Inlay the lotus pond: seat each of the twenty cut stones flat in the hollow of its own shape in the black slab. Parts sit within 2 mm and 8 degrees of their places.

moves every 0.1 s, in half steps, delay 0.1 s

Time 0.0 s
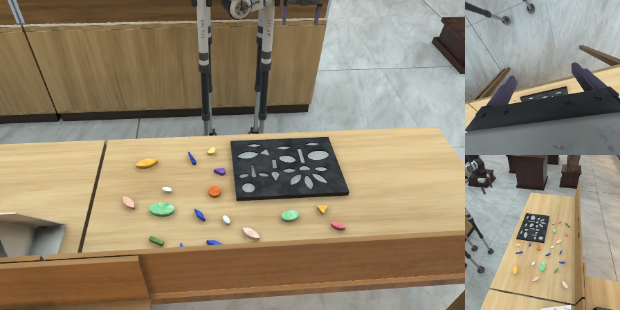C544 R564661594499600500600501502110e587645671

hold
B503501500
B511502501
B523505503
B534508505
B544510506
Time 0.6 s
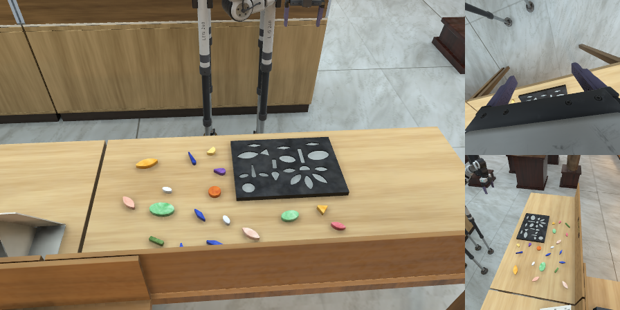C544 R566661589500600500600500503110e588645667

B552512507
B559513507
B563515508
B566515508
B566515509
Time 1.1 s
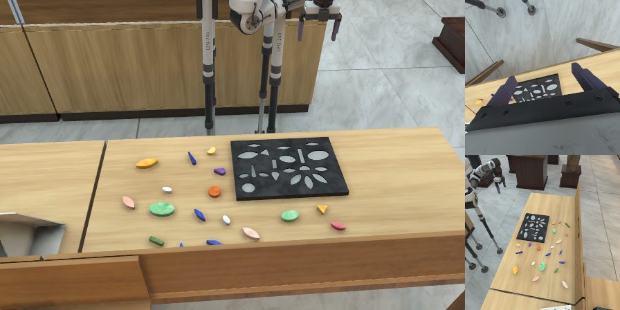C544 R577662561499600500600501505110e596645641

B565515508
B561514508
B555513507
B547511506
B539509505
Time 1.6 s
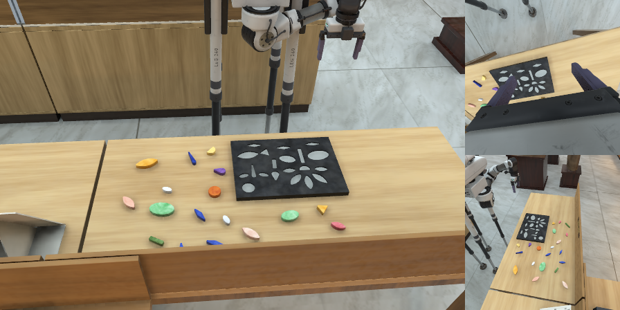C544 R589662531499600500600501508110e607645611

B529506504
B518504503
hold
hold
hold
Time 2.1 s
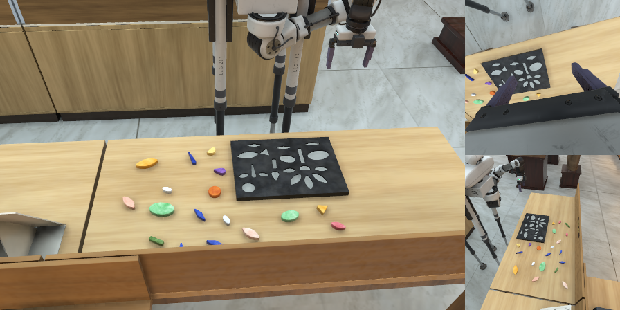C544 R594662521499600500600501509110e611645599

hold
hold
hold
hold
R488506492500498500460e494482505
R474516482500498500460e486456506
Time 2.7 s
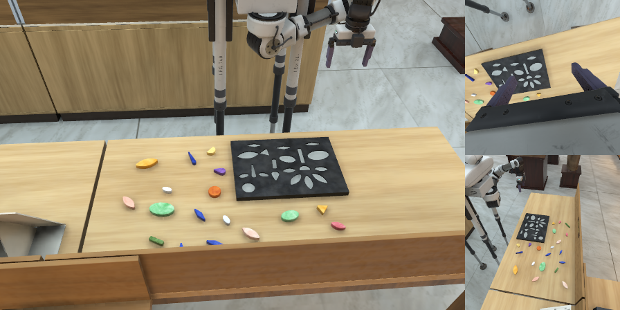C544 R593661521499600500600501509110e611645599

R455526469501496498460e482436503
R441532461500494500500e488440484
R426540454500494500460e502454461
R419546450497492501460e516482434
R415548451497492501460e522492421
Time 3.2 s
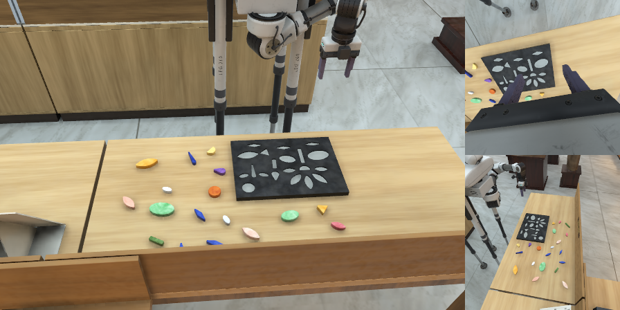C544 R581669513500600501599500513070e609631595

R412548454497492501472e515482419
R411546456500492500500e509474409
R412546460500492500500e514498393
R411546462497492501500e512512387
R409548463497492501500e506516380
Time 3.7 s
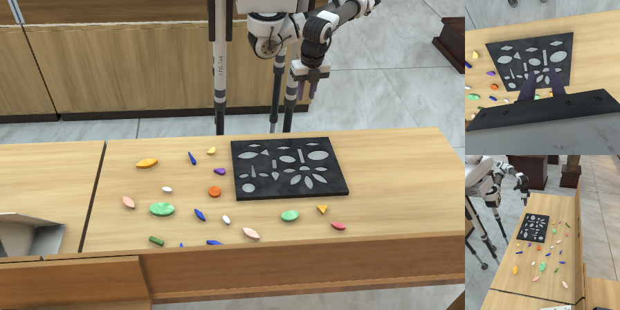C544 R558681501500600501598499521028e613627572

R408548465497492501500e500528372
R407548469499492502500e489520375
R408546473499494502500
R409546476499494502500e465506384
R408546478497492501500e460530379
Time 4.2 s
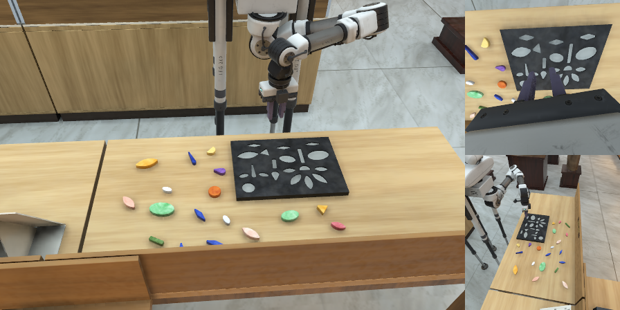C544 R534694492500600501596500528028e611630539

R406546479499492502500
R405546483500492500500
R404546485498492499500
R403546489497492501500
R404546491499492502500
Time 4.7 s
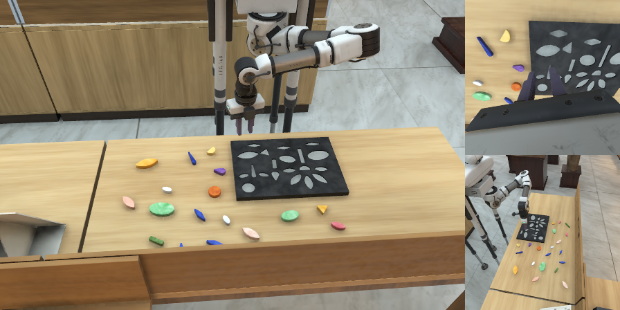C544 R509706487501600500594499535028e596634508

R404546493499492502500
R403544495499492502500
R404544499499492502500
R405544502499492502500
R415544503499494502500
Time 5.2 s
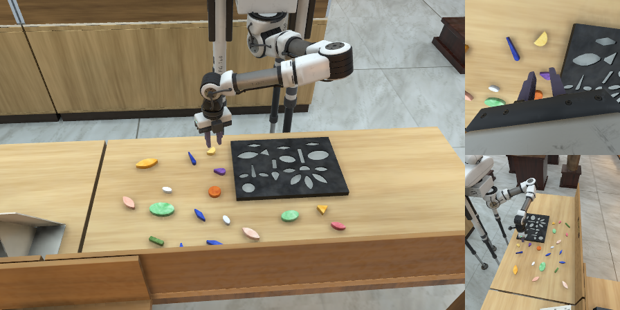C544 R484719485500600500591500542028e572638487

R430540503499496502500
R448536505500496500500
R465530504
R481522500
R494512500499500502500
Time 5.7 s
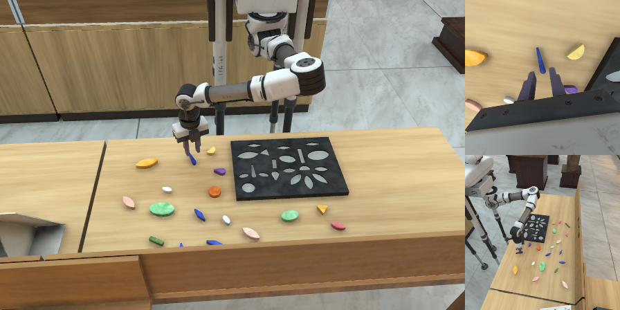C544 R467729486501600501589499546028e553645478

hold
R500500500
hold
hold
R504516501
R506530502501500498500
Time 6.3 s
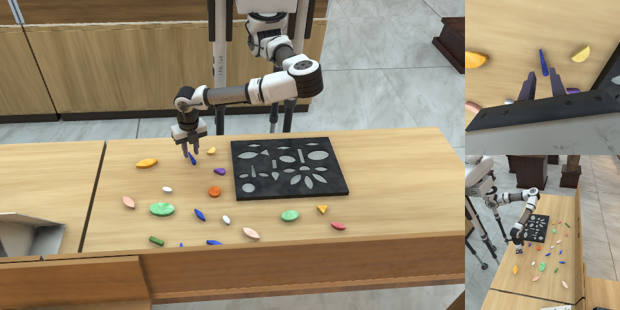C544 R466731486500600500589500546028e553646478

R503536503
R499530502500502500473
R502518501
R501506498500500500500
R500502500
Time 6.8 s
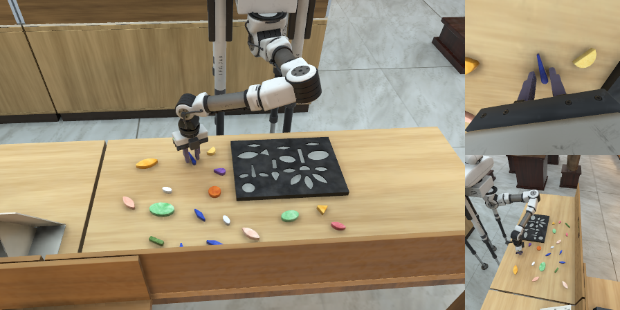C544 R467738487500600500589499545023e552649477

hold
hold
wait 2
R500484500
R503466499
R514458496500502500500
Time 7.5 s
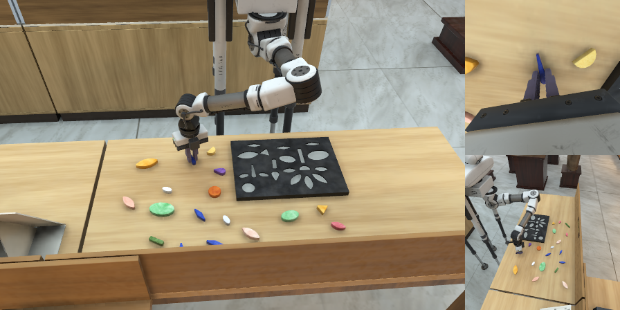C544 R467737487501600501589499545012e552649477

R532460491500506500500
R553466483500512500500
R572474478500514500500
R586484472500518500500
R596492469501520498500
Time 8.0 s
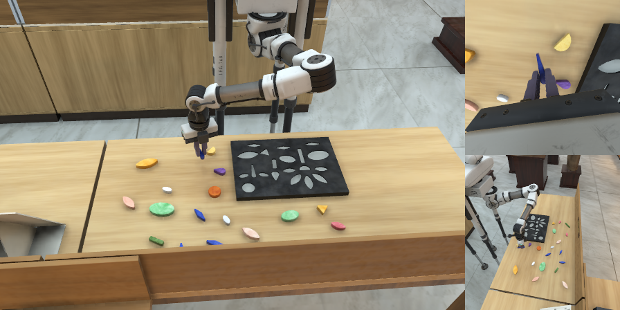C544 R477728484500600500592500538012e564643482

R600496468501520498500
R599498470500520500500
R597500470500520500500
R595502471501518498500
R584504474499516497500
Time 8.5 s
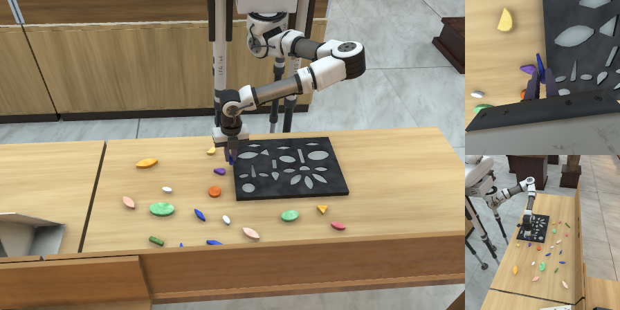C544 R503726476500600501598500521012e587641497

R572508478498514499500
R551514484500510500500
R535516490500508500500
R519514493
R508508496
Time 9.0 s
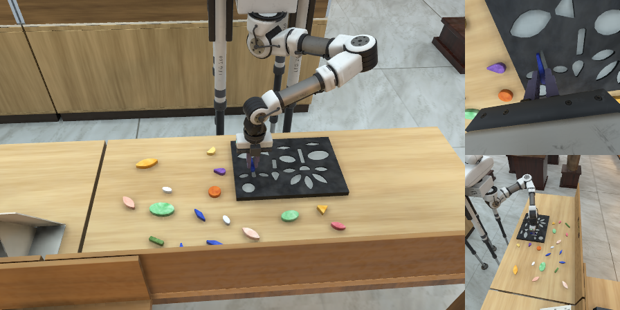C544 R520729471500600500600500509012e598642507

R501504498
R500502500
hold
hold
R497508501
R497516501503498499500
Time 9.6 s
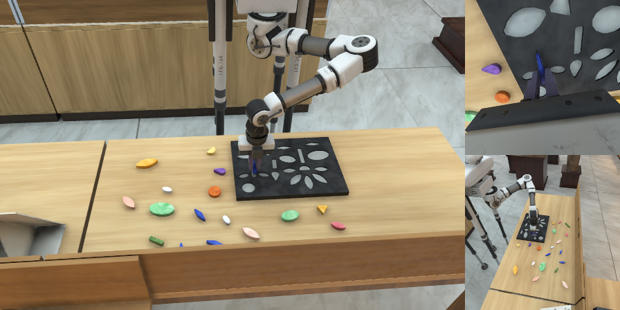C544 R521730471500600500600500509012e598643508

R498518499
R498514499500500500500
R500514500
R500514500
R500508500
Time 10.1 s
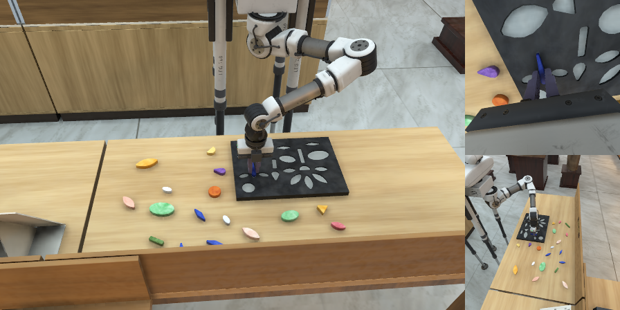C544 R520734471500600501600499509012e597645506

hold
hold
R500504500500500500510
R500504500500500500506
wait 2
R500488500
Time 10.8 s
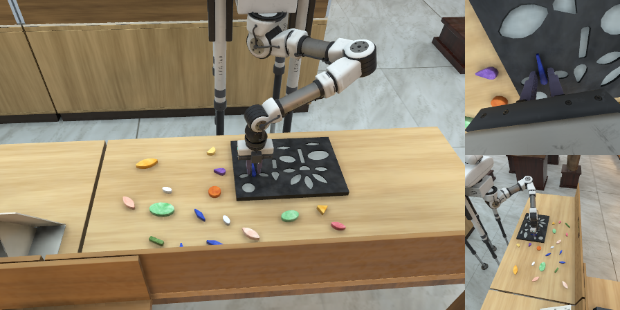C544 R520735471500600501600499509022e597645506

R500470500
R493466496500498500500
R479474487
R458482474500496500537
R437488461500492500500
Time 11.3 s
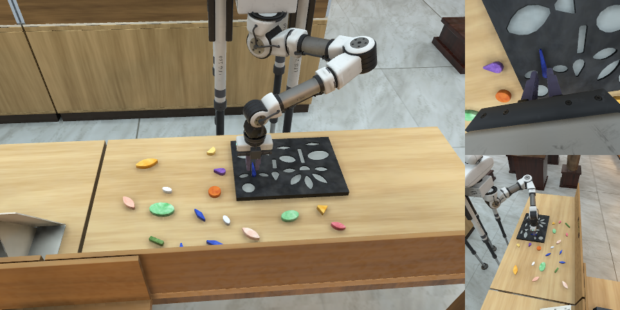C544 R519730469500600501599500510018e596642505

R421492452500490500500
R410494447500488500500
R412498446500488500500
R421506452499490502500
R438512462499492502500
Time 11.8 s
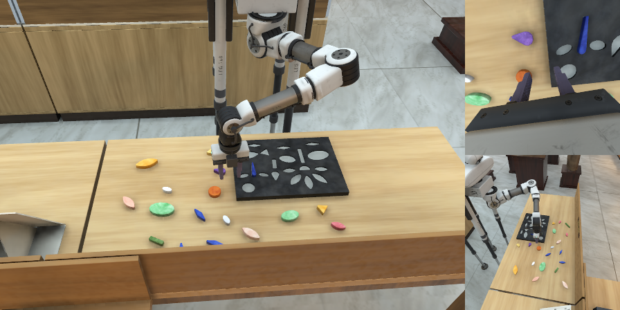C544 R499728457501600501598499519053e579644490

R456514474498494499500
R474514483
R487512494
hold
R500502500
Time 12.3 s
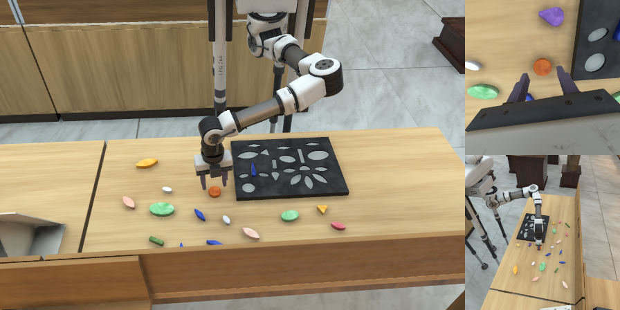C544 R488731450501600501597499524055e568648483

hold
hold
R500516500
R502530501
R501534498
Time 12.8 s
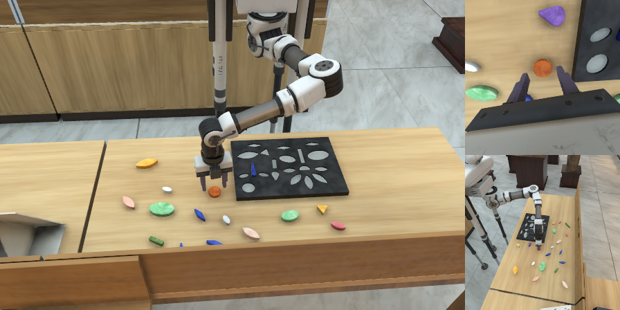C544 R488733451501600501597499523055e568649483

R500528500501500503460
R500516500499500502460
R503506499500500500460
R500502500
R500502500500500500460
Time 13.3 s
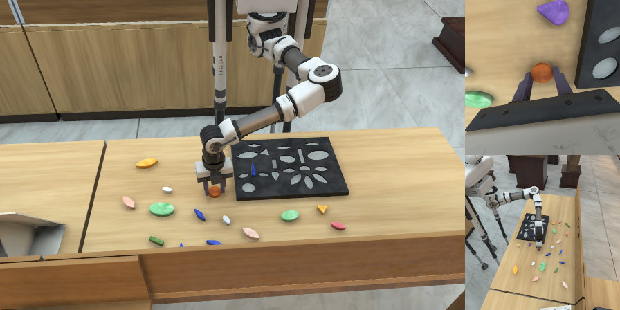C544 R488738450500600501597500523041e568652482

hold
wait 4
R500484500
R502466501
R518456503
R538460506
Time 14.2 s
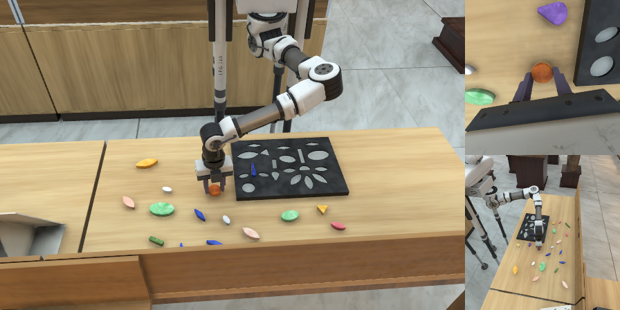C544 R489735450500600501597500523040e569650483

R565466506
R586474508
R591488509
R585500510
R565510508
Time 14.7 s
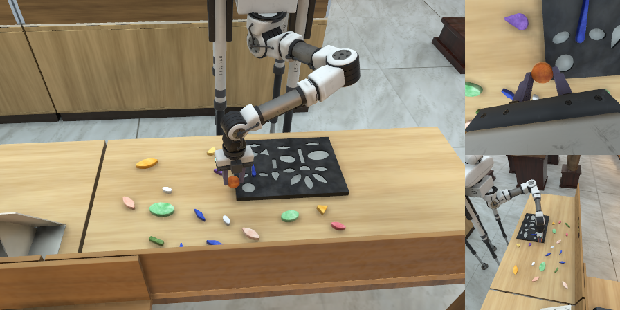C544 R506727452500600500597500524040e583644493

R542514505
R522514503
R510510501
hold
hold
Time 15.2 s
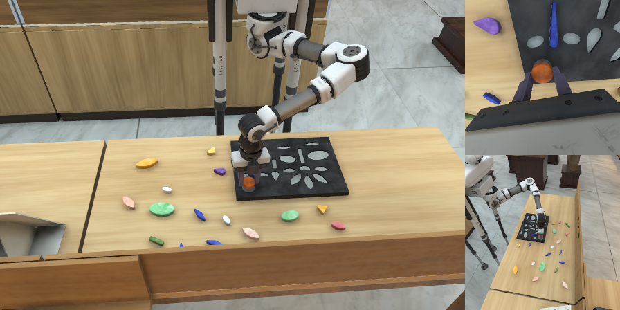C544 R516730454500600501597500523040e590645498

hold
R498508499500504500500
R499516497500506500500
R501518498
R500516500
R499514502
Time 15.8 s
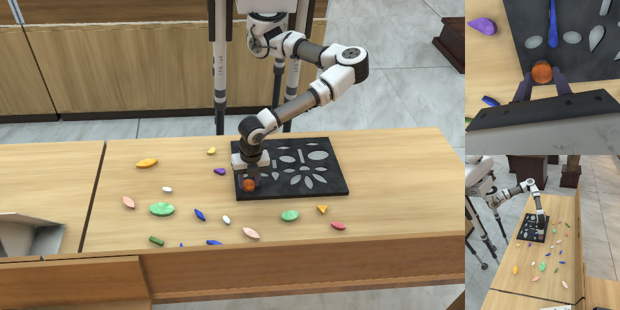C544 R516733453500600501598500521040e590647498

R500512500
R500508500
hold
hold
R500504500500502500510
R500504500500502500506
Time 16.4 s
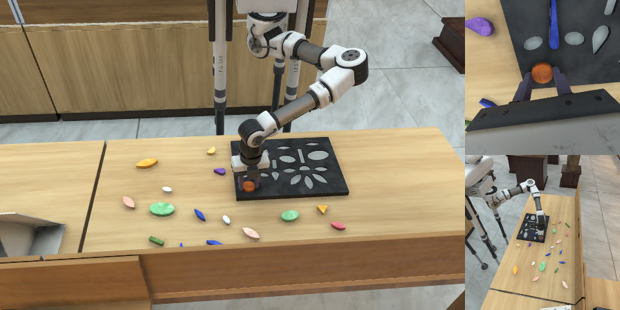C544 R516735454500600501598500521040e590648497

R500504500500500500500
hold
hold
R500498500
R500488500
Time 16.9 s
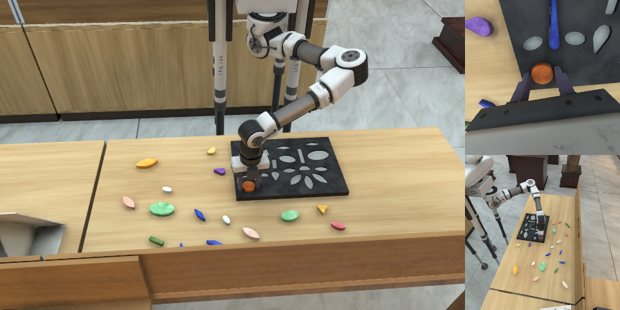C544 R516736454500600501598500521046e590648497

R500472500
R494466500500498500500
R481474500500492500500
R463482499500486500486
R444488497500478500500
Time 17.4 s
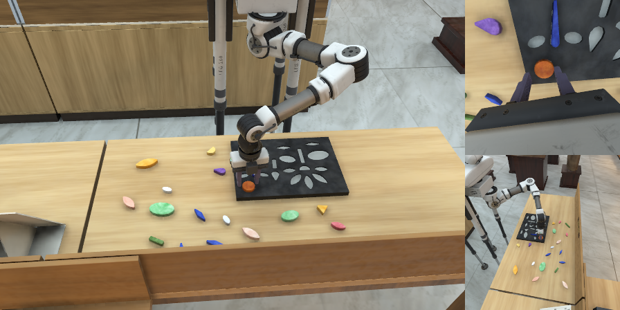C544 R514730454500600501597500523046e589645497

R430492497500472500500
R419496498500468500500
R413498498500466500500
R408500499500464500500
R408500499500464500500
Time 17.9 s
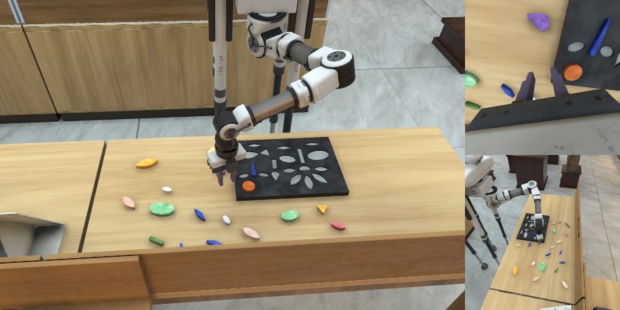C544 R496728453501600501588499547032e575644487

R410500499500466500500
R413500498499466502500
R413500498499464502500
R413500498500464500500
R413500498500466500500
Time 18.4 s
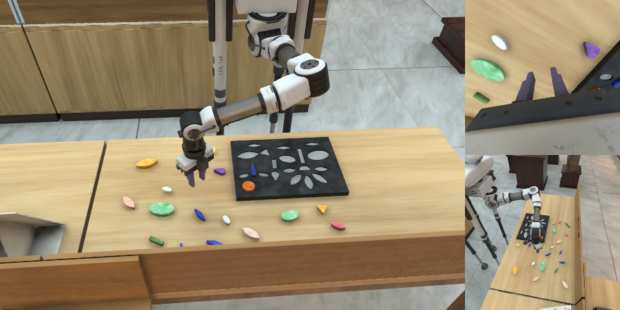C544 R472728452501600501568499573032e555646478

R419502498500470500500
R431506500497474501500
R446512500497478501500
R461514498500484500500
R477514499500490500500
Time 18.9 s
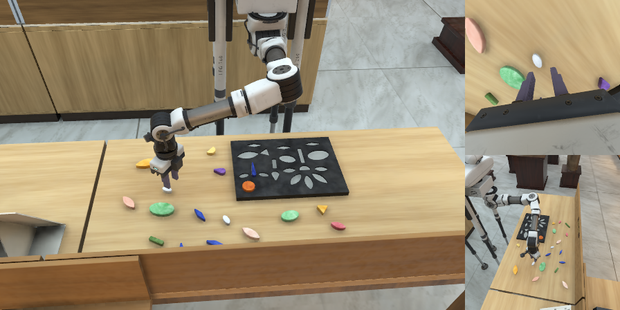C544 R453729451501600501547499588032e537648474

R490512499
hold
R500502500
hold
hold
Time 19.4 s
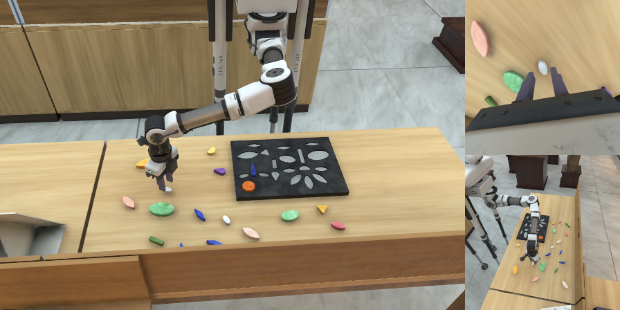C544 R450732451501600501543499590032e533650474

hold
R500514500
R500530500
R500534500
R500526500500500500468
R502516501
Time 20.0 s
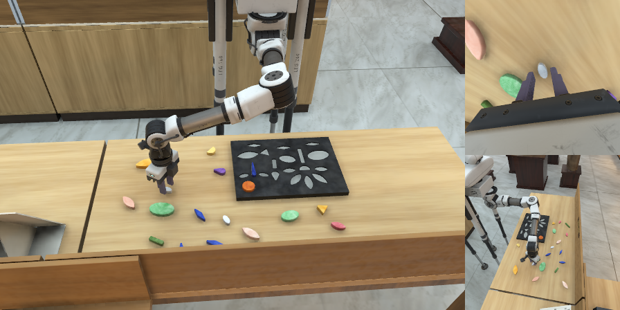C544 R450736451501600501543499590032e533652474

hold
R500502500
hold
hold
hold
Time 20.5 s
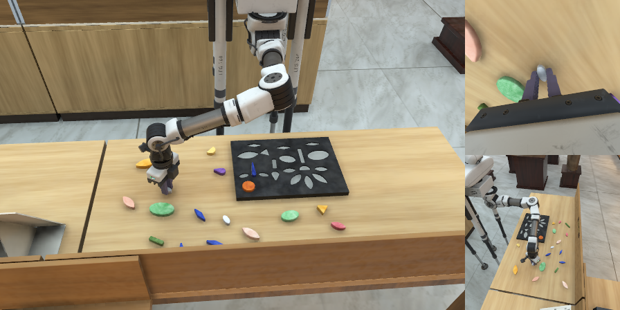C544 R450739451501600501543499590017e533653474

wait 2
R500484500
R502466501
R513456504500496500500
R529460507500490500500
R551466512500484500500
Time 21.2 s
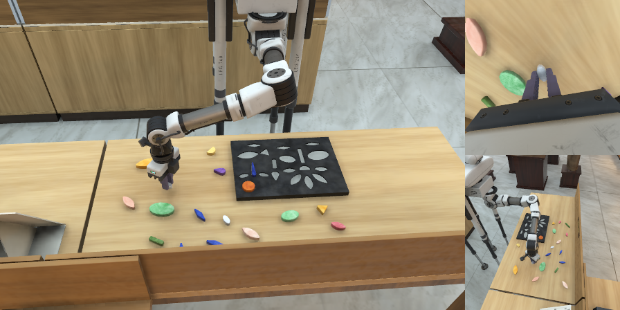C544 R452732452501600500541499591017e535650474

R571474516500478500500
R586484520502474501500
R593492523502472501500
R597496524500470500500
R600498523501470498500
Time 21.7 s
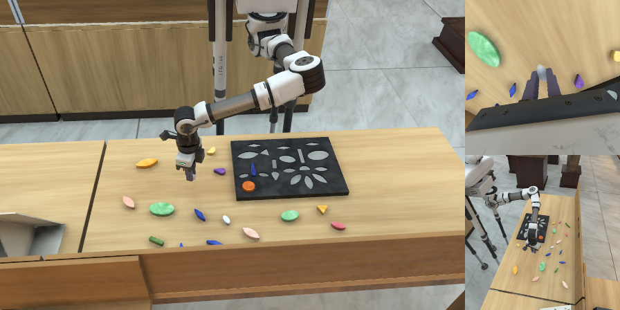C544 R472727457500600501520499598017e554643478

R600500523503470499500
R597502524502470501500
R595500523500472500500
R593500523501472498500
R584504520501476498500
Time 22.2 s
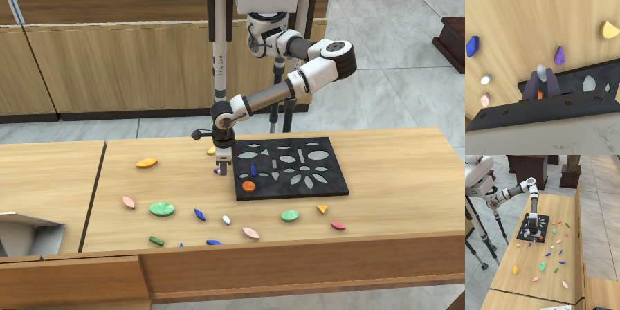C544 R498726463500600501493499600017e576638490

R571510516500480500500
R551514512500484500500
R533516508501488498500
R518514503
R506510500
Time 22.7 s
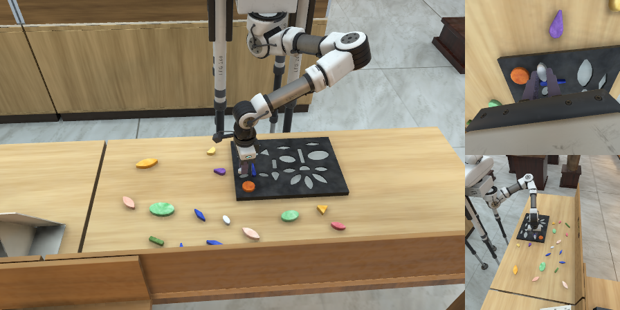C544 R512729467501600501478499597017e588636500

R502504501
hold
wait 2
R500508500499500502500
R499516502
R501518503
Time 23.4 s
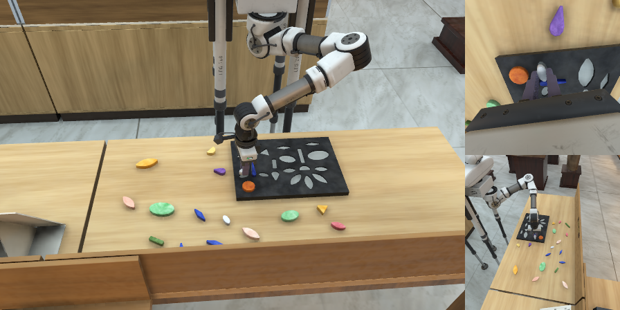C544 R513731467500600501478499598017e589637500

R502516501
R501514498
R500512500
R500508500
hold
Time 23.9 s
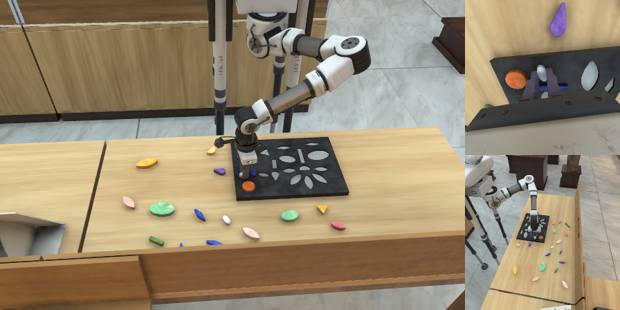C544 R513735467500600501478499598017e589639499

hold
R500504500502500501510
R500504500502500501506
R500504500500500500500
hold
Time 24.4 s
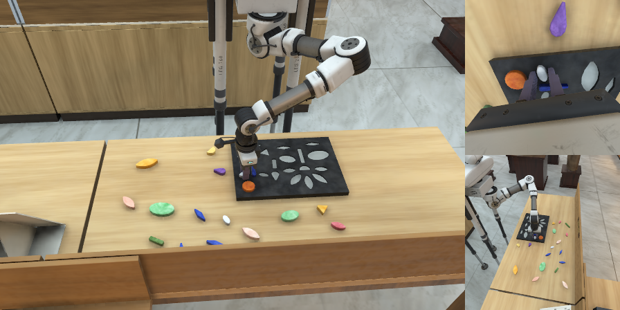C544 R513735467500600501478499597027e589639499

R500490500
R500472500
R493464502
R480472504
R458482508500498500526
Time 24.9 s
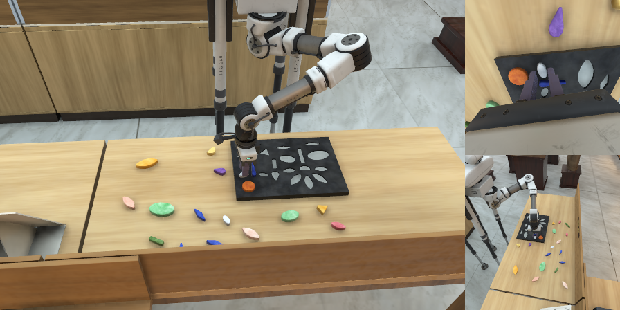C544 R512730467500600501478499597023e589637500

R436488510500496500500
R421492513500496500500
R409496516500496500500
R402498518500494500500
R400498519500494500500
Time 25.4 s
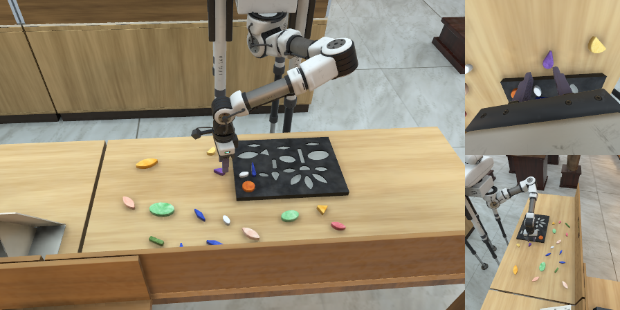C544 R493728470500600501475499597048e577636491

R400500519500494500500
R400500519
R400500517499496502500
R400500517499494502500
R400500517500494500500
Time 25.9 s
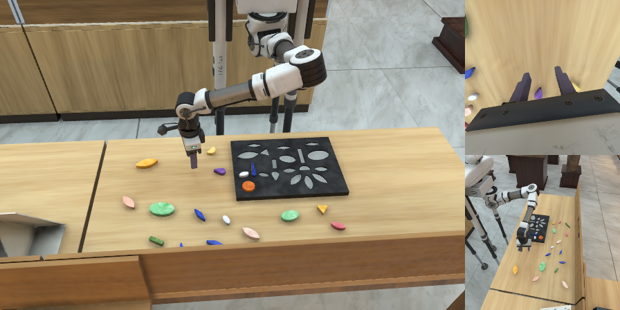C544 R466728475500600501470499595049e554638480

R400500517500496500500
R402500518499496502500
R404500518499494502500
R411502516
R422506516500496500500
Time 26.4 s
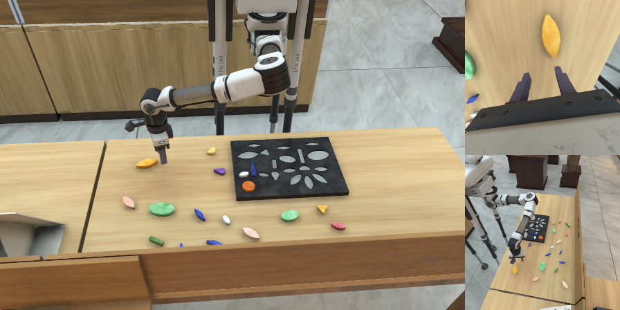C544 R440728479501600501465500594049e529642475

R440510511
R458514508499498502500
R474514502
R487512502
hold
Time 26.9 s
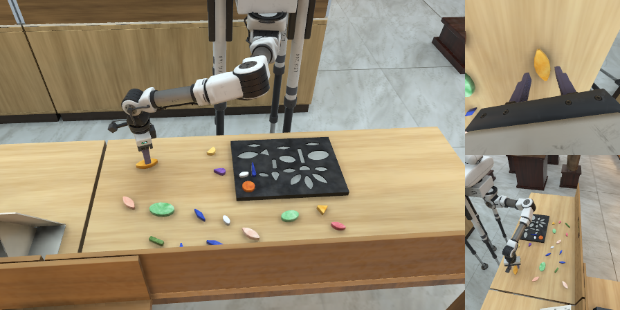C544 R428731481501600501463500593049e515646476

R500502500500500500500
hold
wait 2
R500514500
R500530500
R500534500
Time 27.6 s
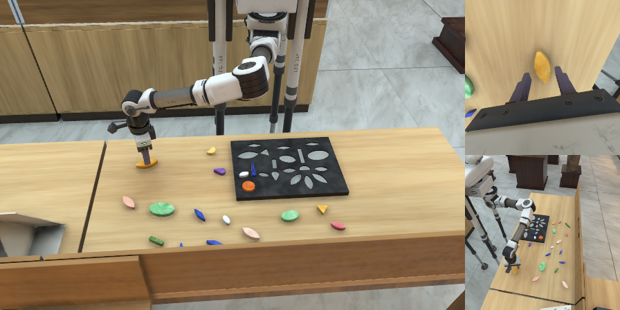C544 R428732481500600501463500593049e514647476

R502528501500500500460
R500516500500500500460
R500508500500500500460
hold
R500500500500500500460
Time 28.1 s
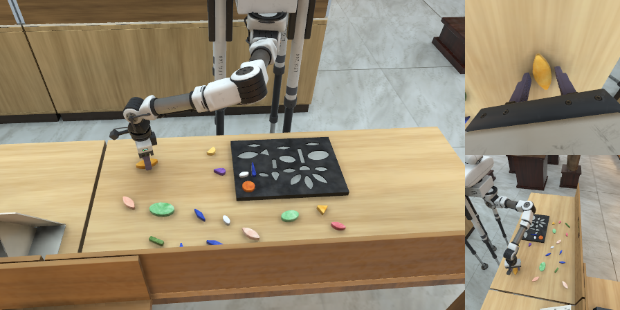C544 R428739481501600501463499593046e513650475

R500500500500500500466
hold
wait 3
R500482500
R502466501
R514456502
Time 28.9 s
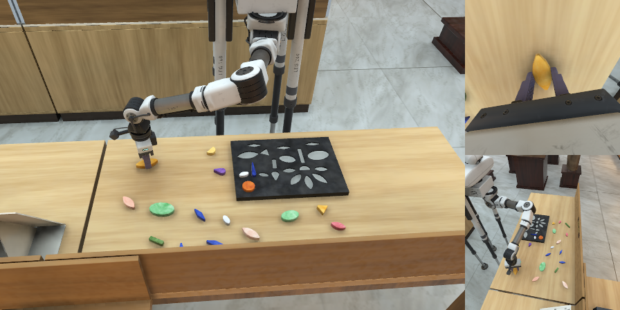C544 R428738481501600501463499593034e513650476

R532458504500502500500
R555466505
R573474508500504500500
R589484511
R600492510501504498500
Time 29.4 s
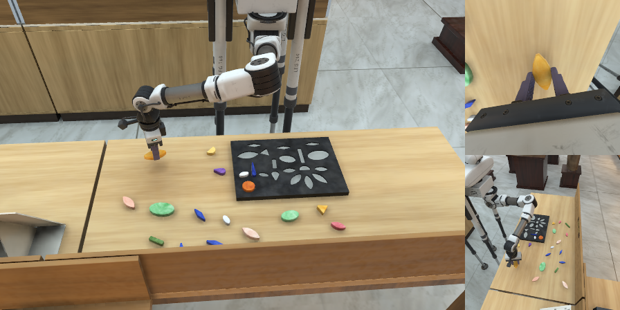C544 R438728483500600500465500594034e525642475

R605496512501506498500
R605498512501506498500
R603500511500506500500
R603500511
R605500512503504499500
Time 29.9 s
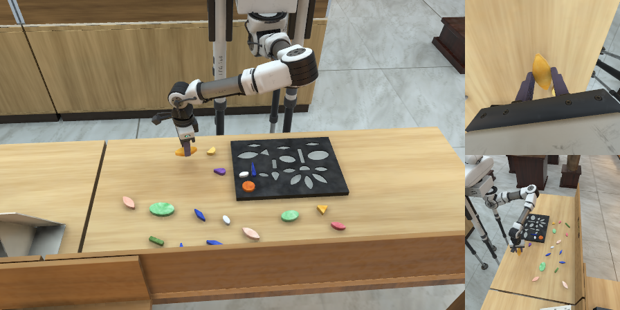C544 R465727486500600500469500595034e550636479

R605500512503506499500
R605500512501506498500e605508547
R603500511e611526553
R601500511500504500500e604518564
R598502509500506500500
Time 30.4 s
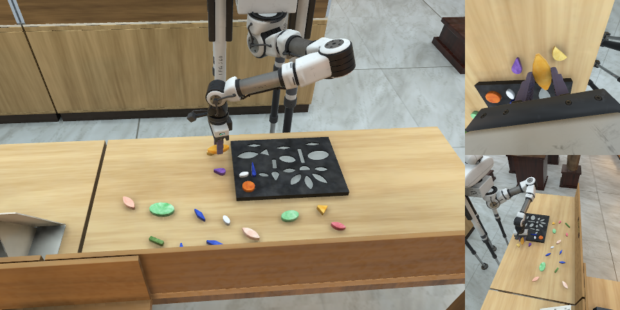C544 R493726489500600501473499596034e578637491

R587504508
R575510509501502498500
R555514506501502498500
R536516505
R518512502
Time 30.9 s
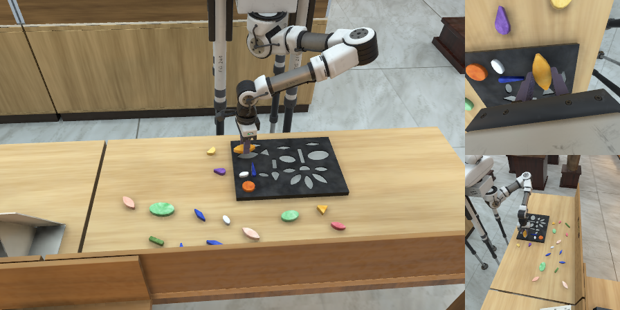C544 R514728492500600501477499597034e597636508

R508508500
R503504499
hold
hold
hold
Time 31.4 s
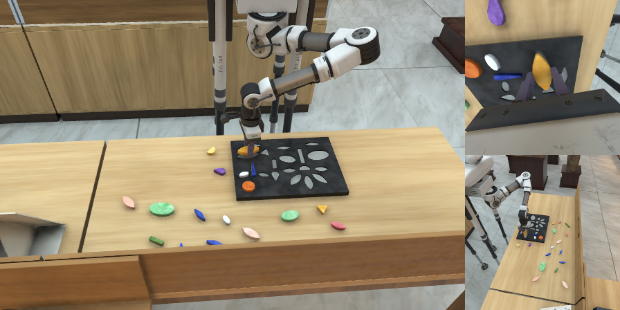C544 R517730492500600501477499597034e598637510

R498506499
R498514499
R500518500
R500516500
R500514500
R500512500
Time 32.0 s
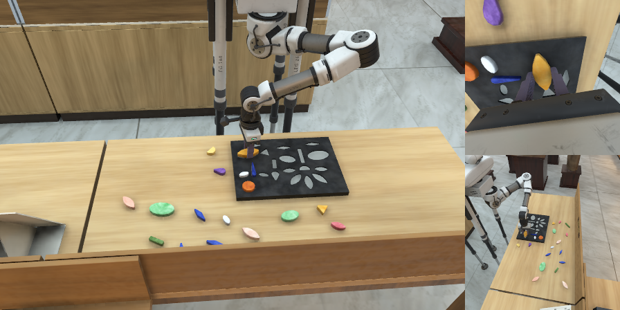C544 R516733492500600501477499597034e598639508

R500508500
hold
hold
R500502500500502500510
R500502500500502500506
hold
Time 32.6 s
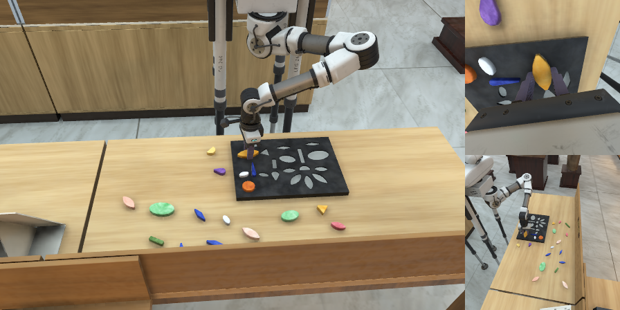C544 R516735492500600501477499597034e598640508

hold
hold
hold
R499490502
R499472502
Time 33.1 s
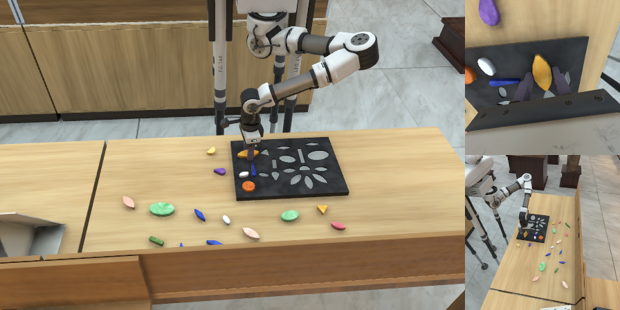C544 R516735492500600501478499597040e598640508

R492466493500504500500
R476472482500510500500
R456482465500520500500
R436488449500530500500
R425494439500536500500
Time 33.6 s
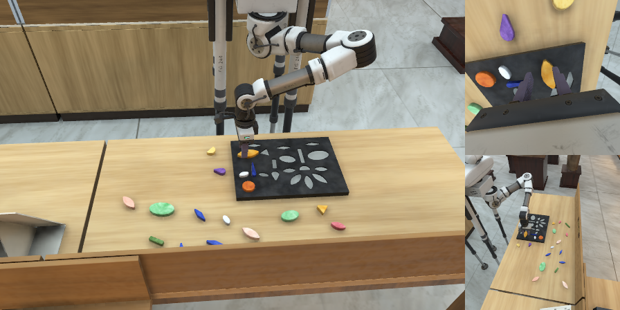C544 R510728487500600501488499599040e594637505

R425502439500536500500
R436510451500530500500
R454514465500522500500
R474514477499514502500
R488512490
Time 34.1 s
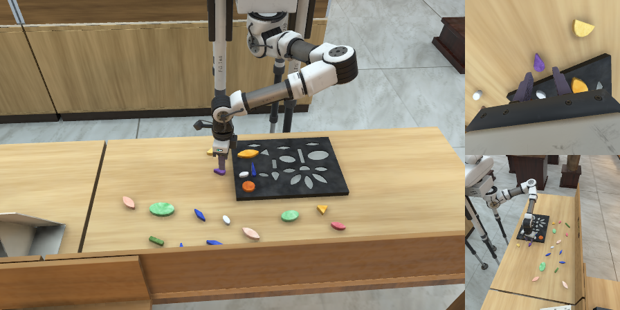C544 R494730474501600501515499599040e579642490

R497506497
hold
hold
R500514500
R500530500
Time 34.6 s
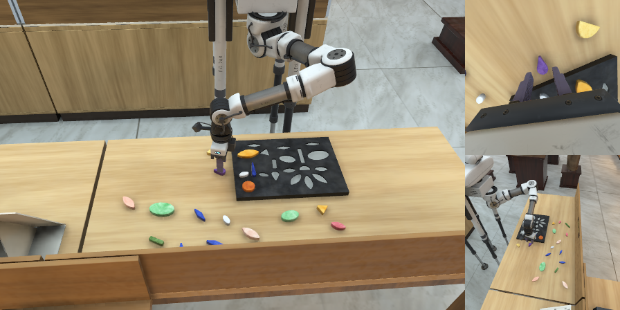C544 R493731473500600501516499599040e577643489

R500534500501500498500
R500528500501500498461
R502516501
R502506501
hold
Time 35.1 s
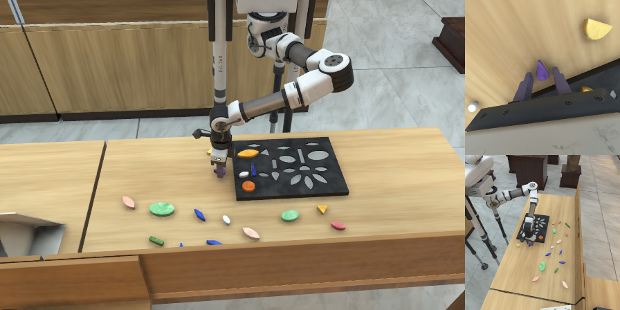C544 R493738473501600501516499599036e576647487

hold
hold
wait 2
R500484500
R500466500500498500500
R511458499498490499500
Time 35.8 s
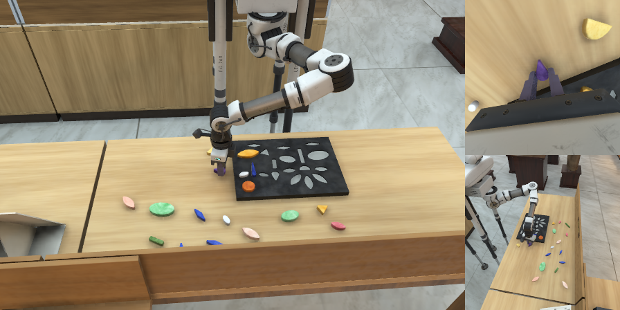C544 R493737473501600501516499599024e576646488

R521460498500476500500
R537468497500460500500
R550474495500446500500
R563484494500434500500
R569490494500428500500
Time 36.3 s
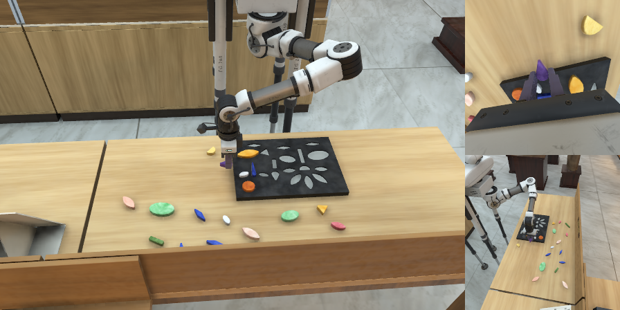C544 R501728473501600501489499599024e583639494

R571496493500424500500
R571500493500424500500
R573500493500424500500
R571500495500424500500
R569500494500424500500
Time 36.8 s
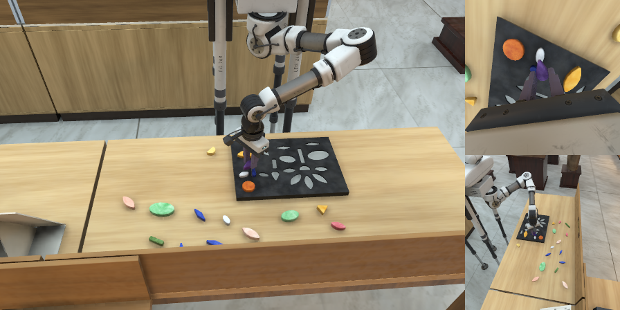C544 R519726471500600501428499569024e595635507

R567502494501428498500e541512548
R561504494501436498500e541534542
R552508495500446500500
R537514497500460500500
R524516497500474500500
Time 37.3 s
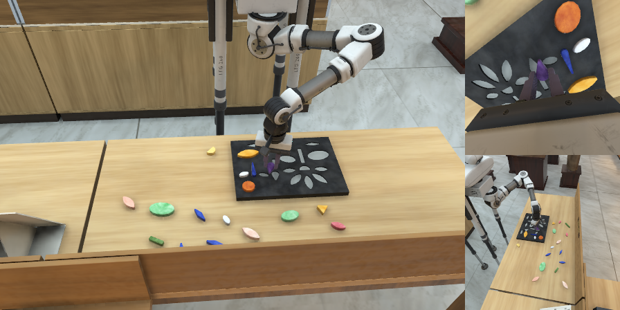C544 R536727470500600501401500515024e605638519

R513514498501486498500
R506510500
hold
hold
R500500500499500502500
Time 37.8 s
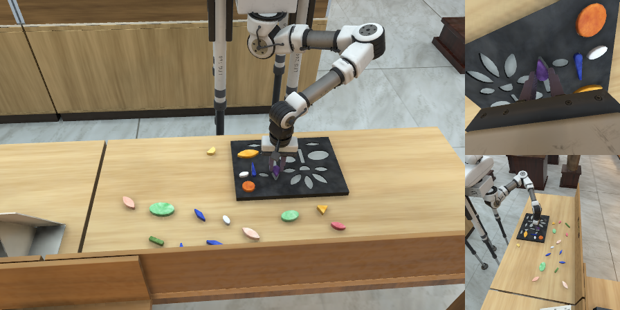C544 R539730470500600501400500502024e606639521

hold
hold
R498506499
R498514499
R500518500
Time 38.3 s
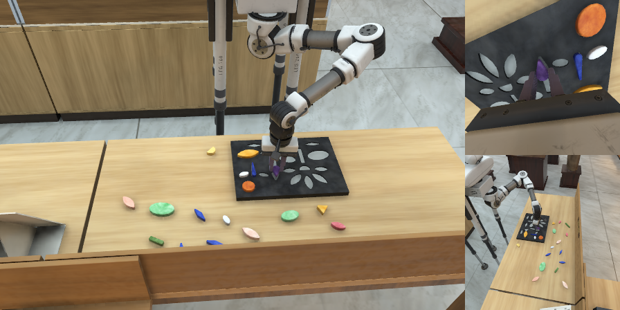C544 R539731470500600501400500502024e606640521

R502516501
R500514500
R500512500
R500508500
hold
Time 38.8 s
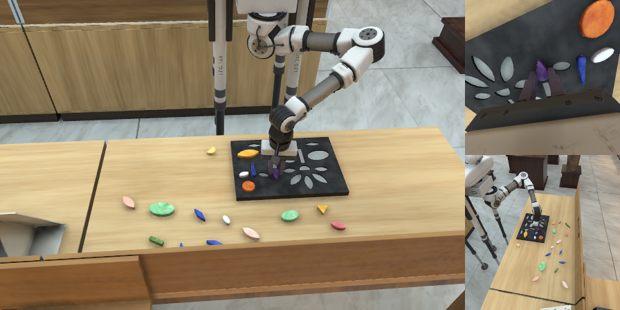C544 R539735470500600501400499502024e606642520

hold
R500504500500500500510
R500504500500500500506
hold
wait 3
R500488500
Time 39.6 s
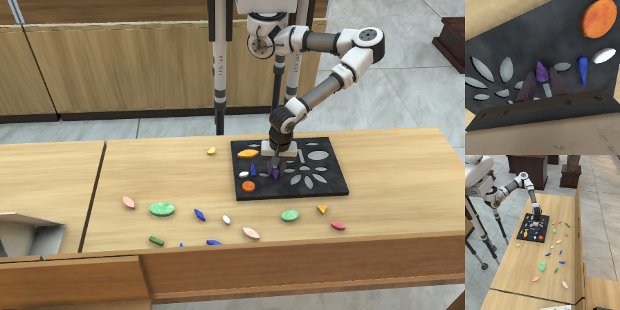C544 R539735470499600501400499502030e606642520

R500472500
R495466494500498500500
R486472485500494500500
R473482471500492500503
R460488454500488500500
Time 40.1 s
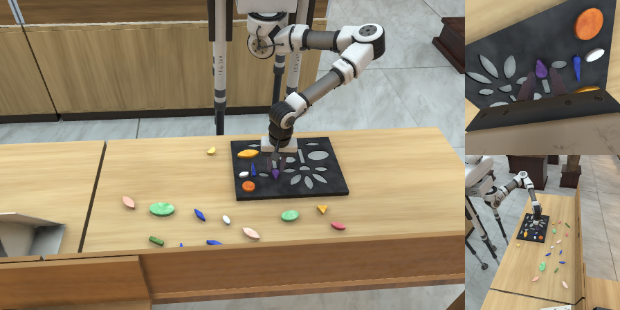C544 R538730468499600501400499500030e605639520

R449490442500484500500
R441494434500482500500
R437498428500482500500
R435500427500480500500
R435500427498480499500
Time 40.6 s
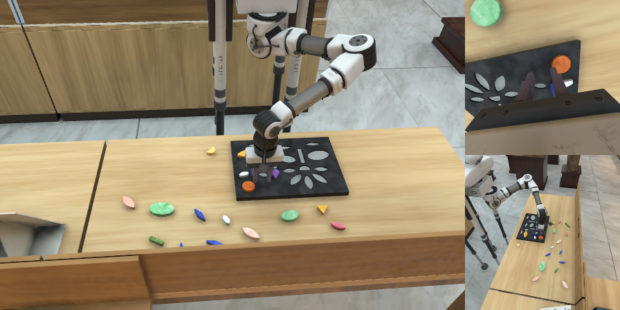C544 R525728453500600501401500486033e594641503

R437500428498482499500
R437500428500482500500
R438498430500480500500
R442502436498482499500
R451506443498486499500
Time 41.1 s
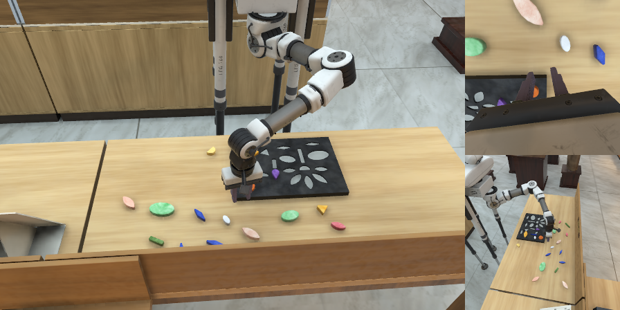C544 R508728434500600502405501469033e576645488

R462512455498488499500
R474516469497492501500
R484514483497494501500
R492510491
R497506497500500500500
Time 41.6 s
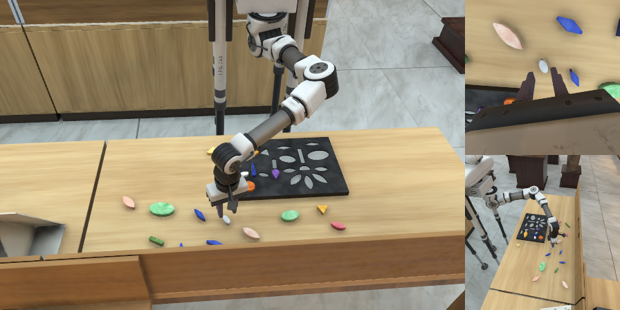C544 R499731423500600501409501459033e564649481

hold
hold
hold
R502514501
R502530501
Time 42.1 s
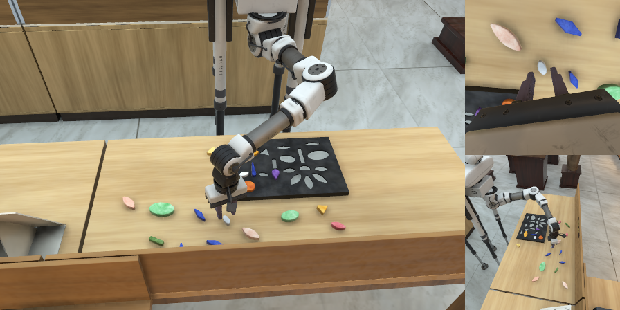C544 R499732423500600501409500459033e564650481

R500534500
R500528500500500500468
R500516500
R500508500
hold
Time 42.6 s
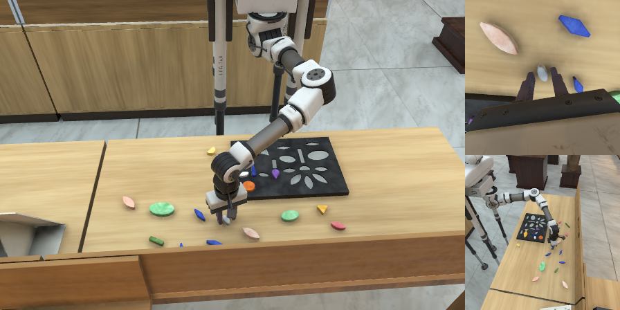C544 R499738423500600501409501459033e563653480

hold
hold
hold
hold
hold
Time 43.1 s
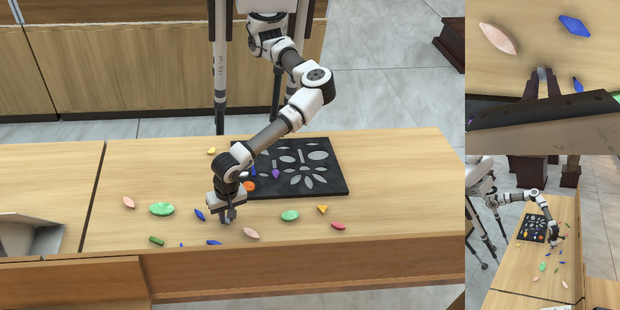C544 R499739423500600501409501459017e563654480

R500482500
R502466501
R507458511500494500500
R514460521500488500500
R526466537500482500500
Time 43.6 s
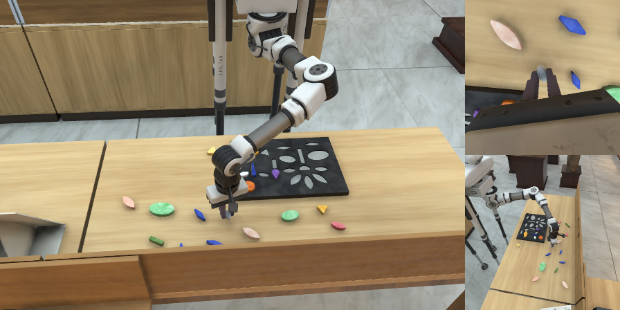C544 R500732424500600501410500457017e565650481

R535474551500474500500
R542484561500468500500
R546490569502466501500
R547496571502464501500
R547500571502464501500
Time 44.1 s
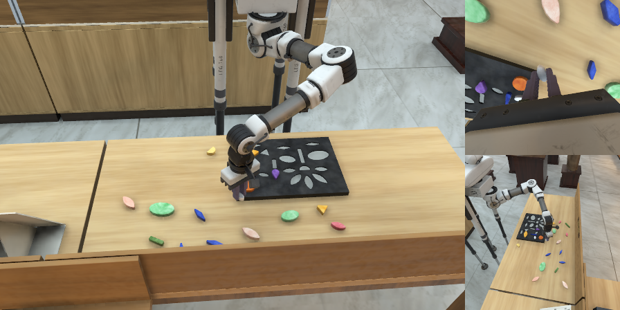C544 R510727439500600500424500435017e578642490

R549500572503464499500e554480548
R549500572502464501500
R548500569500464500500
R546502567500464500500
R542506561503468499500e548508548
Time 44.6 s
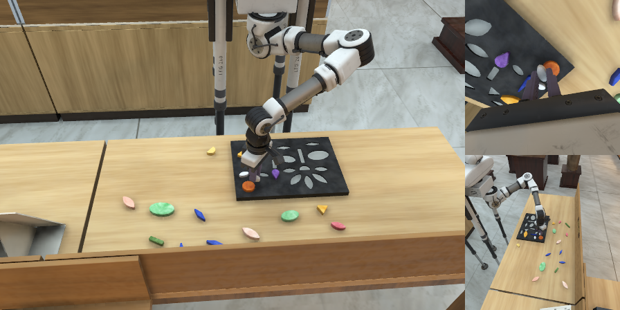C544 R522726458500600500450500414017e591635503

R535510551503474499500e543526538
R524514537500482500500e529522528
R516516524500488500500e516506517
R508514513
R503508503
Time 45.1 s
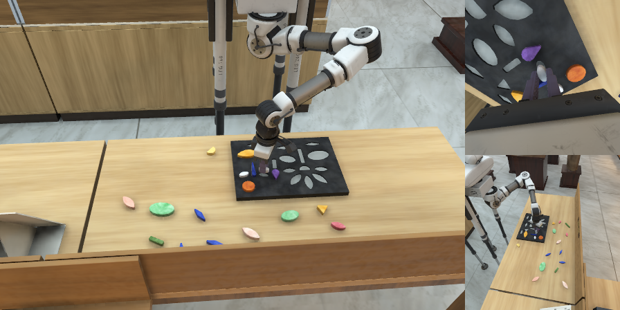C544 R529729469500600501467500406017e600638513

R502504501
hold
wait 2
R500508500
R498516499
R498518499
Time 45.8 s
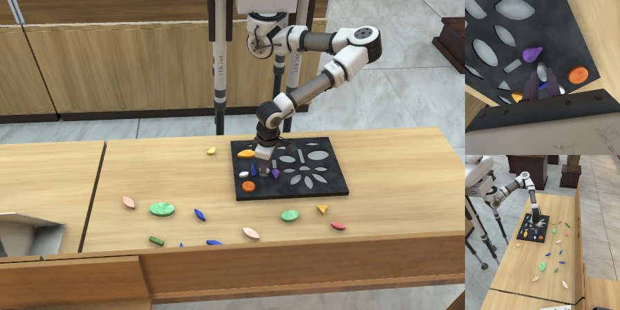C544 R529731469500600501467501406017e601638513

R500516500
R500514500
R500512500
R500508500
hold
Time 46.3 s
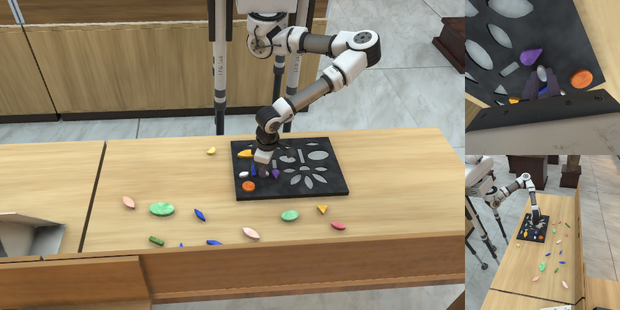C544 R529735469500600501467501406017e600641511

hold
R500504500500498500510
R500504500500498500506
R500504500500500500500
hold
R500488500
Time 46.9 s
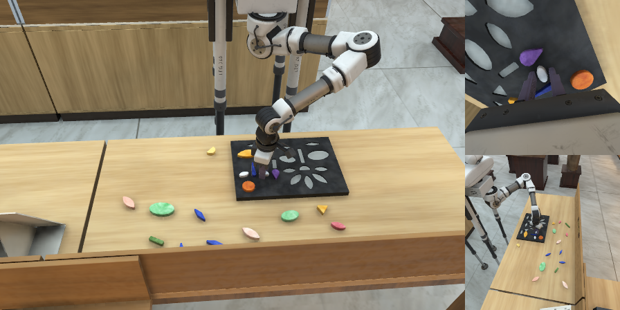C544 R529735469500600501467501405027e600641511

R500472500
R492464498
R478472495500502500500
R457482489500506500517
R438488483500508500500
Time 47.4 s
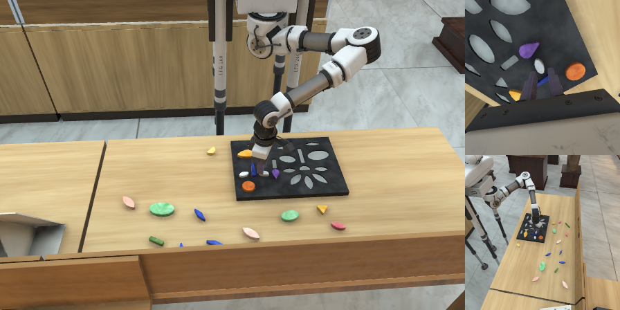C544 R526729468500600500466500406023e599638511

R419492477500510500500
R405496475500510500500
R398498472500512500500
R398500472500512500500
R398500472500512500500
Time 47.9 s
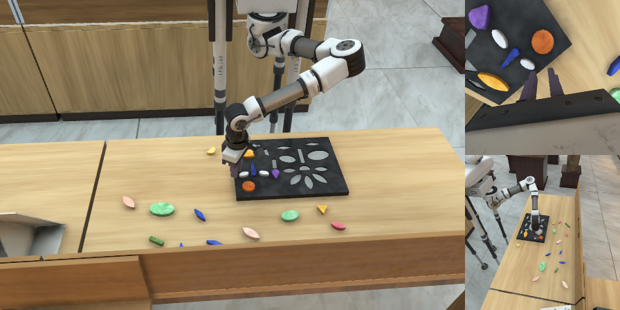C544 R503728461500600501457501410023e584639495

R398500472500512500500
R398500472499512502500
R398500472499512502500
R398500472499512502500
R398500472500512500500
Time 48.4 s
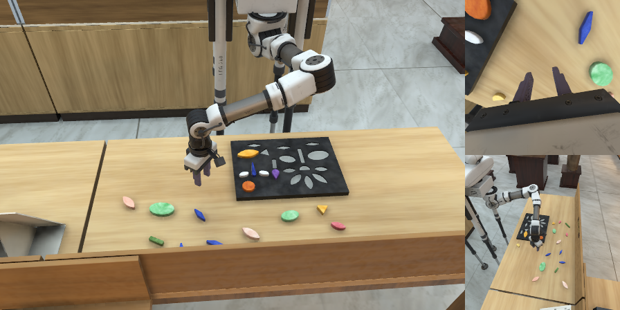C544 R476728454500600501448501415040e561644481

R399500473498512499500
R399500473497512501500
R400500471499512502500
R398500470500512500500
R398500470498510499500
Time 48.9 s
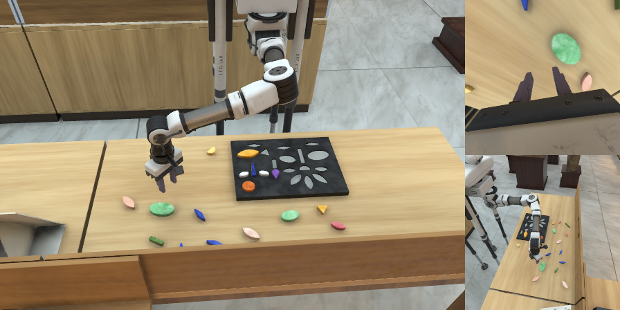C544 R449728446501600502439502421040e535649474

R401500474497510501500
R409502476499510502500
R421506478499510502500
R436512482497508501500
R456514486498506499500
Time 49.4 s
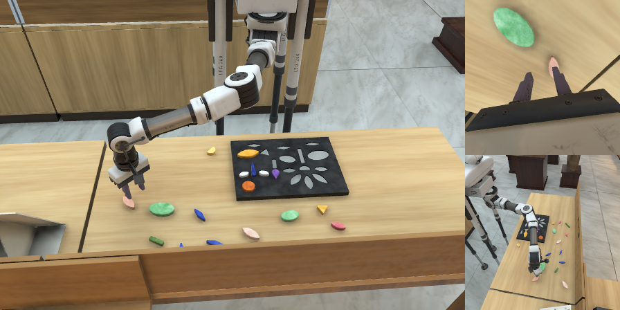C544 R426729439501600501432502427040e508655476

R476514490
R489510495
R497506497
hold
R500502500
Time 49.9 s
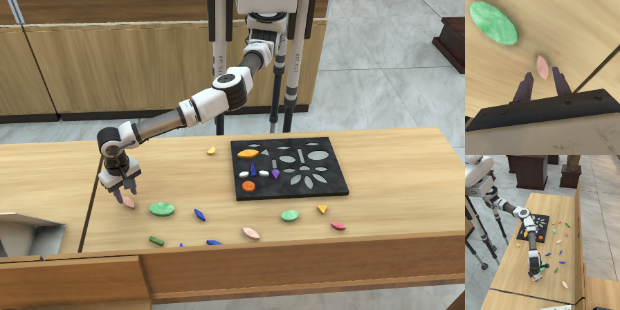C544 R421732438501600501430501428040e500658478

hold
hold
R500514500
R500528500499500502500
R500534500
R501528498500500500461
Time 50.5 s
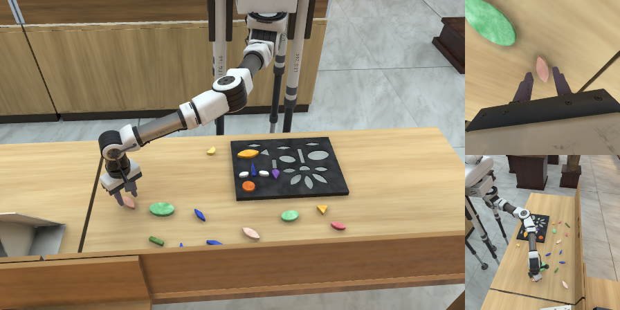C544 R421736438500600501430501428040e500660478

R500516500
R500508500
hold
hold
hold
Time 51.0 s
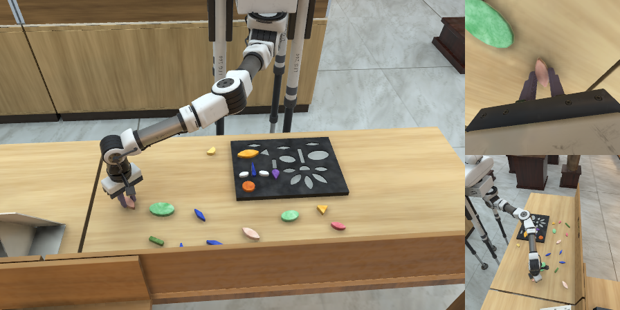C544 R421739438501600501430501429024e499662478

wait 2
R500484500
R502466501
R516456503500506500500
R534458506500510500500
R556466509500516500500
R573472514500522500500
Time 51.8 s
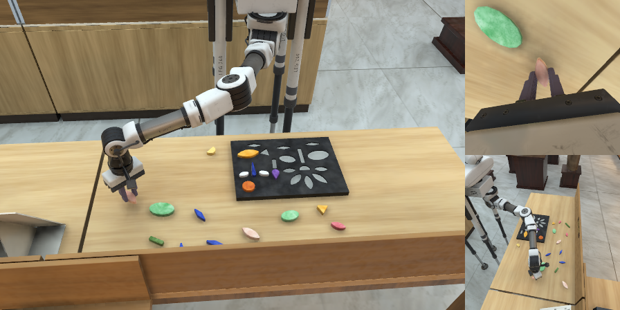C544 R424731438501600500428501431024e504657477

R591482518502528501500
R603490519502532501500
R607498519501532498500e614492496
R607498519501532498500e608494502
R607500521503534499500e608490510
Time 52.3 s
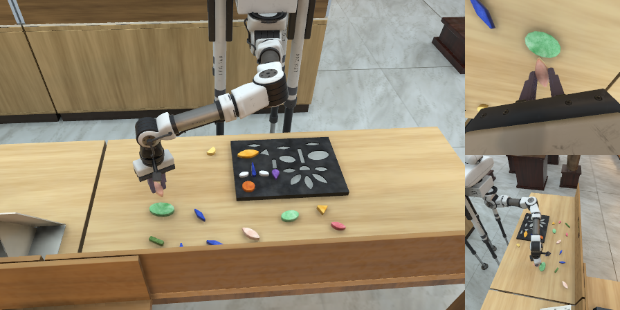C544 R448727443500600500413500451024e531651474

R607500521502534501500
R607500519500532500500
R607500519501532498500
R607500521503532499500
R607500521503532499500
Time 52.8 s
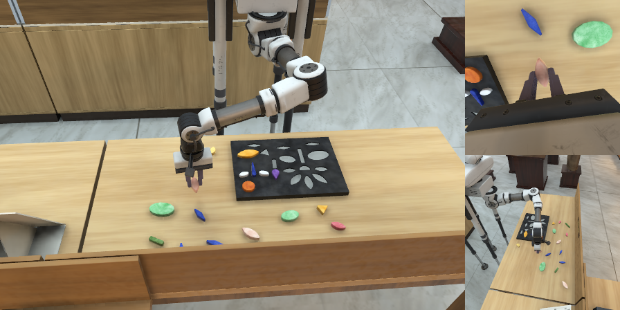C544 R476726449500600500402500479024e559648479

R607500519500532500500
R607500519500532500500
R607500519500532500500
R607500521501532498500
R607500521501532498500
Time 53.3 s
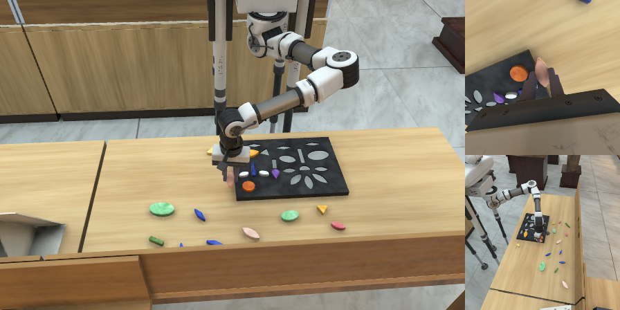C544 R504726454499600500400499509024e583646492

R607500519501532498500
R607500519500532500500
R607500519500532500500
R603500519503532499500
R599500518503532499500
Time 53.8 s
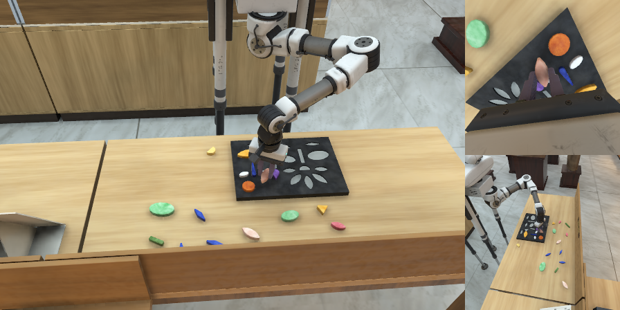C544 R532726460499600500407499537024e602644512

R589504517500528500500
R577508514500522500500
R556514509500516500500
R536516505501512498500
R518514503
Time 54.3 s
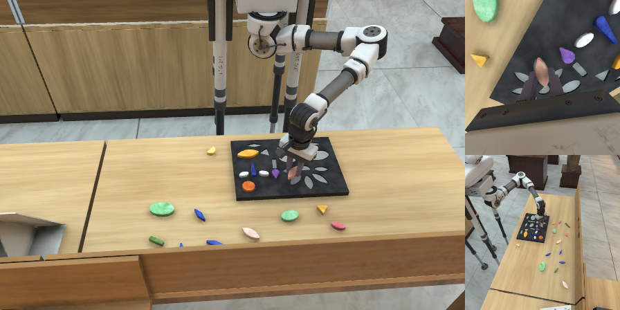C544 R554728464499600501418499558024e612645529

R508510502
hold
hold
hold
R500508500
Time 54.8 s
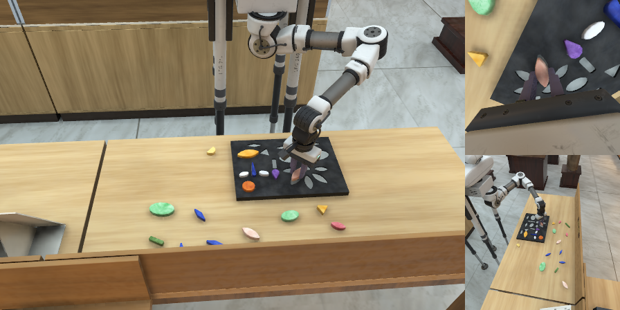C544 R556730464500600501420499560024e612645530

R498516499
R498518499499500502500e504520501
R499516502
R500514500
R500512500
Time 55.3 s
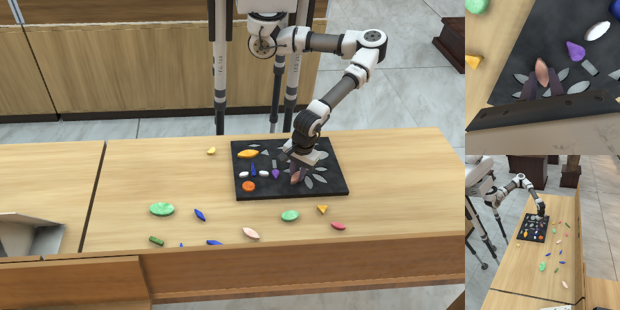C544 R556734465499600501420499560024e613649530

hold
R500502500
hold
hold
R500502500500500500510
R500502500500500500506
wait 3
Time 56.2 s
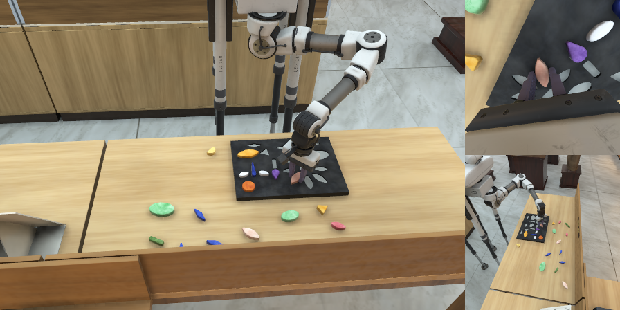C544 R556735464500600501420499560030e613649530

hold
R500490500
R500472500
R498466493500504500500
R496472478500508500500
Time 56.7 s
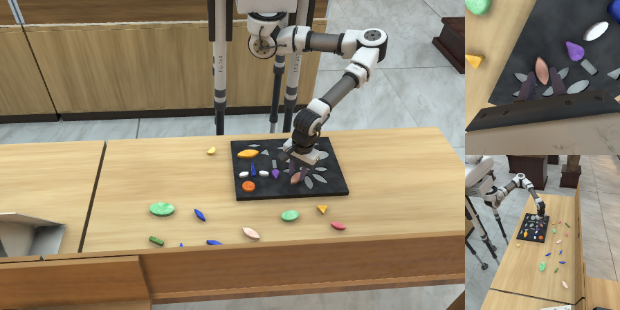C544 R556732464499600501420499560030e613648530

R491482455500512500506
R488488431500518500500
R485492414500524500500
R483496400500526500500
R481498393500528500500
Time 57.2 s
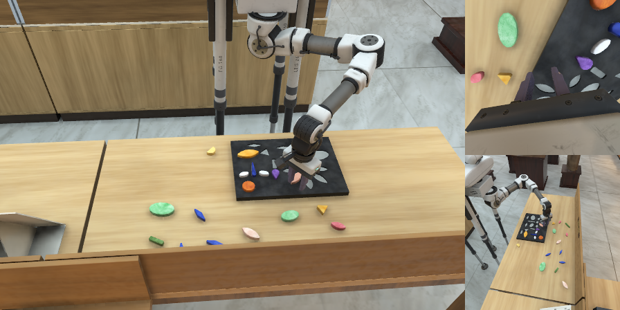C544 R553728448499600501431499572036e608648520

R481500393498530499500
R481500393498530499500
R481500392498530499500
R481500392498530499500
R481500393498530499500
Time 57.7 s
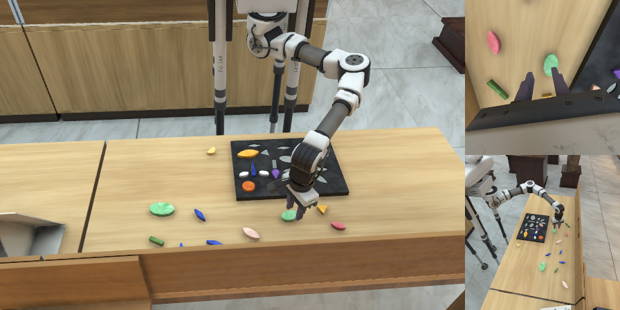C544 R549728420499600502452498588036e593653500

R482502402498528499500
R484508416498524499500
R490512432498518499500
R494516452498512499500
R496514472498508499500
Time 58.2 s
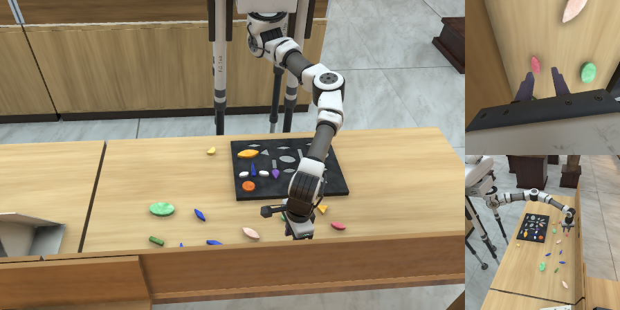C544 R545730398499600502472498596036e572659484

R498510487
R499506496
hold
hold
hold
R502514501
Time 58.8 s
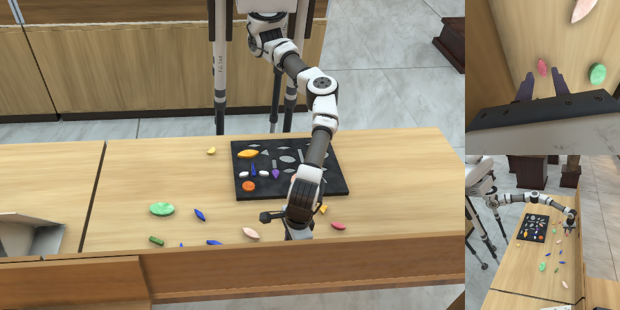C544 R545732395500600501475499597036e568661481

R502530501
R502534501
R501528498501500498464
R500518500
hold
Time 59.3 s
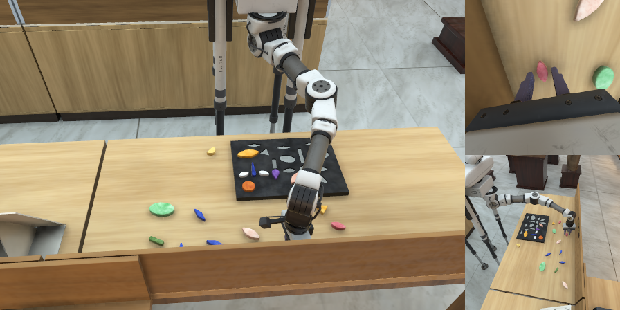C544 R545738395500600501474499597036e567664481

hold
hold
hold
hold
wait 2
R500482500
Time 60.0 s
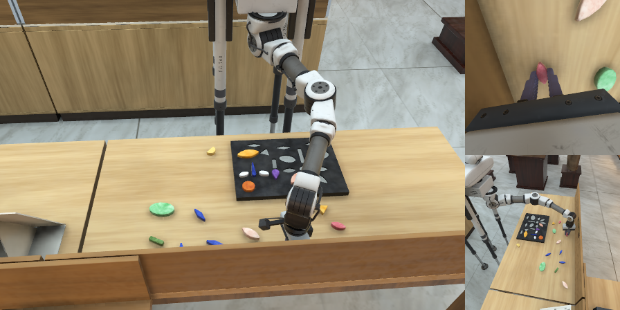C544 R545739396501600502474499597020e567665481

R499466502
R502458515
R504462533
R506466554500502500500
R507474573
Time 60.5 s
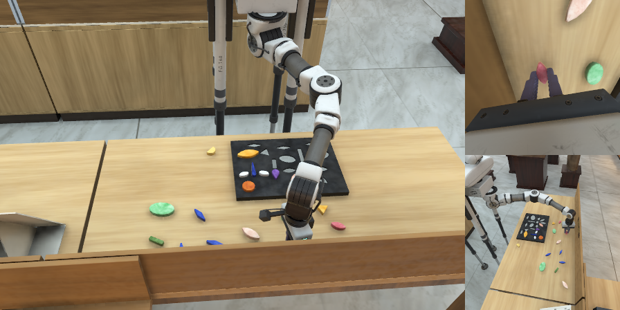C544 R545731399501600501474499597020e572660484

R509482591499504502500
R510490602
R511496606502504501500
R509500605502504501500
R509500605502504501500
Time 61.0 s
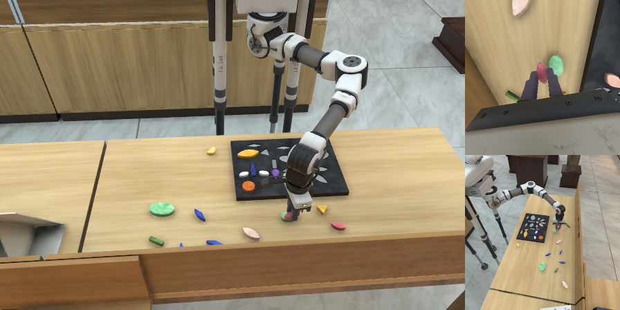C544 R547727422500600500477500597020e592653499

R510500608502504501500
R510500608502504501500
R509500605502504501500
R510500604502504501500
R511500600502504501500e538494573
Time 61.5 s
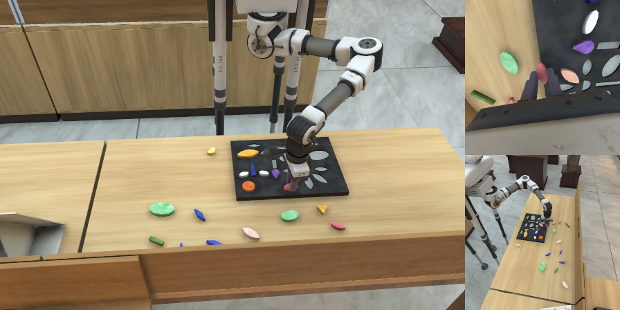C544 R550727450500600500481500598020e606648518

R508504588502504501500
R506510575
R506516556
R503518537
R502514520500502500500
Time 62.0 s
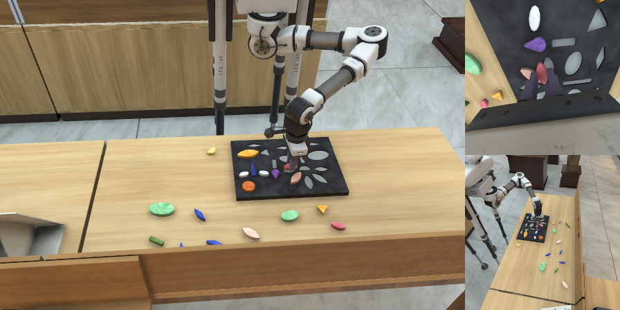C544 R551728472500600500484500599020e613647533

R500508506
hold
R500502500
hold
hold
R500506500
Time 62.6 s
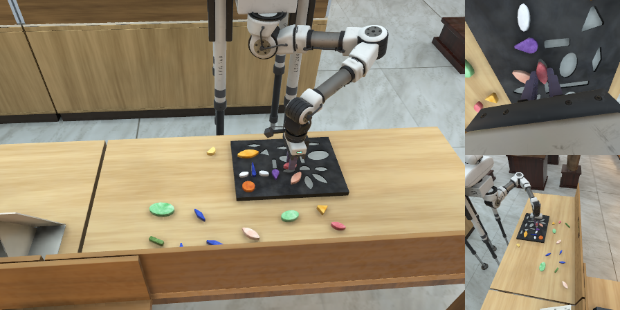C544 R552730474500600500484500599020e614647535

R500514500
R500518500
R501516498
R500514500
R500512500
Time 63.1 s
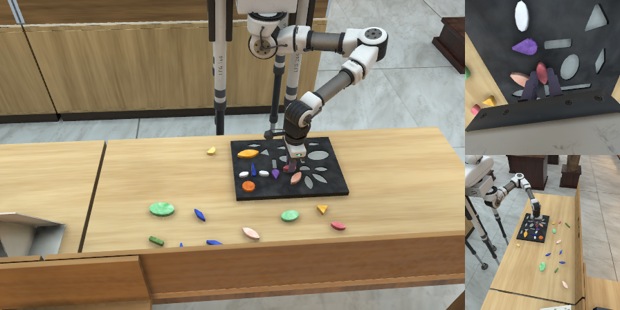C544 R552734474500600500484500599020e614649534

R500508500
hold
hold
R500502500502500501510
R500502500502500501506
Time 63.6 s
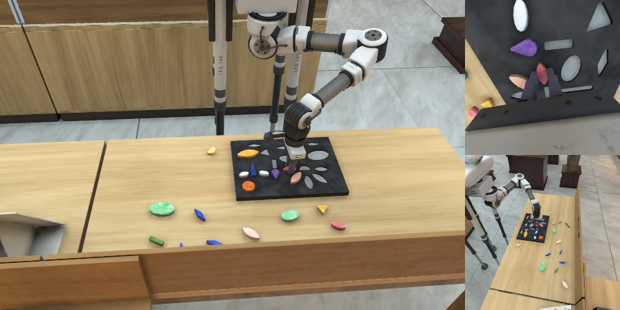C544 R552735474500600500484500599020e614650534

R500502500500500500500
hold
hold
hold
R500490500
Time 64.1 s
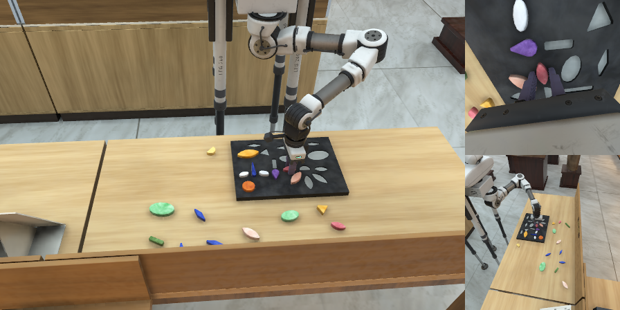C544 R552735474500600501484499599026e614650533

R500472500
R496466492500502500500
R488472479500508500500
R478482457500514500513
R466488439500520500500
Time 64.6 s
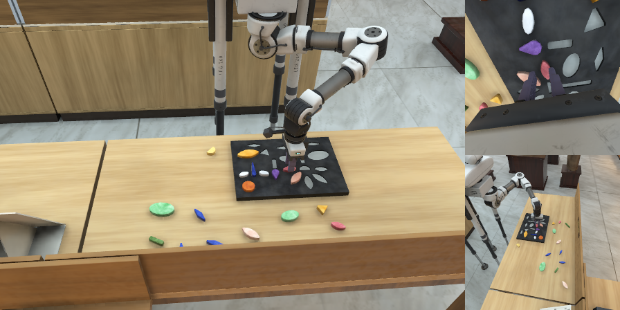C544 R550729471500600501488499599026e613647532

R457492422500526500500
R449494409500530500500
R446498404500534500500
R445500401500534500500
R445500401500534500500
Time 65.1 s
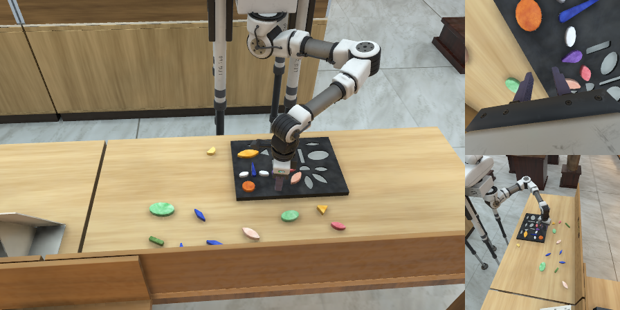C544 R538728449500600502514498599039e603649512

R445500401498534499500
R446500404498532499500
R448502404497532501500
R452504412497530501500
R459508422498526499500
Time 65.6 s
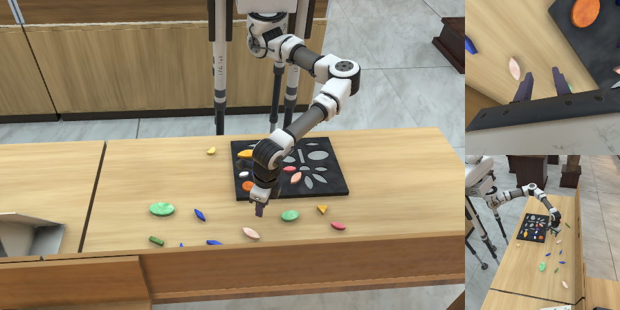C544 R524728423500600501543499590039e584654492

R466512439498520499500
R478516457498514499500
R487514473498508499500
R495510488
R499506496500502500500
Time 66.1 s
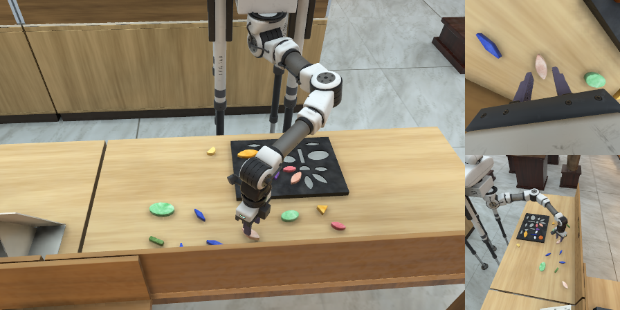C544 R517731411501600501555499583039e570658483

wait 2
R500500500
hold
R500508500
R500522500
R500532500
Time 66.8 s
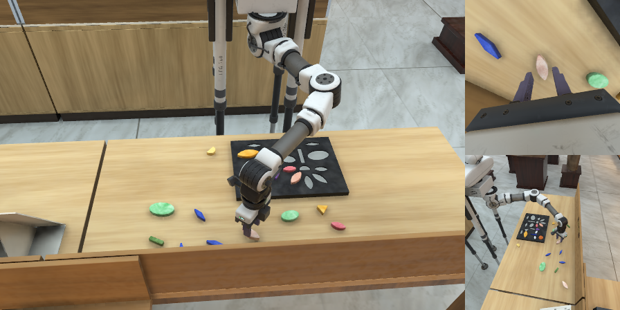C544 R517733411501600501556499583039e569659482

R500530500
R500522500497500501461
R500512500
R500504500
hold
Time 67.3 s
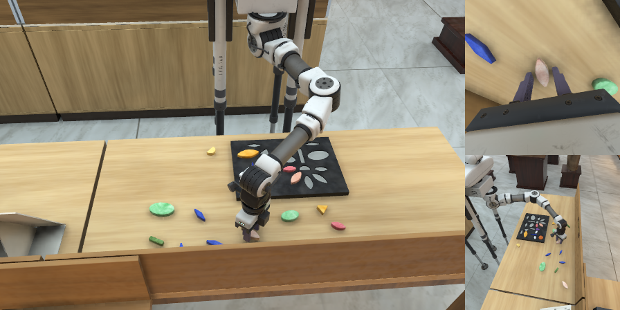C544 R517739411500600500556500583039e570662482

hold
hold
hold
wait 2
R500482500
R501466503
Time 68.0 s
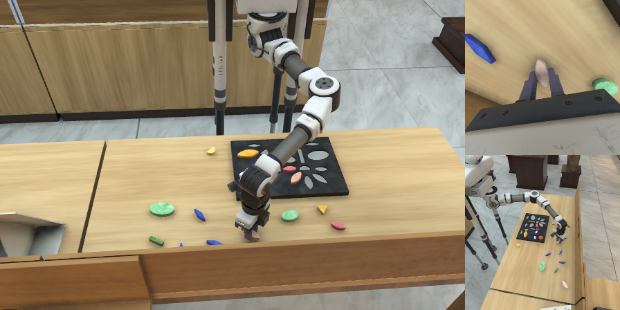C544 R517739411500600500556500583024e570662482

R511458512
R525460522
R543466536502502501500
R557474551502504501500
R570484564500506500500
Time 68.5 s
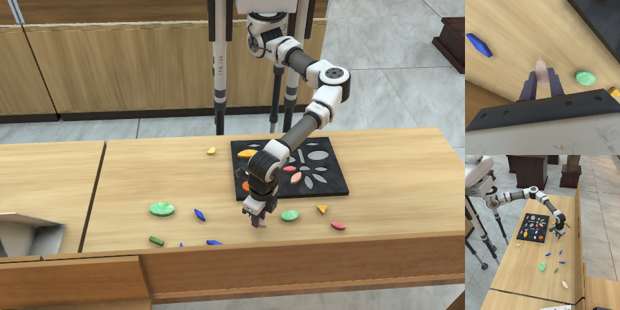C544 R524729417500600500557500582024e576656486

R577490570501506498500
R580496573503506499500
R580500573502506501500
R580502573502506501500
R580500573502506501500
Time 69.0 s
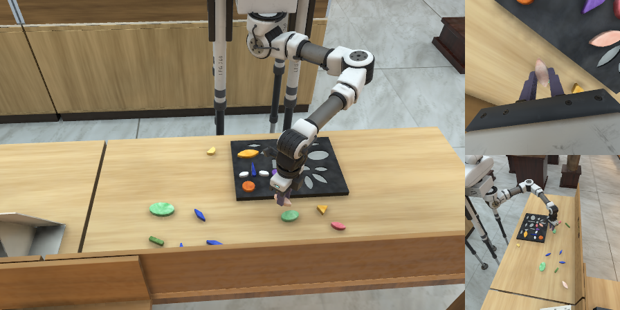C544 R544727435500600500561500579024e597652504

R580500573502506501500
R580500573500506500500e552498587
R579500570501506498500e547498590
R575500569501506498500
R569504561502506501500
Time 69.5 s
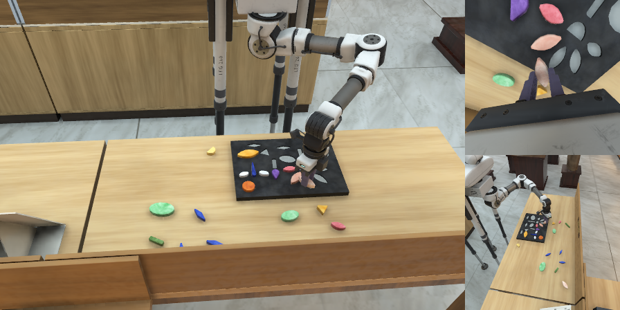C544 R564727455500600500565500576024e612651527

R557510551502506501500
R541514538
R528516525
R515514513
R507510504
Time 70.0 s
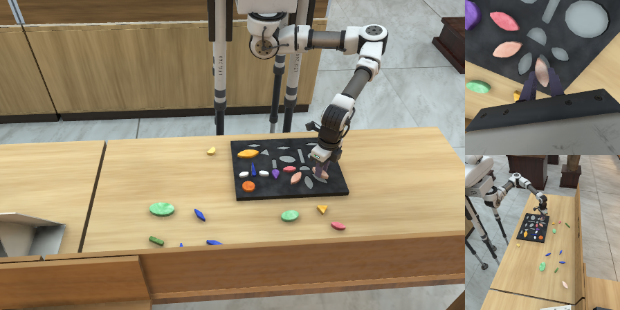C544 R576730465500600501568500573024e617651543

R502504501
hold
hold
R500508500500502500500
R500514500
R501516498
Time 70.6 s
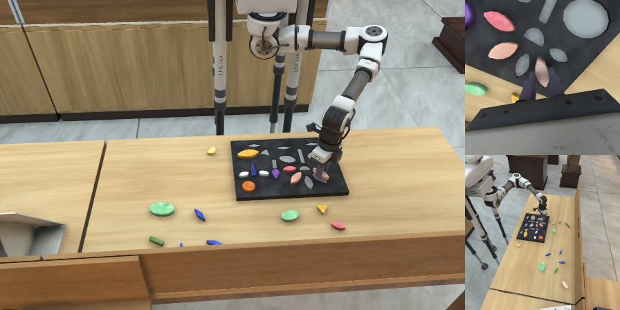C544 R576732466500600501568500573024e617652544

R501516498
R500516500
R500512500
R500506500
hold
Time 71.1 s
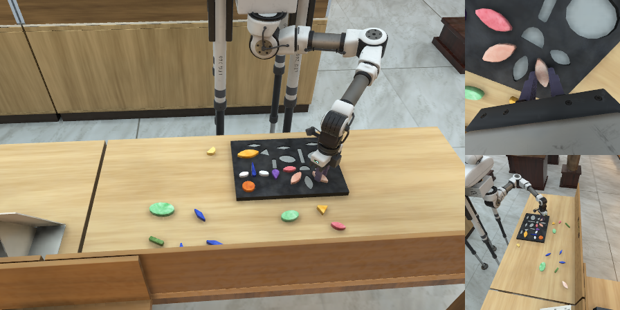C544 R576735466500600501568500573024e617654543

hold
R500504500500500500510
R500504500500500500506
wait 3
R500498500
R500488500
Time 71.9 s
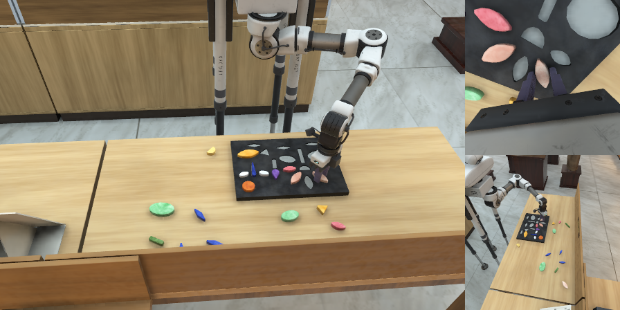C544 R576736466500600501568500573030e617654543

R500472500
R500466492500498500500
R503472478500494500500
R506482454500490500506
R509488431500486500500
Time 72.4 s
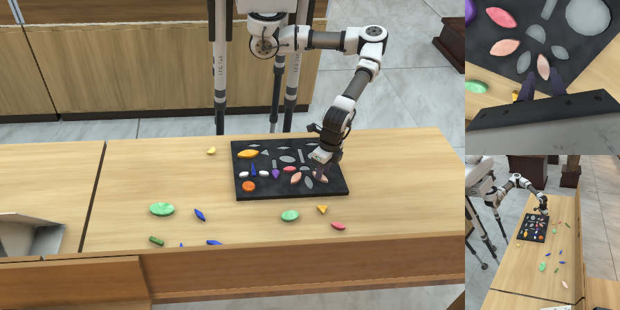C544 R577730464500600500567500574030e617651542

R512492414500480500500
R514496402500478500500
R514498395500476500500
R514500393498476499500
R514504402498478499500
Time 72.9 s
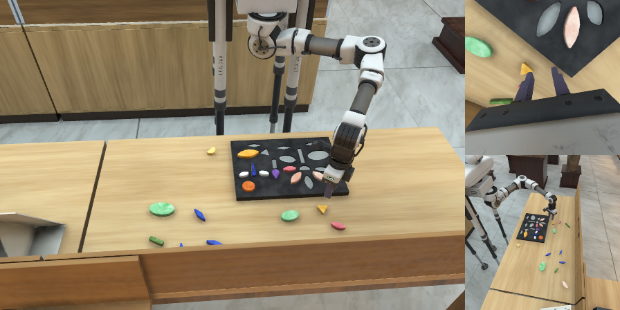C544 R580728441499600501553499585036e611653524

R514508414498480499500
R511512432498484499500
R507516452498488499500
R504516472
R504512487501498498500
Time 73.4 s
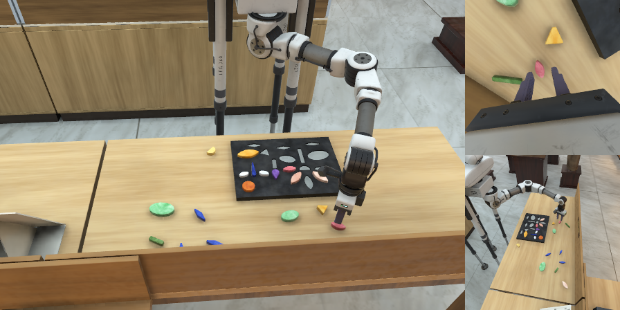C544 R583730421499600501538499592036e601657508

R501506496
hold
hold
hold
hold
R500516500
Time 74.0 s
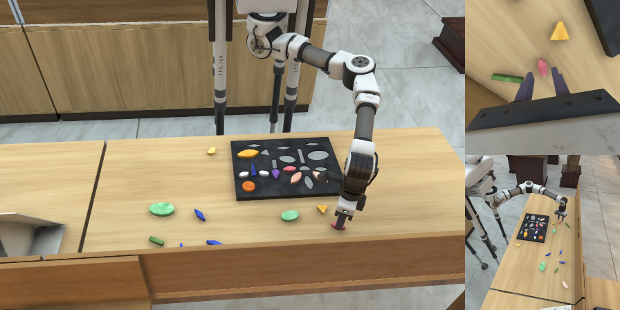C544 R584732419500600501537499593036e599658506

R502530501499498502500
R502534501
R502526501498500499464
R498516499
R500508500500500500500
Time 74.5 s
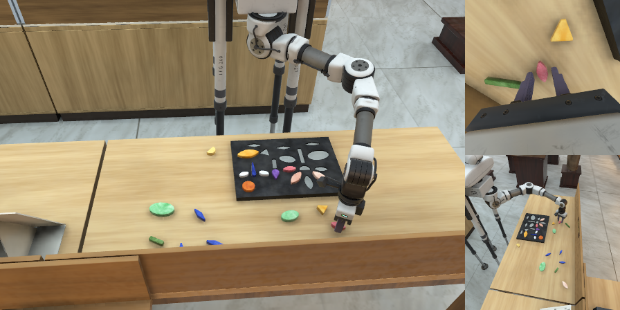C544 R584738419500600501537500593036e600661506

hold
R500500500
hold
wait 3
R500482500
R499466502
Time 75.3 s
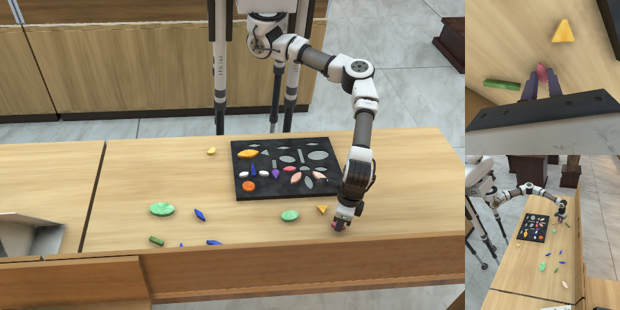C544 R584739419500600501537500593020e599662506

R499458516500496500500
R498460533500492500500
R497466556500490500500
R495474576502486501500
R494482592502482501500
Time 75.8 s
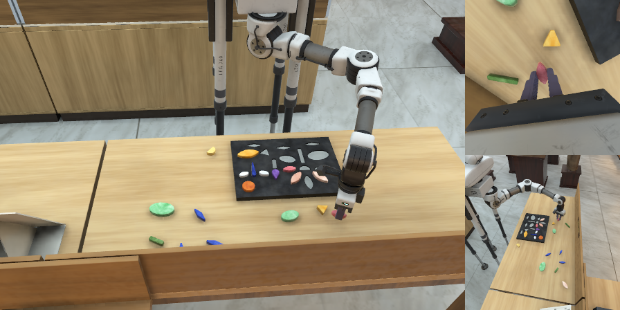C544 R583729426500600500532500595020e604655512

R493490603502480501500
R492496608500478500500
R492500608502478501500
R494500607502480501500e530492587
R493502603501480503500e524494585
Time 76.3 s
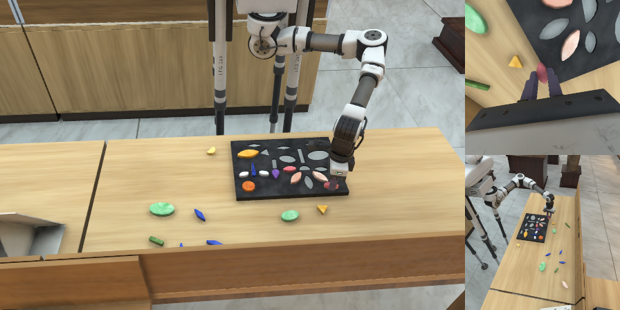C544 R581727452500600500515500599020e614649534

R494506592499482502500
R495510578502484501500
R497514558502488501500
R497516537502492501500
R498514518
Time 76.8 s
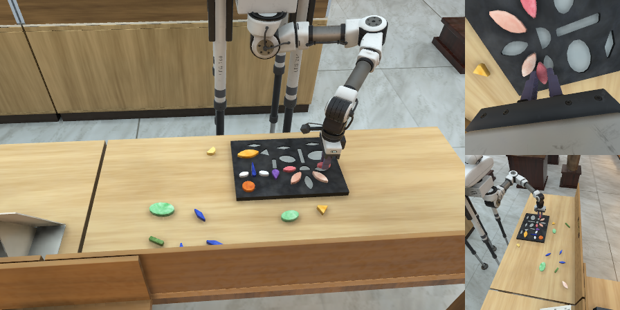C544 R579728474500600500500500600020e618647552

R500510508
hold
hold
hold
R501508498
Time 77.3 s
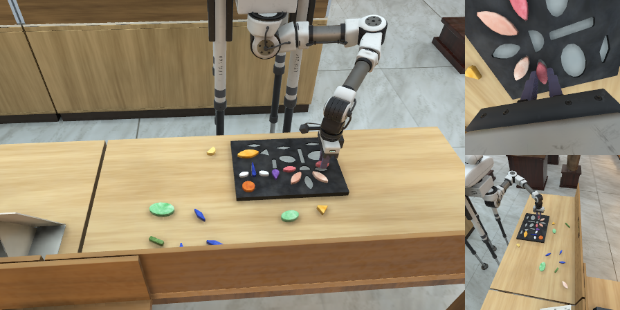C544 R579730477499600501498499600020e619648554

R501514498498502499500
R500516500
R500516500
R500516500
R500514500
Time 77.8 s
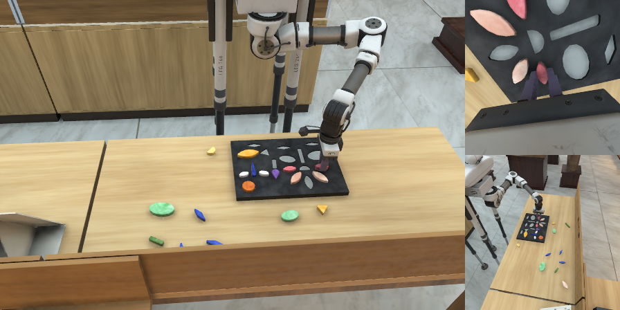C544 R579734476500600500499500600020e619650554

hold
hold
R500504500500500500510
R500502500502500501506
hold
hold
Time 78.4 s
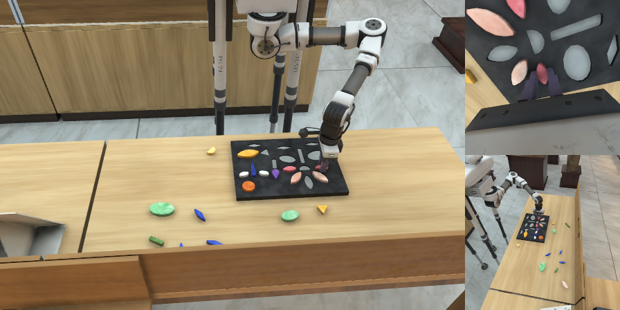C544 R579735476499600501499499600020e619650554

R500502500
hold
R500498500
R500482500
R499466497
R492466487500498500500
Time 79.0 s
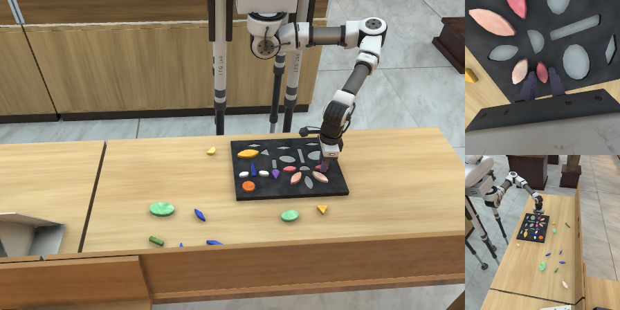C544 R579733476500600501499499600026e619650554

R481478473500494500523
R469486453500492500500
R457490436500490500500
R447494421500488500500
R443496413500486500500
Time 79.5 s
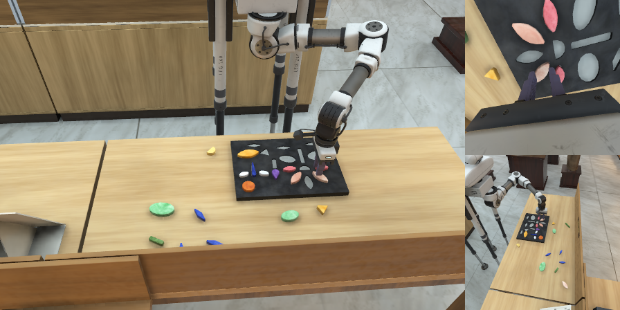C544 R572728465500600501493499600026e617647543

R440498410500484500500
R440500410498484499500
R442500411498486499500
R445500414498486499500
R448504423498488499500
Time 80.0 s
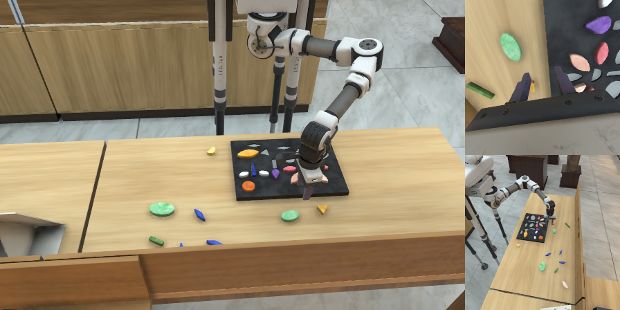C544 R557728441500600501479499598049e606650517

R457510436500490500500
R471514453500492500500
R480516469498494499500
R490514484
R495508494
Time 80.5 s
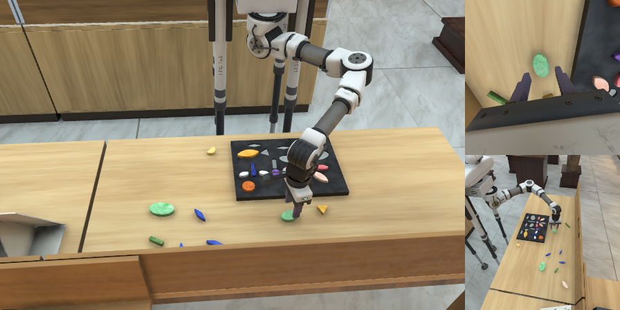C544 R548731428501600501471499596049e596653502

R499504497
hold
hold
hold
R502514501499500502500
R502528501
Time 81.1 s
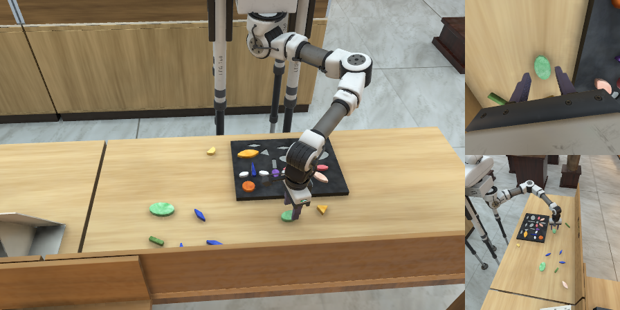C544 R548732428501600501471499596049e595654502

R500532500
R500526500500500500460
R500516500500500500460
R500508500500500500460
hold
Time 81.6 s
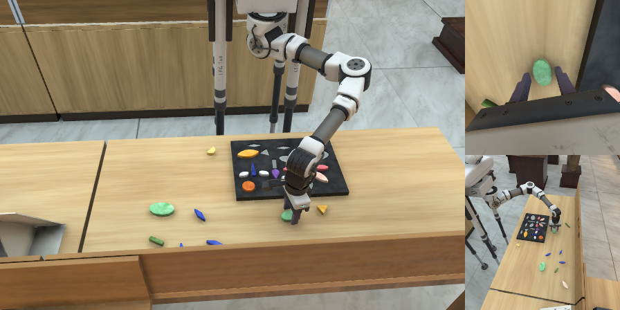C544 R548738428500600501471499596049e595657501

R500500500500500500460
R500500500500500500490
R500500500500500500490
R500500500500500500490
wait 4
R500482500
R501466503
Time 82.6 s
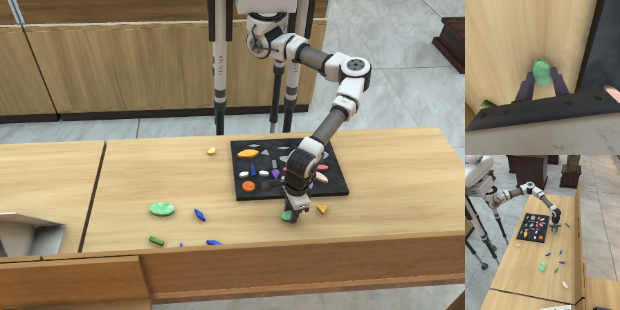C544 R548738428500600501472499596034e595658501

R501456517500502500500
R501460536500508500500
R503466558500514500500
R507474580502516501500e542482555
R507484599502520501500e545486564
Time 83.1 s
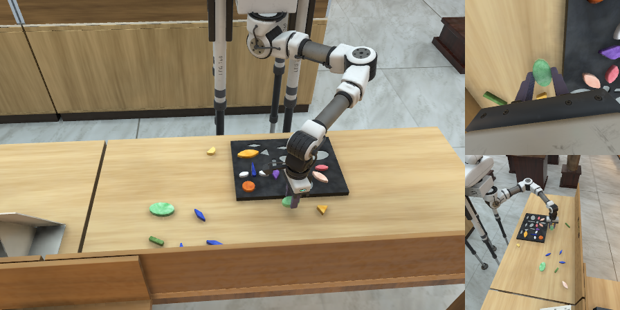C544 R548728437500600500478500598034e599651507

R507490607502522501500e545486571
R507496613500524500500
R509500614500524500500
R507500611503524499500
R507500607503522499500
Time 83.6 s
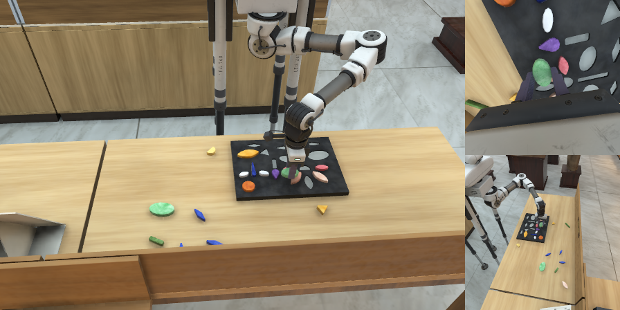C544 R550726465500600500499500600034e611647527

R506504596502520501500
R506510581502518501500
R504514560502514501500
R502516540502508501500
R502514521500504500500
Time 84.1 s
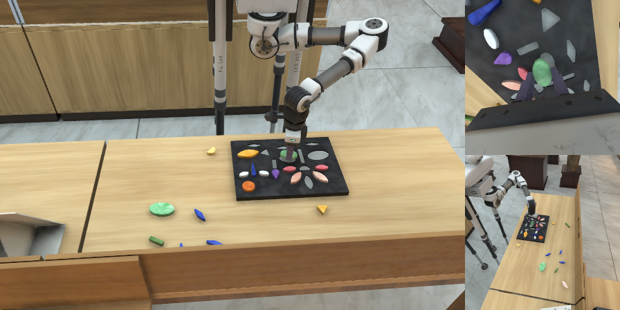C544 R551728486500600501515500599034e616645543

R500510506
R499504502
hold
hold
R500508500
R500516500
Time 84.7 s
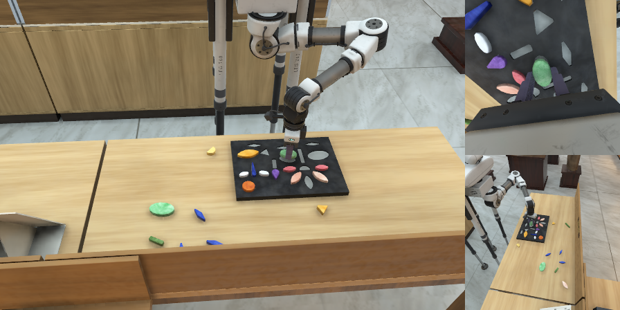C544 R551730488500600500516500599034e617646545

R501518498
R501514498
R500514500
R500512500
R500508500
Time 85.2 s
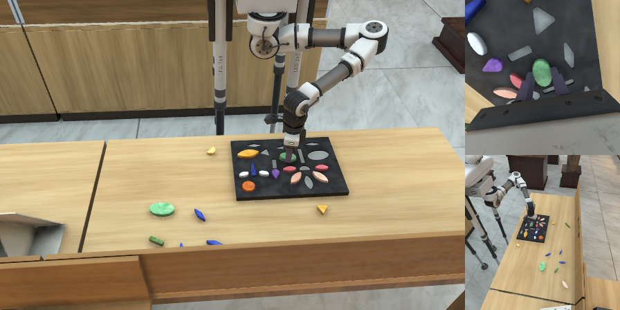C544 R551734488500600500516500599034e617648544

hold
hold
R500504500500500500510
R500504500500500500506
hold
hold
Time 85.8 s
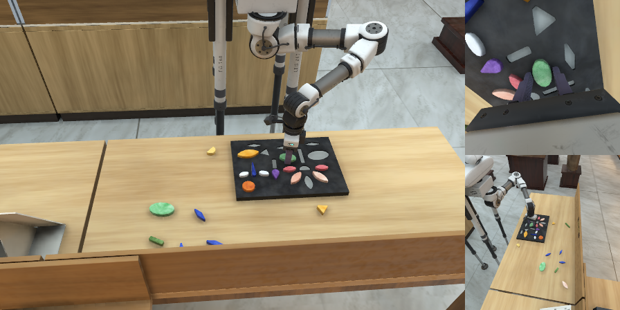C544 R551735488500600500516500599044e617649544

R500490500
R500472500
R493464496
R480472490
R458482479502500501521
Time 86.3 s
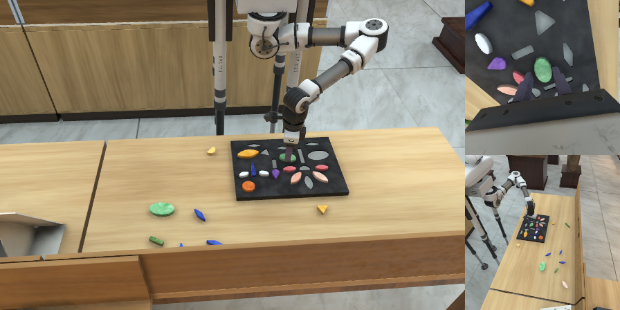C544 R550730487500600500516500599040e617646544

R439488468502498501500
R423492457
R412496452500498500500e455514394
R405498449500496500500e444516390
R401498448e436516394
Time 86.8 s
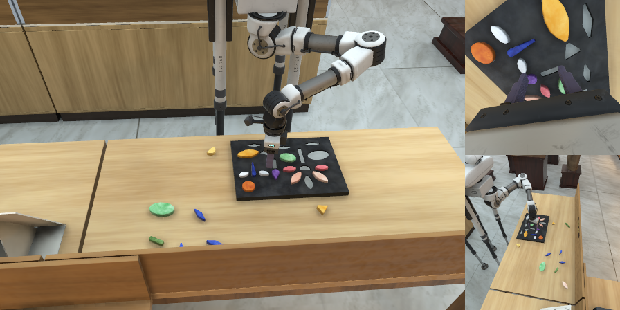C544 R532728477500600501514499599061e609647524

R401498448498498499500e428510400
R401500448498498499500
R403502449499498502500
R403500449499496502500
R403498449
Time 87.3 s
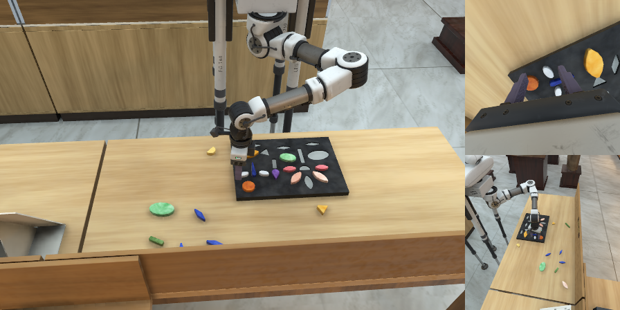C544 R506728463500600502512498599061e590650497

R403500449
R403500447498498499500
R403500447
R401500448499496502500
R403500449
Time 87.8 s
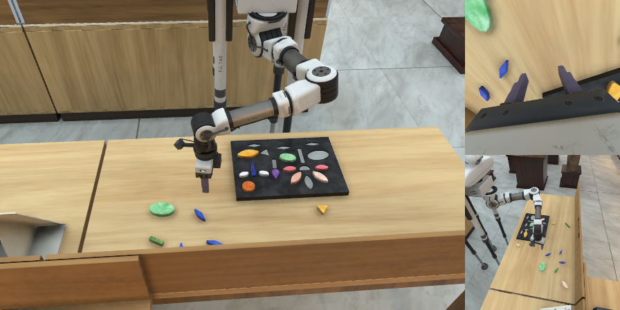C544 R480728449501600501509499600061e566652481

R405500448
R407500448498498499500
R414502452
R425506458497498501500
R441512467497498501500
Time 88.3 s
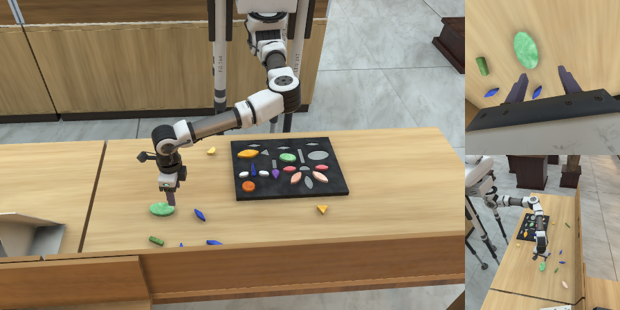C544 R456728436501600502507498600061e539656474

R460516475
R478516485
R490512493
R497506497
hold
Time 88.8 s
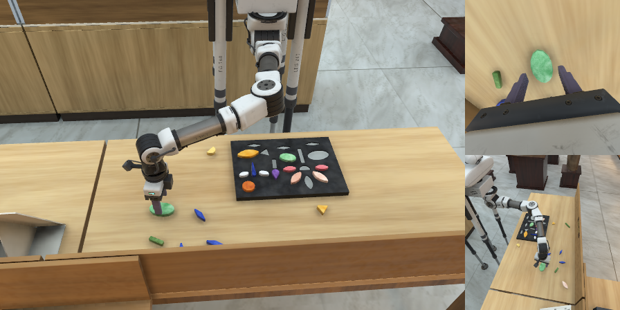C544 R448732432501600501506499600061e527659473

hold
hold
R500514500
R500528500
R500534500
R500528500500498500460
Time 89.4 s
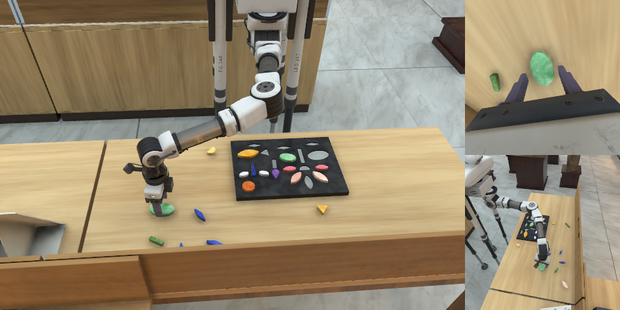C544 R448736432501600501506499600061e527661473

R500516500500498500460
R501506498500500500460
R501502498500500500460
R500502500500500500460
R500502500500500500490
R500502500500500500490
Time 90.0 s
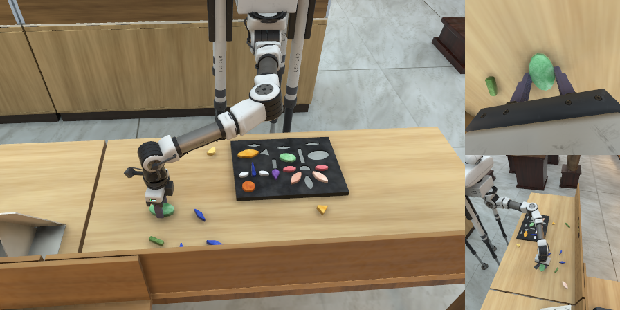C544 R448739432501600501506499600046e526663473

R500502500500500500490
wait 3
R500484500
R504466501
R515454507
R531456514500498500500
R553464525502496501500
R573472533502494501500
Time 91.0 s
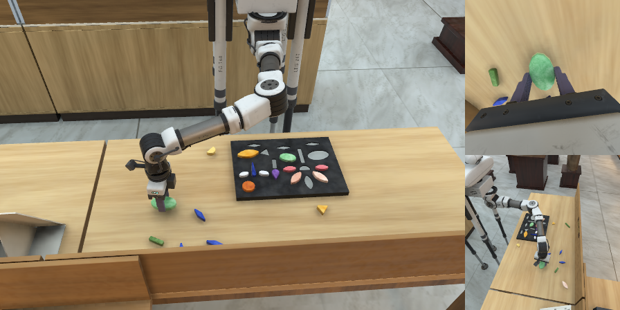C544 R451731433501600500505499600046e531658473

R590482541500492500500
R599490545500492500500
R604496549502492501500
R605498547503492499500e608492536
R605498547501492498500
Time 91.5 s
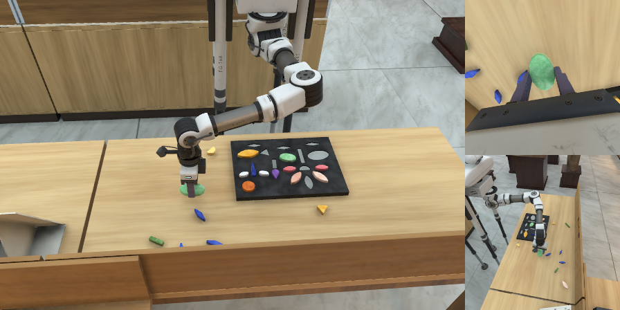C544 R474727444500600500498500600046e557653478

R605500547501492498500
R604500549502492501500
R604500549502492501500
R605498547500492500500
R605500547501492498500
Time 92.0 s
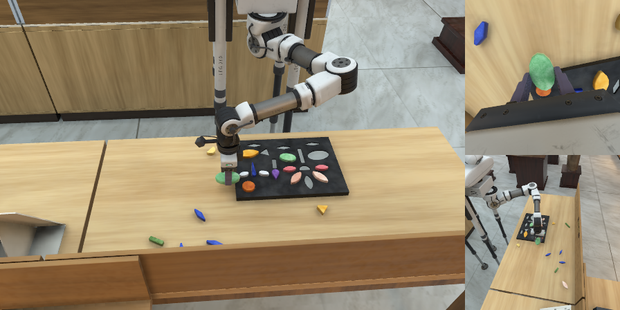C544 R502726457500600501491499600046e583650492

R603500547503492499500
R603500547502492501500
R605498547500492500500
R605498547501492498500
R602500548501492498500
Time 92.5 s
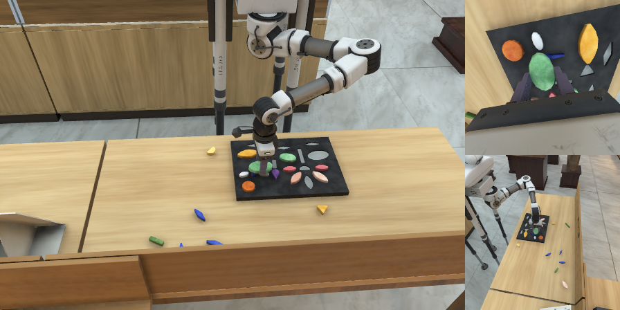C544 R529726470499600501484499599046e605647515

R602500548502492501500
R605500547502492501500e543498618
R603500547500492500500
R601500546501492498500
R597498545501492498500
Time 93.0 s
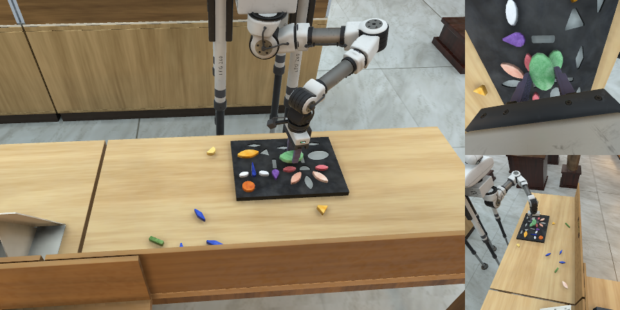C544 R556726483499600501477499597046e617645546

R586502539501494498500
R573508533500494500500
R553514525
R536516518
R519514508501498498500
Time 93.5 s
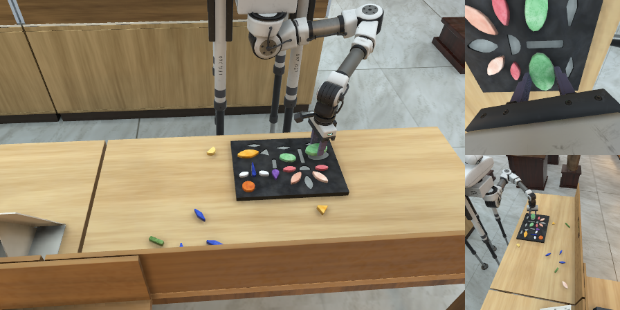C544 R577728492499600501471499596046e618645569

R508508502
hold
R500500500
hold
hold
R500508500
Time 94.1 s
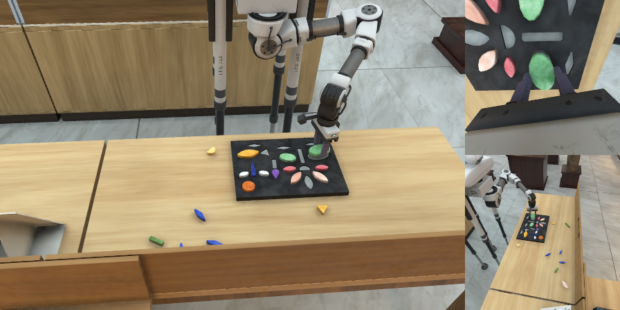C544 R579730494500600501470499596046e618645570

R500516500
R501516498
R501514498
R500514500
R499512502
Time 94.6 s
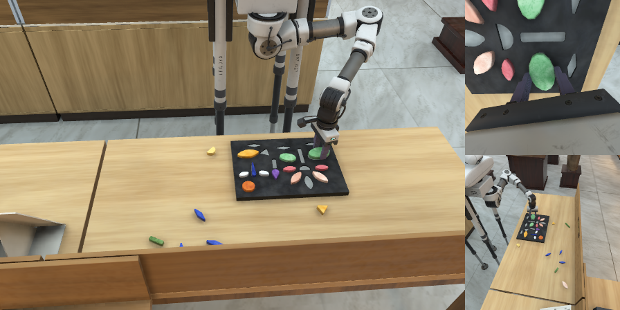C544 R579734493500600501470499596046e619647570

R500508500
hold
hold
R500504500500500500510
R500504500500500500506
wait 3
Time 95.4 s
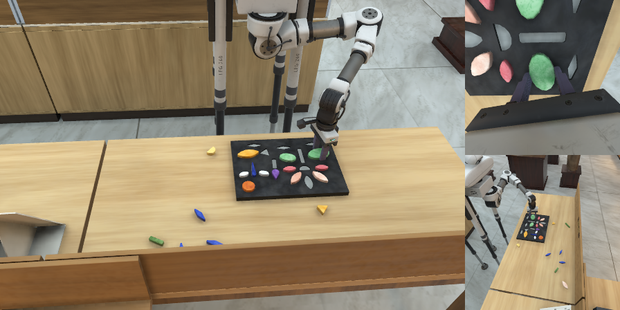C544 R579735494500600501470499596047e619648569

hold
R500498500
hold
R500490500
R500472500
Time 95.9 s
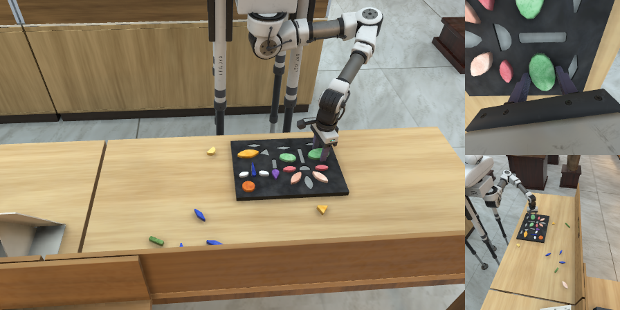C544 R579735493500600501470499596052e619648569

R492466500500498500500
R475474499500494500500
R453484496500490500484
R431488493500486500500
R412492494500484500500e501502437
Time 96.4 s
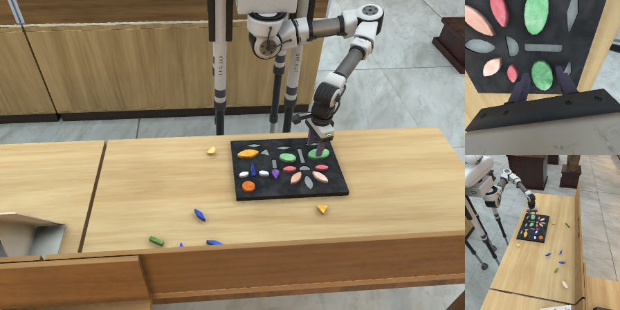C544 R572728493500600501465499594052e618644567

R397494495499482502500e497510422
R390498497499478502500
R389500499500478500500
R389502501500478500500
R388500503500478500500
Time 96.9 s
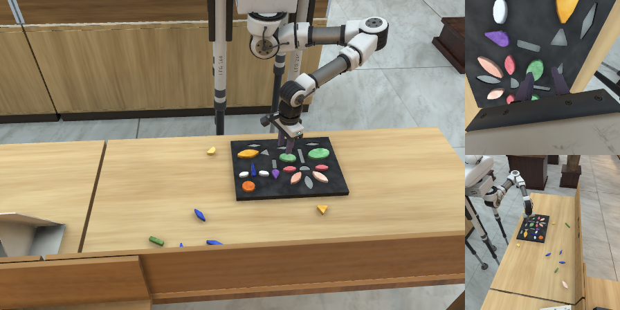C544 R545727492500600501449500586036e617645545

R388500505499478502500
R387500507499478502500
R388500509501478503500
R390500512502478501500
R391500514500478500500
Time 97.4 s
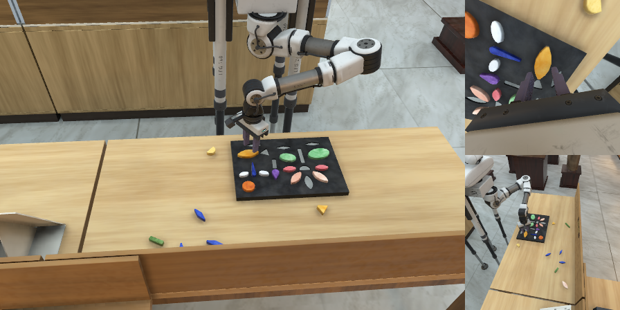C544 R515727493500600501433499574036e604647513

R393500515499478502500e404518405
R401502515499480502500e408520419
R414506515499484502500e416516434
R431510512500486500500e426514450
R451516510500490500500
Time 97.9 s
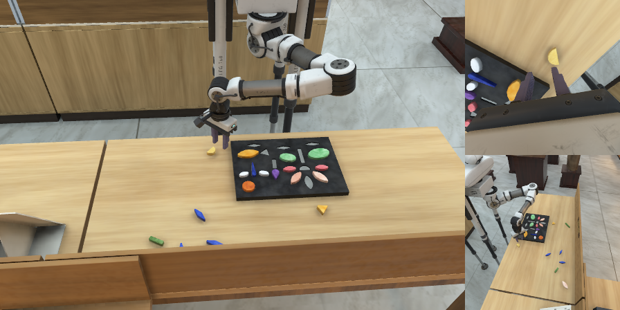C544 R490728497500600501421500561036e580651489

R471514506499494502500
R489510503
R497506501
hold
hold
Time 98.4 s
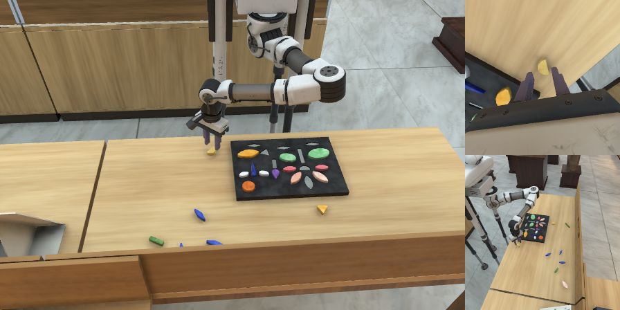C544 R484731498500600501419499558036e572654484

hold
R501514498
R501528498501500498500
R498532499
R497528501500500500464
R500518500
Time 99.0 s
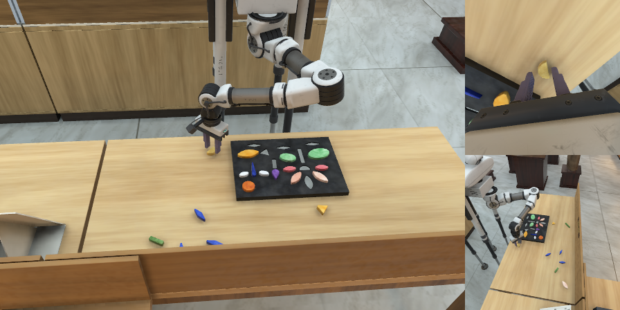C544 R484736498501600501419500558036e571656483

hold
hold
R500500500
hold
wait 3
R500482500
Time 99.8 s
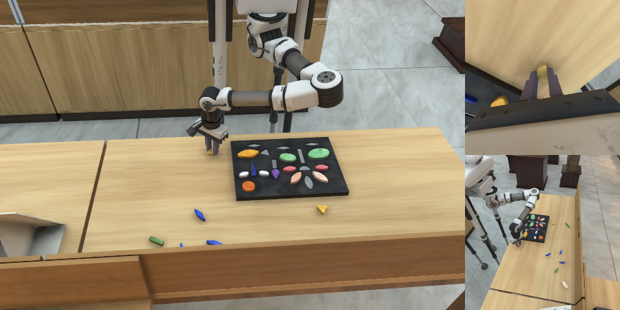C544 R484738498500600501419500558021e571657483

R502466501500498500500
R513458498500490500500
R530460492500478500500
R550468486500460500500
R566476483500446500500
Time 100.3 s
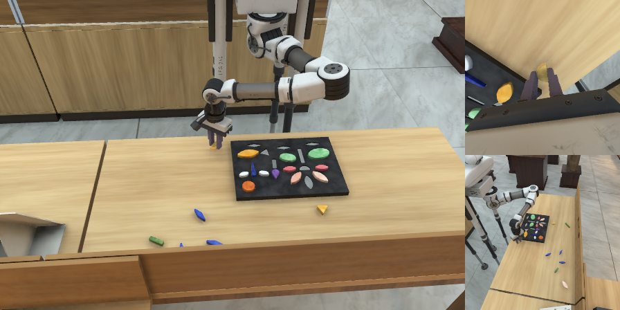C544 R488729497500600501413500548021e575653486

R580484479500434500500
R591490478501426498500
R595496477501424498500
R594500475500424500500
R594500475500424500500
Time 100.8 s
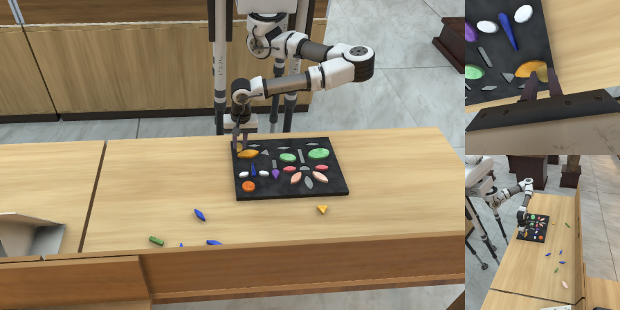C544 R511726491500600501401500487021e596649504

R594500475500424500500e559500587
R596500475501424498500e551502585
R596500475501424498500
R594500475500424500500
R594500475500424500500
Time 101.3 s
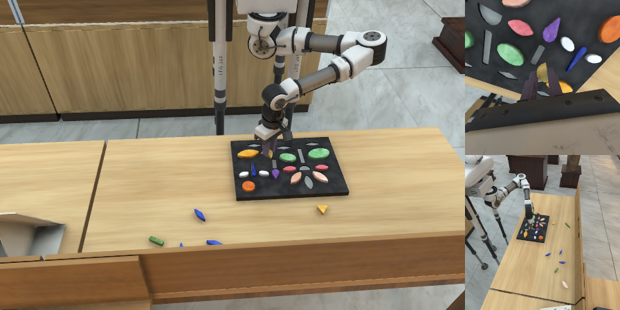C544 R536726485499600501433500426021e611648527

R593500477501424498500
R589500477501428498500
R580504479500436500500
R567510481498446499500
R548514486498460499500
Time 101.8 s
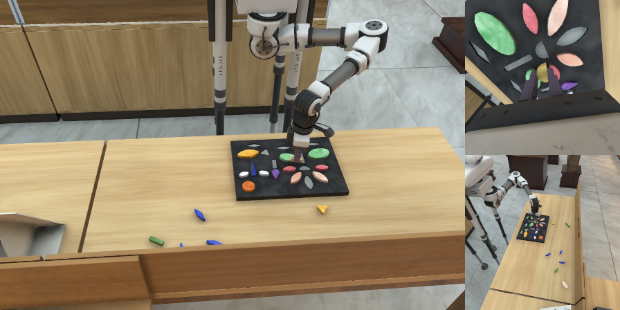C544 R559727479499600501492501400021e617647544

R532516491501474498500
R518514495501486498500
R507508498
hold
hold
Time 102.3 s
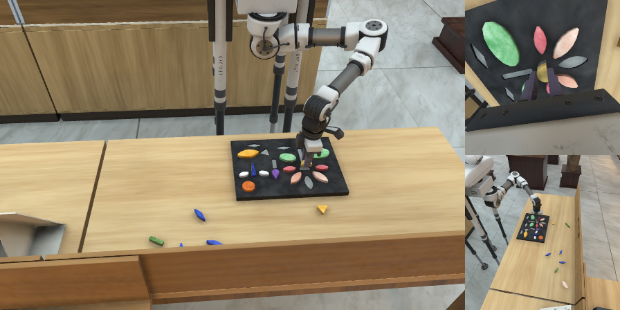C544 R565730478500600500509500400021e618648547

hold
R500508500
R500516500499500502500
R500520500
R500516500
R498514499
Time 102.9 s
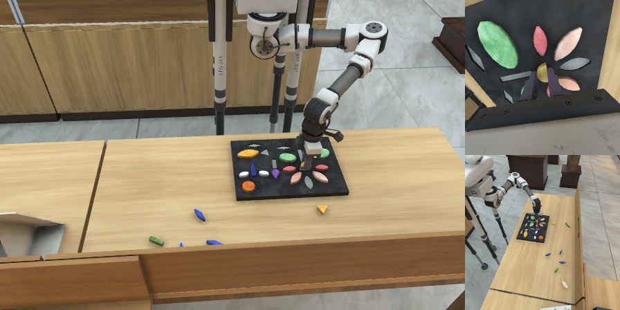C544 R565733478499600500509500400021e618650547

R498512499
R500508500
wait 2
R500504500500500500510
R500504500500500500506
hold
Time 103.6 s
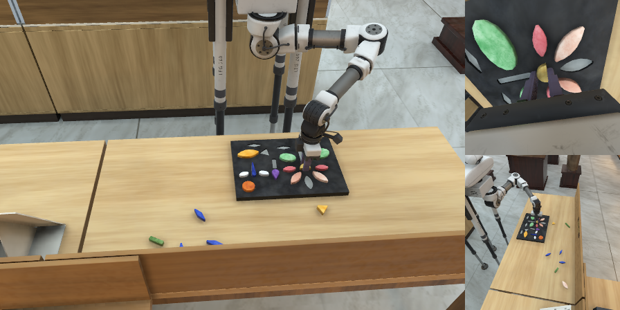C544 R565735478499600500509500400021e618651547

hold
R500490500
R500472500
R502464492500498500500
R503472476502494501500
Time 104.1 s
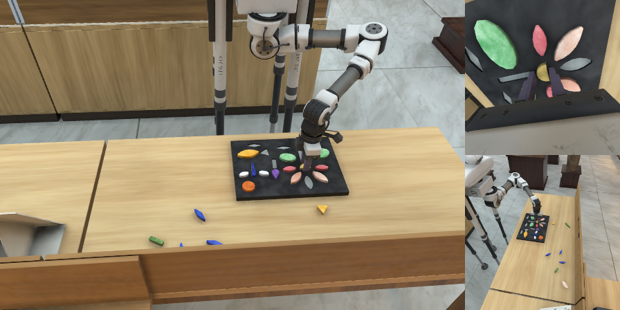C544 R565733477499600500509500400027e618650547

R505482456502490501500
R510488434500484500500
R512492416500480500500
R514496402500476500500e478514428
R514498393500474500500e475520425
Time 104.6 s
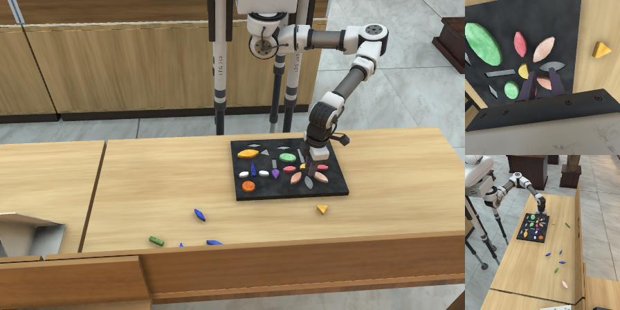C544 R567728464499600501520501402027e615649538

R515500392498472499500
R515500392498472499500
R516500394498474499500
R516500394498474499500
R515500392499474497500
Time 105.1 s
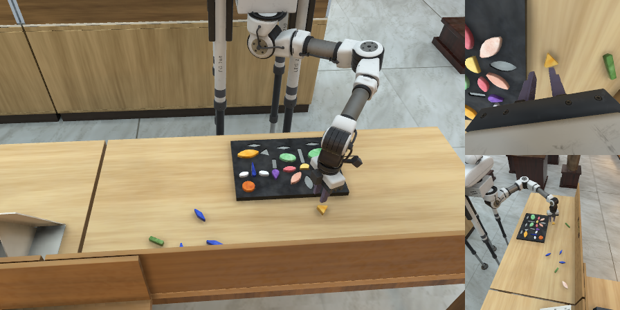C544 R571728436499600501543502410027e607653517

R514502393501474498500
R516502396500474500500
R515504404498476499500
R512506414498478499500
R511512432499484497500
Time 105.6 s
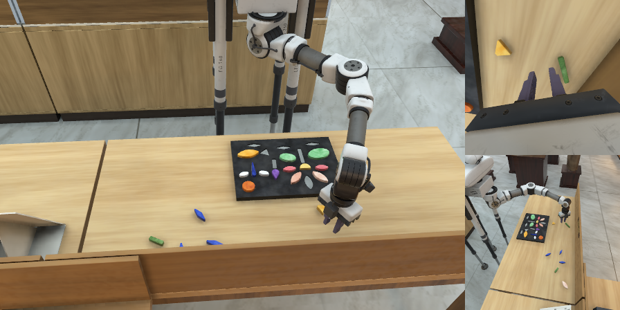C544 R575728409499600502563502422027e590658496

R508516452499488497500
R504516472
R502512486498496499500
R502506494
R503502499498500499500
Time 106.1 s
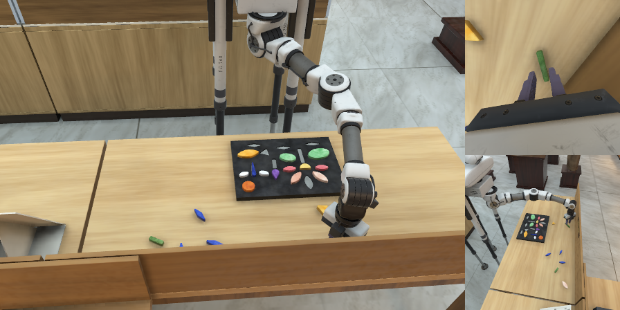C544 R577732398499600502570502429027e577662487

hold
hold
hold
R500514500
R499528502501500498500
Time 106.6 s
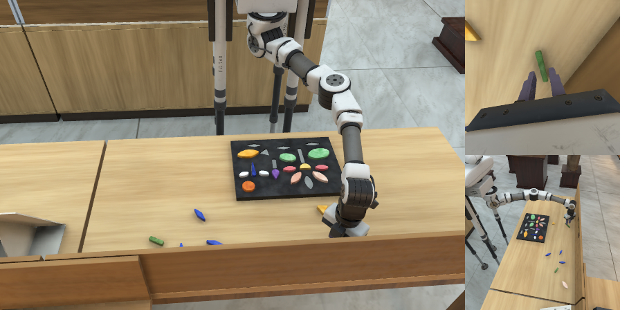C544 R577732397499600501570501429027e578662487

R499534502
R500528500500500500473
R500518500
hold
hold
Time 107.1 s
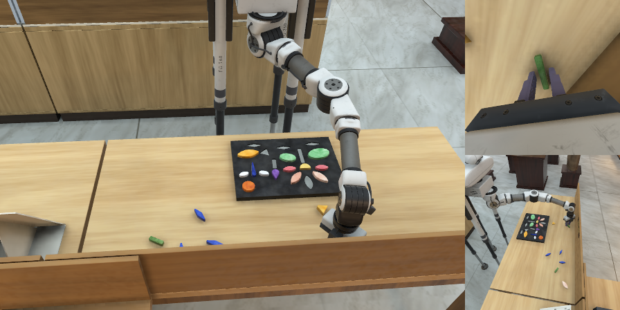C544 R577739398500600501570501429024e577666487

R500500500
hold
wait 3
R500482500
R499466502
R498456514500510500500
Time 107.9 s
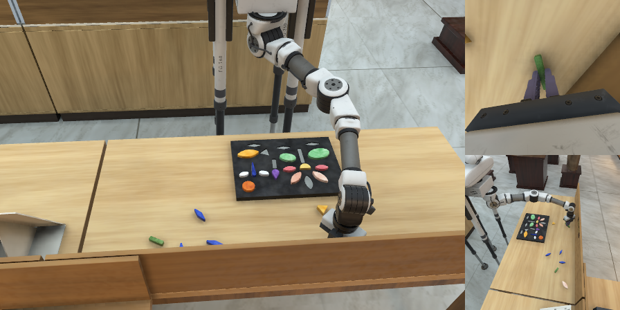C544 R577738398500600501570501429012e577665487

R496460534500524500500
R492466558500540500500
R490472579502554501500
R489482597502566501500
R485492608502572501500
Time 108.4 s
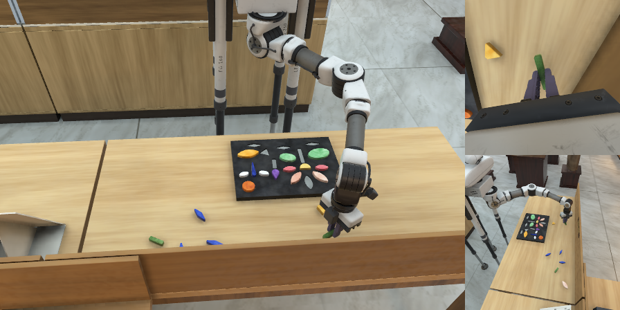C544 R575728409500600500549500413012e591657497

R486496613501576503500
R486498613501578503500e562496584
R486500613502578501500
R483500614502578501500
R486500613502578501500
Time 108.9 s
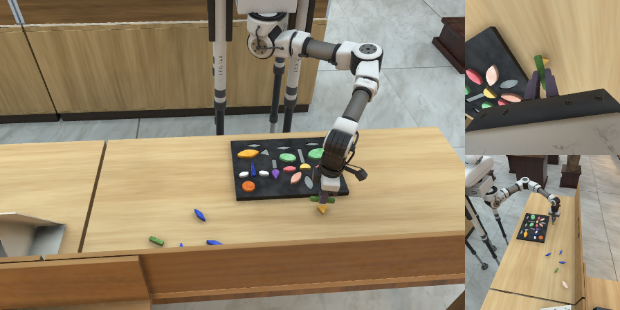C544 R571727438500600500483500401012e608653519

R486500613502578501500
R486500613502578501500
R485500610502576501500
R485500608502576501500
R486502607502574501500
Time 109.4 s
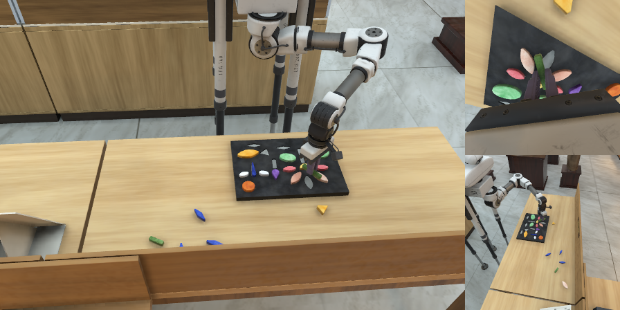C544 R567726467500600500423500436012e616650541

R489506595502566501500
R492510581502554501500
R492514558502540501500
R494516538500528500500e505512531
R496514520500516500500
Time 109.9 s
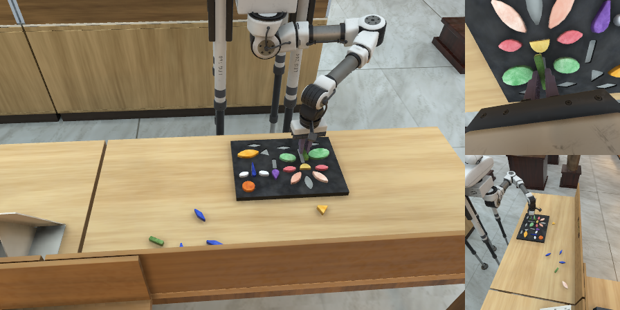C544 R564728490500600501401500484012e619649558

R500510508
hold
hold
hold
R500506500
R498514499499498502500
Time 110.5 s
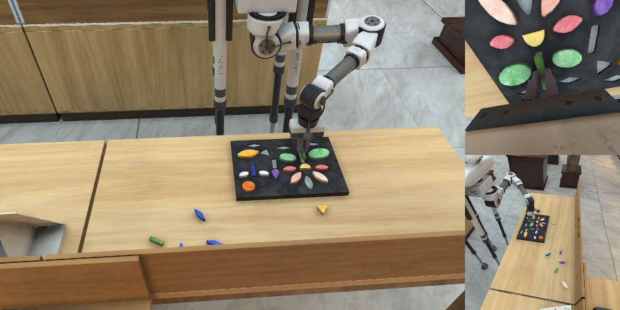C544 R564730493500600501400500491012e619651560

R498518499
R500516500
R500514500
R500512500
R500508500
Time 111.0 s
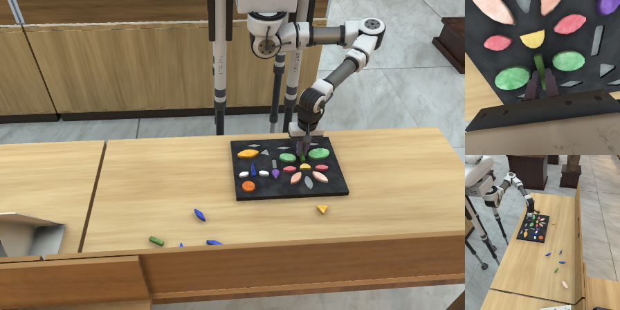C544 R563734493499600501400499491012e620653560

R500504500
hold
hold
R500502500500500500510
R500502500500500500506
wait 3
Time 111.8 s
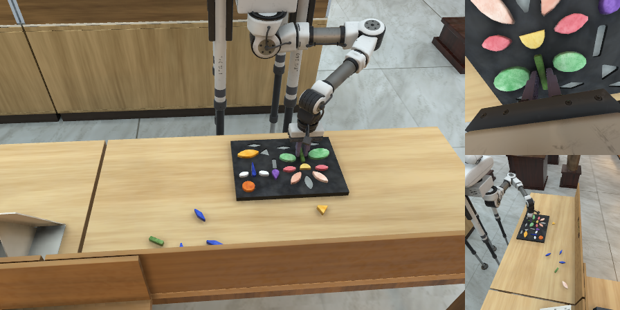C544 R563735493499600501400499491018e620654560

hold
R500490500
R500472500
R494466494
R484472485500498500500
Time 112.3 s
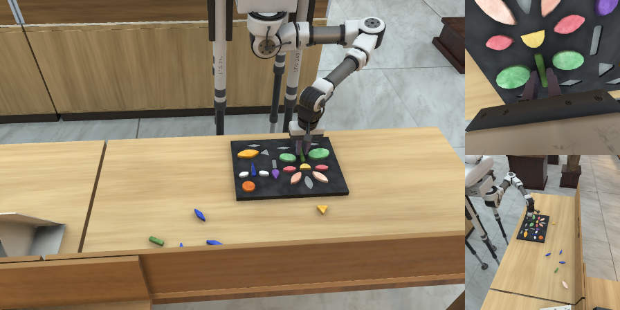C544 R563731492499600501400499491018e620652560

R470482470500496500514
R453488454500496500500
R439492439498494499500
R429496432498492499500
R424498426498492499500
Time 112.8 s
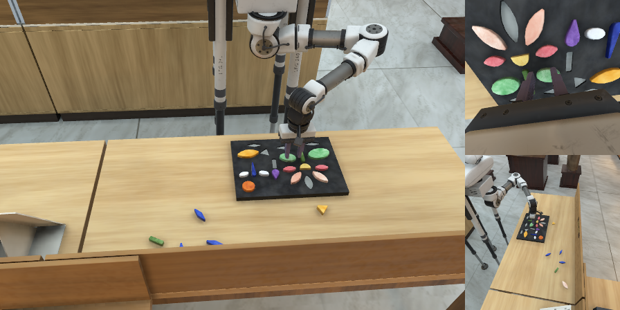C544 R552728481500600500401500486032e618651545

R423498426496492501500
R423500424496492501500
R424500426496492499500
R424500426498492499500
R425500424497492501500
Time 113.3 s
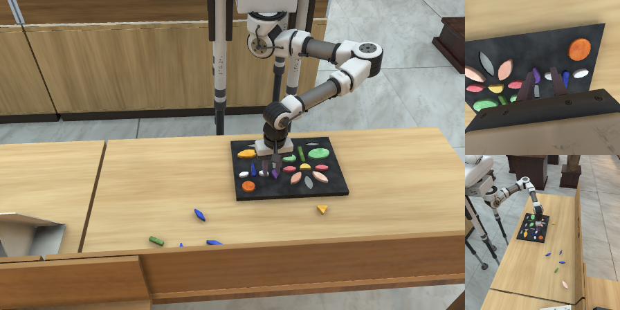C544 R532728461501600498402500479032e606652516

R425500424496492501500
R424500426496492499500e431512426
R423500426496492499500e427512431
R423500424496492499500e423510436
R425498424496492499500e420508442
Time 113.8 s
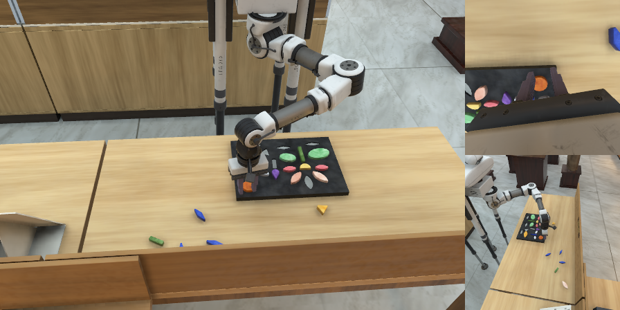C544 R512728441502600496404500472032e588655495

R425500424496492501500
R425500424496492501500
R425500424496492499500
R423500424496494499500
R423500424496494499500
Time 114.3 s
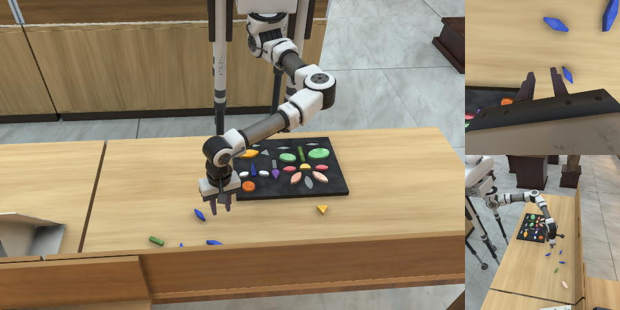C544 R493728421503600495406501465032e565658480

R427500425496492499500
R428500427496492499500
R433502431496492501500
R441506440496494501500
R454512452496496499500
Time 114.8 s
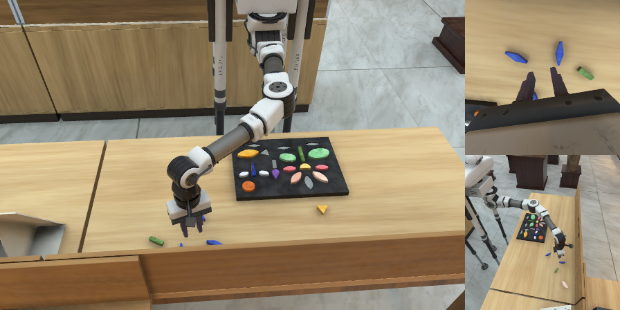C544 R474729403504600493409501458032e535661473

R469516465498498499500
R482516478498498499500
R493512489
R499506496
hold
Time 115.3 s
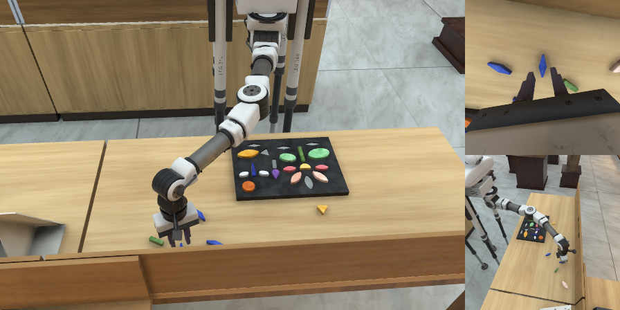C544 R467732396505600492410501456032e517664474

hold
hold
R499514496
R500526494
R499532496
R499526497498500499468
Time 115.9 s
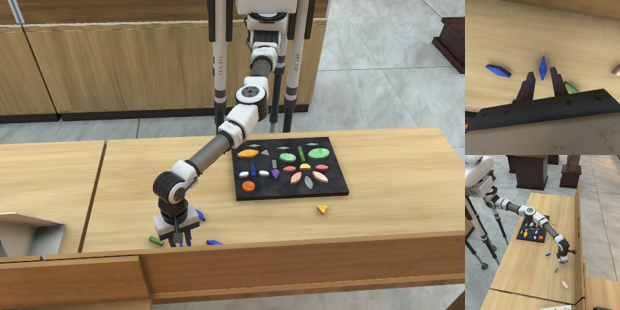C544 R468735395505600492410501456032e515666474

R501516498
R501506498
hold
hold
hold
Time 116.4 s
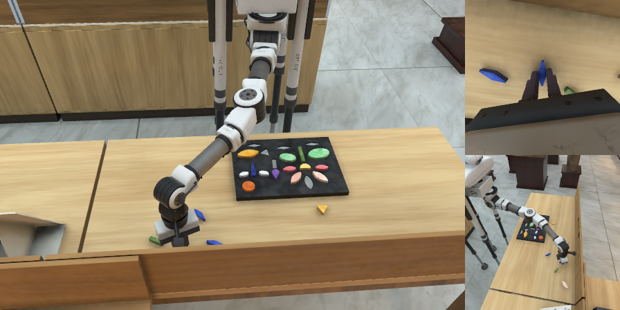C544 R468739395505599491410501456016e514668475

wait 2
R500484500
R501466503
R511456512499496502500
R524458524501492503500
R544466541502484501500
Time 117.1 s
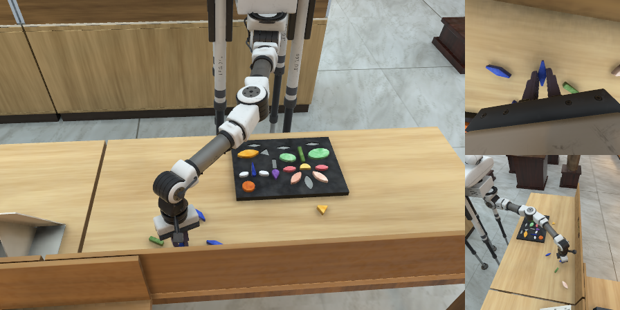C544 R468733396505599491410500455016e518665474

R558474558503478499500
R570484572500474500500
R576492578502472501500
R581496582502470501500
R581500584503468499500
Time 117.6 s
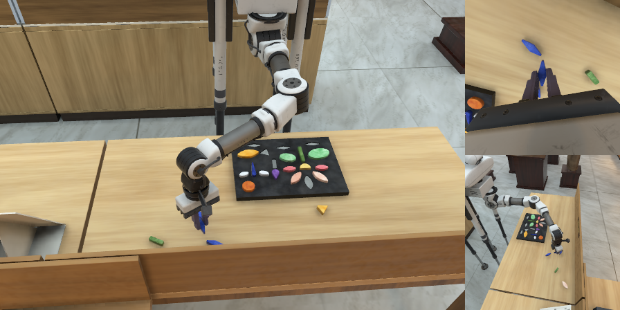C544 R483727411506599491421500439016e548657475

R581500584503468499500
R580500581502468501500
R580502581502470501500e591492545
R580502581502470501500e587496550
R580500581502468501500
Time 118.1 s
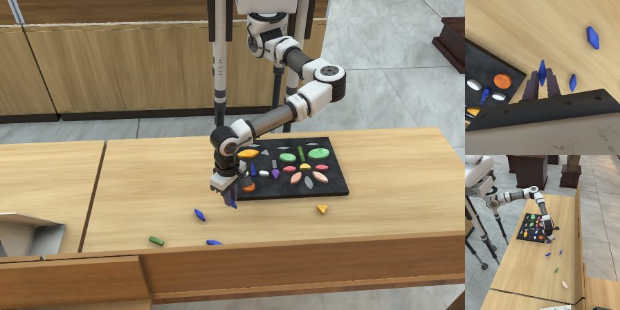C544 R504726433508599493441499419016e574653485

R580500581503468499500
R580500581503470499500
R580502581502470501500
R581502582502468501500
R581500582502468501500
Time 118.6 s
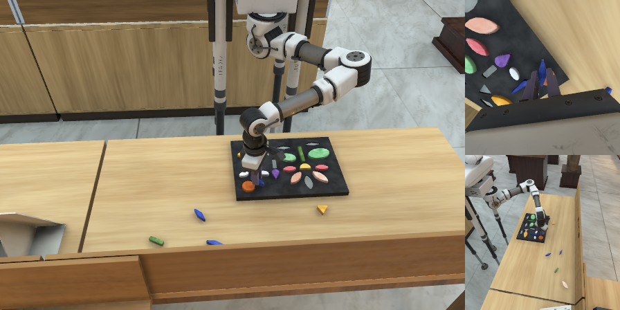C544 R525726455509600496466500406016e595651503

R580500581503470499500
R580500581503470499500
R581500582502468501500
R581500582500468500500
R580500581500470500500e540492621
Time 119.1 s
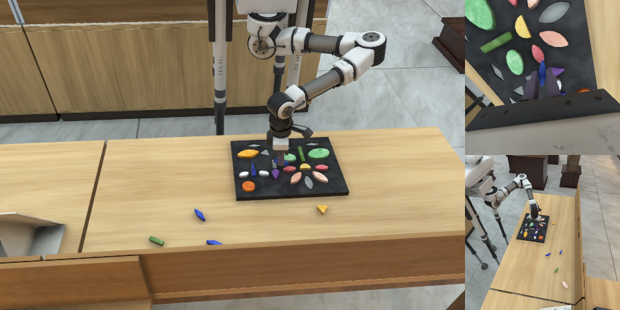C544 R545726476510600499494500400016e612647528

R578500581502470501500e530494625
R578500579502470501500e519492627
R575502576503472499500e511490625
R567504569501474498500e502494614
R555508559501478498500
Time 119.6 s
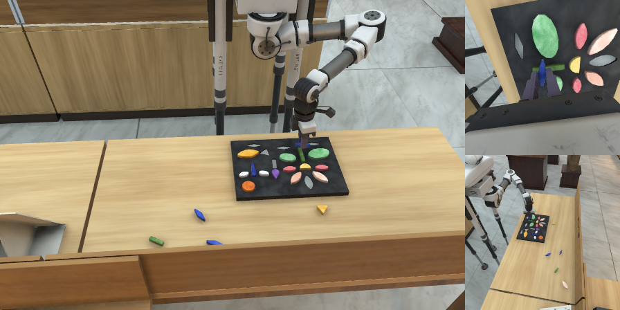C544 R566726498509600502521500402016e619645562

R541514542500484500500
R527516527500490500500
R515514513
R507510504
hold
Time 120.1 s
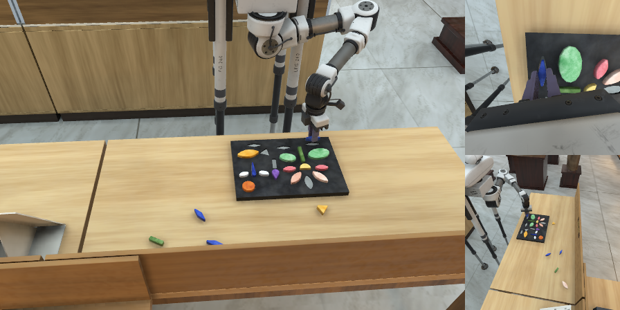C544 R575729508509600503533500406016e617646579

hold
hold
R498508499
R498516499
R500518500
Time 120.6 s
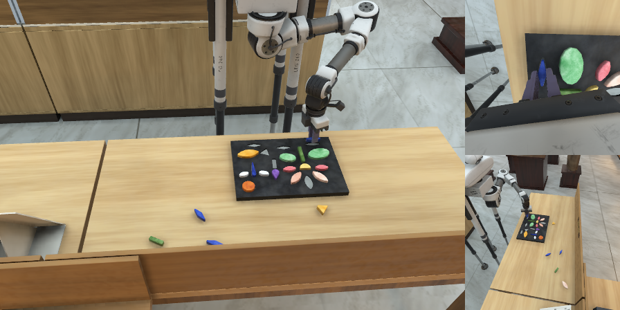C544 R575731508509600503533500406016e618646579

R500514500
R500514500
R501512498
R500508500
hold
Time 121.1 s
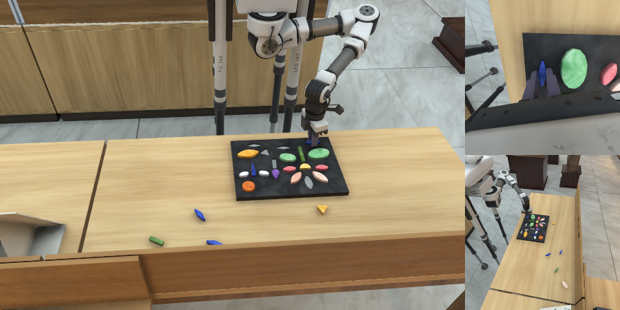C544 R575734508509600503533500406016e618649578

hold
R500502500502500501510
R500502500502500501506
hold
hold
hold
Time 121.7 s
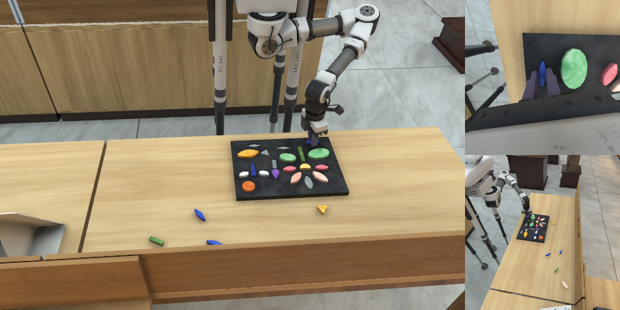C544 R575734508509600504533501406016e618649577

hold
R500490500
R500472500
R493460496
R482456484500504500500
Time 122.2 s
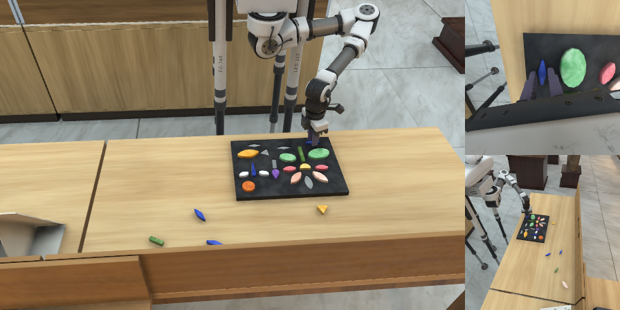C544 R575732508509600504533501406022e618647578

R466460467499510502505
R451466449499516502500
R436476436499520502500
R425484424499524502500
R420492419499524504500
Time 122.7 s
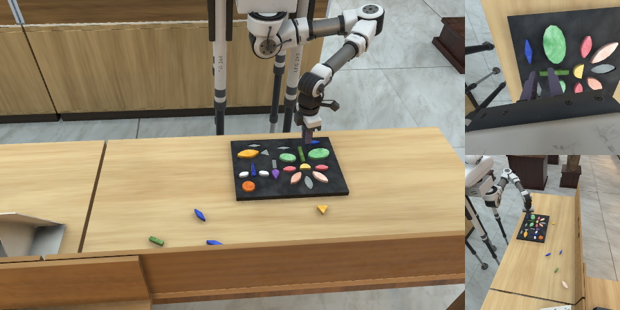C544 R565723498508600503523501403022e618643562

R419496418499524504500
R420496421499526504500
R420496421499526504500
R420496419499526504500
R419496418499524502500e450520397
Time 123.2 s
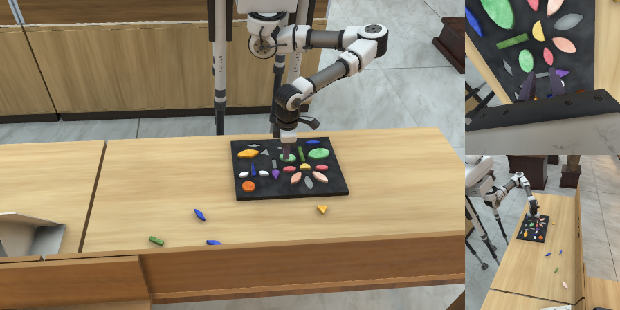C544 R545721476506600501500501400027e612645529

R418496420499524502500e444518403
R420496421501526504500
R420496419501526504500
R420498419499526504500
R420498419499524502500
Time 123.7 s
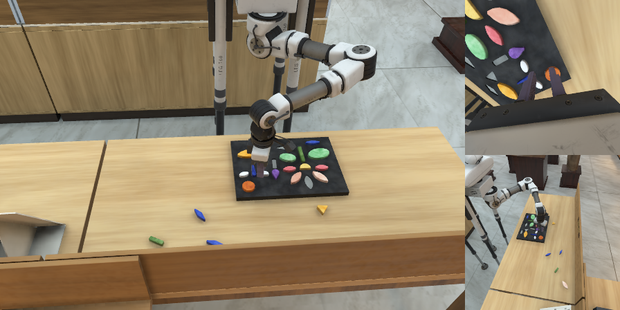C544 R524720455503600501477502403027e596649504

R420496419499524502500
R422496421499526504500
R424496422499524504500
R429496426499522502500
R439498435499520502500
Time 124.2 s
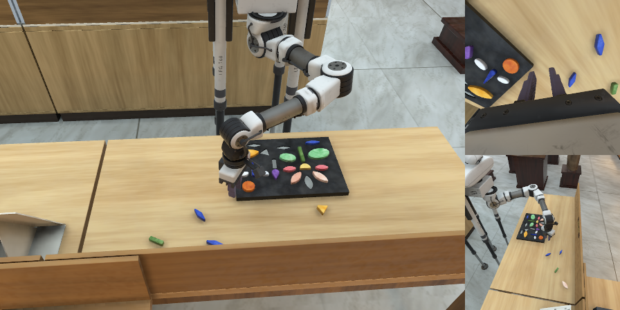C544 R503720434501600501456501410027e575652486

R453498450499516502500
R467498465499510502500
R482498478497506501500
R493500489
hold
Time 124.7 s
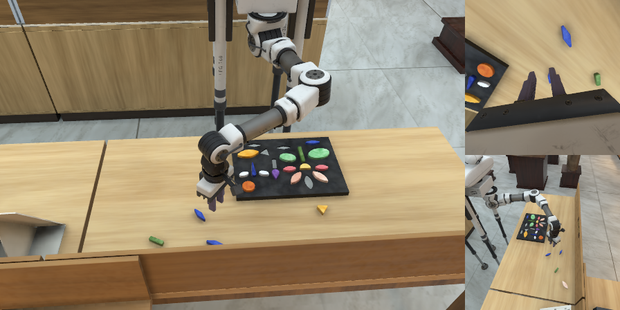C544 R491719422500600501445501417027e560654479

R500500500500500500500
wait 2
B500499500
B499496501
B499491503
R500500500 B500486505
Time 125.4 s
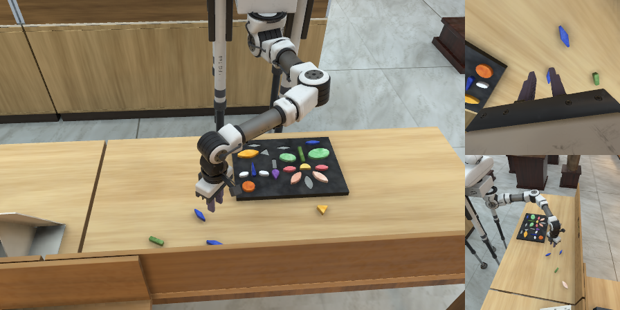C544 R491719421500600501444501417027e559654479

B500481507
B500477508
B500473509
B500469510
B500466512
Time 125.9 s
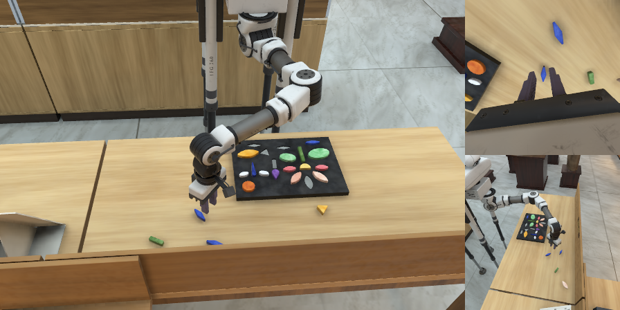C544 R485719420500600501446501416027e553654479

B500463513
B500461513
B499459514
B499457515
B500456515
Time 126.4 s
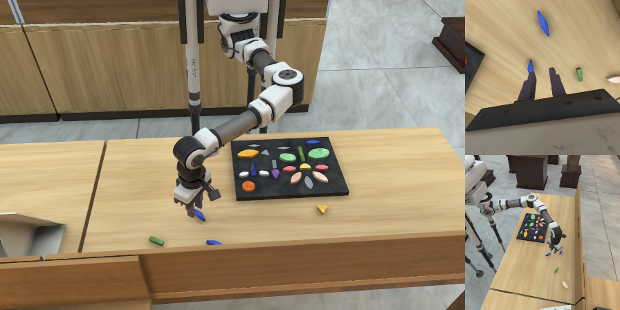C544 R475719416500600501450501413027e540654478

B500455515
B500455515
B500456515
B500457515
B500459514
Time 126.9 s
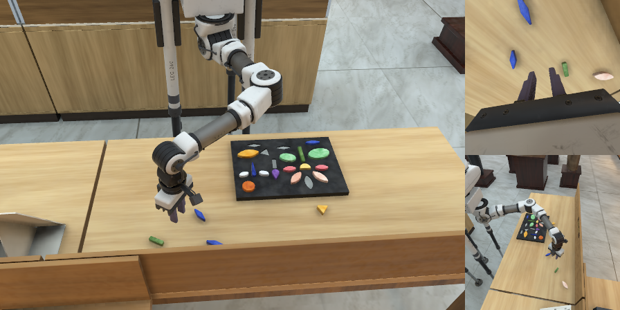C544 R463719411500600501455501411027e524654477

B500461513
B500463512
B500466512
B500470511
B500474509
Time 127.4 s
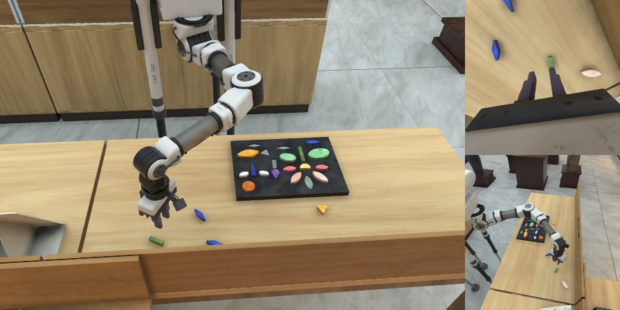C544 R453719406500600501460501408027e511654475

B499478508
B499482506
B500486505
B500491503
hold
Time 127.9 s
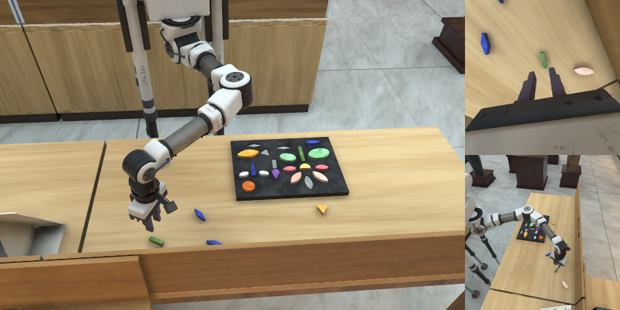C544 R448719404500600501462501407027e504654474

hold
hold
hold
hold
hold
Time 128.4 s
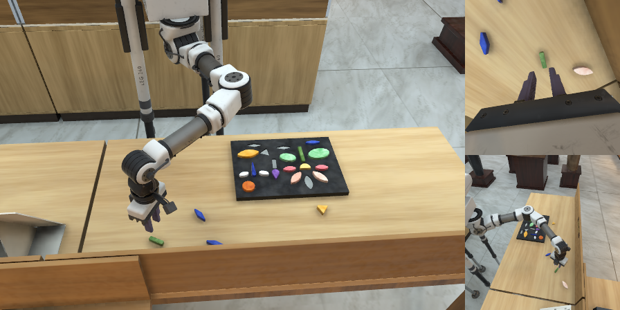C544 R448719403500600501462501407027e504654474

hold
R500514500
R500530500
R499546497
R499552497
R500546500
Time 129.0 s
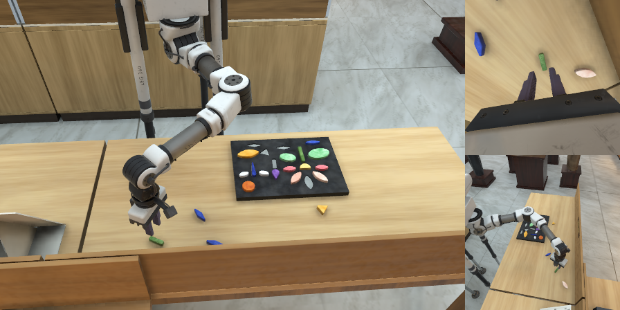C544 R448725403500600501462501407027e503657474

R502530501
R503514499
hold
hold
hold
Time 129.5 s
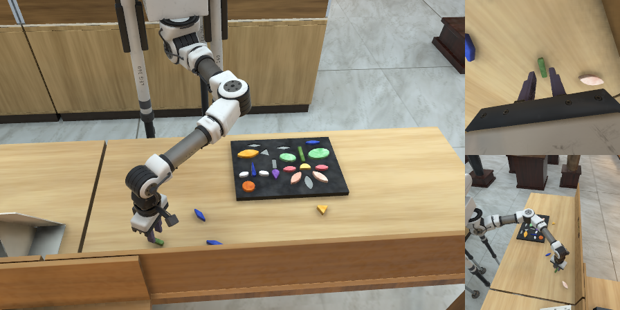C544 R448732403500600501462501407027e503660473

R499514502
R497528501
R498534499
R500528500500500500473
R500516500
R500506500
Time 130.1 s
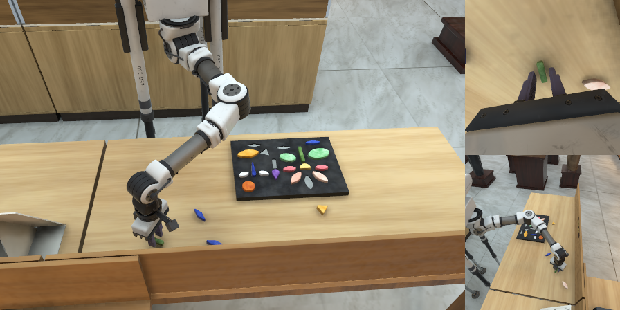C544 R448738403500600501462501407027e503663473

R500502500
hold
hold
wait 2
R500484500
R501466503500502500500
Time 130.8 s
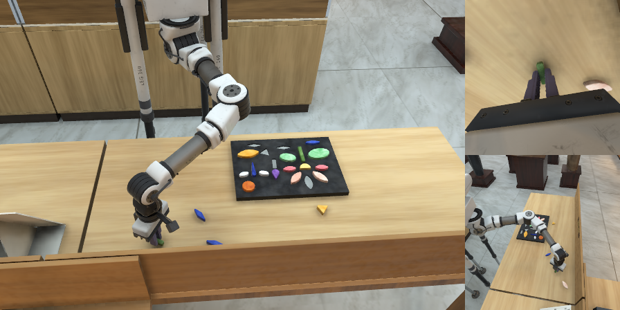C544 R448738404500600501462501407012e503663473

R512456510500504500500
R526458523500510500500
R545466537500516500500
R562474551500522500500
R577482564502526501500
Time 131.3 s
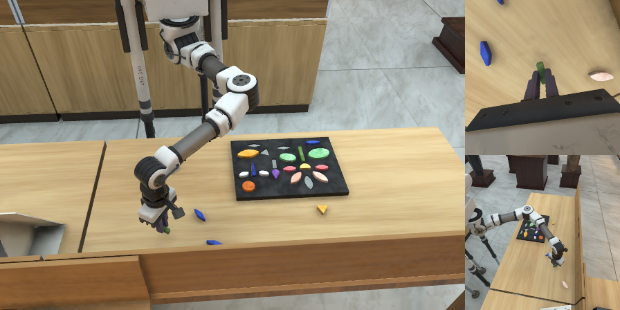C544 R455728409500600500454500411012e509658477

R582490572502530501500
R586496573502532501500
R586500573500532500500
R588500573500532500500
R588500573503532499500e558500589
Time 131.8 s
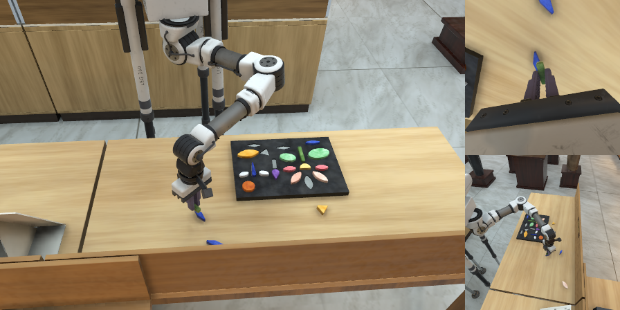C544 R476726428499600500432500427012e529655497

R586500573503532499500
R586500573500530500500
R586500573500530500500
R586500573502532501500
R586500573502532501500
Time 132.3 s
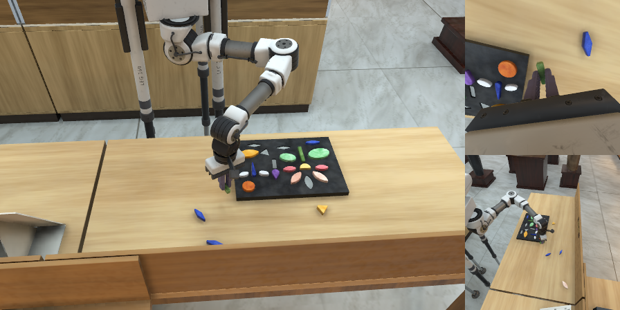C544 R499726448499600500414500450012e542654523

R586500573500530500500
R586500573501530498500
R586500573503532499500
R585500570502532501500
R581500569500530500500
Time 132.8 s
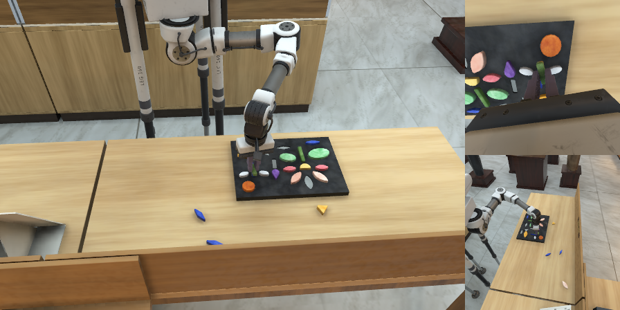C544 R522726467499600501403500477012e547652550

R573504562500526500500
R561510552500522500500
R545514537500516500500
R530516524501510498500e496512526
R517514514501506498500
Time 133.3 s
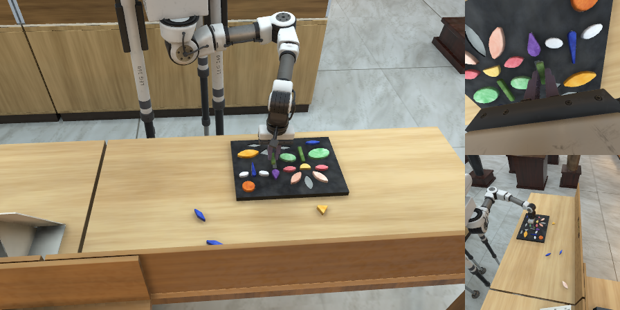C544 R537728481499600500400499496012e545653569

R507510504
hold
hold
hold
R500508500
R498514499
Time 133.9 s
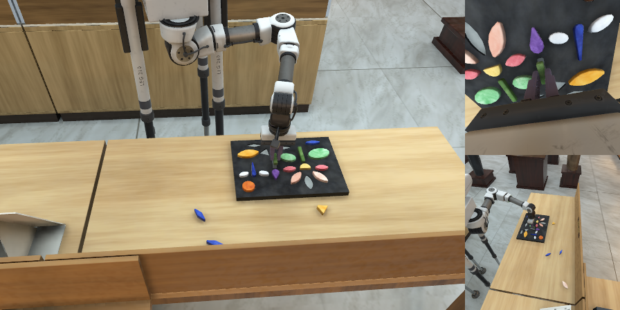C544 R539730482500600500400500498012e545654571

R498518499
R500516500
R502514501
R500512500
R500508500
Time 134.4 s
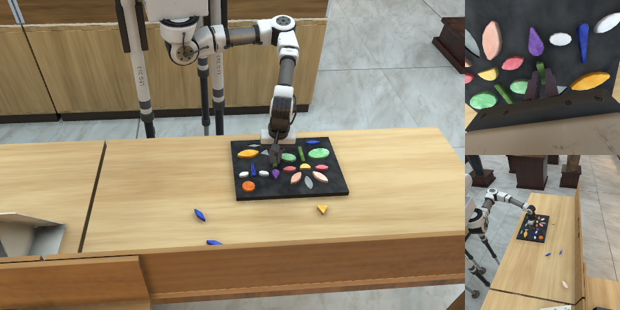C544 R539734482500600500400500498012e545656570

hold
R500502500
hold
R500502500500500500510
R500502500500500500506
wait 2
R500498500
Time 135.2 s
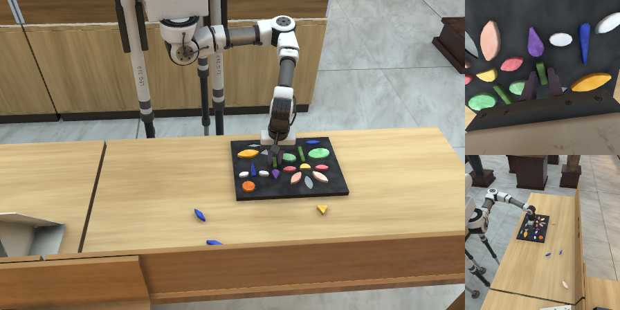C544 R539735482499600501400499498022e545657570

R500482500
R499466497
R486466490500502500500
R473478479500506500521
R457488464499508502500
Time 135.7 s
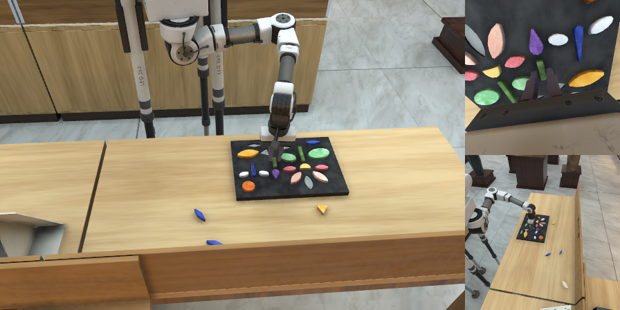C544 R538730481500600500400500499018e545654569

R442492451497512501500
R429494438498514499500
R420496433498516499500
R417498430497516501500
R415500430497516501500e498514411
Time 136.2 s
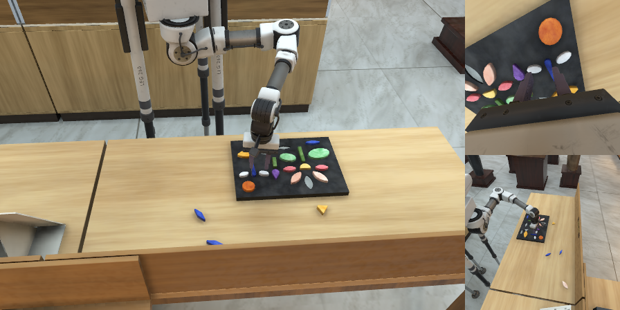C544 R522728468499600499400500510039e547653554

R415500430497516501500
R415502430497516501500
R418500428497516501500
R417500430498516499500
R417500430496516499500
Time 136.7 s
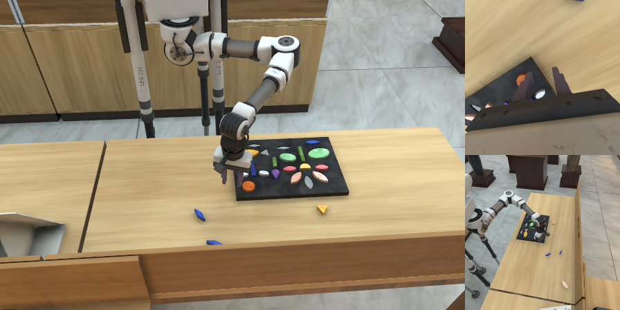C544 R500728449498600498403499524039e544656528

R417500430496516501500
R417500430497516501500
R415500430497516501500
R415500430497516501500
R417500430497516501500
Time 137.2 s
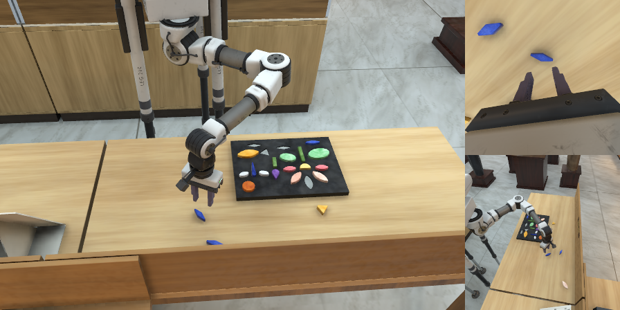C544 R478728430498600496408500538039e534657503

R417500430497516501500
R417500430496518501500
R418500428495516503500
R418500428497516503500
R415500430497516501500
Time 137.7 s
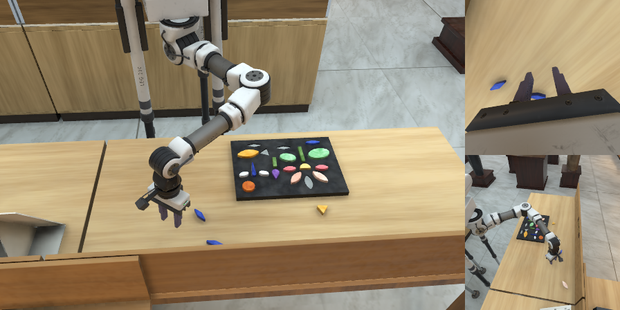C544 R456728411496600495414499552039e516659483

R415500430497516501500
R419500431496516501500
R423500432496516501500
R430504441497514501500
R440508450497512501500
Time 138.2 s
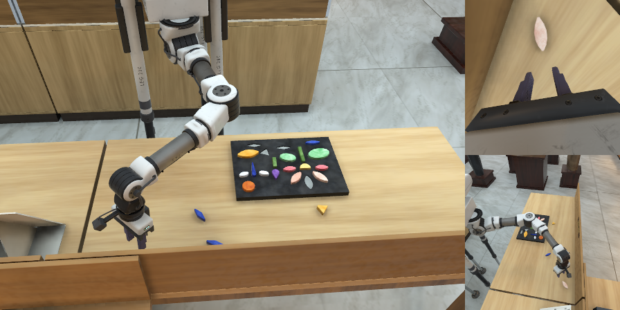C544 R435728393494600494423499564039e493662468

R457512462497508501500
R472514475497504501500
R488514486
R495510494498502499500
hold
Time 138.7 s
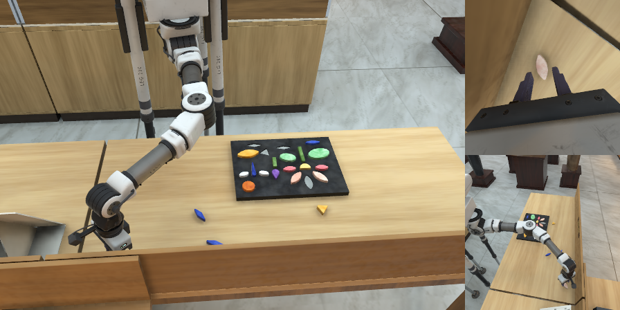C544 R424732384493600494427499569039e478664463

hold
hold
R503514499
R501528498
R500532500
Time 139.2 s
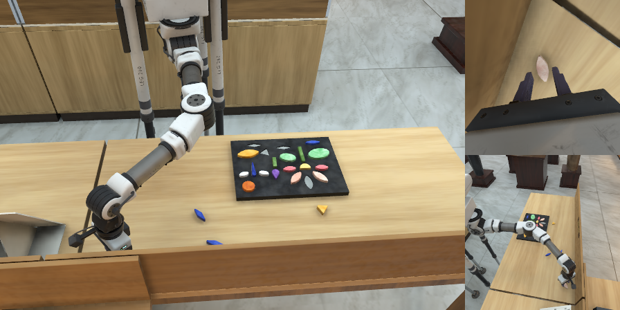C544 R425734384493600493428500569039e477665463

R500526500500500500461
R503516499
R501508498
R500502500
hold
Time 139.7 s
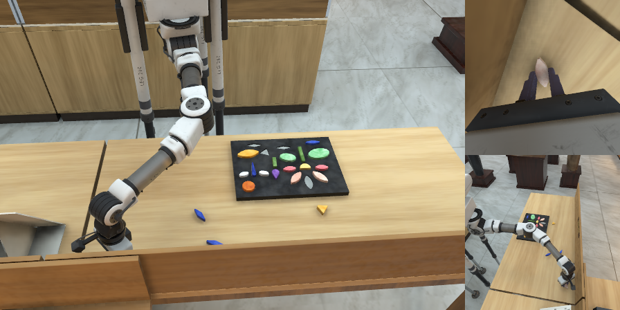C544 R425739383493600493428500569024e477668463

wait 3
R500484500
R501468503
R515456507500496500500
R531458516500494500500
R551464526500492500500
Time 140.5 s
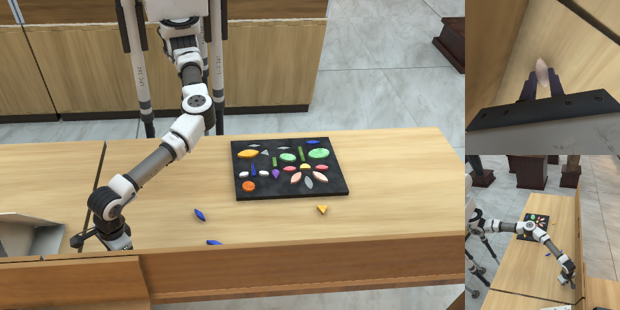C544 R426733384494600493427500569024e479665463

R568472536500488500500
R583482544502486501500e593494537
R591490549502484501500
R595498551502484501500
R597500553502484501500
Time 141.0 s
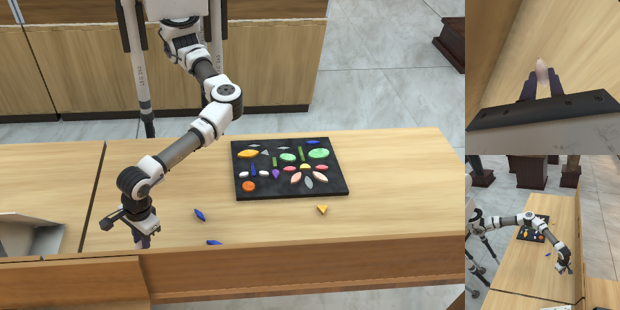C544 R444727394494600492420500560024e500661472

R597500553502484501500
R597500551500484500500
R597500551500484500500
R597500551502484501500
R595500551502484501500
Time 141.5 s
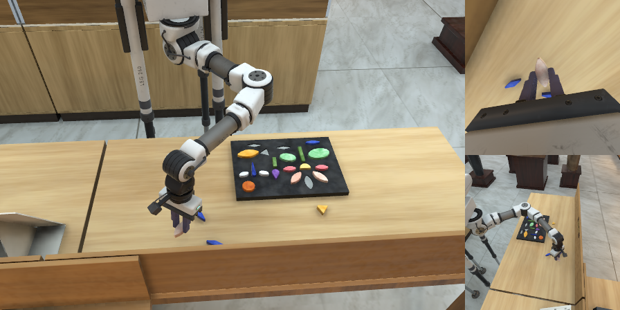C544 R469726408495599491412500548024e522660488

R595500551503484499500
R595500551501484498500
R597500551500482500500
R597500551500482500500
R595500551502484501500
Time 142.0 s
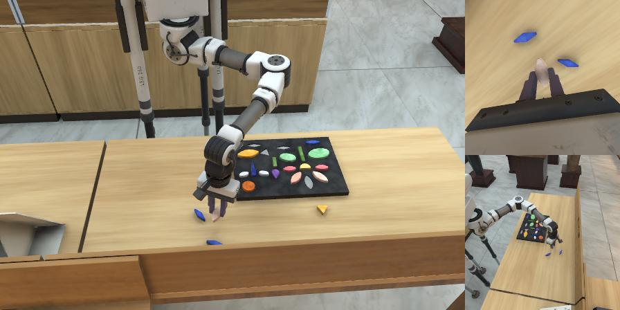C544 R494726422496599491406499534024e536658508

R595500551502484501500
R595500552500484500500
R595500552500484500500e524504577
R595500551501484498500e519506569
R598500549501484498500
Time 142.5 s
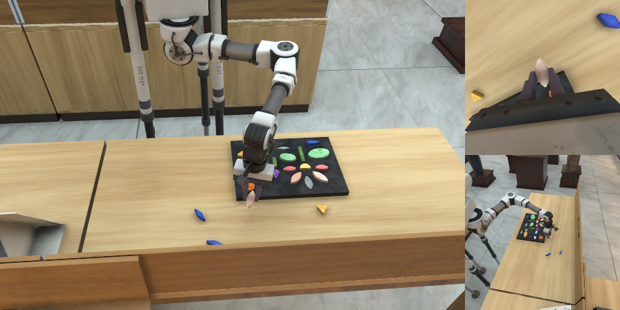C544 R519726436497599490402499519024e544658528

R597500551500484500500
R597498551500484500500
R595500551500482500500
R593500550500484500500
R590500549500484500500
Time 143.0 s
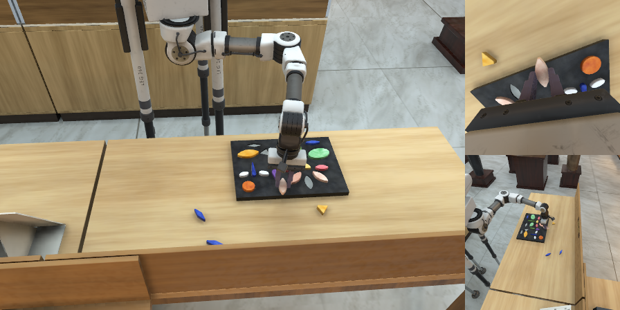C544 R545726449499599490400499504024e547658545

R581504542501486498500
R568510536501488498500
R551514526500492500500
R532516518500494500500
R516514509
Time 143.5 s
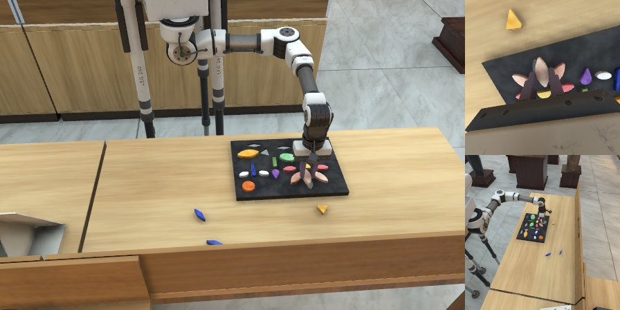C544 R564728460500599490400499493024e547659554

R507510504
R502504501
hold
hold
R498506499
R497514501
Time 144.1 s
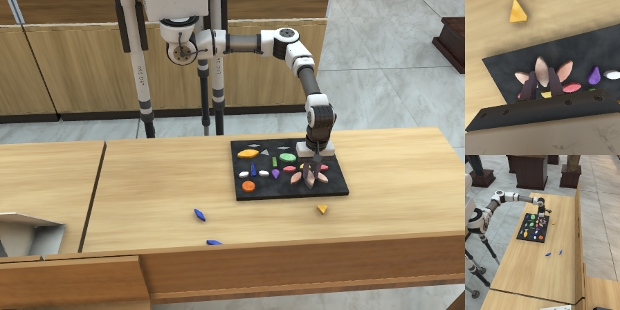C544 R566730461500600490400499491024e547660555

R499518502
R500516500
R500514500
R500514500
hold
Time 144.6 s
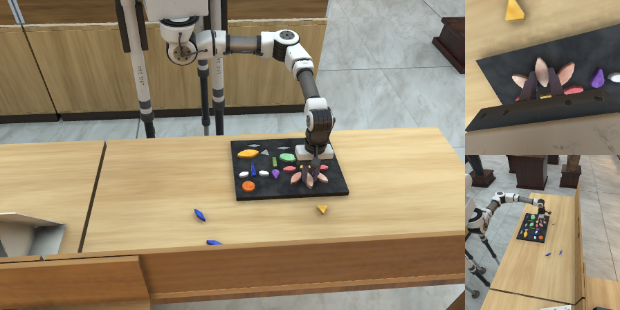C544 R566734461500600490400499491024e547662555

hold
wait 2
R500502500500498500510
R500502500500498500506
hold
hold
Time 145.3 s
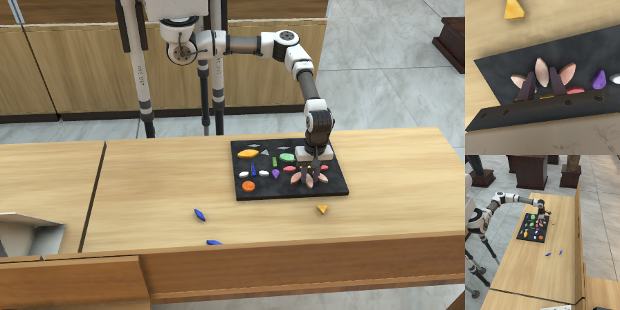C544 R566735461500600490400499490034e547663555

R500490500
R500472500
R502466492502498501500
R506474481502494501500
R511484466504486501515
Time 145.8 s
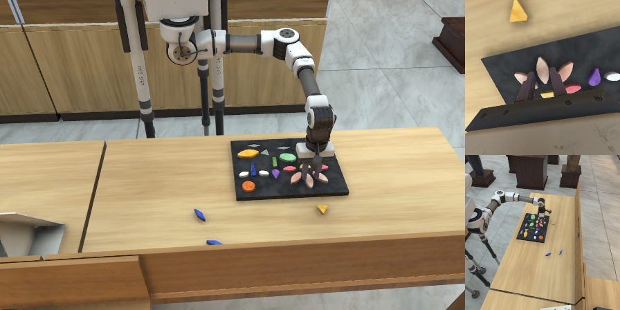C544 R566730460500600491401499489030e547661554

R515488450506478502500
R520492437508472500500
R523496427508468500500
R522500429508468502500
R520506437506470502500
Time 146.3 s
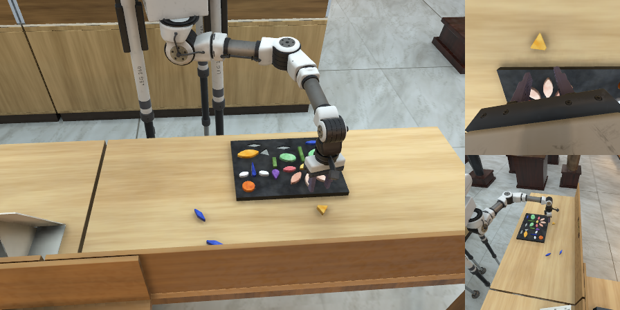C544 R571728445500600497406499467045e546659536

R515512450504476501500
R511516464504484501500
R508516480503492499500
R503512490501496498500
R503506499
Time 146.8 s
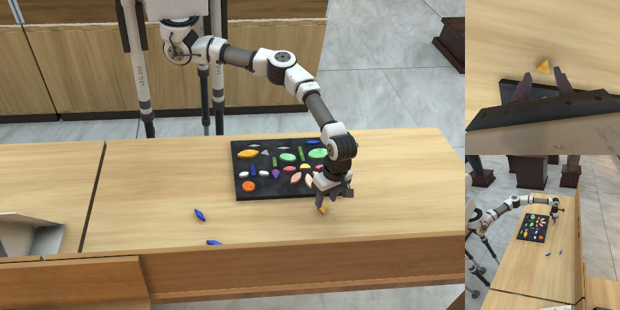C544 R575731435499600501412500452045e541662518

hold
hold
hold
R500516500
R500530500
R498534499
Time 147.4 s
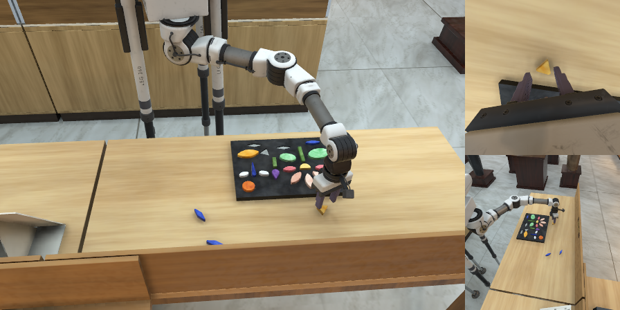C544 R575733435499600501412500452045e541663518

R498526499500500500460
R500516500500500500460
R500508500500500500460
hold
R500500500500502500467
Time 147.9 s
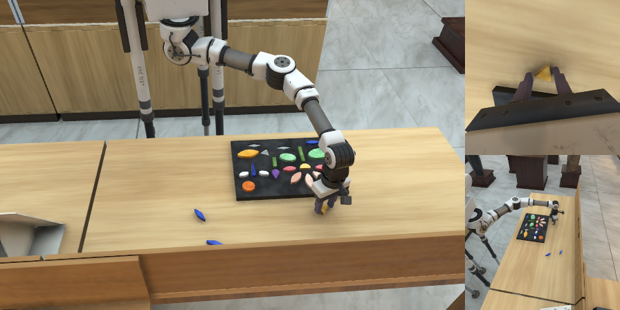C544 R575739435499600501412500452033e540666517

hold
R500500500500500500500
hold
hold
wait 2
R500482500
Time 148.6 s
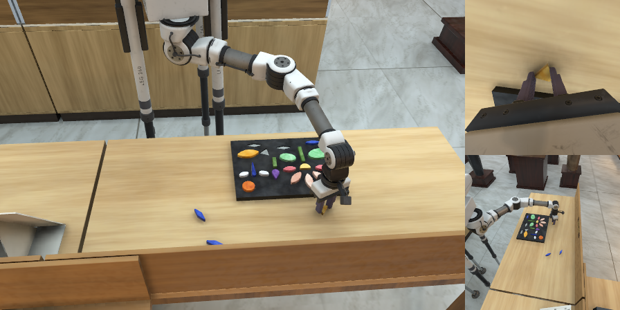C544 R575739435499600501412500452030e540666517

R499466502
R492456512500496500500
R482460526500490500500
R470466543500484500500
R461474559499478502500
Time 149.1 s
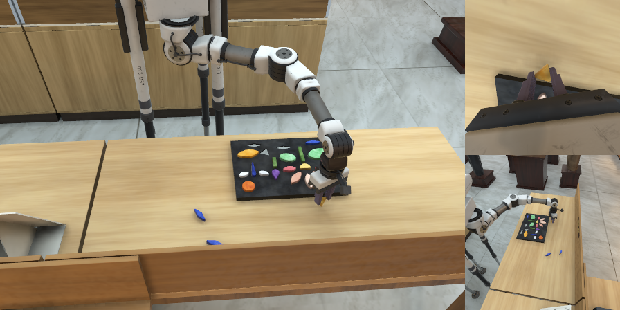C544 R572730439500600501415500448030e542661522

R452484573501474503500e520488590
R446490580501472503500e516488591
R443496583502470501500e511488593
R443500583502468501500e505486592
R443500583501470503500
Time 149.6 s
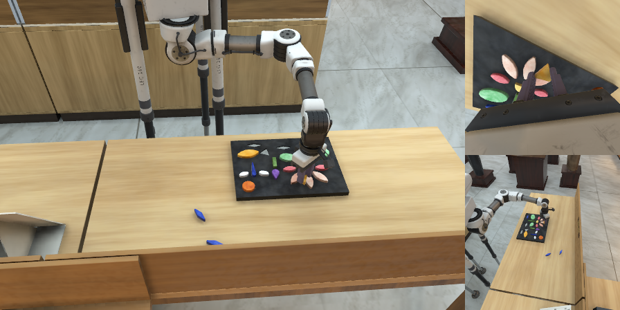C544 R558727458500600500430500429030e547657545

R442502585501470503500
R443498583500470500500
R443500583500470500500
R445502583501470503500
R446502580501470503500
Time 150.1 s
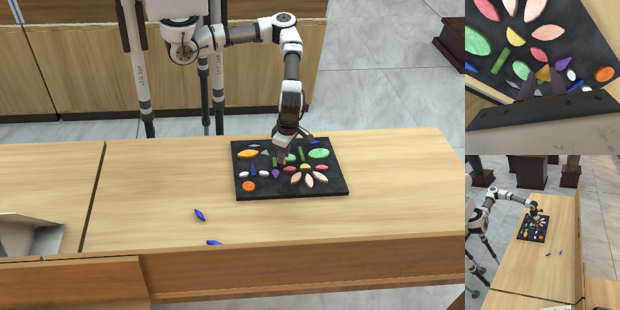C544 R543726480500600500452500412030e545652567

R451506571501474503500
R459510558502478501500
R472514544502484501500e488508538
R480516530500490500500
R489514515499494502500
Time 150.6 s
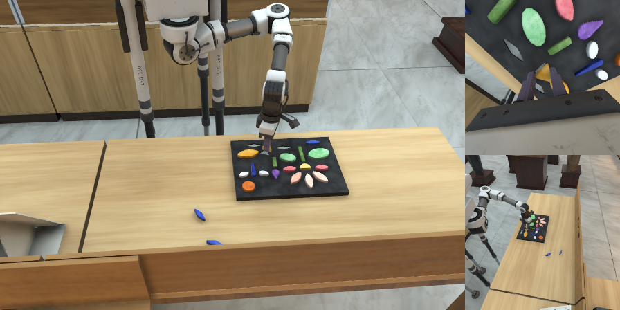C544 R533728495499600501470500405030e541651583

R496510505
hold
hold
hold
R500508500
R502516501501500498500
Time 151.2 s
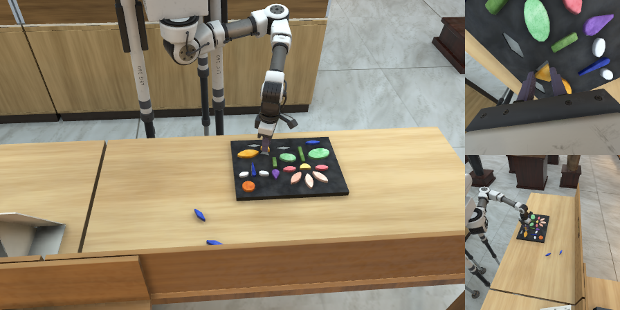C544 R532730497499600500472500404030e540653585

R502518501
R500514500
R500514500
R500512500
R500508500
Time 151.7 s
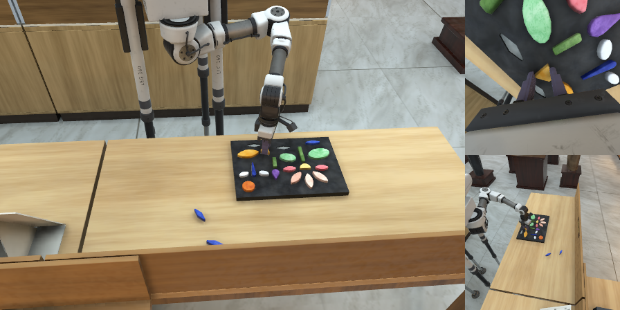C544 R532734497499600500472500404030e540654584

hold
hold
R500502500500500500510
R500502500500500500506
hold
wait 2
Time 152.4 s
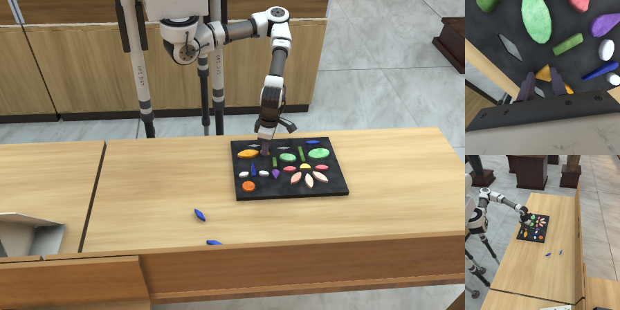C544 R532735497499600500472500404038e541655584

hold
R500490500
R500472500
R495466494
R486472483500502500500
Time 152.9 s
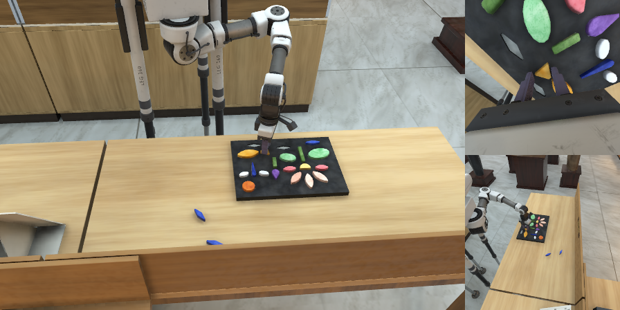C544 R532732497499600500472500404036e540654584

R473482464500504500496
R459488450500506500500
R449492436500508500500
R442496425500510500500
R437498420500510500500
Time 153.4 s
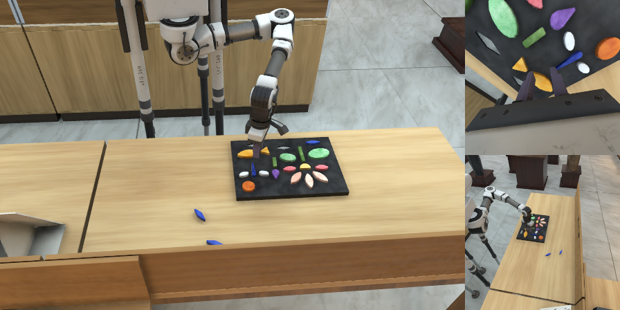C544 R522728484500600501467500406032e544651573

R435500419500510500500
R435500419500510500500
R434500421499510502500
R435500419499510502500e491514395
R435500419498510499500e486516397
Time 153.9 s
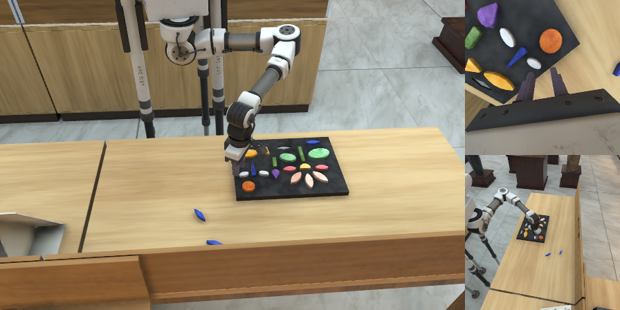C544 R505728463499600501458501409032e546653544

R435500419498510499500
R435500419500510500500
R437500420500510500500
R438500422498510499500
R442502430498510499500
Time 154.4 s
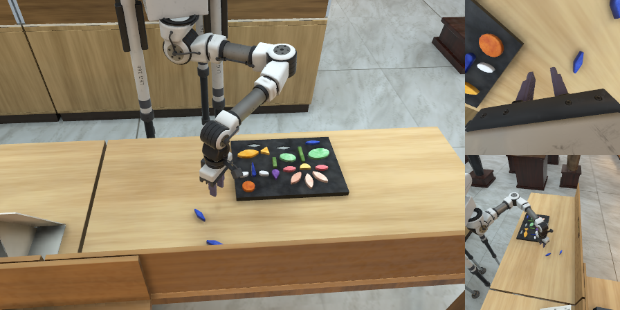C544 R489728441500600502450501413032e540655517

R448506438498508499500
R461512450499506502500
R473516464499504502500
R484514478
R493510489498502499500
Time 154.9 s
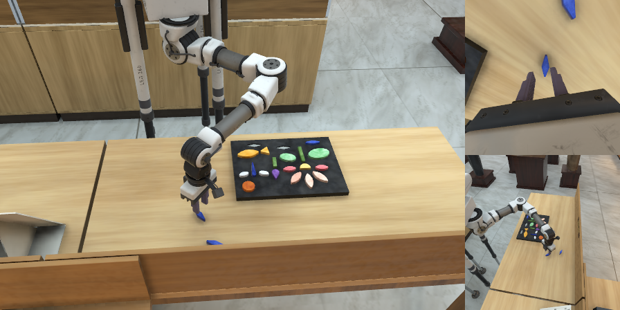C544 R478731428500600502445501416032e531658500

R497506497
hold
hold
hold
R500514500
R500528500
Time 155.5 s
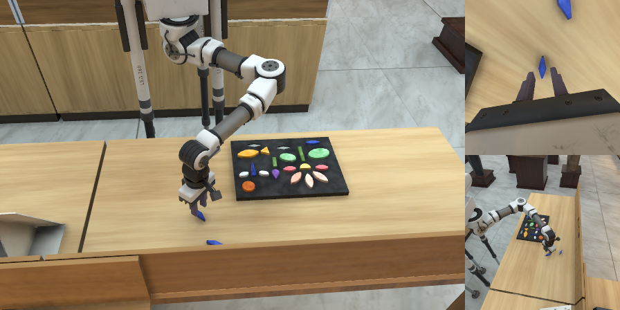C544 R477732427500600501444501417032e530659499

R500532500
R500528500500500500468
R500516500
R500506500
hold
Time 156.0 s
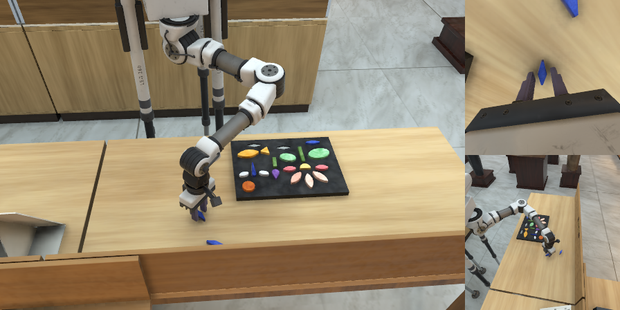C544 R477738427500600501444501417029e530662498

hold
hold
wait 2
R500484500
R501466503
R508458513500496500500
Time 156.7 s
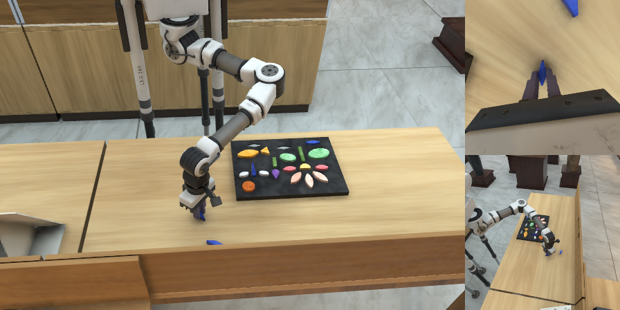C544 R477737427500600501444501417016e530661498

R516460528500490500500
R527466548500484500500
R537472564500478500500
R545484579502472501500
R551492585502470501500e542494593
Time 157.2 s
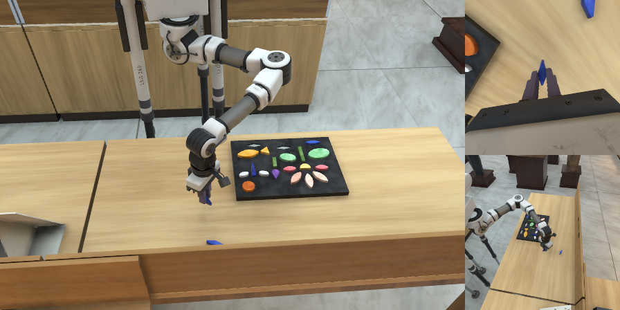C544 R483728437500600500454500411016e536655508

R554496590502470501500
R554498590500470500500
R552500589500468500500
R551502591502468501500
R553500592503468499500
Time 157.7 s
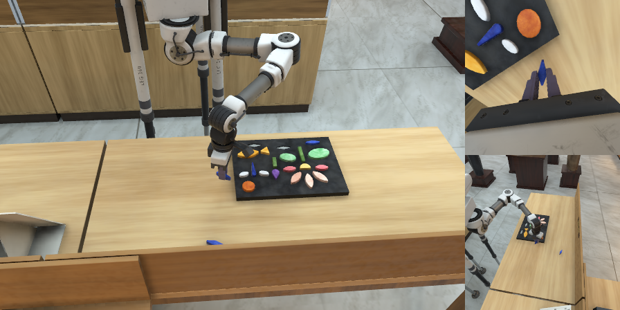C544 R496726460499600500481499402016e545653535

R554500590503468499500
R554500590502470501500
R552500589500470500500
R552500589500470500500
R549500584502470501500
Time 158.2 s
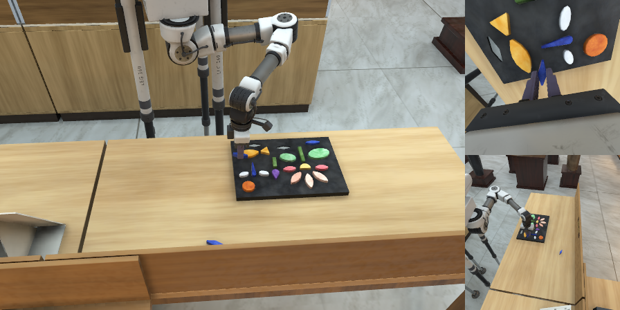C544 R510726484499600500509500400016e545650566

R543504576502474501500e470502596
R537510564500478500500
R528514546500484500500
R520516531501488498500
R510514516
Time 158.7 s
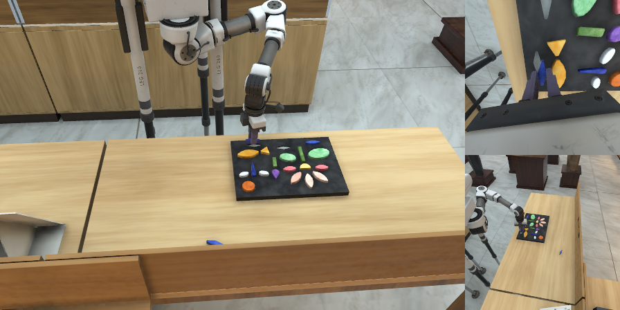C544 R520728502499600500531500405016e538650590

R505508506500498500500
R501504503
hold
hold
hold
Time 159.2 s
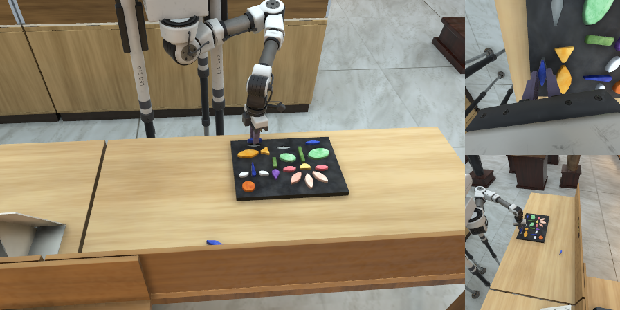C544 R521730505499600500534500406016e537651592

R501508498
R499516497
R499518497
R500516500
R500514500
R500512500
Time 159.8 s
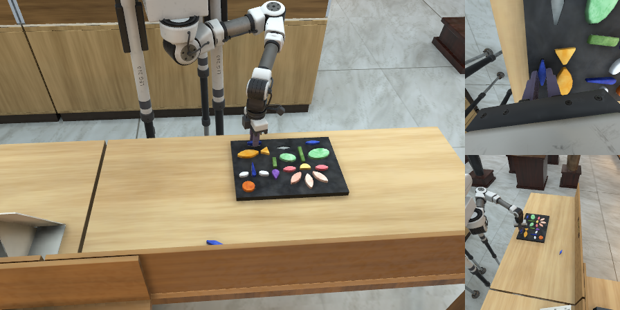C544 R521733505499600500534500406016e537653591

R500508500
hold
hold
R500504500500500500510
R500504500500500500506
hold
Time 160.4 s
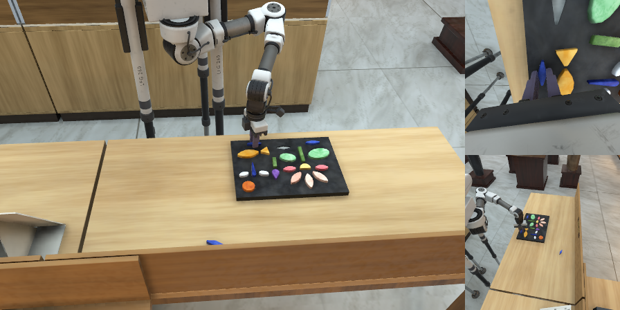C544 R521735504499600500534500406016e537654591

hold
R500490500
R500472500
R499464491500502500500
R493472477
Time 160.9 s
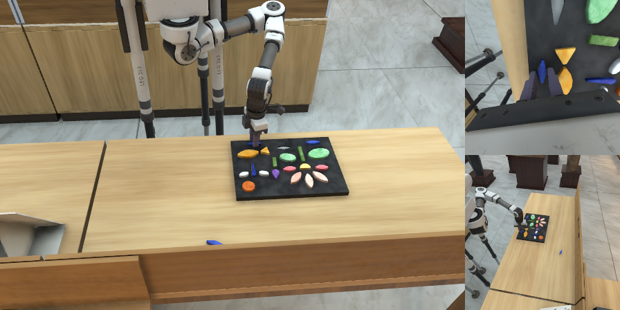C544 R521731504499600500534500406022e537652591

R486484456502504501509
R480490435502506501500
R474492415500510500500
R468494400500510500500
R466498395500510500500
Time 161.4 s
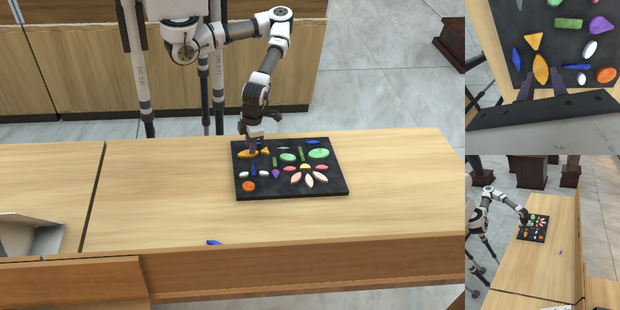C544 R517728488499600501528501404031e543651576

R466500393500510500500
R466500393498510499500e506516385
R466500393498510499500
R466500393498510499500
R466500393500512500500
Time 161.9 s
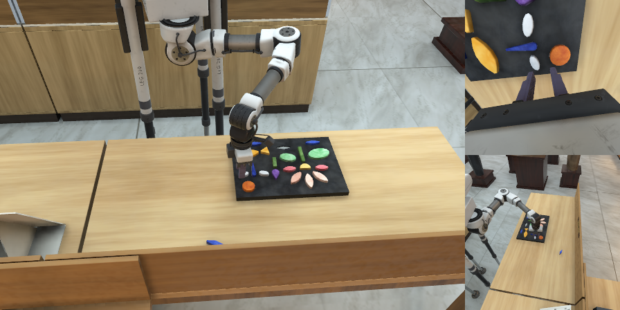C544 R508728460499600501519501402031e546654543

R466500393500512500500
R467500391498510499500
R466500393498510499500
R468500394498510499500
R468500394498510499500
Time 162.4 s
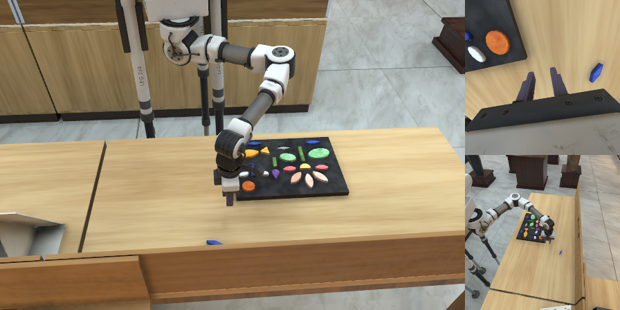C544 R499728432500600502509502400031e539656514

R469500396498510499500
R471502405498510499500
R476506415498508499500
R481510433497506501500
R487514454497504501500
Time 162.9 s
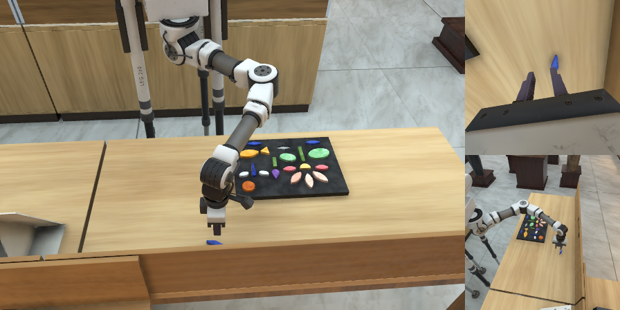C544 R492729407500600502501502400031e525658491

R494514473498502499500
R500512487
R501508496
hold
R500500500
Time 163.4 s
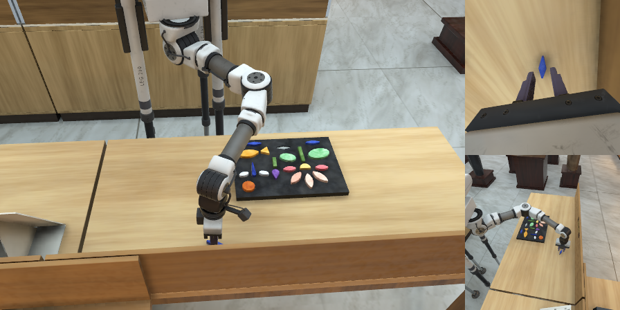C544 R490732402500600501499501400031e520661486

hold
hold
R500514500500502500500
R500528500
R500534500
R500526500500500500469
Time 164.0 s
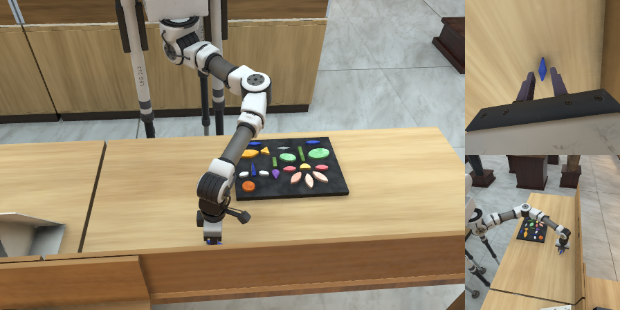C544 R490736402500600501499501400031e519662486

R500516500
R500508500
hold
hold
hold
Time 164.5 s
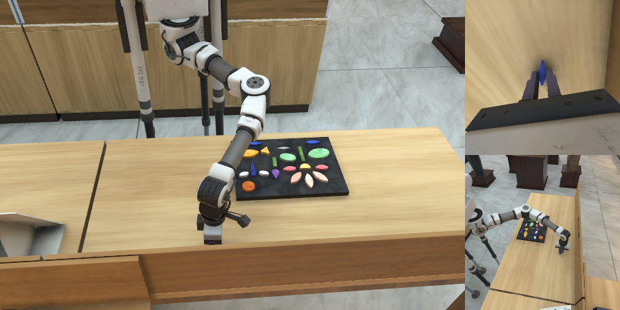C544 R490739402500600501498501400016e519664485

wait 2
R500484500
R501466503
R508456513500498500500
R516458528
R529466549500496500500
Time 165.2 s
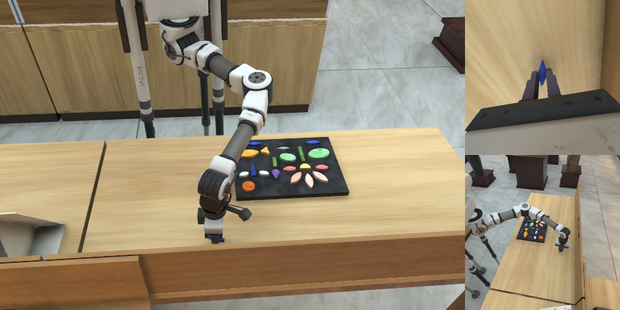C544 R492732404500600501499501400016e520661487

R540474567500492500500e555488565
R548484582500490500500
R554492590502492501500
R557496593502492501500
R556500595502490501500
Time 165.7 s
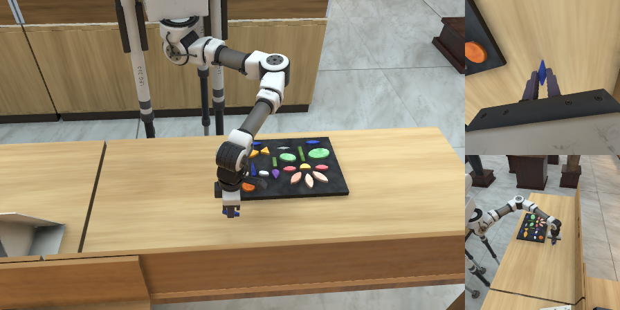C544 R503727423500600500506500400016e534657504

R554500594502490501500
R554500594502490501500
R556500595500490500500
R556502595500490500500
R555500592502490501500
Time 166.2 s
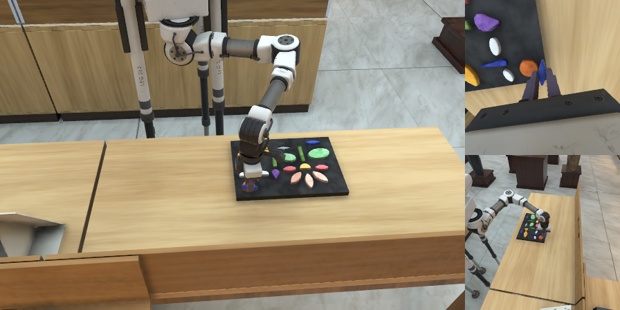C544 R517726448500600500515500401016e544655531

R555500592502490501500
R556500595502492501500
R556500595500492500500
R555500592500490500500
R555500592502490501500e486504598
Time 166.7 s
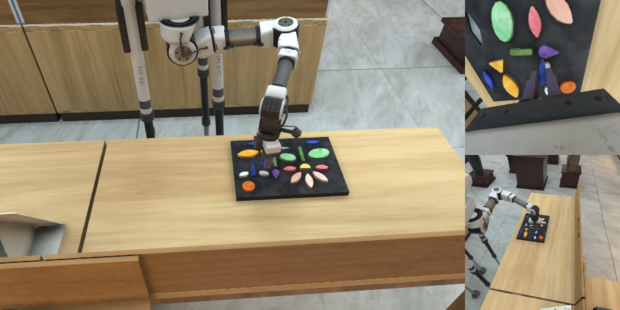C544 R532726473500600500523500403016e546652559

R555500592502490501500e481502597
R552500589500492500500
R547504579500492500500
R538510566500492500500
R529514547
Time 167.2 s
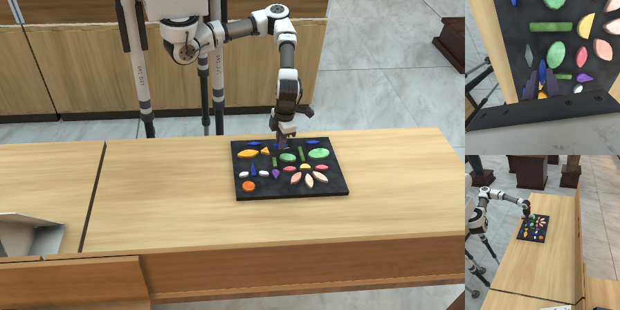C544 R545727496499600500531500405016e540652583

R520516531500498500500
R509514518
R504510508
hold
hold
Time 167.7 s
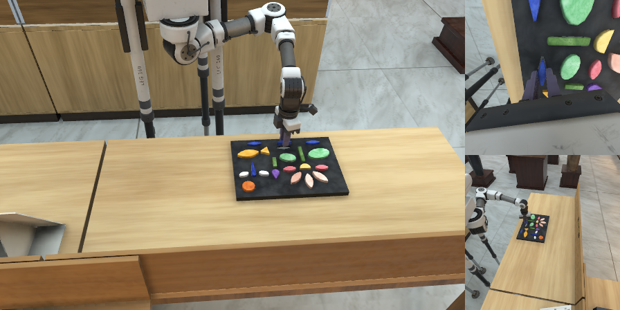C544 R548730502499600500533500406016e538654590

hold
R500508500
R500516500502498501500
R500518500
R500516500
R500514500
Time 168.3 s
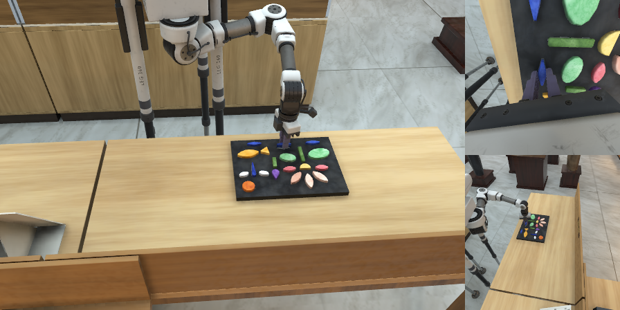C544 R548733502499600501534501406016e538655590

R500512500
R500508500
hold
hold
R500504500500500500510
R500504500500500500506
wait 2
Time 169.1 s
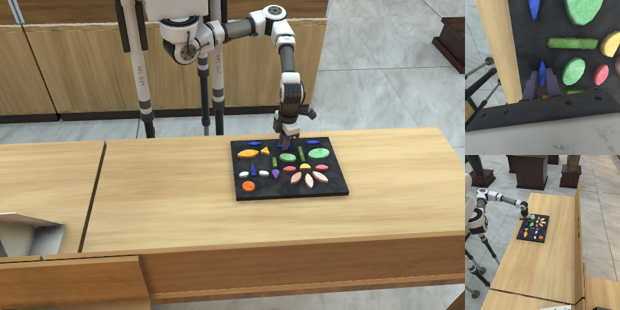C544 R548735502499600500534501406016e538656589

hold
hold
R500488500
R500472500
R497460501
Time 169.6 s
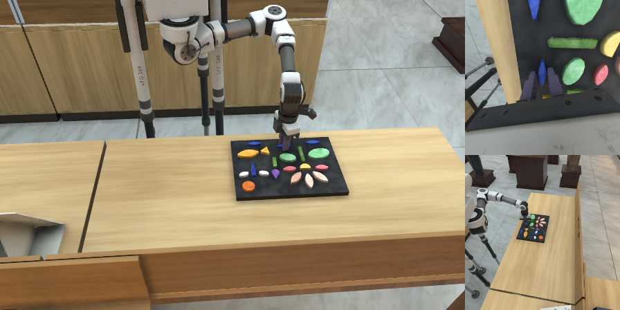C544 R548734502499600500534501406022e538656589

R492456504
R485444508500500500525
R478422510
R476410511
R475410513e481460519
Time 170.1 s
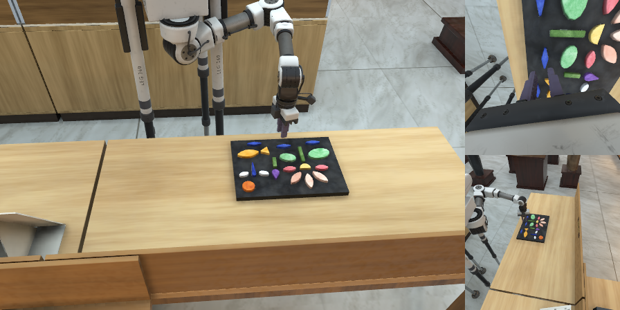C544 R545718504499600500534500406022e536648592

R477426512
R485446508
R492468504
R496486501
hold
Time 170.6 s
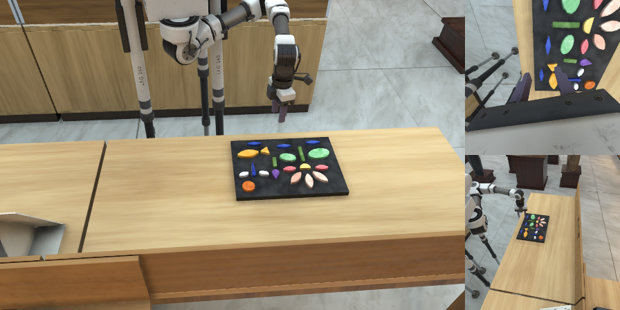C544 R541703506499600500534500406047e532639596

R500500500
hold
hold
hold
hold
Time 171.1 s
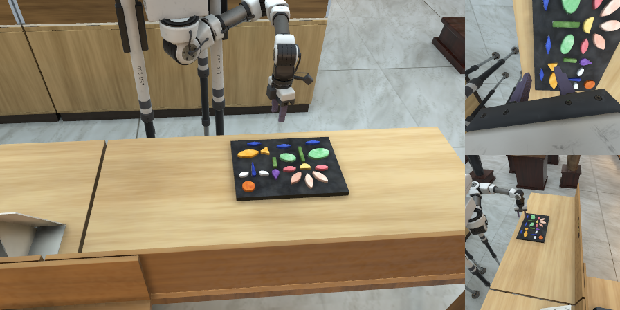C544 R540702506499600500534501406047e532639596

hold
hold
hold
hold
hold
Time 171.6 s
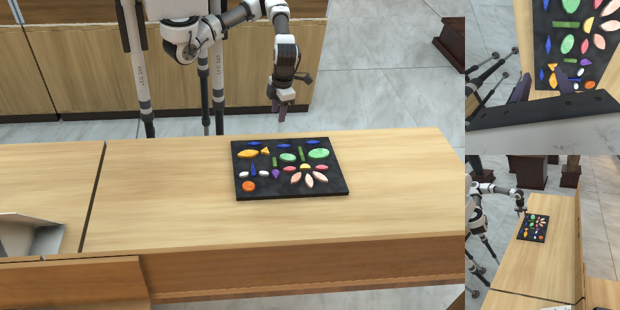C544 R540702506499600500534501406047e532639596

done
